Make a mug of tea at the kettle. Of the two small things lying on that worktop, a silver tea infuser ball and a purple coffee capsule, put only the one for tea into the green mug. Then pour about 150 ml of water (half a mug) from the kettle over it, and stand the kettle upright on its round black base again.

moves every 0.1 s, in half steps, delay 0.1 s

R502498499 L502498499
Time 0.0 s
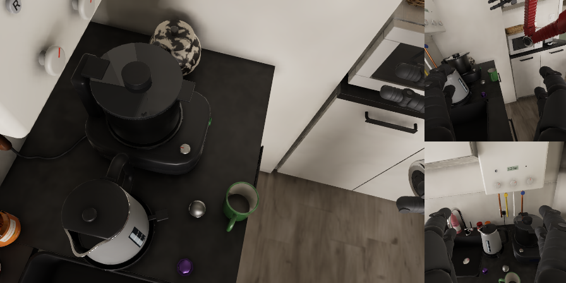C565 R560571286402507519519512597126t518426647i518574647m482574647r482426647e632644298 L512621172532507595591525468126t518574647i518426647m482426647r482574647e545669080

R496506501501498496500t500504500i500496500m500496500r500504500
R488518501499498490500t500507500i500493500m500493500r500507500
R478534502499496482500t500510500i500490500m500490500r500510500
R468548505501494475500t500510500i500490500m500490500r500510500
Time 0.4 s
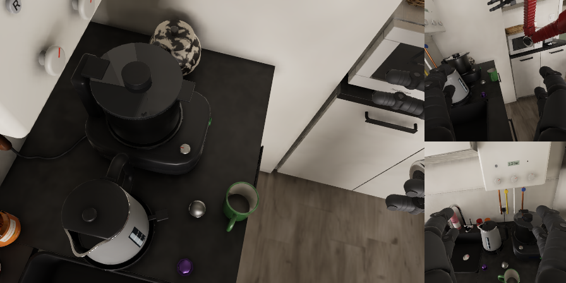C565 R556577287403517516518510598114t518435647i518565647m482565647r482435647e633643299 L512621172531507595591525468126t518574647i518426647m482426647r482574647e545669080

R462556507500494471500t500509500i500490500m500490500r500510500
R460562507499492467500t500507500i500490500m500490500r500510500
R459564508501492466500t500505500i500489500m500489500r500511500
R456566506501492466500t500505500i500489500m500489500r500511500
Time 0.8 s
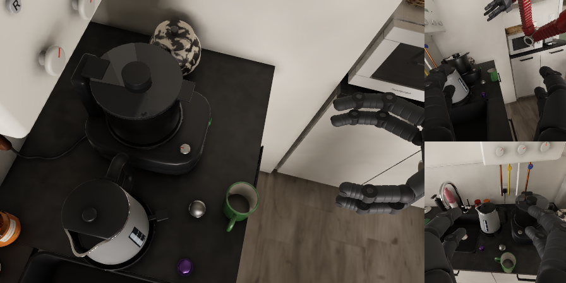C565 R546592288409540511514505599092t518444647i518552647m482552647r482448647e636639300 L512621172531507595591525468126t518574647i518426647m482426647r482574647e545670080

R456564506501492466500t500506500i500489500m500489500r500511500
R456564506501492466500t500507500i500489500m500489500r500511500e503458512
R456564506499492467500t500508500i500489500m500489500r500511500e497456511
R457566508499492467500t500508500i500496500m500496500r500504500e486460508
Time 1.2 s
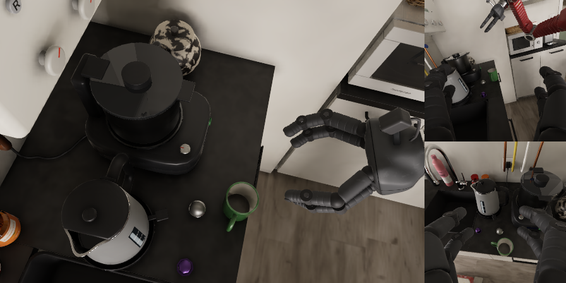C565 R536608289422563505509503600071t518453647i518539647m482539647r482461647e638630303 L512621172531507595591525468126t518574647i518426647m482426647r482574647e545670080

R459564510501494466500t500509500i500495500m500495500r500505500e461478503
R457564508501492466500t500509500e434500496
R452566505501492466500t500499499i500496499m500496499r500504499
R454566505499492467500t500507499i500485497m500485497r500515497
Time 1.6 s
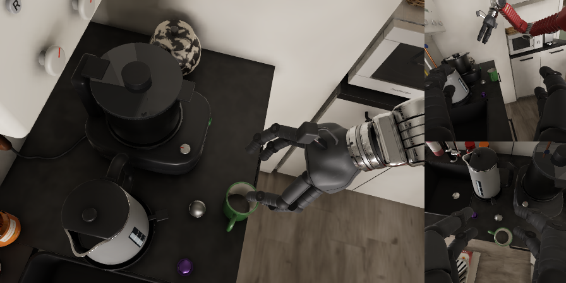C565 R527624291441581502503501600060t518459647i518535647m482535647r482465647e625629302 L512621172531507595591525468126t518574647i518426647m482426647r482574647e545670080

R455570504499492467500t500502500i500499500m500499500r500501500
R456574506502494470500t500505500i500496500m500496500r500504500
R455580504501494475500t500501500i500507501m500507501r500493501
R459586501501496483500
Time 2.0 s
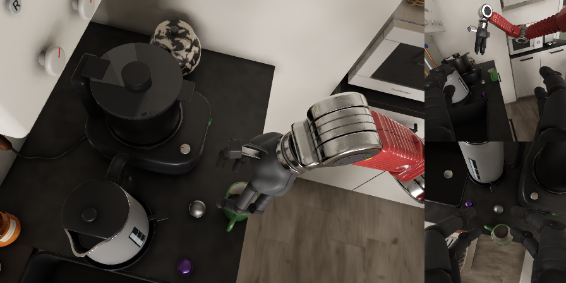C565 R517641292460592499498501600052t518464646i518533646m482533646r482467646e610632298 L512621172531507595591525468126t518574647i518426647m482426647r482574647e545670080

R465588502501498489500
R471586502
R479570500 L502496499
R485554498
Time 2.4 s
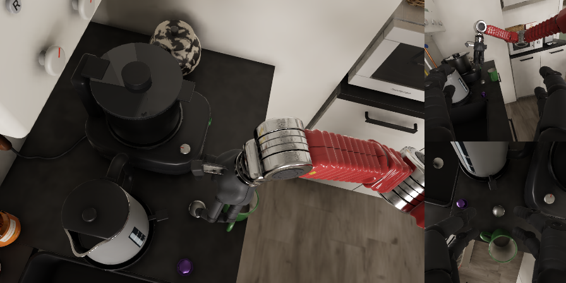C565 R511658292463593499497500600055t518464646i518535646m482536646r482465646e608638295 L512621172531507595591525468126t518574647i518426647m482426647r482574647e545669080

R491530498e498518492
hold
hold
hold
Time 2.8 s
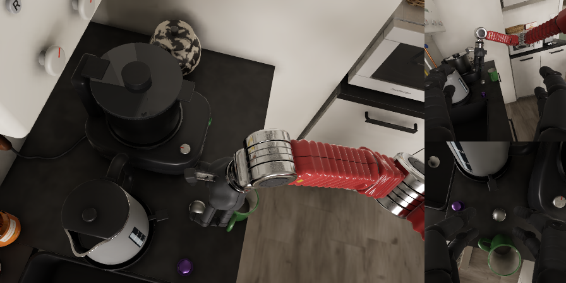C565 R510662292463593499498500600055t518464646i518536646m482536646r482464646e607640294 L512621172531507595591525468126t518574647i518426647m482426647r482574647e545669080

hold
hold
hold
R504494499
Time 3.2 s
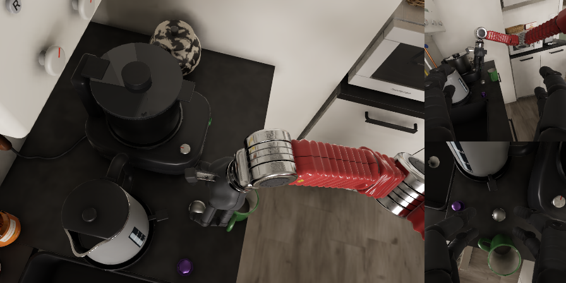C565 R510662292463593499498500600055t518464646i518536646m482536646r482464646e607640294 L512621172531507595591525468126t518574647i518426647m482426647r482574647e545669080

hold
hold
R502500499
R503520503501500496500t500504500i500496500m500496500r500504500
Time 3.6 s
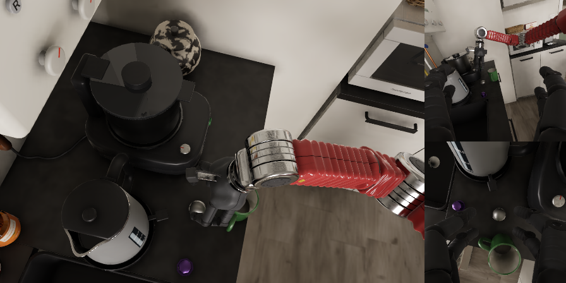C565 R510662292463593499498500600055t518464646i518536646m482536646r482464646e608640294 L512621172531507595591525468126t518574647i518426647m482426647r482574647e545669080

R504544507502500491500i500495500m500495500r500505500
R505568509501500487500t500514497i500479495m500479495r500520495
R507580509500500485500t500501500i500499500m500499500r500501500
R504576507501500487500t500499501i500502501m500502501r500498501
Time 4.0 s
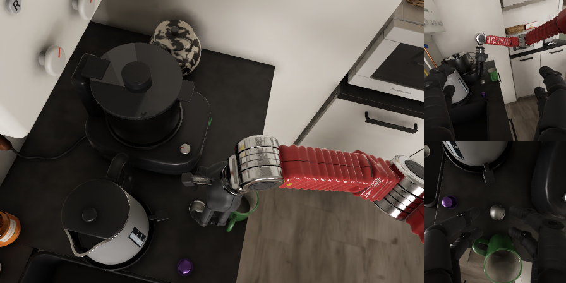C565 R511676294471596499498500600033t518474645i518523644m482523644r482477644e607643293 L512621172531507595591525468126t518574647i518426647m482426647r482574647e545669080

R501562504500500492500
R497552503501500496500
R494548502501500498500
R492540500
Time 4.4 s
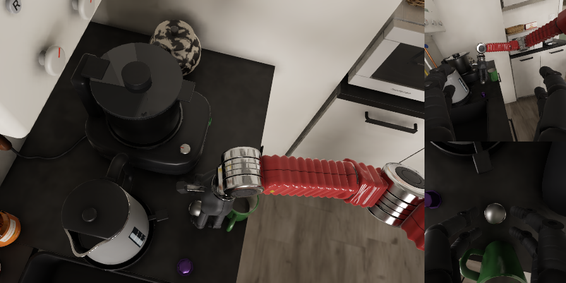C565 R510689295476597500498500600045t518469647i518530647m482530647r482470647e606647290 L512621172531507595591525468126t518574647i518426647m482426647r482574647e545669080

R493534498500500500500
R496518499
R500504500
hold
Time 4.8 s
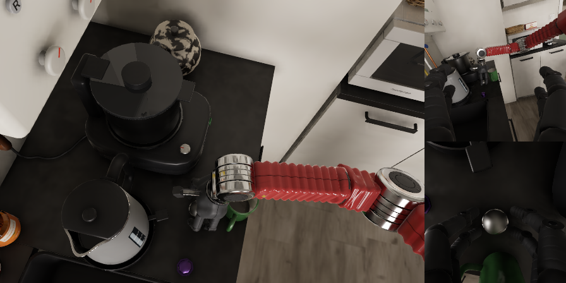C565 R509695295476597499498500600045t518469647i518530647m482530647r482470647e605648289 L512621172531507595591525468126t518574647i518426647m482426647r482574647e545669080

hold
Rt500502500i500498500m500498500r500502500
Rt500506500i500495500m500495500r500505500
Ri500495500m500495500
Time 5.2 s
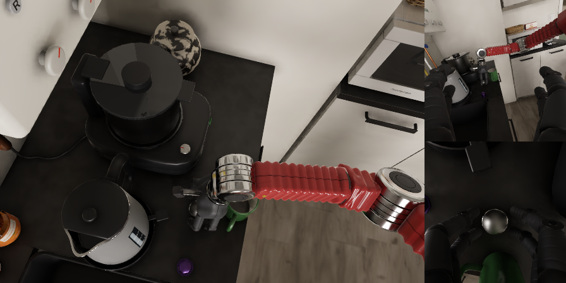C565 R509694295476597499498500600041t518471647i518529647m482529647r482471647e605648289 L512621172531507595591525468126t518574647i518426647m482426647r482574647e545669080

Rt500506500i500495500m500495500r500505500
Rt500506500i500495500m500495500r500505500
Rt500506500i500495500m500495500r500505500
Rt500506500i500495500m500495500r500505500
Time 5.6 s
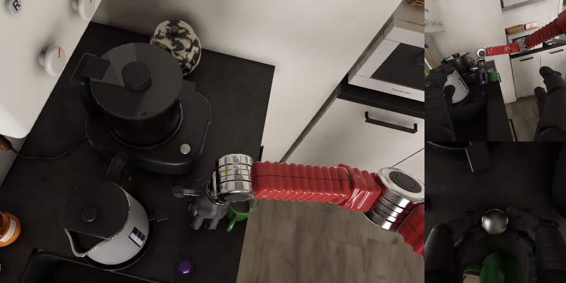C565 R509694295476597499498500600028t518479647i518523647m482523647r482477647e605648289 L512621172531507595591525468126t518574647i518426647m482426647r482574647e545669080

Rt500506500i500495500m500495500r500505500
Rt500501500i500495500m500498500r500505500
Ri500498500m500500499r500505500
Rt500505498i500496498m500494498r500504498
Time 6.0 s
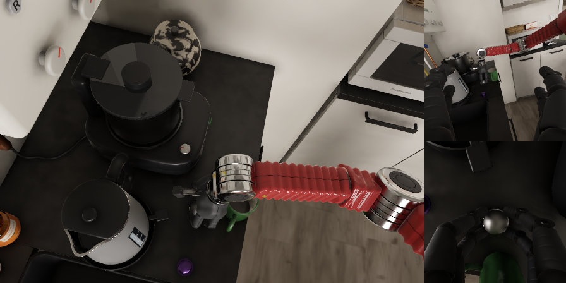C565 R509694295476597500498500600022t519481647i518519647m482521647r482481647e605648289 L512621172531507595591525468126t518574647i518426647m482426647r482574647e545669080

Rt500510496i500490496m500487496r500510496
Rt500514495i500484494m500481494r500515494
Rm500484494
hold
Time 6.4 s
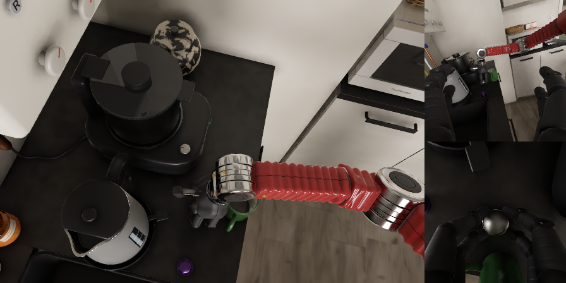C565 R509694295476597500498500600016t519485646i518517646m482517646r482485645e605648289 L512621172531507595591525468126t518574647i518426647m482426647r482574647e545669080

Rm500486495
hold
hold
R500472500e498500499
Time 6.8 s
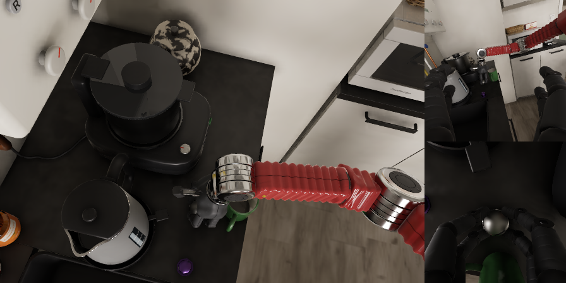C565 R509694295476597499498500600016t519485646i518517646m482517646r482485645e605648289 L512621172531507595591525468126t518574647i518426647m482426647r482574647e545669080

R500446500501502502500
R499426498499504504500
R499412498499504504500
R506406500499504504500
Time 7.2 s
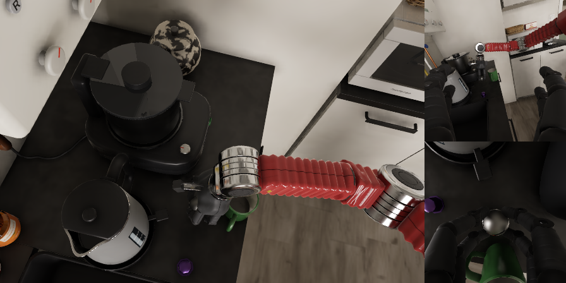C565 R509680295473596500500500600016t519485646i518517646m482517646r482485645e604644291 L512621172531507595591525468126t518574647i518426647m482426647r482574647e545669080

R517408501500504506500
R547432503502506506500
R576462505502510506500
R591482507500510506500e596492531
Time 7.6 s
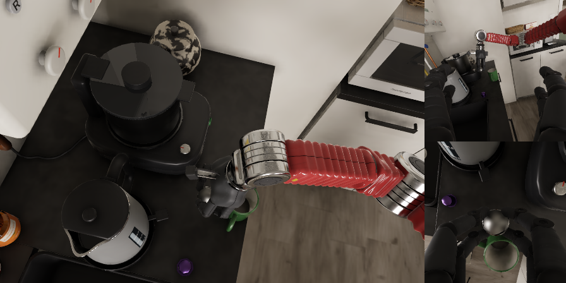C565 R518666295469595502505499600016t519485646i518517646m482517646r482485645e613639296 L512621172532507595591525468126t518574647i518426647m482426647r482574647e545669080

R591494507499510504500
R574504506499508502500
R553512504499506502500
R530522502
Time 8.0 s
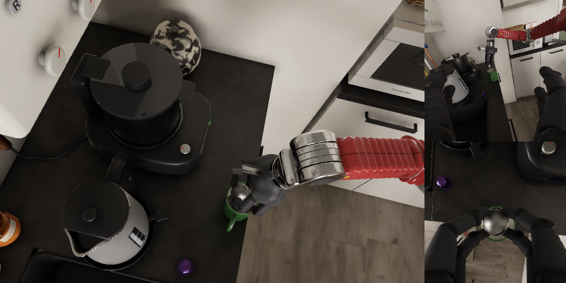C565 R534667297466594504511500599016t519485646i518517646m482517646r482485645e632635301 L512621172532507595591525468126t518574647i518426647m482426647r482574647e545669080

R513528501
R504518499i501485494r501511496
hold
hold
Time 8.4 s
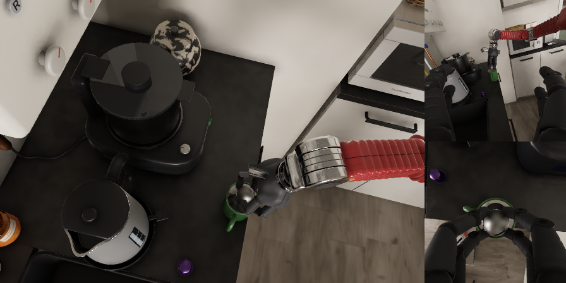C565 R535671297466594504512500599016t519485646i518517646m482517646r482485645e635635301 L512621172531507595591525468126t518574647i518426647m482426647r482574647e545669080

Rt499509497i501489496m501489497r501509497
Rt500503499i500496499m500496499r500503499
Rt500499500i500501500m500501500r500499500
hold
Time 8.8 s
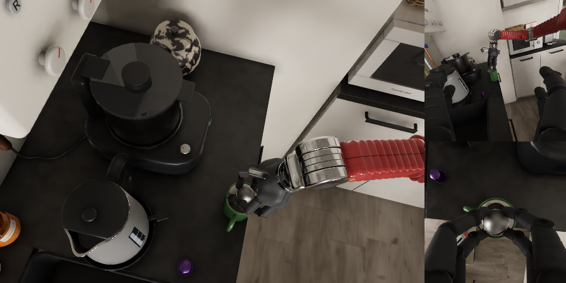C565 R535671297466594504512500599019t519483647i518518646m482518646r482483646e635635301 L512621172531507595591525468126t518574647i518426647m482426647r482574647e545669080

Rt500499500i500501500r500499500
Rm500501500
Rt500497500i500503500m500503500r500497500
Rt500492500i500507500m500508500r500492500
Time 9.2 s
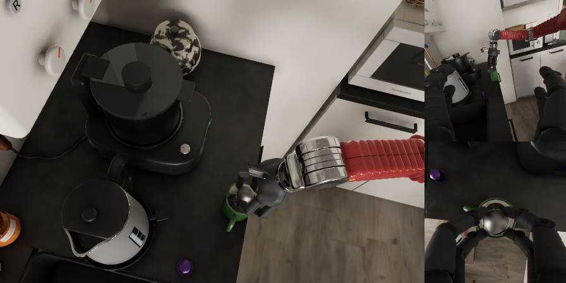C565 R535671297466594504512500599022t519482647i518520646m482520646r482482646e635635301 L512621172531507595591525468126t518574647i518426647m482426647r482574647e545669080

Rt499490499i500510500m500511500r500489500
Rt499493499i500506500m500506500r500493500
Rt499498500m500502500r500497501
hold
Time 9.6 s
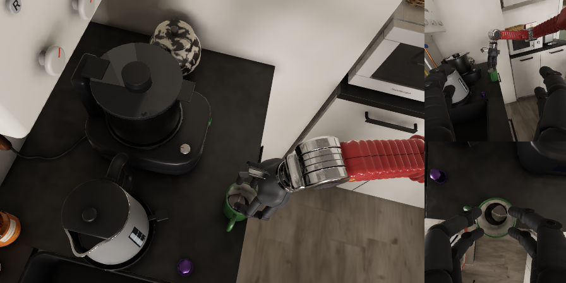C565 R535671297466594504512500599039t518473646i518527646m482528646r482473646e635635301 L512621172531507595591525468126t518574647i518426647m482426647r482574647e545669080

R502496501501500502500
R502488501502500508500
R502478499503502518500
R504468499505504526500
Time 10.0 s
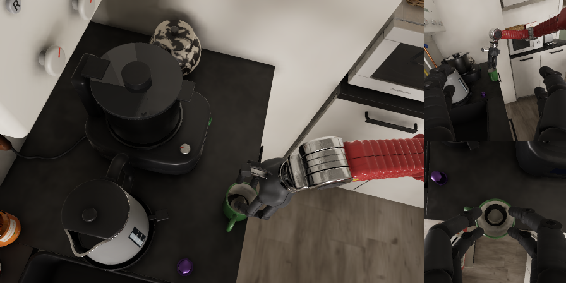C565 R535668297458590506513499599038t518473647i518527646m482527646r482473647e639633302 L512621172532507595591525468126t518574647i518426647m482426647r482574647e545669080

R504462501504504530500
R499462502505502534500
R490466501506502536500
R474474503506502536500
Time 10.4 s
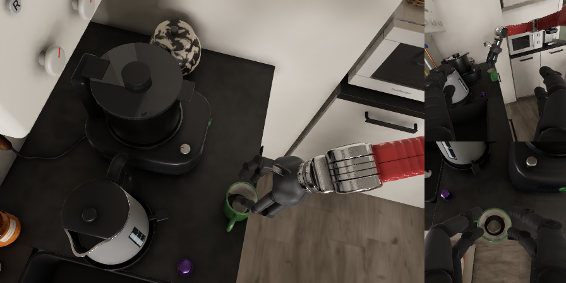C565 R534661298439579511515498599038t518473647i518527646m482527646r482473647e651614304 L512621172532507595591525468126t518574647i518426647m482426647r482574647e545669080

R460484505505502534500
R449496510505502534500
R442502515505502534500e486600494
R435502514506504536500e475620486
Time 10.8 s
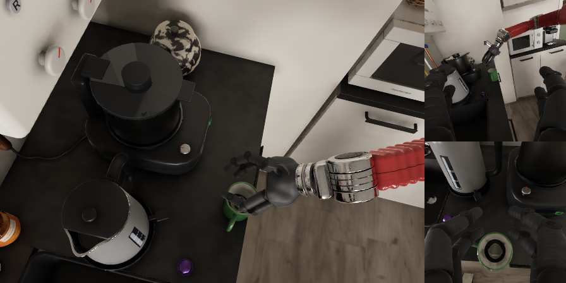C565 R522659300421560514517498599038t518473647i518527646m482527646r482473647e650623303 L512621172531507595591525468126t518574647i518426647m482426647r482574647e545669080

R435502514505504534500e471612479
R434502515508504535500e465606473
R434504517508504535500e461604465
R434506517506504536500
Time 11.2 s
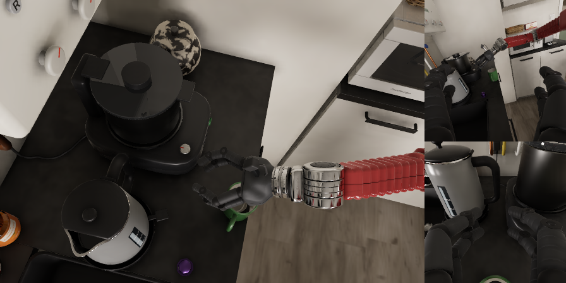C565 R507659303409537519520499598038t518473647i518527646m482527646r482473647e642645298 L512621172531507595591525468126t518574647i518426647m482426647r482574647e545669080

R434506515506504536500e449606446
R441504513507502531500e448596440
R451502510505502526500e450580441
R465502508504502520500e459558451
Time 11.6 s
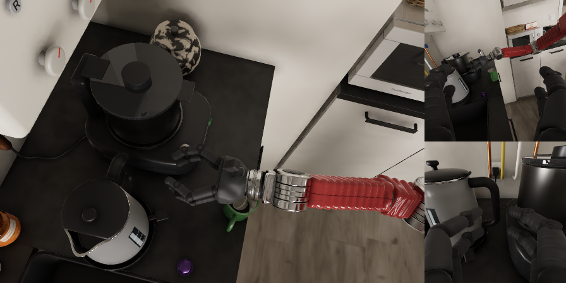C565 R493660306403513521522500598038t518473647i518527646m482527646r482473647e632665286 L512621172531507595591525468126t518574647i518426647m482426647r482574647e545669080

R476500505502502514500
R490500503502502506500
hold
R502496499
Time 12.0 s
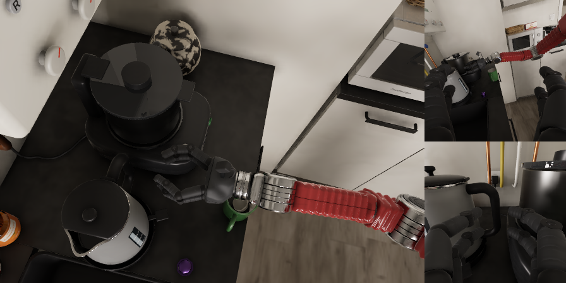C565 R491660307403509522523500597038t518473647i518527646m482527646r482473647e628669282 L512621172531507595591525468126t518574647i518426647m482426647r482574647e545669080

hold
R498498501
R477500507e472508489
R454504513e446510480
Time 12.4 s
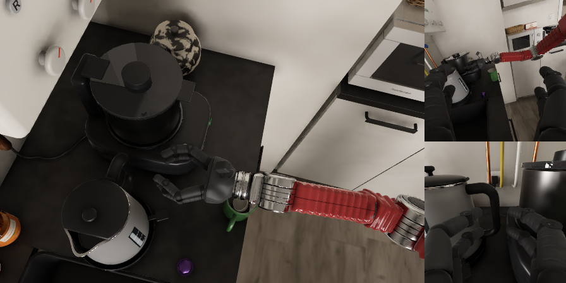C565 R487661308403509522523500597038t518473647i518527646m482527646r482473647e625670281 L512621172531507595591525468126t518574647i518426647m482426647r482574647e545669080

R440506515e434500481
R434506515e433486490
R436506516e432476496
R434506517e434468500
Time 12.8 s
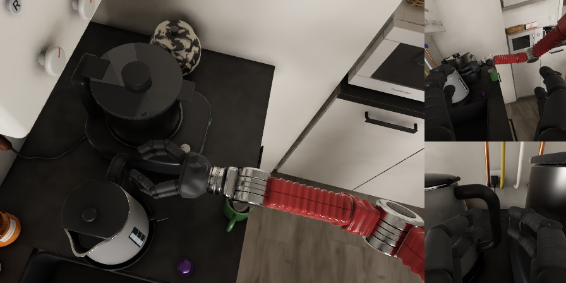C565 R474663311403509522522500597038t518473647i518527646m482527646r482473647e611667279 L512621172531507595591525468126t518574647i518426647m482426647r482574647e545669080

R438506518e438464501
R445504518e442460502
R454502515e449458502
R458500512e451456502
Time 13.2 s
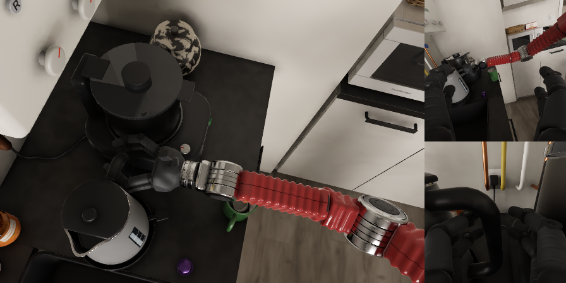C565 R461664315403509522522500597038t518473647i518527646m482527646r482473647e598659279 L512621172531507595591525468126t518574647i518426647m482426647r482574647e545669080

R463500509e456458500
R467500507
R468500505
R471500506
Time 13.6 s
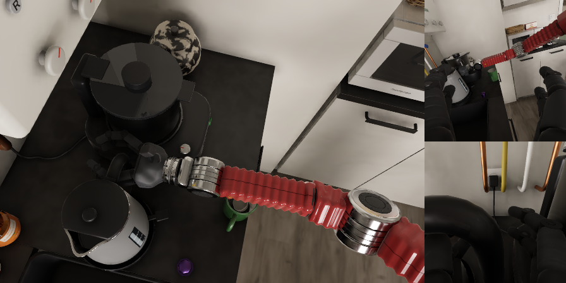C565 R452665316403509522522500598038t518473647i518527646m482527646r482473647e588649279 L512621172531507595591525468126t518574647i518426647m482426647r482574647e545669080

R483498505
R497494503500502500500
hold
hold
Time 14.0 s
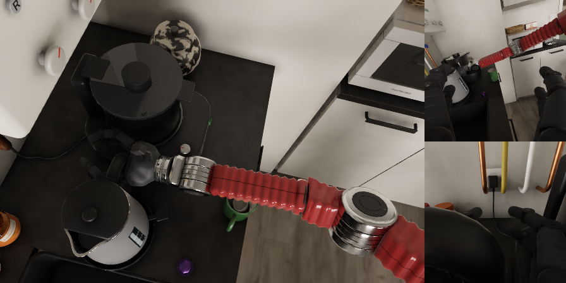C565 R450665317403509523523500597038t518473647i518527646m482527646r482473647e584645278 L512621172531507595591525468126t518574647i518426647m482426647r482574647e545669080

hold
R502498499t500510502i500496502m500496502r500502502
Rt500530501i500492506m500492506r500505506
Rt500550494i500488509m500488509r500509508
Rt500556483i500486506m500486506r500518505
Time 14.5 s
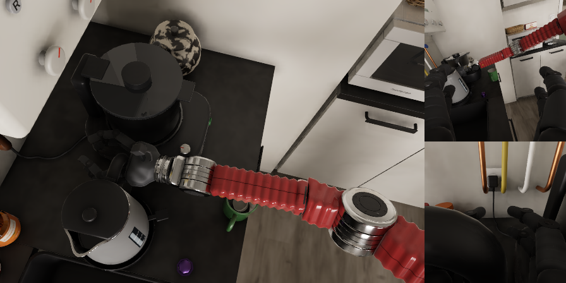C565 R450665317403509523523500597006t518501649i518523653m482523653r482476653e584646278 L512621172531507595591525468126t518574647i518426647m482426647r482574647e545669080

Rt500537484i500487503m500487503r500513503
Rt500522487
Rt500515489i500488499m500495499r500505500
Rt500509493i500460489m500472488r500528489
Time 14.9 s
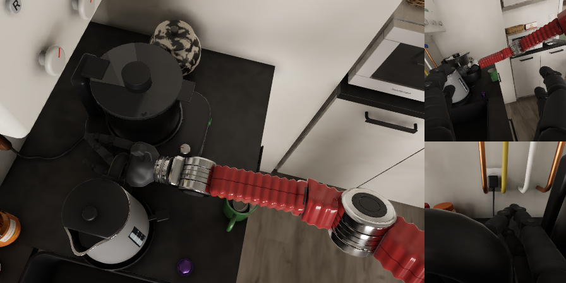C565 R450665317403509523523500597000t518521645i518530658m482511656r482488656e584646277 L512621172531507595591525468126t518574647i518426647m482426647r482574647e545669080

Rt500503493i500420435m500438431r500564433
Rt500494491i500437381m500461379r500543380
Rt501494488i500468368m500488368r500517367
Rt501498489i500483369m500493370r500510366
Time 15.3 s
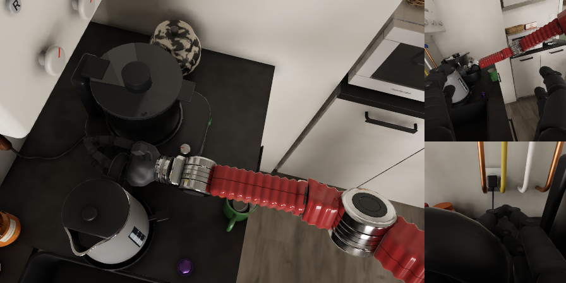C565 R450665317403509523523500597000t517503647i518509653m482498648r482491654e584646278 L512621172531507595591525468126t518574647i518426647m482426647r482574647e545669080

Rt501503492i500492372m500500374r500513366
Rt500506493r500512367
Rt500508493i500500375m500501376r500511368
Rt500512496i500498377m500496378r500515370
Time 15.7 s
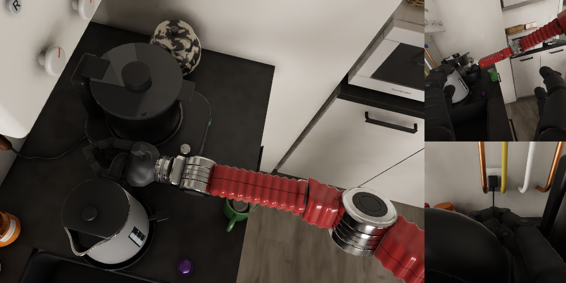C565 R450665317403509523523500597000t518489639i518494646m482497642r482490649e585646278 L512621172531507595591525468126t518574647i518426647m482426647r482574647e545669080

Rt501497505i500499377r500516371
Rt501468507i500499378m500495381
Rt500465506i500498377m500494383r500517375
Rt500469506m500493386
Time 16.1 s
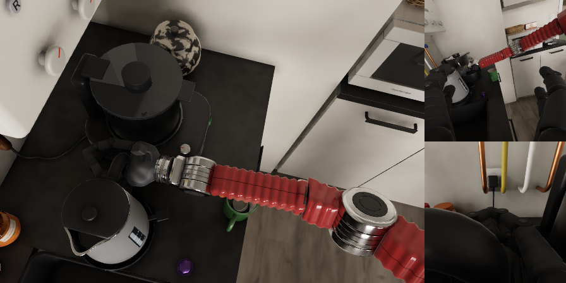C565 R450665317403509523523500597000t518453646i518459607m482479593r482512620e585645278 L512621172531507595591525468126t518574647i518426647m482426647r482574647e545669080

Rt500498501i500532416m500512429
Rt500505502i500535436
Rt500507502
Rt500509502
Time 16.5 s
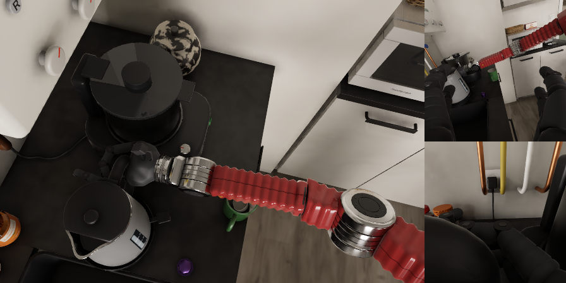C565 R450665317403507524524501597000t518444645i518456586m482481570r482513611e584646277 L512621172531507595591525468126t518574647i518426647m482426647r482574647e545669080

Rt500513501i500534436r500495409
Rt500517501m500509451
R503498497503498495500m500505456
Rt500517500
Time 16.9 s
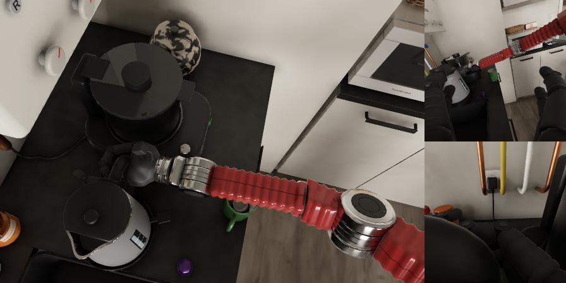C565 R450665317403507523524502597000t518446643i518456586m482481570r482513611e584646277 L512621172531507595591525468126t518574647i518426647m482426647r482574647e545669080

Rt500529500i500537436m500512448r500494410
R501494498501498496500t500554495m500518445r500494411
R501490498497498497500t500555492i500537437m500521441r500495410
R502482499495500497500t500545492i500535434m500525442r500495411
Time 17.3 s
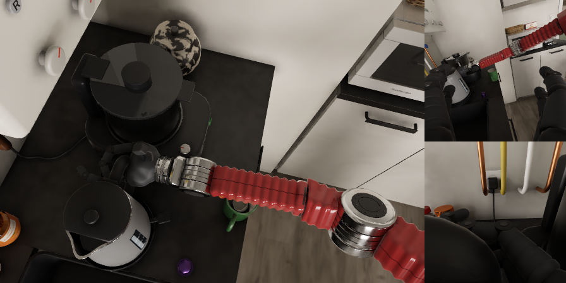C565 R450665317403506523523503597000t518476643i518468591m482482569r482514611e584645278 L512621172531507595591525468126t518574647i518426647m482426647r482574647e545669080

R504472499496500495500t500527491i500522433m500522442r500490412
R504460501498498494500t500514495i500520436m500515449
R505446503t500509496m500513452
R504444501t500506498i500512457m500512460r500490415
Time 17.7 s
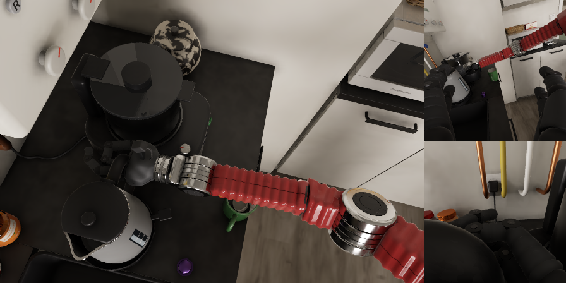C565 R450660317403507523523506597000t518498637i518480569m482484556r482515607e586645279 L512621172531507595591525468126t518574647i518426647m482426647r482574647e545669080

R504450499i500511456m500510465r500491416
R501462498i500509455m500510467r500491416
Rt500506499i500511456m500509470
R503480497i500510455m500507470
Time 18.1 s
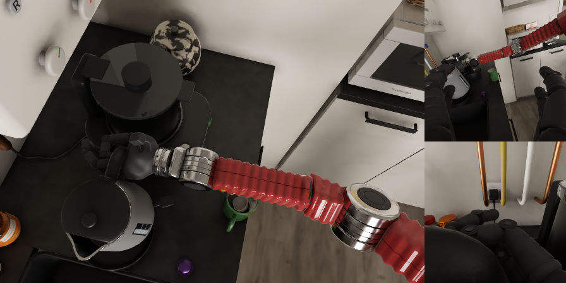C565 R450654317403506522522502597000t518498637i518480569m482487552r482516605e586645280 L512621172531507595591525468126t518574647i518426647m482426647r482574647e545669080

Ri500509455m500510469r500491417
R505486496488500495500i500511455m500510465r500491417
R505488496486500494500t500506498i500510455m500514464
R503488497484500494500t500509498i500508454m500514460r500491416
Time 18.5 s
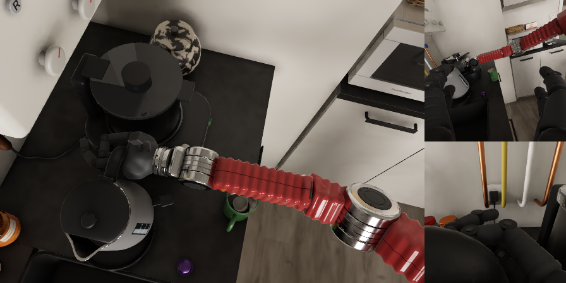C565 R450653317403506522522502597000t518498638i518480569m482488551r482516604e587645280 L512621172531507595591525468126t518574647i518426647m482426647r482574647e545669080

R503488497486500494500i500511455m500516461
R503490497488500493500i500510454m500513459
Ri500508454m500515460
R503488497488500495500m500509464
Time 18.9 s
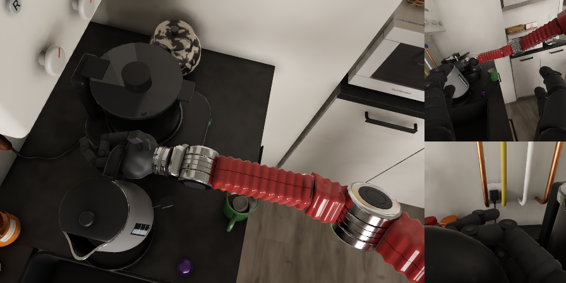C565 R450653317403508522522504597000t518499639i518480569m482487551r482516605e586644280 L512621172531507595591525468126t518574647i518426647m482426647r482574647e545669080

Rm500509470
R506488498i500510455m500506471
R508488498488500495500m500508472
R511484495i500508454m500508468
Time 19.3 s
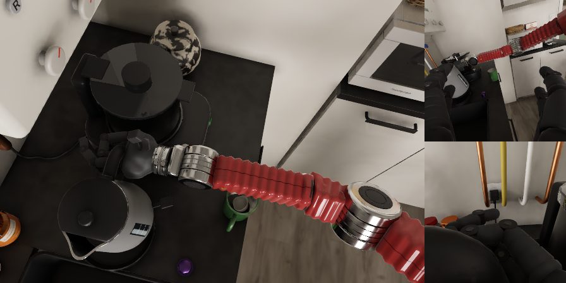C565 R450653317403509522522505597000t518499639i518480569m482488552r482516604e587644280 L512621172531507595591525468126t518574647i518426647m482426647r482574647e545669080

R517476493486502496500m500512466
R525470493482502497500m500513462
R537462490480502497500m500516461
R547456491479502498500i500510455m500513459
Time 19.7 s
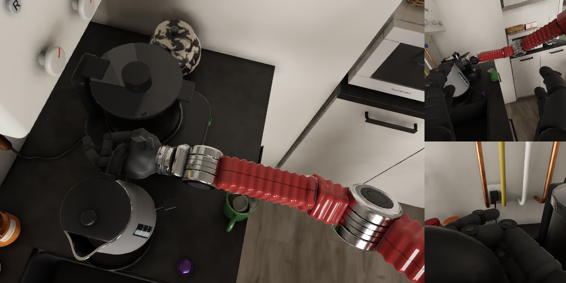C565 R455649316403509523523509597000t518499639i518480569m482488551r482516604e592650281 L512621172532507595591525468126t518574647i518426647m482426647r482574647e545669080

R558450492479504500500m500515460
R567446493481504499500i500508454m500510463e550532509
R574450498481502499500m500509470e557528511
R578456503483502499500m500506471e566514521
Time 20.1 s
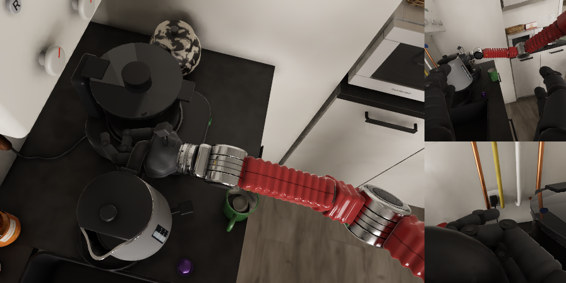C565 R466641315403508524526516595000t518499639i518480569m482487551r482516604e603658283 L512621172532507595591525468126t518574647i518426647m482426647r482574647e545669080

R583460505m500508472e573502529
R586466511490502495500i500510455m500508469e577496530
R587472513492502494500m500511467e582490531
R585474515494502493500i500508454m500512462e586482532
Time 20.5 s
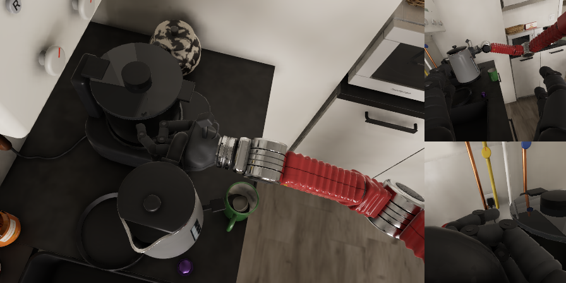C565 R484635317404508526527517595000t518499639i518480569m482488552r482516604e620658289 L512621172532507595591525468126t518574647i518426647m482426647r482574647e545669080

R587476519494502493500m500516461e587476529
R589478520496502495500m500514459e591470526
R588478523496502495500m500511467e595462525
R584478524496502493500m500509467e588456523
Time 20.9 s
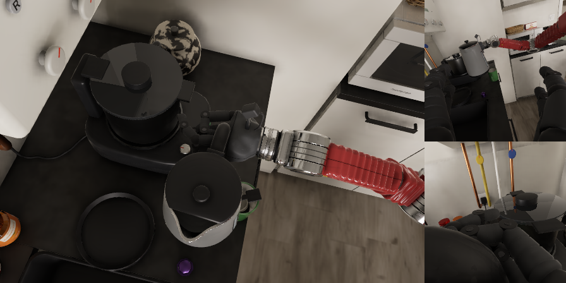C565 R506632322404508528529511595000t518499639i518480569m482488551r482516604e639654294 L512621172532507595591525468126t518574647i518426647m482426647r482574647e545669080

R577474528500502492500i500510455m500509471e580452519
R570476532502500491500m500508468e575446516
R560474537504500491500m500511466e565440515
R551472541505502490500m500512462e554440514
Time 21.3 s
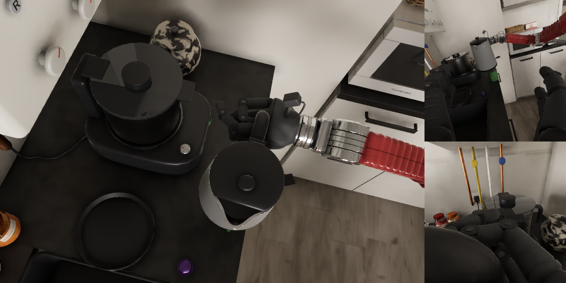C565 R521628330405509530530501595000t518499639i518480569m482488551r482516604e655645296 L512621172532507595591525468126t518574647i518426647m482426647r482574647e545669080

R540472545505502490500m500516461e540434516
R531474549507500490500m500514459e529436515
R523474552509500489500m500512465e520438513
R521474550511502488500m500510465e514438513
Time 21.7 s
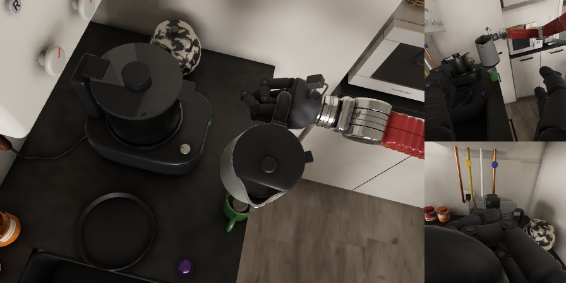C565 R527625339405509531530489595000t518499639i518480569m482487551r482516604e661634298 L512621172532507595591525468126t518574647i518426647m482426647r482574647e545669080

R516476543513502488500m500509470e510442512
R513478540513500488500m500507469e505450509
R509484533511500488500m500511467e500462506
R508488527511502488500m500512463e499472504
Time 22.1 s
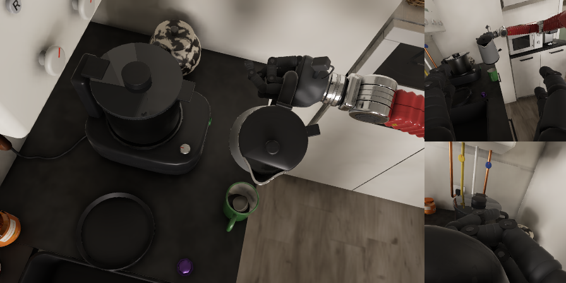C565 R530622349406509533529472592000t518499639i518480569m482488551r482516604e662625300 L512621172531507595591525468126t518574647i518426647m482426647r482574647e545669080

R507498519513502488500m500516461e501484502
R505500509515500487500m500514460e499488502
R502504501513500488500m500515460e500496500
R500510494513502488500m500513459e499508498
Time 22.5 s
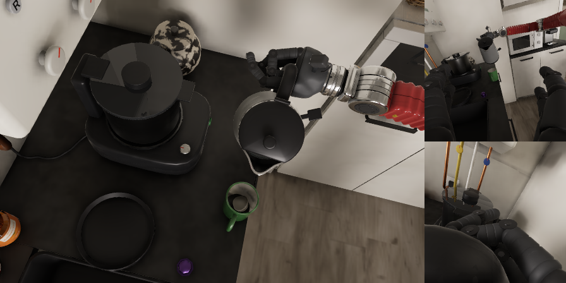C565 R531624353406509534527456586000t518499639i518480569m482487551r482516604e662624300 L512621172531507595591525468126t518574647i518426647m482426647r482574647e545670080

R499512490516502489500m500514460e499514498
R498514486517500487500m500512458e498516499
R495512483517500487500m500513459e499520496
R493506477517500487500m500511457e497516497
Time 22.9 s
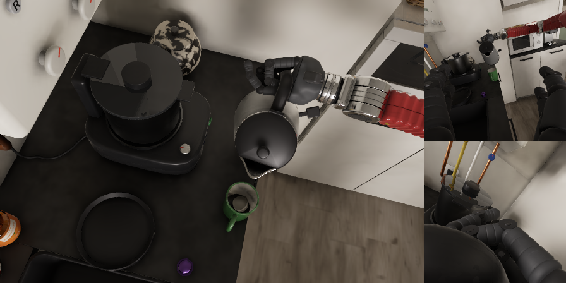C565 R531629351407508536524439575000t518500639i518480569m482487551r482516604e662630299 L512621172531507595591525468126t518574647i518426647m482426647r482574647e545670080

R495504476517500487500i500508454m500512458e499514496
R496500480517500487500m500510457e499508498
R496498480515500487500i500510455m500511457e500500500
R497494482513500488500i500508454m500509456e498500501
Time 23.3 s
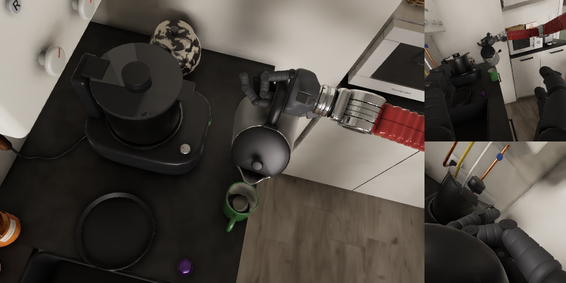C565 R529632347408507538521427565000t518500639i518481569m482487551r482516604e661637298 L512621172531507595591525468126t518574647i518426647m482426647r482574647e545670080

R495490483513498488500i500510455m500510457e498498501
R498492486509500489500i500508454m500508456e501492502
R499490490505500490500i500510455m500509456e501488504
R500490492504500491500i500508454m500508455e501490504
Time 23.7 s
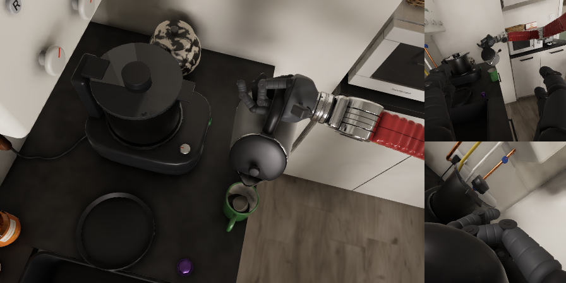C565 R528631344408506538519421558000t518500639i518481569m482486551r482516604e660641297 L512621172531507595591525468126t518574647i518426647m482426647r482574647e545669080

Ri500510455m500509456e501488504
R501490496500500492500i500508454m500508455e504484505
Ri500510455m500509456e504480507
Ri500508454m500508455e506480507
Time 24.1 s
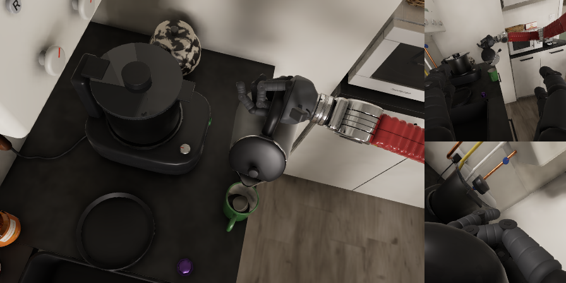C565 R528631344408506538518419556000t518500639i518481569m482486551r482516604e660642296 L512621172531507595591525468126t518574647i518426647m482426647r482574647e545670080

Ri500510455m500509456e506478507
Ri500508454m500508455e506478507
Ri500510455m500509456e506480507
Ri500508454m500508455e506480507
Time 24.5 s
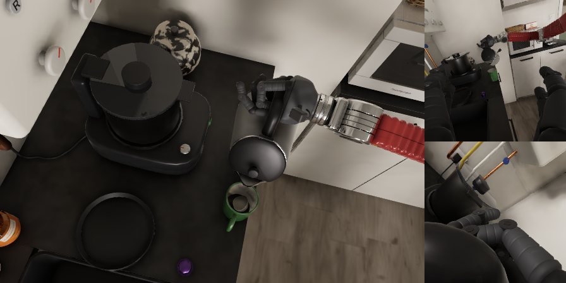C565 R528631344408506538518419556000t518500639i518481569m482486551r482516604e660642296 L512621172531507595591525468126t518574647i518426647m482426647r482574647e545669080

Ri500510455m500509456e505480505
R503490495i500508454m500508455e505482505
Ri500510455m500509456e505482505
Ri500508454m500508455e506478507
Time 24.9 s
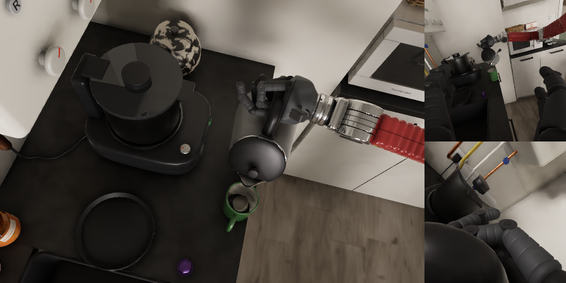C565 R528631343408506538518419556000t518500639i518481569m482486551r482516604e660643296 L512621172531507595591525468126t518574647i518426647m482426647r482574647e545669080

Ri500510455m500509456e507474509
Ri500508454m500508455e504478507
Ri500510455m500509456e504480507
Ri500508454m500508455e504478507
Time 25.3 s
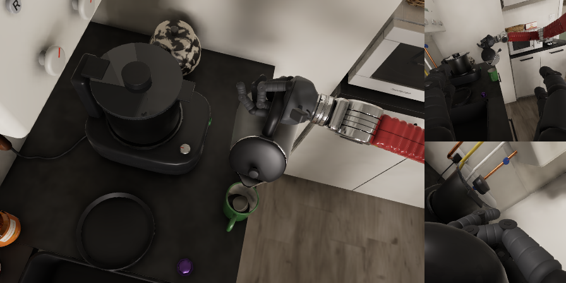C565 R528631343408506538518419556000t518500639i518481569m482486551r482516604e660643296 L512621172531507595591525468126t518574647i518426647m482426647r482574647e545669080

Ri500510455m500509456e506478507
Ri500508454m500508455e504478507
Ri500510455m500509456e504480507
Ri500508454m500508455e504478507
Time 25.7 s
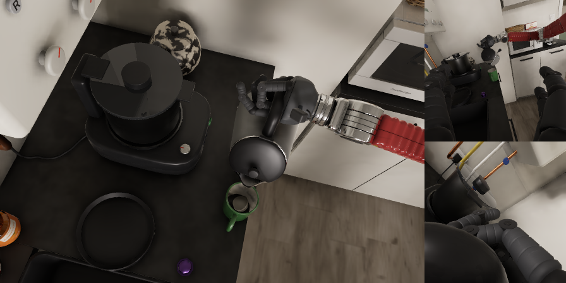C565 R528631343408506538518419556000t518500639i518481569m482486551r482516604e660643296 L512621172531507595591525468126t518574647i518426647m482426647r482574647e545670080

Ri500510455m500509456e506478507
Ri500508454m500508455e506478507
Ri500510455m500509456e504478507
Ri500508455m500508455e504478507
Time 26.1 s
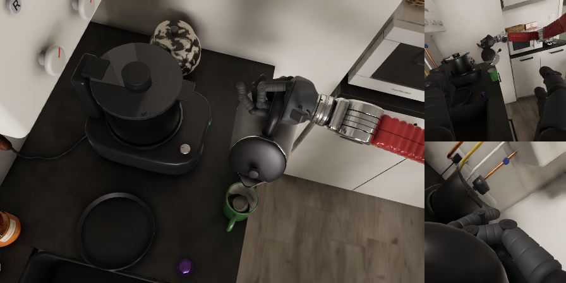C565 R528631343408506538518419556000t518500639i518481569m482486551r482516604e660642296 L512621172531507595591525468126t518574647i518426647m482426647r482574647e545669080

Ri500510455m500509456e504478507
Ri500508455m500508455e504478507
Ri500510455m500509456e504478507
Ri500508455m500508455e504478507
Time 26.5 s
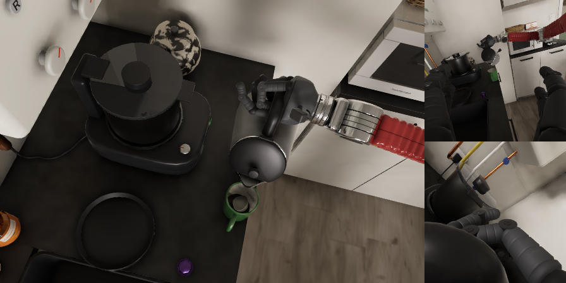C565 R528631343408506538518419556000t518500639i518481569m482486551r482516604e660642296 L512621172531507595591525468126t518574647i518426647m482426647r482574647e545669080

Ri500510455m500509456e504478507
Ri500508455m500508455e504478507
Ri500510455m500509456e504478507
Ri500508455m500508455e504478507
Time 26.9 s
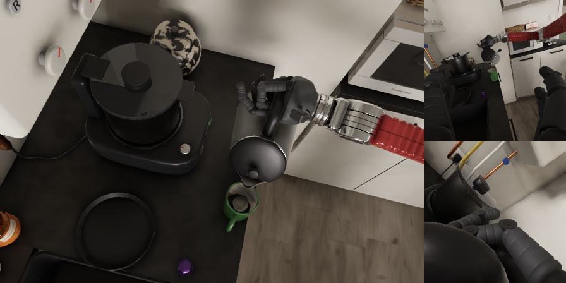C565 R528631343408506538518419556000t518500639i518481569m482486551r482516604e660642296 L512621172531507595591525468126t518574647i518426647m482426647r482574647e545669080

Ri500510455m500509456e504478507
Ri500508455m500508455e504480507
Ri500510455m500509456e504480507
Ri500508455m500508455e506478507
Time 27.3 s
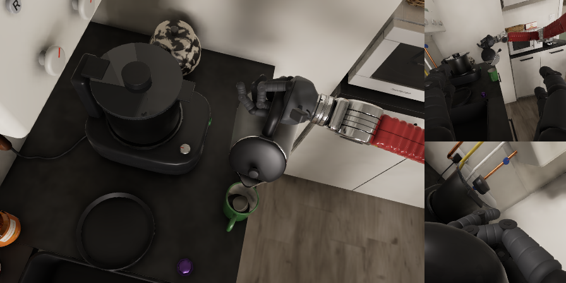C565 R528631343408506538518419556000t518500639i518481569m482486551r482516604e660643296 L512621172531507595591525468126t518574647i518426647m482426647r482574647e545670080

Ri500510455m500509456e506476507
Ri500508455m500508455e504478507
Ri500510455m500509456e504480507
Ri500508455m500508455e504478507
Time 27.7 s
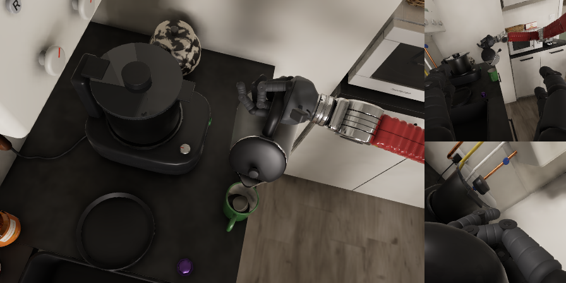C565 R528631343408506538518419556000t518500639i518481569m482486551r482516604e660643296 L512621172531507595591525468126t518574647i518426647m482426647r482574647e545670080

Ri500510455m500509456e506478507
Ri500508455m500508455e504478507
Ri500510455m500509456e504478507
Ri500508455m500508455e504478507
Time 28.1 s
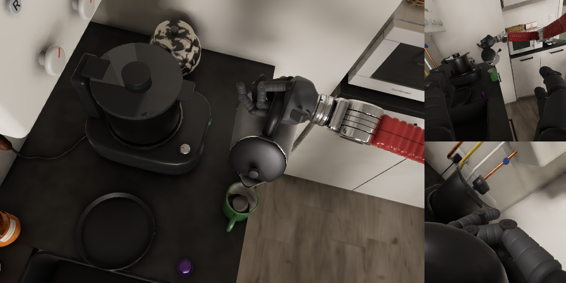C565 R528631343408506538518419556000t518500639i518481569m482486551r482516604e660642296 L512621172531507595591525468126t518574647i518426647m482426647r482574647e545669080

Ri500510455m500509456e504478507
Ri500508455m500508455e504478507
Ri500510455m500509456e504478507
Ri500508455m500508455e504478507
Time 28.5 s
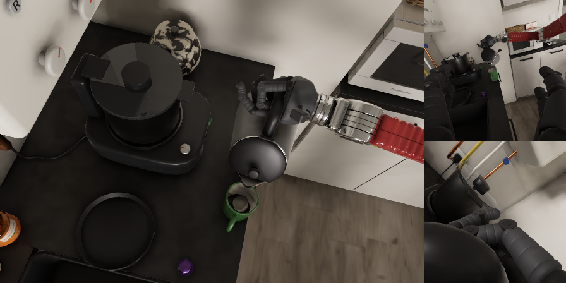C565 R528631343408506538518419556000t518500639i518481569m482486551r482516604e660642296 L512621172531507595591525468126t518574647i518426647m482426647r482574647e545669080

Ri500510455m500509456e504478507
Ri500508455m500508455e504478507
Ri500510455m500509456e504478507
Ri500508455m500508455e504478507
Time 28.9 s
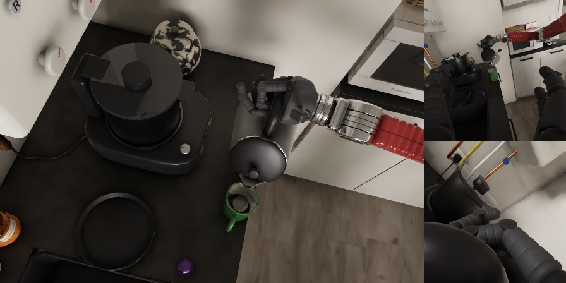C565 R528631343408506538518419556000t518500639i518481569m482486551r482516604e660642296 L512621172531507595591525468126t518574647i518426647m482426647r482574647e545669080

Ri500510455m500509456e504478507
Ri500508455m500508455e504478507
Ri500510455m500509456e504478507
Ri500508455m500508455e504480507
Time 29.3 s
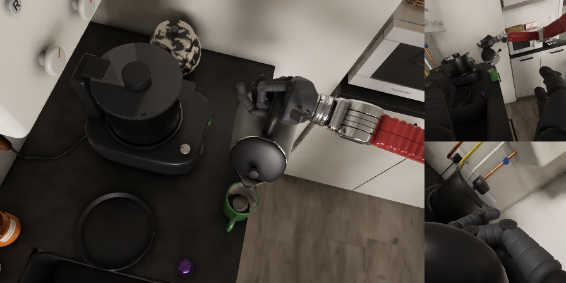C565 R528631343408506538518419556000t518500639i518481569m482486551r482516604e660642296 L512621172531507595591525468126t518574647i518426647m482426647r482574647e545669080

Ri500510455m500509456e504480507
Ri500508455m500508455e506478507
Ri500510455m500509456e506476507
Ri500508455m500508455e504478507
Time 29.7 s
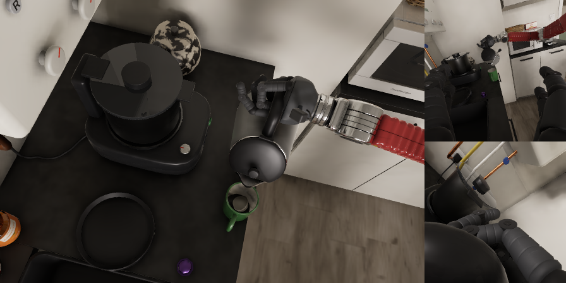C565 R528631343408506538518419556000t518500639i518481569m482486551r482516604e660642296 L512621172531507595591525468126t518574647i518426647m482426647r482574647e545669080

Ri500510455m500509456e504480507
Ri500508455m500508455e504478507
Ri500510455m500509456e506478507
Ri500508455m500508455e504478507
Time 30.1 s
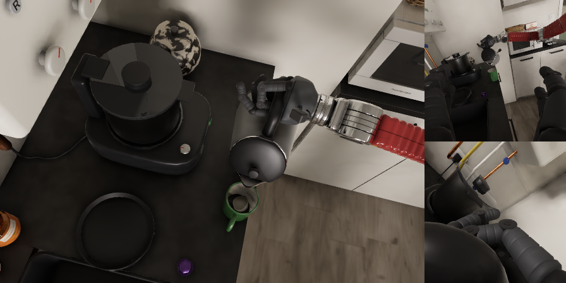C565 R528631343408506538518419556000t518500639i518481569m482486551r482516604e660642296 L512621172531507595591525468126t518574647i518426647m482426647r482574647e545669080

Ri500510455m500509456e504478507
Ri500508455m500508455e504478507
Ri500510455m500509456e504478507
Ri500508455m500508455e504478507
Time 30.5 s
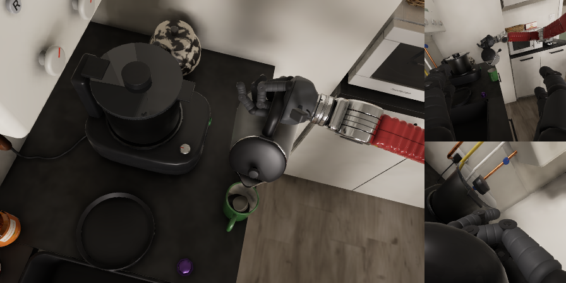C565 R528631343408506538518419556000t518500639i518481569m482486551r482516604e660642296 L512621172531507595591525468126t518574647i518426647m482426647r482574647e545669080

Ri500510455m500509456e504478507
Ri500508455m500508455e504478507
Ri500510455m500509456e504478507
Ri500508455m500508455e504478507
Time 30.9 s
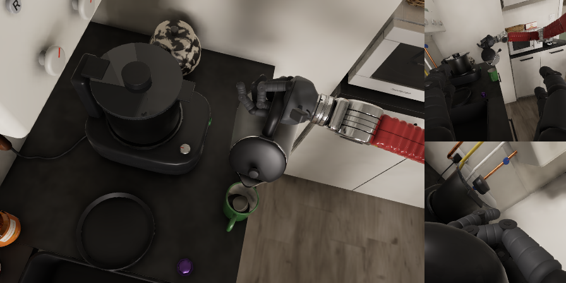C565 R528631343408506538518419556000t518500639i518481569m482486551r482516604e660642296 L512621172531507595591525468126t518574647i518426647m482426647r482574647e545669080

Ri500510455m500509456e504478507
Ri500508455m500508455e504478507
Ri500510455m500509456e504478507
Ri500508455m500508455e504478507
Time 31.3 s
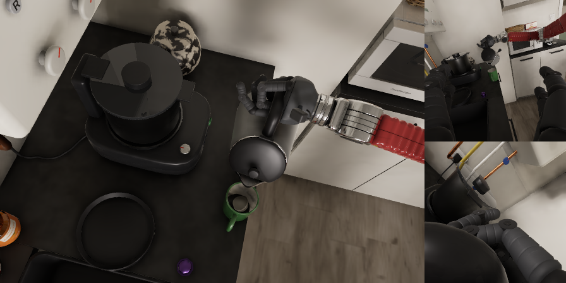C565 R528631343408506538518419556000t518500639i518481569m482486551r482516604e660642296 L512621172531507595591525468126t518574647i518426647m482426647r482574647e545669080

Ri500510455m500509456e504478507
Ri500508455m500508455e504478507
Ri500510455m500509456e504478507
Ri500508455m500508455e504478507
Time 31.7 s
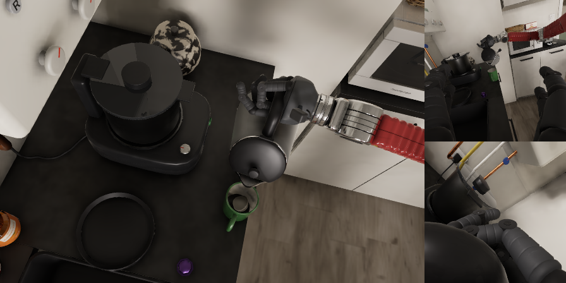C565 R528631343408506538518419556000t518500639i518481569m482486551r482516604e660642296 L512621172531507595591525468126t518574647i518426647m482426647r482574647e545669080

Ri500510455m500509456e504478507
Ri500508455m500508455e504478507
Ri500510455m500509456e504480507
Ri500508455m500508455e504480507
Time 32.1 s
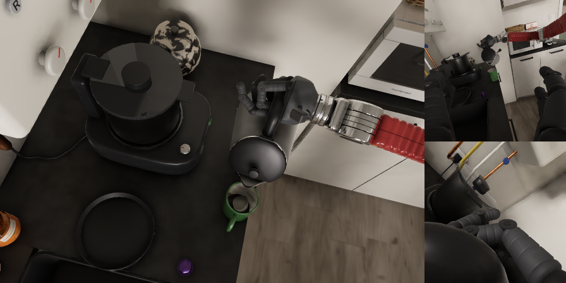C565 R528631343408506538518419556000t518500639i518481569m482486551r482516604e660643296 L512621172531507595591525468126t518574647i518426647m482426647r482574647e545670080

Ri500510455m500509456e504478507
Ri500508455m500508455e506478507
Ri500510455m500509456e504478507
Ri500508455m500508455e504478507
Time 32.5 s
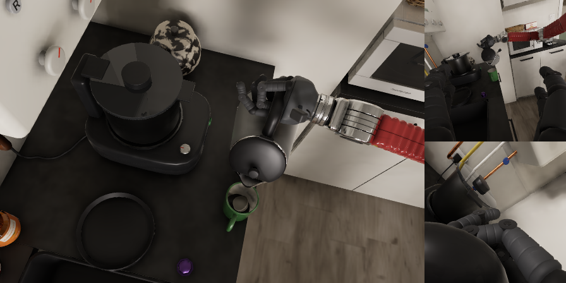C565 R528631343408506538518419556000t518500639i518481569m482486551r482516604e660643296 L512621172531507595591525468126t518574647i518426647m482426647r482574647e545670080

Ri500510455m500509456e504478507
Ri500508455m500508455e504478507
Ri500510455m500509456e504478507
Ri500508455m500508455e504478507
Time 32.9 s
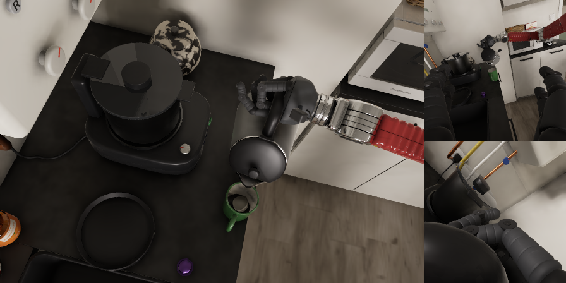C565 R528631343408506538518419556000t518500639i518481569m482486551r482516604e660643296 L512621172531507595591525468126t518574647i518426647m482426647r482574647e545670080

Ri500510455m500509456e504478507
Ri500508455m500508455e504478507
Ri500510455m500509456e504478507
Ri500508455m500508455e504478507
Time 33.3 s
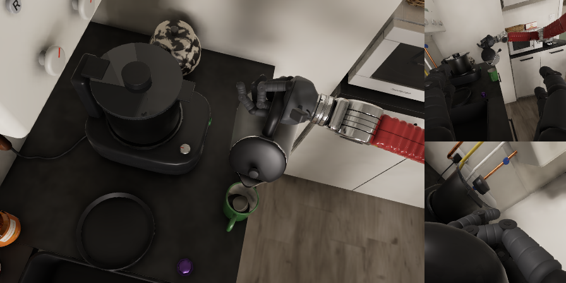C565 R528631343408506538518419556000t518500639i518481569m482486551r482516604e660642296 L512621172531507595591525468126t518574647i518426647m482426647r482574647e545670080

Ri500510455m500509456e504478507
Ri500508455m500508455e504478507
Ri500510455m500509456e504478507
Ri500508455m500508455e504478507
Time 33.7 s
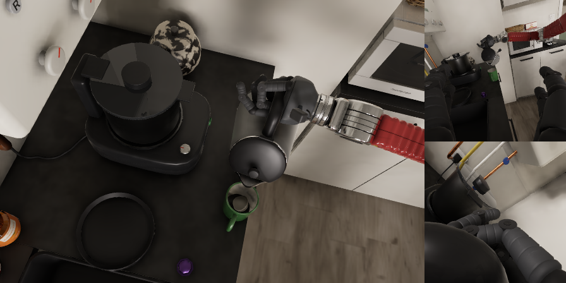C565 R528631343408506538518419556000t518500639i518481569m482486551r482516604e660642296 L512621172531507595591525468126t518574647i518426647m482426647r482574647e545670080

Ri500510455m500509456e504478507
Ri500508455m500508455e504478507
Ri500510455m500509456e504478507
Ri500508455m500508455e504478507
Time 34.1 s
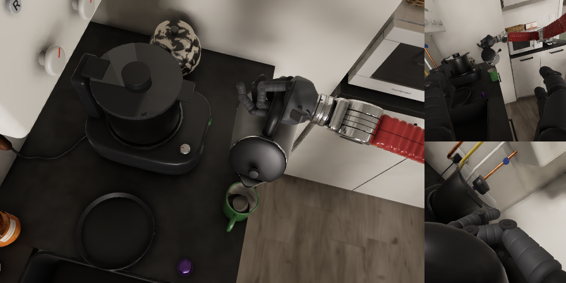C565 R528631343408506538518419556000t518500639i518481569m482486551r482516604e660642296 L512621172531507595591525468126t518574647i518426647m482426647r482574647e545670080

Ri500510455m500509456e504478507
R501490498500500492500i500508455m500508455e504482505
R501490496i500510455m500509456e504482505
R500488494500500494500i500508455m500508455e506478507
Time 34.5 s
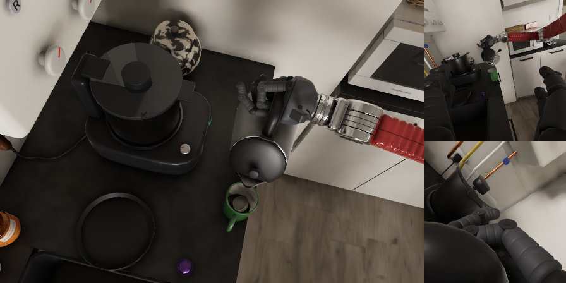C565 R528631343408506538517418555000t518500639i518481569m482486551r482516604e659643296 L512621172531507595591525468126t518574647i518426647m482426647r482574647e545669080

R501488489504498493500i500510455m500509456e506478507
R501486487505498490500i500508455m500508455e504484505
R498486486505500490500i500510455m500509456e502486506
R498486484505500490500i500508455m500508455e501490504
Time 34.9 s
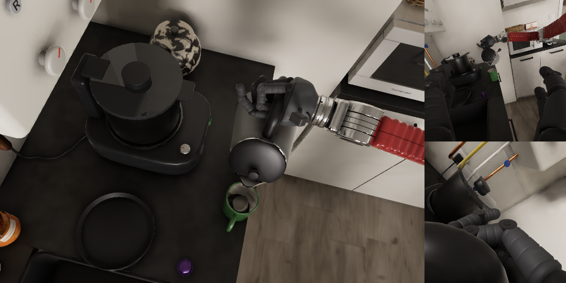C565 R528630342408506538516416552000t518500639i518481569m482486551r482516604e659644296 L512621172531507595591525468126t518574647i518426647m482426647r482574647e545669080

R497484482507500490500i500510455m500509456e501492504
R499484482509498489500i500508455m500508455e501490504
R499484482509498489500i500510455m500509456e503492503
R497482482509498489500i500508455m500508455e501492504
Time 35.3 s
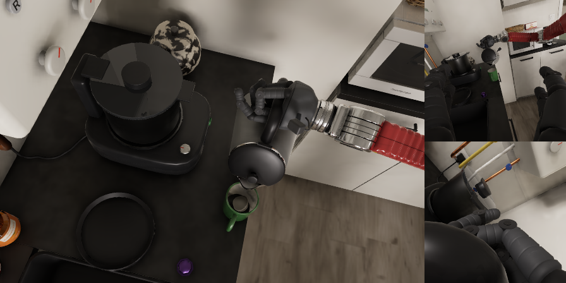C565 R527629338407505538513412545000t518500639i518481569m482486551r482516604e658646295 L512621172531507595591525468126t518574647i518426647m482426647r482574647e545669080

R497486482509500489500i500510455m500509456e502488506
R498484484508500491500i500508455m500508455e502488506
R499486484507498490500i500510455m500509456e504484507
R500488485507498490500i500508455m500508455e506484507
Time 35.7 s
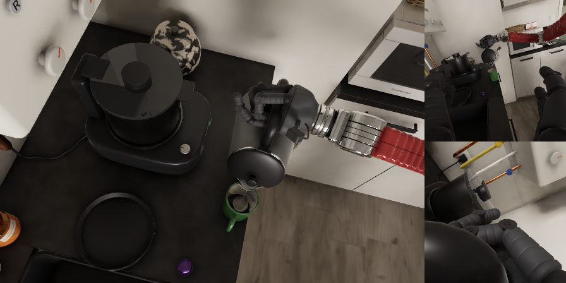C565 R526628335407504538512409539000t518500639i518481568m482486551r482516604e657648294 L512621172531507595591525468126t518574647i518426647m482426647r482574647e545669080

R499486488507500490500i500510455m500509456e504484507
R499488490505500490500i500508455m500508456e502488506
Ri500510455m500509456e503490503
R503490495502500491500i500508455m500508456e506486507
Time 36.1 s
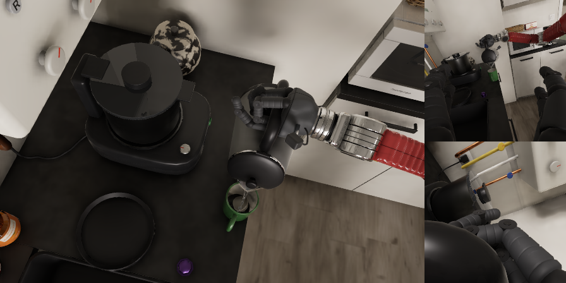C565 R525627333407504537510407535000t518500639i518481568m482486551r482516604e656650294 L512621172531507595591525468126t518574647i518426647m482426647r482574647e545669080

Ri500510455m500509456e506486507
Ri500508455m500508455e507482509
Ri500510455m500509456e509480508
Ri500508455m500508455e509480508
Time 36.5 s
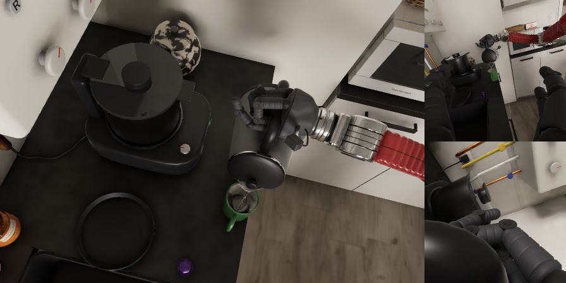C565 R525627333407504537510407535000t518500639i518481568m482486551r482516604e656650294 L512621172531507595591525468126t518574647i518426647m482426647r482574647e545669080

Ri500510455m500509456e509482508
Ri500508455m500508456e507482509
Ri500510455m500509456e507482509
Ri500508455m500508455e509480508
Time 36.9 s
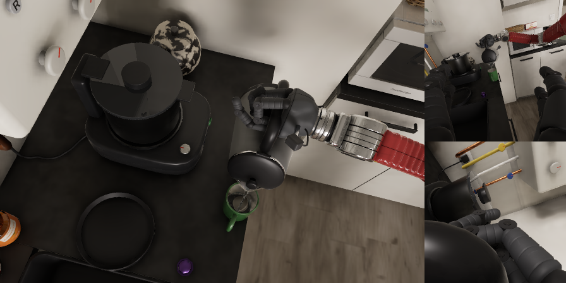C565 R525627333407504537510407535000t518500639i518481568m482486551r482516604e656650294 L512621172531507595591525468126t518574647i518426647m482426647r482574647e545669080

R501490496502500493500i500510455m500509456e509480508
Ri500508455m500508456e509480508
R500488494502500491500i500510455m500509456e507478510
R502488493504500491500i500508455m500508455e505482509
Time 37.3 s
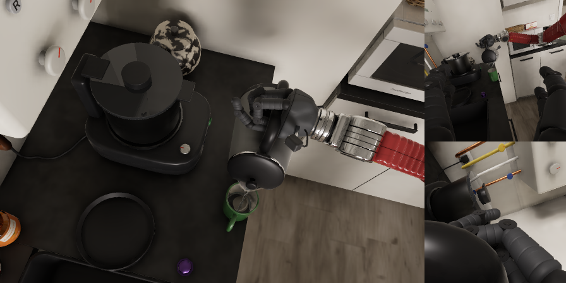C565 R525627333407504537509406534000t518500639i518481568m482486551r482516604e656650294 L512621172531507595591525468126t518574647i518426647m482426647r482574647e545669080

R503488495i500510455m500509456e509478510
Ri500508455m500508455e509478508
Ri500510455m500509456e507480509
Ri500508455m500508456e506482507
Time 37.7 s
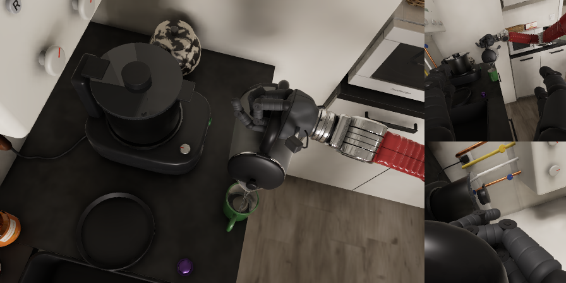C565 R525626332407504537509406533000t518500639i518481568m482486551r482516604e656650294 L512621172531507595591525468126t518574647i518426647m482426647r482574647e545669080

Ri500510455m500509456e507482509
Ri500508455e507482509
Ri500510455e507480509
Ri500508455e507480509
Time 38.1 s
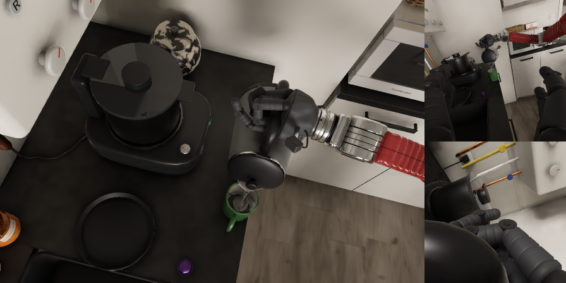C565 R525626332407504537509406533000t518500639i518481568m482486551r482516604e656650294 L512621172531507595591525468126t518574647i518426647m482426647r482574647e545669080

Ri500510455e507480509
Ri500508455e507480509
Ri500510455e507480509
Ri500508455e507480509
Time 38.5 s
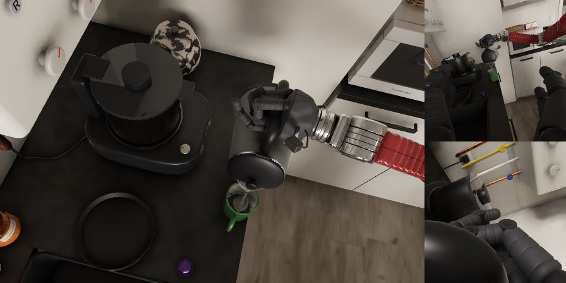C565 R525626332407504537509406533000t518500639i518481568m482486551r482516604e656650294 L512621172531507595591525468126t518574647i518426647m482426647r482574647e545669080

Ri500510455e507480509
Ri500508455e507480509
Ri500510456e507480509
Ri500508455e507482509
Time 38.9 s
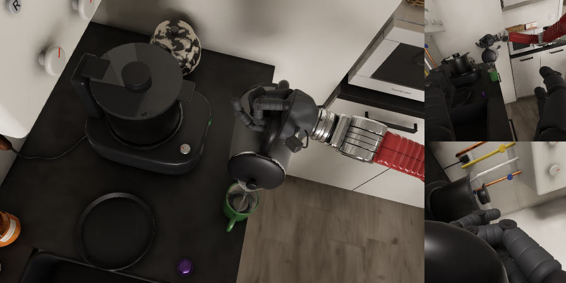C565 R525626332407504537509406533000t518500639i518481568m482486551r482516604e656650294 L512621172531507595591525468126t518574647i518426647m482426647r482574647e545669080

Ri500510456e507482509
R501490496i500508455e507482509
Ri500510456e507482509
R500490494502500491500i500508455e505482509
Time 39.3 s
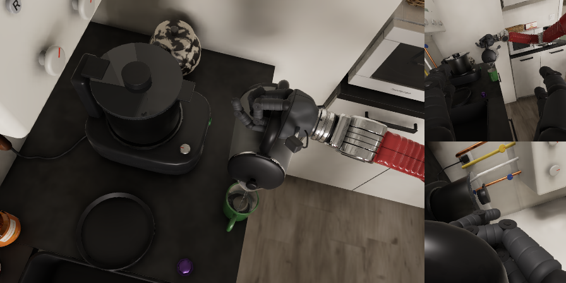C565 R525626332407504537509406533000t518500639i518481568m482486551r482516604e655650294 L512621172531507595591525468126t518574647i518426647m482426647r482574647e545669080

R502490493504500491500i500510456e507482509
R503490495i500508455e509478510
Ri500510456e509478508
R501490498i500508455e507480509
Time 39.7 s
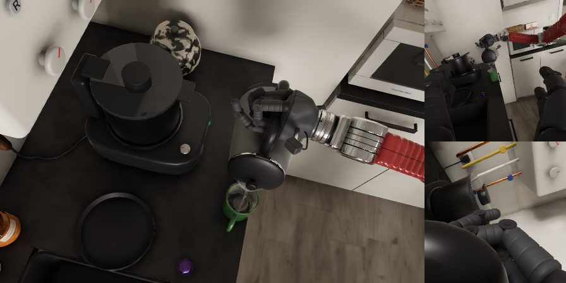C565 R525626332407504538508405531000t518500639i518481568m482486551r482516604e655650294 L512621172531507595591525468126t518574647i518426647m482426647r482574647e545669080

Ri500510456e506482507
Ri500508455e509482508
Ri500510456e509482508
Ri500508455e509482508
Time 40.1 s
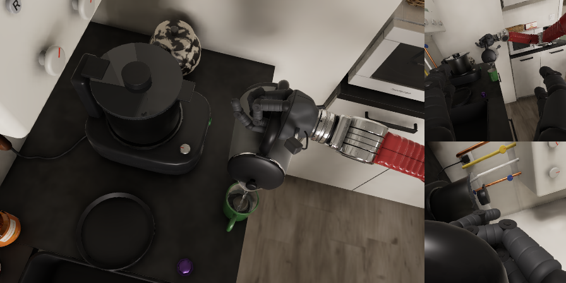C565 R525626332407504538508405531000t518500639i518481568m482486551r482516604e655650294 L512621172531507595591525468126t518574647i518426647m482426647r482574647e545669080

Ri500510456e509482508
Ri500508455e509482508
Ri500510456e509482508
Ri500508455e509482508
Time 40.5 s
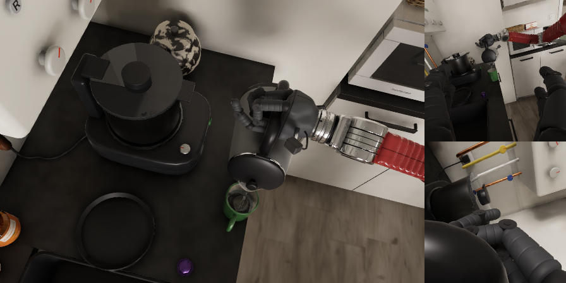C565 R525626332407504538508405531000t518500639i518481568m482486551r482516604e655650294 L512621172531507595591525468126t518574647i518426647m482426647r482574647e545669080

R504494501498500494500i500510456e510482507
R506496507495500495500i500508455e510482507
R508500514491500496500i500510456e512482507
R510502520487500498500i500508455e514482506
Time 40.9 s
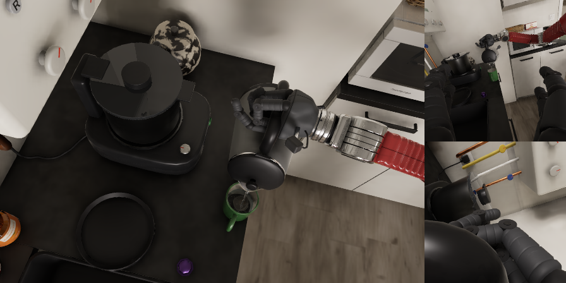C565 R525627333407504537509407534000t518500639i518481568m482486551r482516604e656650293 L512621172531507595591525468126t518574647i518426647m482426647r482574647e545669080

R511504524481500499500i500510456e515478508
R512506528478502502500i500508455e515476508
R515504529478502502500i500510456e515476508
R515502529475500501500i500508455e515472510
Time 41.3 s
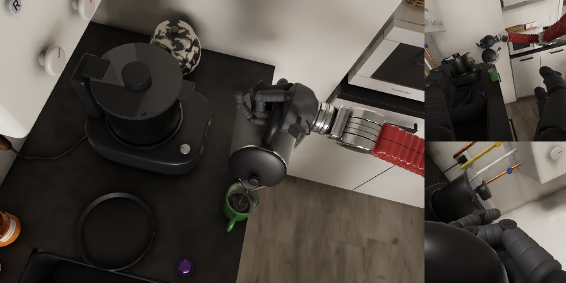C565 R527630339407505537515413548000t518500639i518481568m482486551r482516604e658649294 L512621172531507595591525468126t518574647i518426647m482426647r482574647e545669080

R512496528475500501500i500510456e514466513
R512492526476500503500i500508455e512462513
R511486524474502503500i500510456e510460514
R511482524471502502500i500508455e508462512
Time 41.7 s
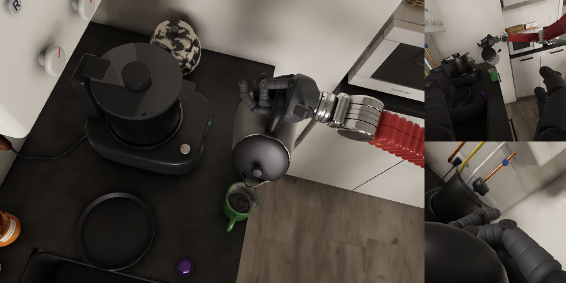C565 R530631346407505536520426564000t518500639i518481568m482486551r482516604e660644296 L512621172531507595591525468126t518574647i518426647m482426647r482574647e545669080

R510474520471502502500i500510456e506462513
R509470518471502502500i500508455e506460513
R506466515470500502500i500510456m500508466e503462512
R506464513468500503500i500508455m500507470e500472508
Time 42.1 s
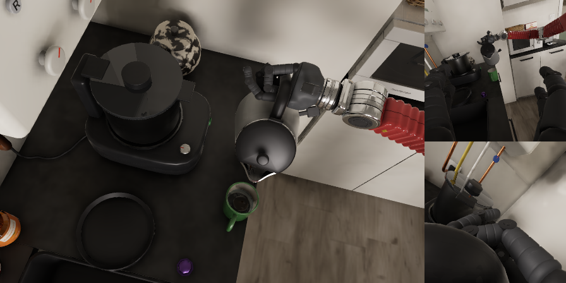C565 R531627350407507535524439576000t518500639i518481568m482486551r482516604e660638298 L512621172531507595591525468126t518574647i518426647m482426647r482574647e545669080

R505466505468502505500i500510455m500508472e499484504
R503472497468502503500i500508455m500507471e499492502
R501478487468502503500i500510455m500510468e496500501
R497486476468500505500i500508455m500511464e497512497
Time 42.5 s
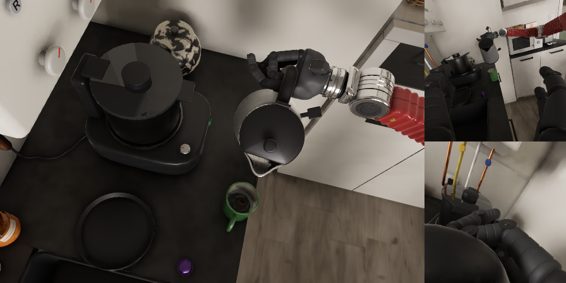C565 R531622351406508534528458586000t518500639i518481568m482487551r482516604e659637298 L512621172531507595591525468126t518574647i518426647m482426647r482574647e545670080

R494494464468500505500i500510455m500515463e496522493
R492500457466500504500i500508455m500514460e493532490
R487506448466500504500i500510455m500515461e488540487
R484510442466500505500i500508455m500513459e483546484
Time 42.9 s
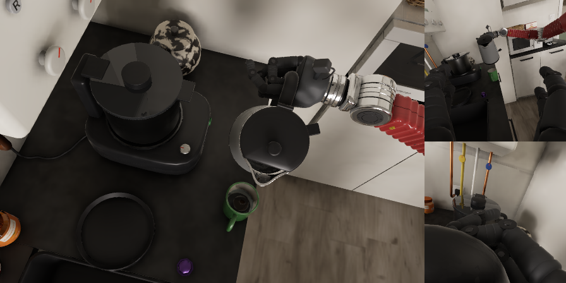C565 R529623344406508532530478593000t518500639i518481568m482487551r482516604e657646295 L512621172531507595591525468126t518574647i518426647m482426647r482574647e545669080

R475514441466500505500i500510455m500510469e477546484
R466514441466500504500i500508455m500507471e466544485
R455512444470498502500i500510455m500508472e454540486
R444512449471498502500i500508455m500506471e444536487
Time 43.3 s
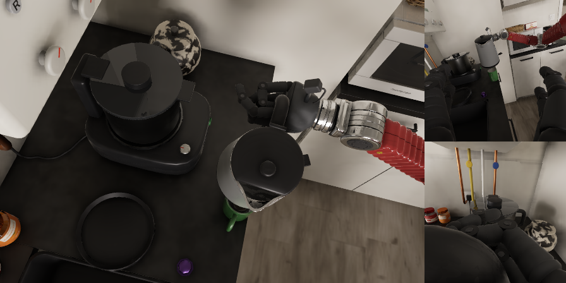C565 R521628330405508530530500595000t518500639i518481568m482488551r482516604e649657291 L512621172531507595591525468126t518574647i518426647m482426647r482574647e545669080

R432510457473498501500i500510455m500509470e432530486
R423510464477498500500i500508455m500509466e423524487
R416508470481498499500i500510455m500512466e419518486
R413506473481498499500i500508455m500512462e414512483
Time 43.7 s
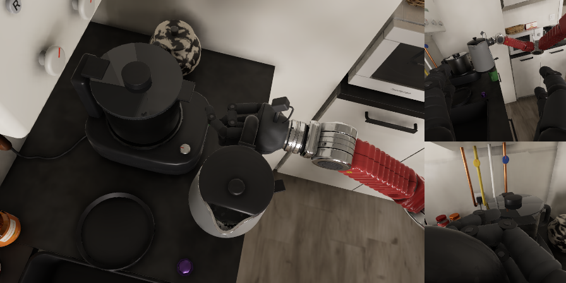C565 R504632322404508528529510595000t518500639i518481568m482488551r482516604e632664287 L512621172531507595591525468126t518574647i518426647m482426647r482574647e545669080

R412504475483498499500i500510455m500509470e413506479
R414504477483498499500i500508455m500506471e416502476
R414508477483498499500i500510455m500508472e418500474
R413508481483498499500i500508455m500506471
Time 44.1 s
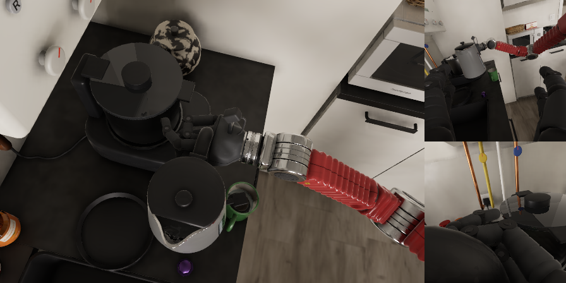C565 R483635317404508526527516595000t518500639i518481568m482488551r482516604e612665282 L512621172531507595591525468126t518574647i518426647m482426647r482574647e545669080

R416516484485498498500i500510455m500508472
R421522487485498498500i500508455m500506471
R427532494485498498500i500510455m500509471
R429538499i500508455m500508468
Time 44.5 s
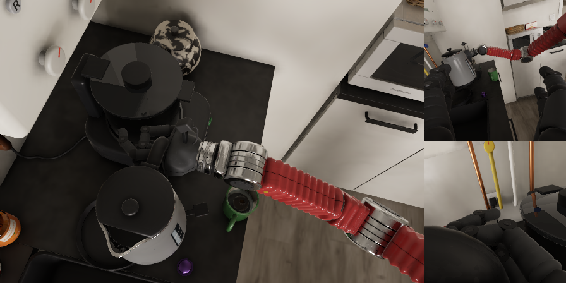C565 R465642314403508524526520595000t518500639i518481568m482488551r482516604e597662276 L512621172531507595591525468126t518574647i518426647m482426647r482574647e545669080

R437542506487498498500i500510455m500509470
R450540506i500508455m500507468
R462532507489498497500i500510455m500508472
R473524508i500508455m500506471
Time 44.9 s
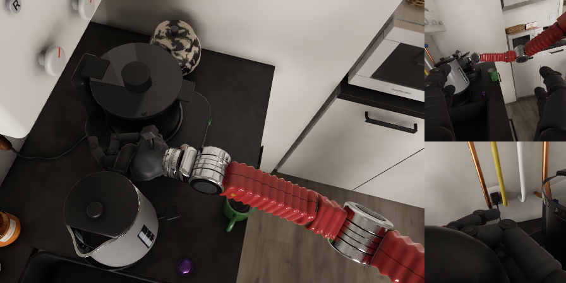C565 R453652315403508523524521595000t518500639i518481568m482488551r482516604e587655274 L512621172531507595591525468126t518574647i518426647m482426647r482574647e545670080

R484512509i500510455m500508472e482460511
R493506506i500508455m500506471e491468511
R500496506i500510455m500508472e493482504
Ri500508455m500506470e494490502
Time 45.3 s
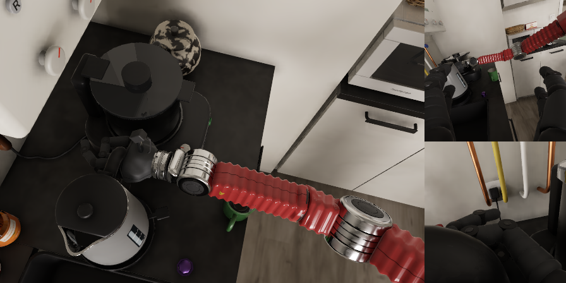C565 R449656316403508523524521595000t518500639i518481568m482488551r482516604e585650275 L512621172531507595591525468126t518574647i518426647m482426647r482574647e545669080

Ri500510455m500508472
Ri500508455m500508468
Ri500510455m500508471
Ri500508455m500507470
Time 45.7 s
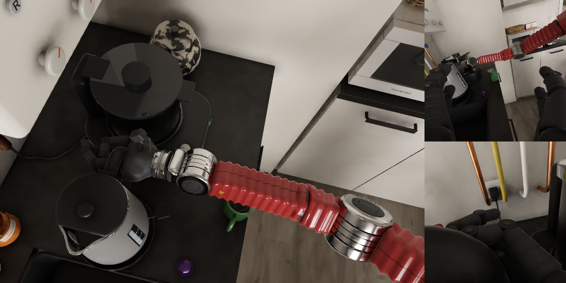C565 R449656316403508523524522595000t518500639i518481568m482488551r482516604e585650276 L512621172531507595591525468126t518574647i518426647m482426647r482574647e545669080

R501490502489500497500i500510455m500508472
R501490504i500508455m500506471
R503490503488500495500i500510455m500508472
Ri500508455m500507469
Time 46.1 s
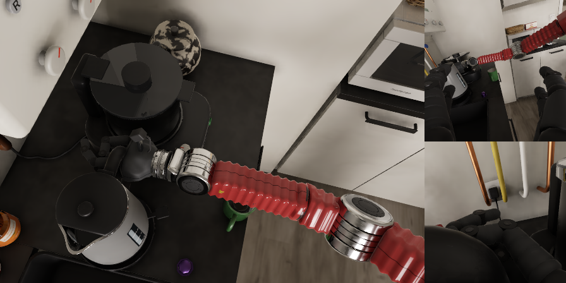C565 R449656317403508523524522594000t518500639i518481568m482488551r482516604e585649276 L512621172531507595591525468126t518574647i518426647m482426647r482574647e545669080

Ri500510455m500508471
Ri500508455m500508467
Ri500510455m500509471
R504486499i500508455m500506471
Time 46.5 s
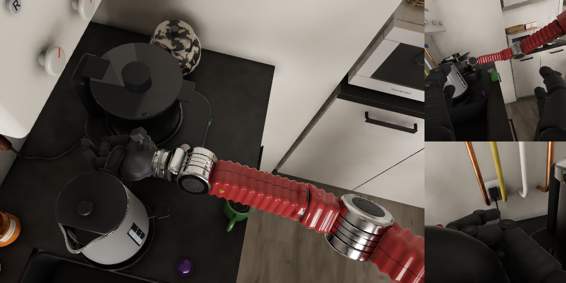C565 R449656317403508523524522594000t518500639i518481568m482488551r482516604e585649276 L512621172531507595591525468126t518574647i518426647m482426647r482574647e545669080

R510480497i500510455m500508472
R517474495i500508455m500506471e511518495
R527468494i500510455m500509470e517528493
R538456493i500508455m500508468e526532495
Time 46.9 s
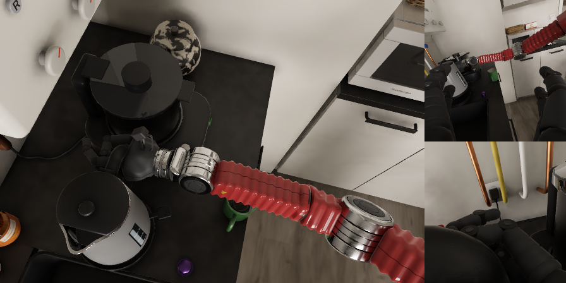C565 R452653316403508523524522594000t518500639i518481568m482488551r482516604e588654275 L512621172532507595591525468126t518574647i518426647m482426647r482574647e545669080

R548448495491502496500i500510455m500508471
R557444496i500508455m500506470
R568442497493502496500i500510455m500508472
R577444499i500508455m500506471
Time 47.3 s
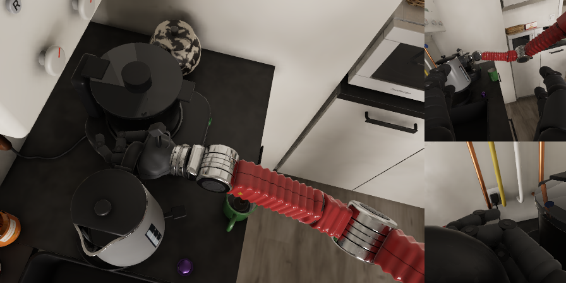C565 R464643315403508525526521594000t518500639i518481568m482488551r482516604e597661277 L512621172532507595591525468126t518574647i518426647m482426647r482574647e545669080

R582452502495500495500i500510456m500508472
R585458507495502495500i500508455m500507469e569514522
R591464513496502495500i500510456m500511467e575512522
R592470515496500495500i500508455m500512463e581502529
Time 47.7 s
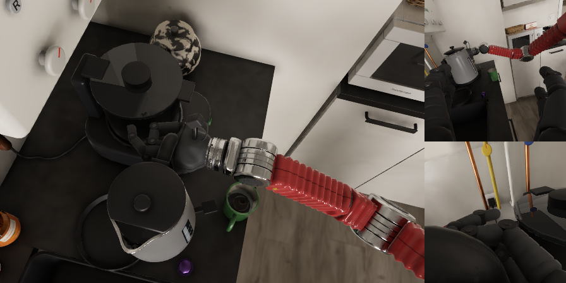C565 R480636317404508526527518594000t518500639i518481568m482488551r482516604e612665282 L512621172532507595591525468126t518574647i518426647m482426647r482574647e545669080

R590474518496500495500i500510456m500513465e584494530
R590476518496502493500i500508455m500507469e587488527
R591478522498502492500i500510456m500508472e591482526
R588478525500500494500i500508455m500506471e591476526
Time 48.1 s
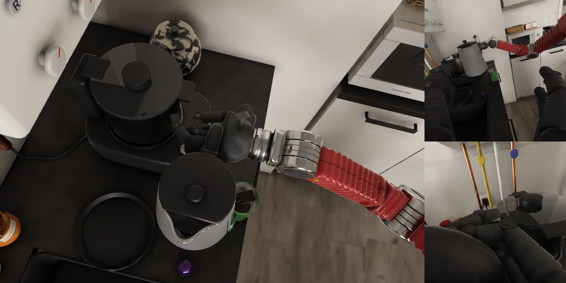C565 R502632322404508528529512595000t518500639i518481568m482488551r482516604e631663287 L512621172532507595591525468126t518574647i518426647m482426647r482574647e545669080

R585478530500500494500i500510456m500508472e588470525
R576476532502502491500i500508455m500507470e581464523
R566474535505502490500i500510456m500509470e573456521
R560474541507500490500i500508455m500509466e564450521
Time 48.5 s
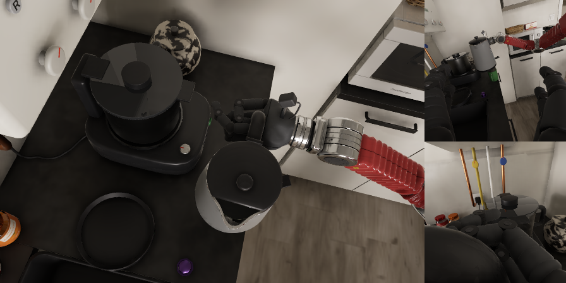C565 R519628329405508530530502595000t518500639i518481568m482488551r482517604e648657291 L512621172532507595591525468126t518574647i518426647m482426647r482574647e545669080

R549472546509500489500i500510456m500513464e554446522
R540472551511500488500i500508455m500514460e544440523
R529472550511500488500i500510456m500511468e533438522
R523474550513502488500i500508455m500507469e526438520
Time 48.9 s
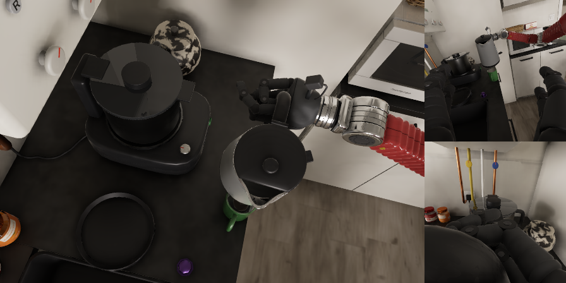C565 R527625338405508531530488595000t518500639i518481568m482488551r482517604e657646295 L512621172532507595591525468126t518574647i518426647m482426647r482574647e545669080

R520476546516500489500i500510456m500508472e520442517
R516478543516500489500i500508455m500507469e515446515
R512484536515502487500i500510456m500511467e510454512
R510492526515500487500i500508455m500512463e507464509
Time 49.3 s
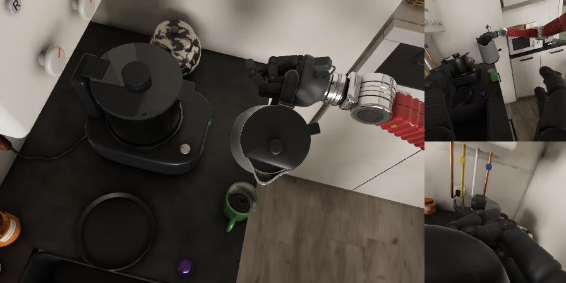C565 R531622350406508533529468590000t518500639i518481568m482488551r482516604e660636298 L512621172531507595591525468126t518574647i518426647m482426647r482574647e545669080

R507498517515500487500i500510456m500516461e504472507
R504504507518500489500i500508455m500514460e505484503
R502506499520500488500i500510456m500515460e502492501
R500510494519500486500i500508455m500513459
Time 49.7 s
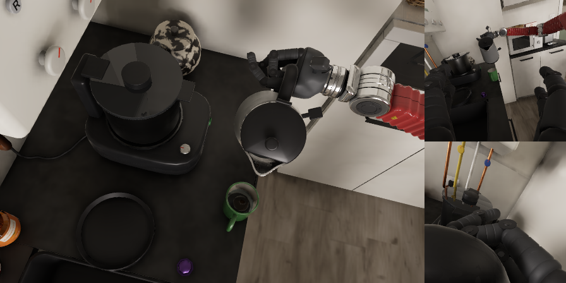C565 R531624352406507534527450582000t518500639i518481568m482487551r482516604e661633299 L512621172531507595591525468126t518574647i518426647m482426647r482574647e545669080

R499514488519500486500i500510456m500514460
R499514482519498486500i500508455m500512458
R498508478520498488500i500510456m500513459
R495506476521500486500i500508455m500511457
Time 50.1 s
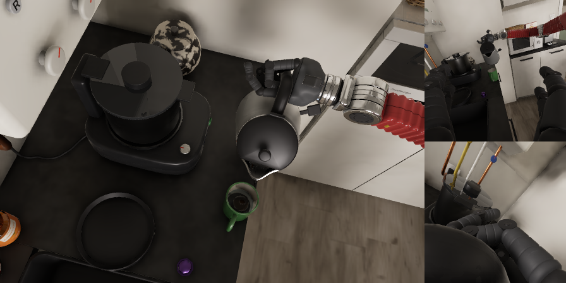C565 R531628350406506535523436573000t518500639i518481568m482487551r482516604e661636298 L512621172531507595591525468126t518574647i518426647m482426647r482574647e545669080

R495502476519500486500i500510456m500512458
R495498474517498487500i500508455m500510457
R495496476517498487500i500510456m500511457
R494492479515500487500i500508455m500509456
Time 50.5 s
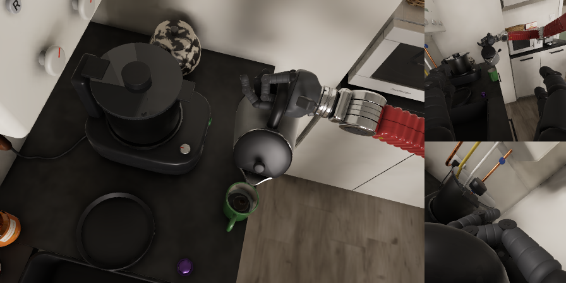C565 R529630344407506536518422560000t518500639i518481568m482486551r482516604e661641297 L512621172531507595591525468126t518574647i518426647m482426647r482574647e545669080

R496490480513500488500i500510456m500510457
R497490482512500490500i500508455m500508456
R498488486508500491500i500510456m500509456
R499490490505500490500i500508455m500508456
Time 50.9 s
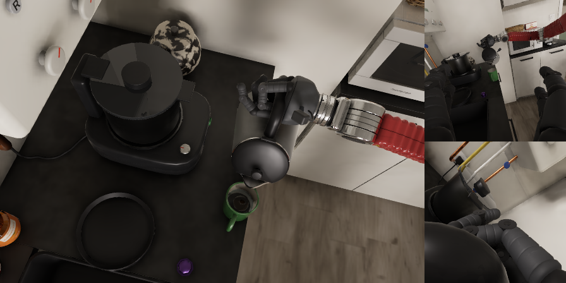C565 R528630341407505537516416552000t518500639i518481568m482486551r482516604e660643296 L512621172531507595591525468126t518574647i518426647m482426647r482574647e545669080

R500492492i500510456m500509456
R502492493502500493500i500508455m500508456
Ri500510456m500509456
Ri500508455m500508456
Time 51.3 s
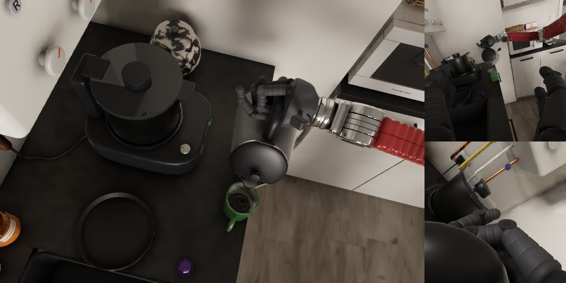C565 R528630340407505537515414549000t518500639i518481568m482486551r482516604e659644296 L512621172531507595591525468126t518574647i518426647m482426647r482574647e545669080

Ri500510456m500509456
Ri500508455m500508456
Ri500510456m500509456
Ri500508455m500508456
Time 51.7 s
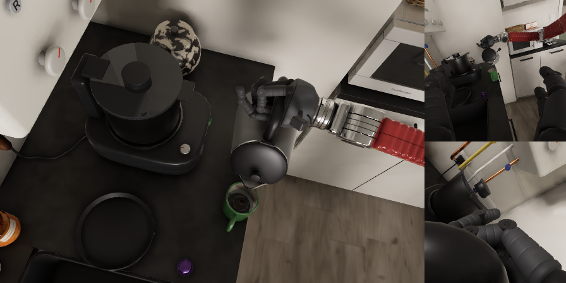C565 R528630340407505537515414549000t518500639i518481568m482486551r482516604e659644296 L512621172531507595591525468126t518574647i518426647m482426647r482574647e545669080

Ri500510456m500509456
R503492495i500508455m500508456
Ri500510456m500509456
Ri500508455m500508456
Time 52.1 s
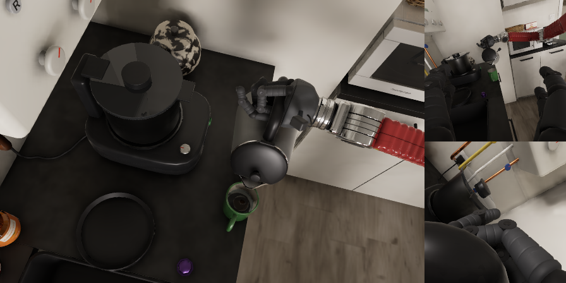C565 R528630340407505537515414549000t518500639i518481568m482486551r482516604e660644296 L512621172531507595591525468126t518574647i518426647m482426647r482574647e545669080

R501492498i500510456m500509456
Ri500508455m500508456
Ri500510456m500509456
Ri500508455m500508456
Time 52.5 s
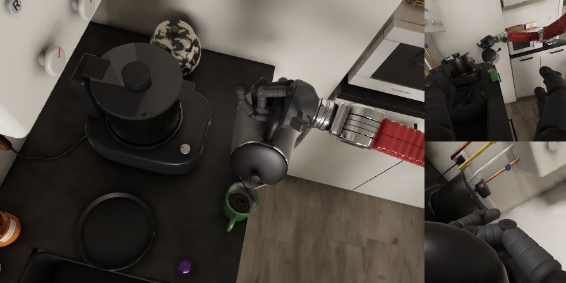C565 R528630340407505537515414549000t518500639i518481568m482486551r482516604e659644296 L512621172531507595591525468126t518574647i518426647m482426647r482574647e545669080

Ri500510456m500509456
Ri500508455m500508456
Ri500510456m500509456
Ri500508455m500508456
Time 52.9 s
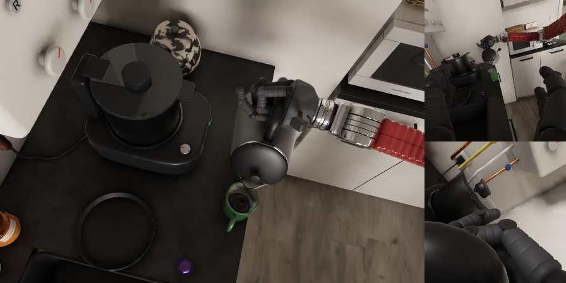C565 R528630340407505537515414549000t518500639i518481568m482486551r482516604e659644296 L512621172531507595591525468126t518574647i518426647m482426647r482574647e545669080

Ri500510456m500509456
Ri500508455m500508456
Ri500510456m500509456
Ri500508455m500508456
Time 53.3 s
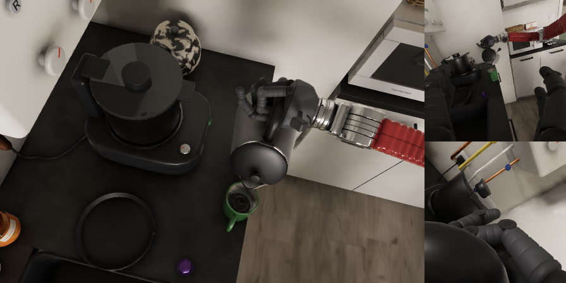C565 R528630340407505537515414549000t518500639i518481568m482486551r482516604e659644296 L512621172531507595591525468126t518574647i518426647m482426647r482574647e545669080

Ri500510456m500509456
Ri500508455m500508456
Ri500510456m500509456
Ri500508455m500508456
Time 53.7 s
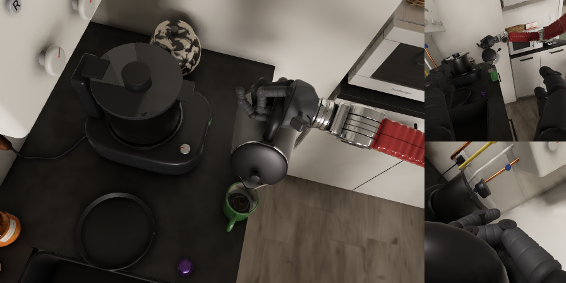C565 R528630340407505537515414549000t518500639i518481568m482486551r482516604e659644296 L512621172531507595591525468126t518574647i518426647m482426647r482574647e545669080

Ri500510456m500509456
Ri500508456m500508456
Ri500510456m500509456
Ri500508456m500508456
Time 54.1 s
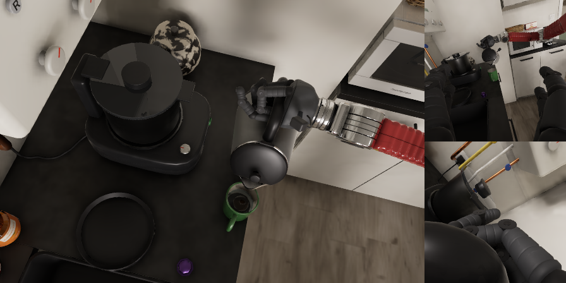C565 R528630340407505537515414549000t518500639i518481568m482486551r482516604e659644296 L512621172531507595591525468126t518574647i518426647m482426647r482574647e545669080

Ri500510456m500509456
R503492497500500492500i500508456m500508456
R503490495502500491500i500510456m500509456
R500488492504500493500i500508456m500508456
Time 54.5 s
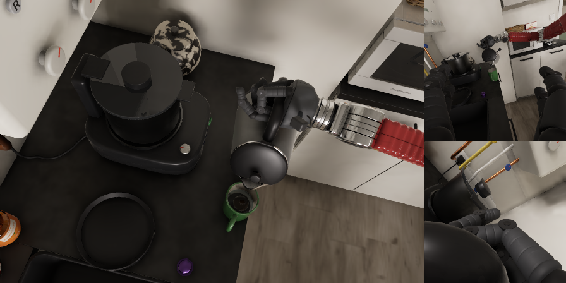C565 R528630340407505537514414549000t518500639i518481568m482486551r482516604e660644296 L512621172531507595591525468126t518574647i518426647m482426647r482574647e545669080

R499488488504500493500i500510456m500509456
R498488486506500492500i500508456m500508456
R498484486507500490500i500510456m500509456
R498484484509500489500i500508456m500508456
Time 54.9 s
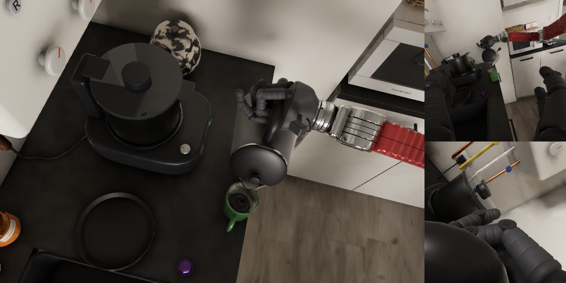C565 R527629338407505537514412545000t518500639i518481568m482486551r482516604e659644296 L512621172531507595591525468126t518574647i518426647m482426647r482574647e545669080

R497484482510500491500i500510456m500509456
R497486482509500489500i500508456m500508456
R497484482509500489500i500510456m500509456
R498484484510500491500i500508456m500508456e493510498
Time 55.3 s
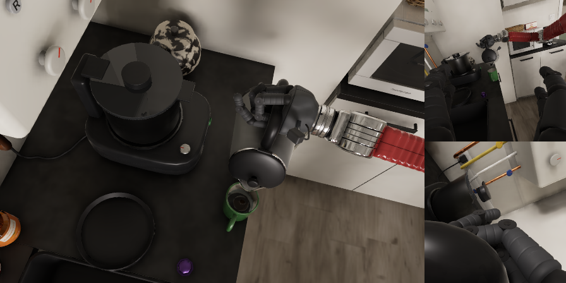C565 R525627334407504538511408537000t518500639i518481568m482486551r482516604e658645296 L512621172531507595591525468126t518574647i518426647m482426647r482574647e545669080

R498486486508498491500i500510456m500509456e493514496
R499488488505498490500i500508456m500508456e501498502
R502488491505500490500i500510456m500509456e504490505
R502490493i500508456m500508456e504490505
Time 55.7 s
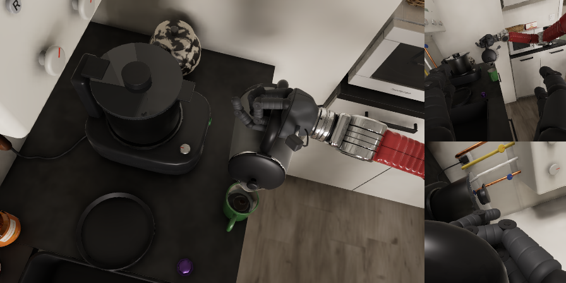C565 R525626332407504537509406533000t518500639i518481568m482486551r482516604e656650294 L512621172531507595591525468126t518574647i518426647m482426647r482574647e545669080

Ri500510456m500509456e502488506
Ri500508456m500508456e506484507
Ri500510456m500509456e509480508
Ri500508456m500508456e509480508
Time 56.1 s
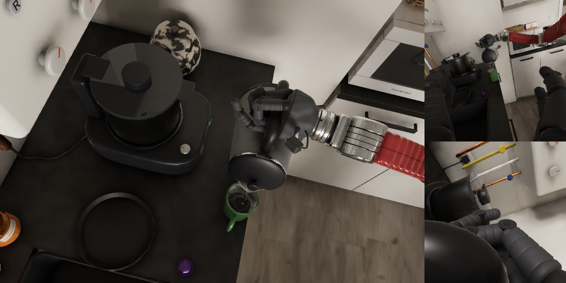C565 R525626332407504537509406532000t518500639i518481568m482486551r482516604e655651293 L512621172531507595591525468126t518574647i518426647m482426647r482574647e545669080

Ri500510456m500509456e509480508
Ri500508456m500508456e509480508
Ri500510456m500509456e509480508
Ri500508456m500508456e509480508
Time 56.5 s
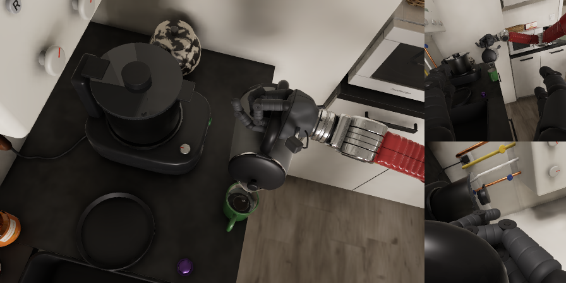C565 R525626332407504537509406532000t518500639i518481568m482486551r482516604e655651293 L512621172531507595591525468126t518574647i518426647m482426647r482574647e545669080

R502494501498500494500i500510456m500509456e509478510
R506496507495500495500i500508456m500508456e510482507
R508500512491500496500i500510456m500509456e512482507
R509502518487500498500i500508456m500508456e512482507
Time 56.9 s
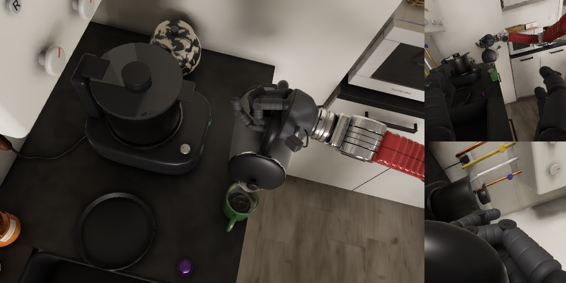C565 R525627333407504537510407535000t518500639i518481568m482486551r482516604e656651293 L512621172531507595591525468126t518574647i518426647m482426647r482574647e545669080

R511504524483500499500i500510456m500509456e514480506
R512506528479502500500i500508456m500508456e515476508
R514504527477502500500i500510456m500509456e515472510
R515500529476500503500i500508456m500508456e515470510
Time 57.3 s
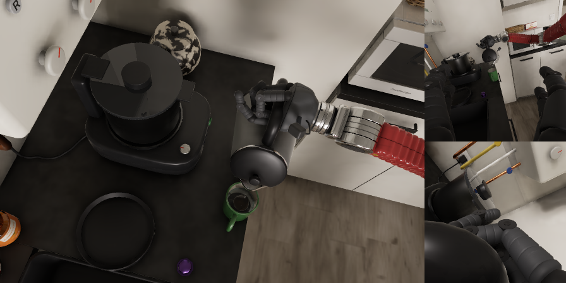C565 R527630339407505537514413548000t518500639i518481568m482486551r482516604e658649294 L512621172531507595591525468126t518574647i518426647m482426647r482574647e545669080

R512496528476500503500i500510456m500509456e513468511
R512492526473500501500i500508456m500508456e512464513
R511486524473502501500i500510456m500509456e510462514
R510480522473502501500i500508456m500508456e508464512
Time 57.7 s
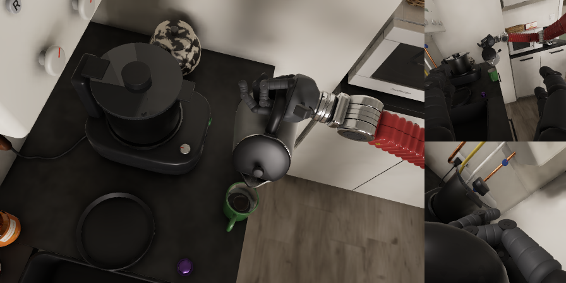C565 R530631346407506536519425563000t518500639i518481568m482486551r482516604e660644295 L512621172531507595591525468126t518574647i518426647m482426647r482574647e545669080

R510474520471502502500i500510456m500509456e506462513
R510470520470502502500i500508456m500507467e506460513
R506466515470500504500i500510456m500508471e501464512
R505466511470500504500i500508456m500507471e500474508
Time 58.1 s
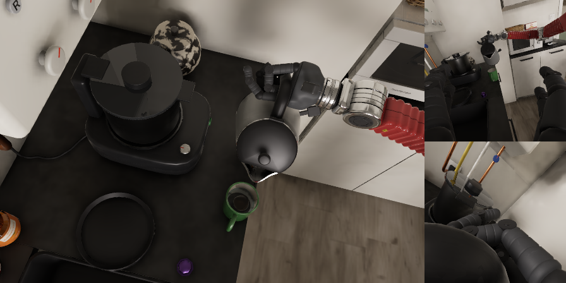C565 R531626351406506535525442577000t518500639i518481568m482487551r482516604e660638298 L512621172531507595591525468126t518574647i518426647m482426647r482574647e545669080

R505468505468502503500i500510456m500510470e499484504
R503472497468502503500i500508456m500510466e499492502
R501478487468502503500i500510456m500514464e498504499
R498486478468500503500i500508456m500514460e497512497
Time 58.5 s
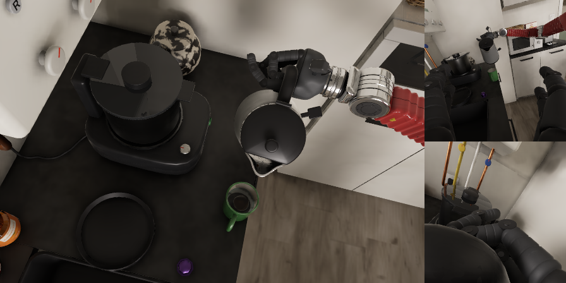C565 R531622351406508534529460587000t518500639i518481568m482488551r482517604e659638298 L512621172531507595591525468126t518574647i518426647m482426647r482574647e545669080

R494494464466500505500i500510456m500516461e496522493
R492500457468500505500i500508456m500513459e493532490
R487506448466500504500i500510456m500510468e490538486
R484510444466500504500i500508456m500507470e485542485
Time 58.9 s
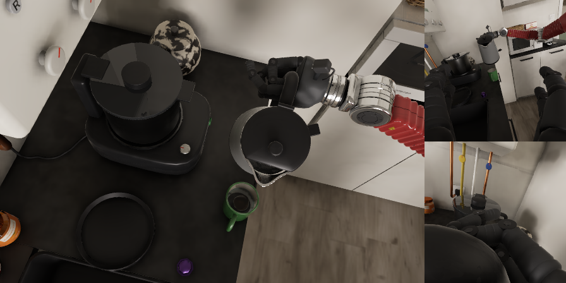C565 R530623344406508533530478593000t518500639i518481568m482487551r482517604e657646295 L512621172531507595591525468126t518574647i518426647m482426647r482574647e545669080

R477512440466500504500i500510456m500508472e477546484
R466514441468500503500i500508456m500506471e468544484
R455512444470498504500i500510456m500508472e456540484
R445512451471498502500i500508456m500507469e446536486
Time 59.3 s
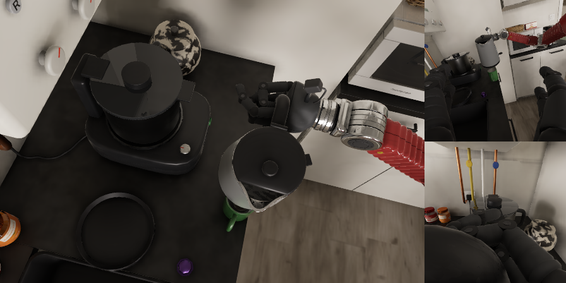C565 R523628331405508531531497595000t518500639i518481568m482488551r482517604e649658291 L512621172531507595591525468126t518574647i518426647m482426647r482574647e545669080

R432510457473498501500i500510456m500509470e432530488
R423510464477498500500i500508456m500509467e423524487
R416508468481498499500i500510456m500509471e418518484
R413506473483498499500i500508455m500506471e414512483
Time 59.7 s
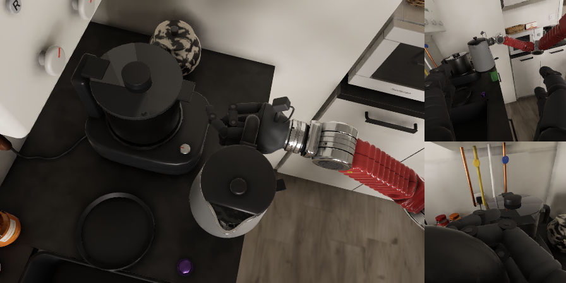C565 R506632322404508528529509595000t518500639i518481568m482488551r482517604e631664287 L512621172531507595591525468126t518574647i518426647m482426647r482574647e545669080

R414504477483498499500i500510456m500508472e415506481
R412504477483498499500i500508455m500507469e414502477
R412506477483498499500i500510456m500508472e418496476
R413510479483498499500i500508455m500507470
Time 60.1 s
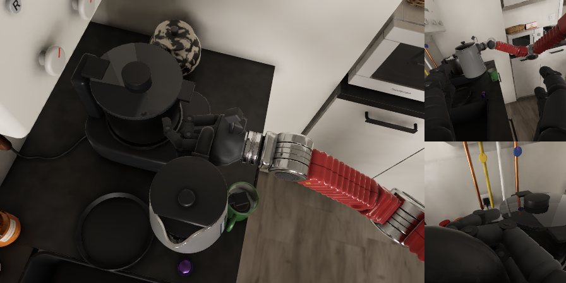C565 R484635317404508526527516595000t518500639i518481568m482488551r482517604e612665282 L512621172531507595591525468126t518574647i518426647m482426647r482574647e545669080

R418514484483498499500i500510456m500508472
R422520489485498498500i500508455m500508468
R426530494485498498500i500510456m500509470
R431538499487498498500i500508455m500509467
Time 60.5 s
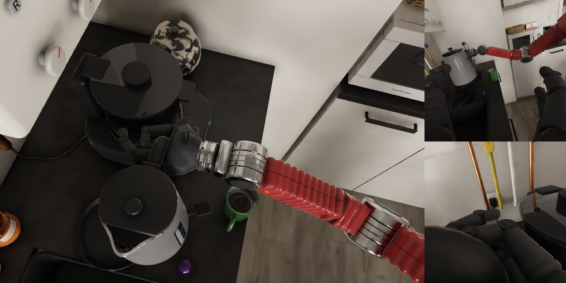C565 R465642314403508524526520595000t518500639i518481568m482488551r482517604e597662276 L512621172531507595591525468126t518574647i518426647m482426647r482574647e545669080

R440542502i500510456m500509471
R450540506489498497500i500508455m500506471
R460532507i500510456m500508472
R473524508i500508455m500506470
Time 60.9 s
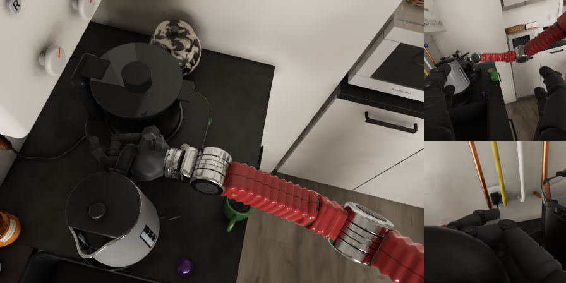C565 R453651315403508523524521595000t518500639i518481568m482488551r482517604e587655274 L512621172531507595591525468126t518574647i518426647m482426647r482574647e545669080

R483514507i500510456m500508472
R491506507i500508455m500506470e489468512
R497496505i500510456m500508472e495474512
Ri500508455m500507469e495488504
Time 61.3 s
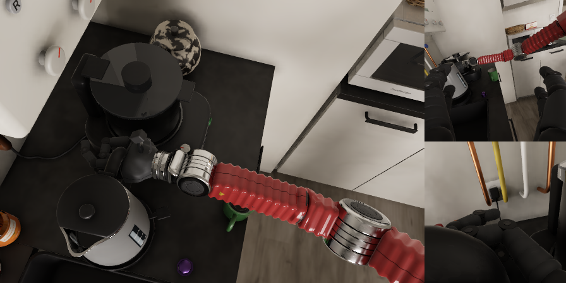C565 R449656316403508523524521595000t518500639i518481568m482488551r482517604e585650275 L512622172531507595591525468126t518574647i518426647m482426647r482574647e545670080

R502492501i500510456m500508472
Ri500508455m500507470
R502490501489500497500i500510456m500508472
Ri500508455m500506471
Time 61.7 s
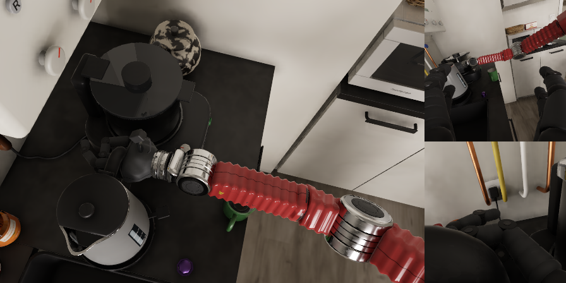C565 R449656316403508523524521595000t518500639i518481568m482488551r482517604e585650275 L512621172531507595591525468126t518574647i518426647m482426647r482574647e545670080

R500498500488500495500i500510456m500508472
R498508501490500495500i500508455m500507469
R496514501492500494500i500510456m500509470
R495512505494500493500i500508455m500508468e485480498
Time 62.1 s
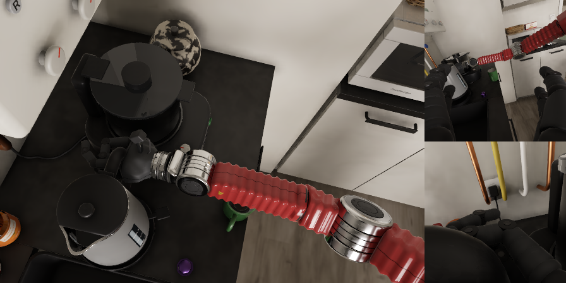C565 R449658316403508523524521595000t518500639i518481568m482488551r482517604e584649275 L512621172531507595591525468126t518574647i518426647m482426647r482574647e545670080

R497514505i500510456m500508471e480498481
R499516504i500508455m500506471e479514469
R499520498i500510456m500508472e479516469
R499512502i500508456m500506471e481504478
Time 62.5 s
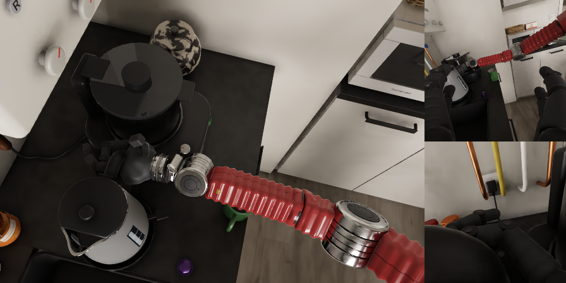C565 R449663317403509524525519595000t518500639i518481568m482488551r482517604e582653270 L512622172531507595591525468126t518574647i518426647m482426647r482574647e545670080

R499502502i500510456m500508472e485492492
Ri500508456m500506471e487484499
Ri500510456m500508472e488484501
Ri500508456m500508468e488484501
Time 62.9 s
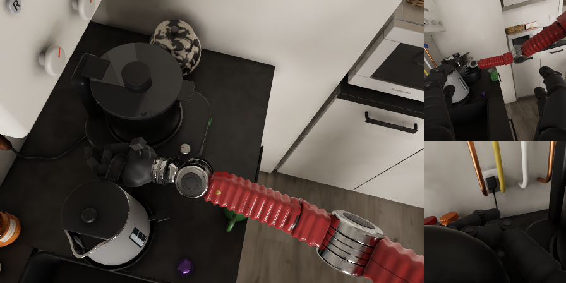C565 R449665316403509523525519595000t518500639i518481568m482488551r482517604e581654269 L512621172531507595591525468126t518574647i518426647m482426647r482574647e545669080

Ri500510456m500508471e488484501
Ri500508456m500507469
Ri500510456m500508472
R497498503501500502500t500506499i500507459m500505475r500496419
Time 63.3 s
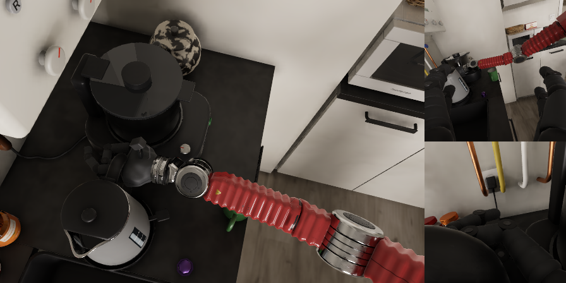C565 R449665316403509524525520595000t518500639i518481568m482488551r482517604e581654269 L512621172531507595591525468126t518574647i518426647m482426647r482574647e545669080

Rt500485503i500496480m500497492r500512441
Rt500485502i500496505m500496510r500515472
Rt500485501i500496506r500500503
Rt500493500i500497508m500497510r500492512
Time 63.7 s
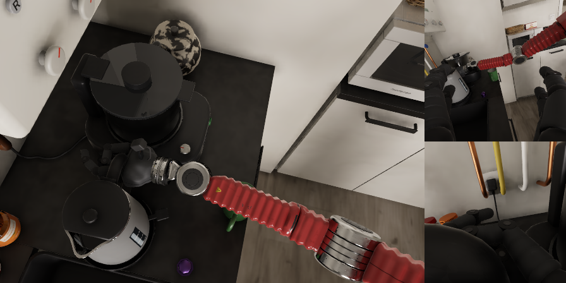C565 R448665317403507524525518595000t518483642i518480571m482488554r482519607e580654267 L512621172531507595591525468126t518574647i518426647m482426647r482574647e545669080

R501498502i500499510m500497510r500491512
Ri500500511m500497510r500490511
Rt500501498i500501511m500498509r500489510
Rt500500497i500502511m500498509r500488510
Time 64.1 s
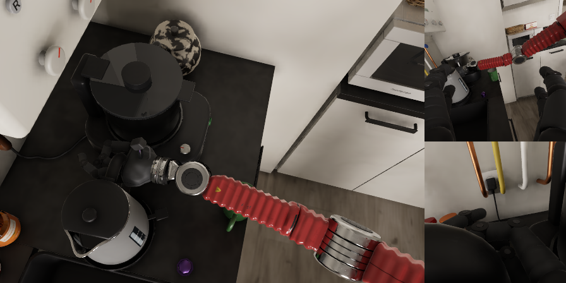C565 R448665317403507524525519595000t518480641i518479582m482484565r482507622e580654267 L512621172531507595591525468126t518574647i518426647m482426647r482574647e545669080

Rt500497497i500503512m500498510r500487509
Rt500493498i500503512m500499510r500487508
Ri500504512m500500510r500488507
Ri500505512m500500511r500491506
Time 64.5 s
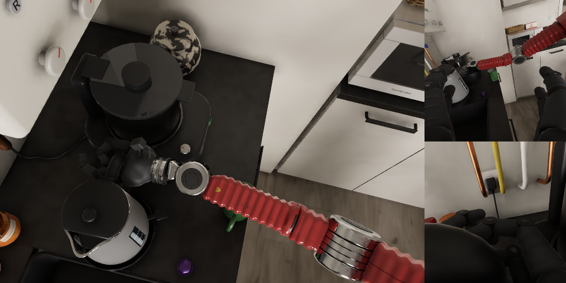C565 R448665317403507524525519595000t518475638i518482596m482482577r482492633e580654267 L512621172531507595591525468126t518574647i518426647m482426647r482574647e545669080

Ri500506512m500501511r500493505
Ri500507511m500502511r500495505
Ri500508511m500503511r500495504
R499496502i500509511m500504511r500496504
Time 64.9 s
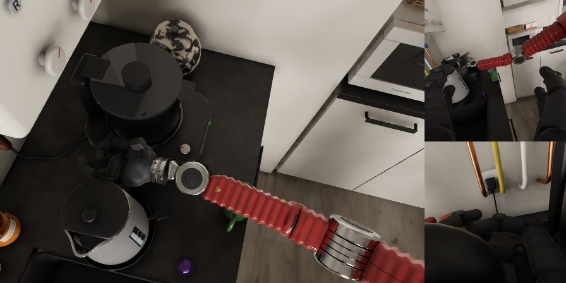C565 R448665317403507524525519595000t518474638i518488608m482483588r482484639e579654267 L512621172531507595591525468126t518574647i518426647m482426647r482574647e545669080

Ri500509510m500504511r500495504
Ri500510510m500505511r500495504
Ri500511509m500506511r500495504
Ri500510508m500507511r500495503
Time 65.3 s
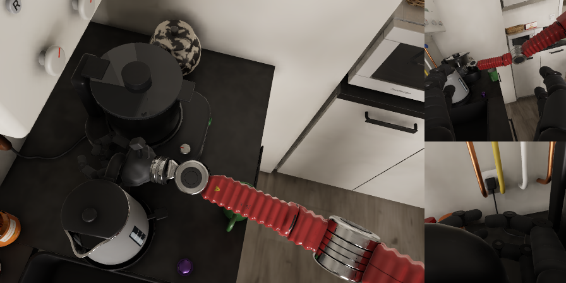C565 R448665317403507524525519595010t518474638i518501622m482489603r482478644e579653267 L512621172531507595591525468126t518574647i518426647m482426647r482574647e545669080

Rt500508498i500492501m500494501
Rt500516495i500502505m500496503r500498501
Rt500518494i500507506m500509510
Ri500512508m500509511
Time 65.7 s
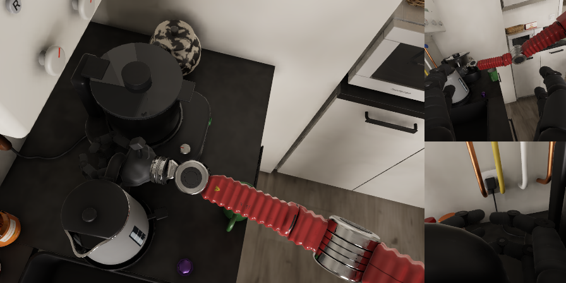C565 R448665317403507524525519595000t518488634i518503629m482488610r482475646e579653267 L512621172531507595591525468126t518574647i518426647m482426647r482574647e545669080

Ri500509506m500510510
Ri500506505m500511509
Ri500505505m500511509
Ri500504504m500509508
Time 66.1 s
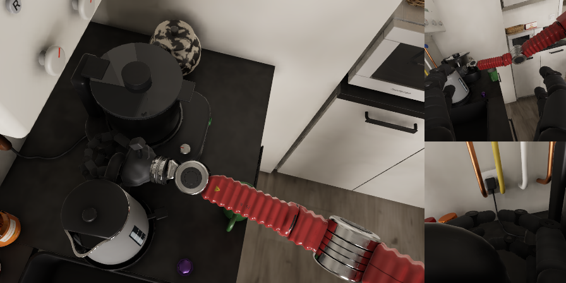C565 R448665317403507524525519595004t518493632i518513636m482503624r482474646e579653267 L512621172531507595591525468126t518574647i518426647m482426647r482574647e545669080

Ri500504504m500506506
Ri500504504m500504505
Ri500504504m500504505
Ri500505504m500504505
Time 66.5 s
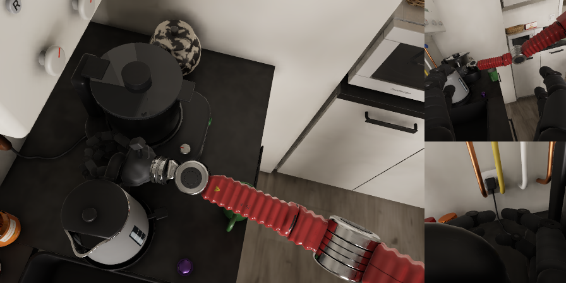C565 R448665317403507524525519595009t518493632i518519641m482509631r482474646e579653267 L512621172531507595591525468126t518574647i518426647m482426647r482574647e545669080

Ri500505504m500504505
Rt500498498i500505503m500494502
Rt500490501i500504503m500504504
Rt500484503m500506505
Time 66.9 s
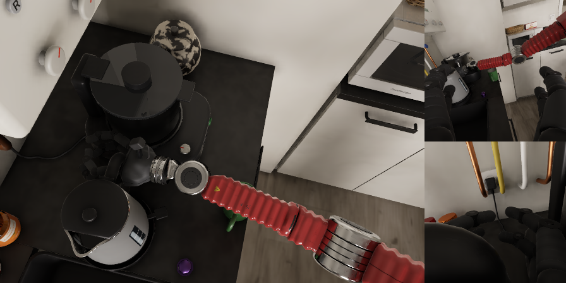C565 R448665317403507524525519595018t518491631i518524646m482509636r482474646e579653267 L512621172531507595591525468126t518574647i518426647m482426647r482574647e545669080

Rt500475509m500509505
Rt501476510m500507504
Rt501494508m500505504
Rm500505504
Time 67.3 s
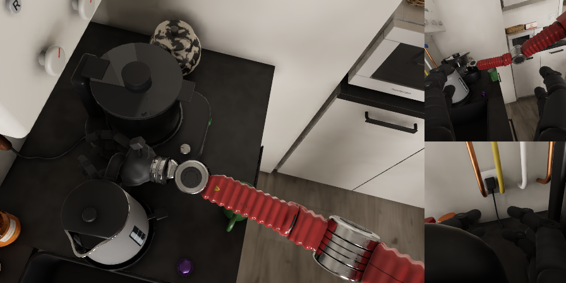C565 R448665317403508524525519595044t519466641i518526647m482518641r482474646e579653267 L512621172531507595591525468126t518574647i518426647m482426647r482574647e545669080

Rm500504503
Rm500505503
hold
Rm500503502
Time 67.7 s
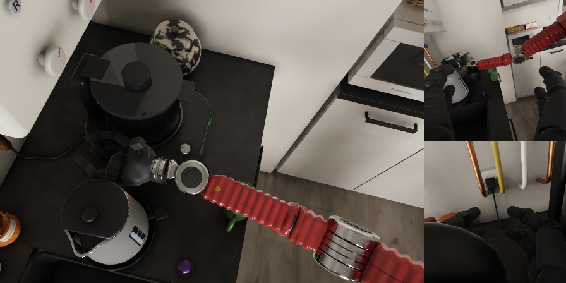C565 R448665317403507524525519595038t519472643i518526647m482524645r482474646e579653267 L512621172531507595591525468126t518574647i518426647m482426647r482574647e545669080

hold
hold
R516496499499500496500
R530498498e545520533
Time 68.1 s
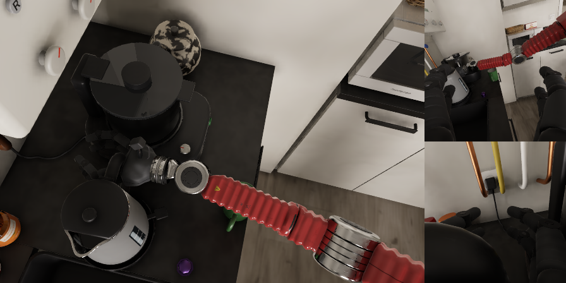C565 R449665317403508524525519595038t519472643i518526647m482526647r482474646e581654269 L512621172531507595591525468126t518574647i518426647m482426647r482574647e545669080

R540500495497498497500e548530522
R541500492t500499501
R545500489t500497502
R548500486499500498500t501495503i500501500r500499501
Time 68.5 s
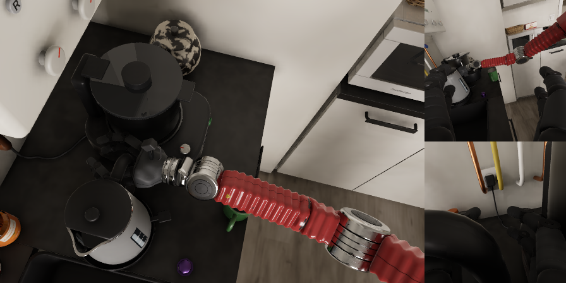C565 R456666316403509523525519595038t519471644i518525647m482526647r482475646e591662271 L512621172532507595591525468126t518574647i518426647m482426647r482574647e545669080

R551498483t501495503r500497501
R550496479t501495503r500495501
R559492481
R571488480499500498500t500498501r500500499
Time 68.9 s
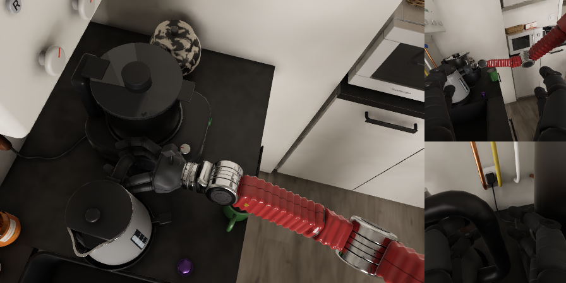C565 R469665312403510523525519595046t520464648i518526647m482526647r482472647e602672269 L512621172532507595591525468126t518574647i518426647m482426647r482574647e545669080

R581474479498500492500r500502500
R584458480496498487500
R580448483495498483500r500501500
R573444485494500479500e545488535
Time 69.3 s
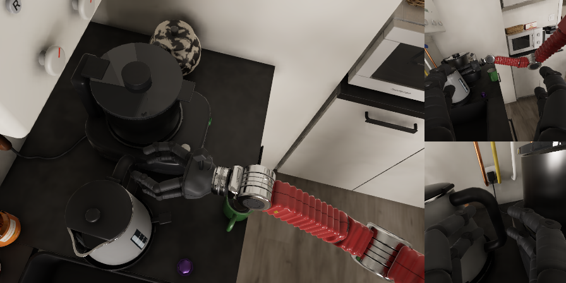C565 R485660309404518523526519595047t520464648i518526647m482526647r482474647e615678269 L512621172532507595591525468126t518574647i518426647m482426647r482574647e545669080

R557454488495500481500
R543464492496500487500
R523478493498498492500
R510490497
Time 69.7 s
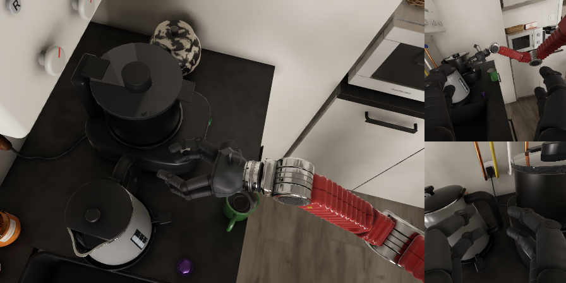C565 R497651307407530523529519594047t520464648i518526647m482526647r482474647e620674275 L512621172532507595591525468126t518574647i518426647m482426647r482574647e545669080

hold
hold
hold
hold
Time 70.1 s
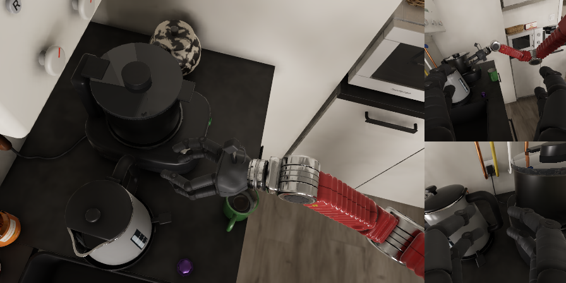C565 R497651306407531522528519594047t520464648i518526647m482526647r482474647e620674276 L512621172531507595591525468126t518574647i518426647m482426647r482574647e545669080

hold
hold
hold
hold
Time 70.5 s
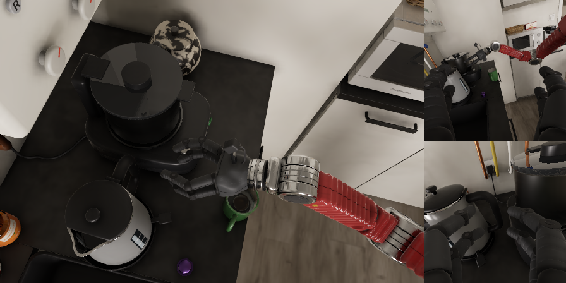C565 R497651306407531522528519594047t520464648i518526647m482526647r482474647e620674276 L512621172531507595591525468126t518574647i518426647m482426647r482574647e545669080

hold
hold
hold
hold
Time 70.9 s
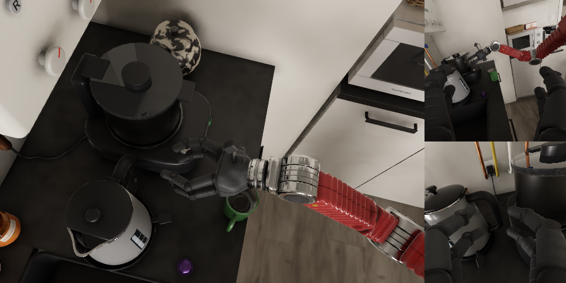C565 R497651306407531522528519594047t520464648i518526647m482526647r482474647e620674276 L512621172531507595591525468126t518574647i518426647m482426647r482574647e545669080

hold
hold
hold
hold
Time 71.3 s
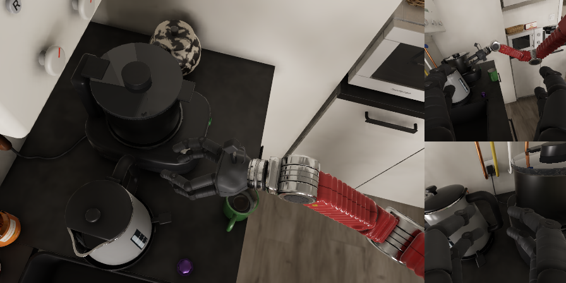C565 R497651306407531522528519594047t520464648i518526647m482526647r482474647e620674276 L512621172531507595591525468126t518574647i518426647m482426647r482574647e545669080

done
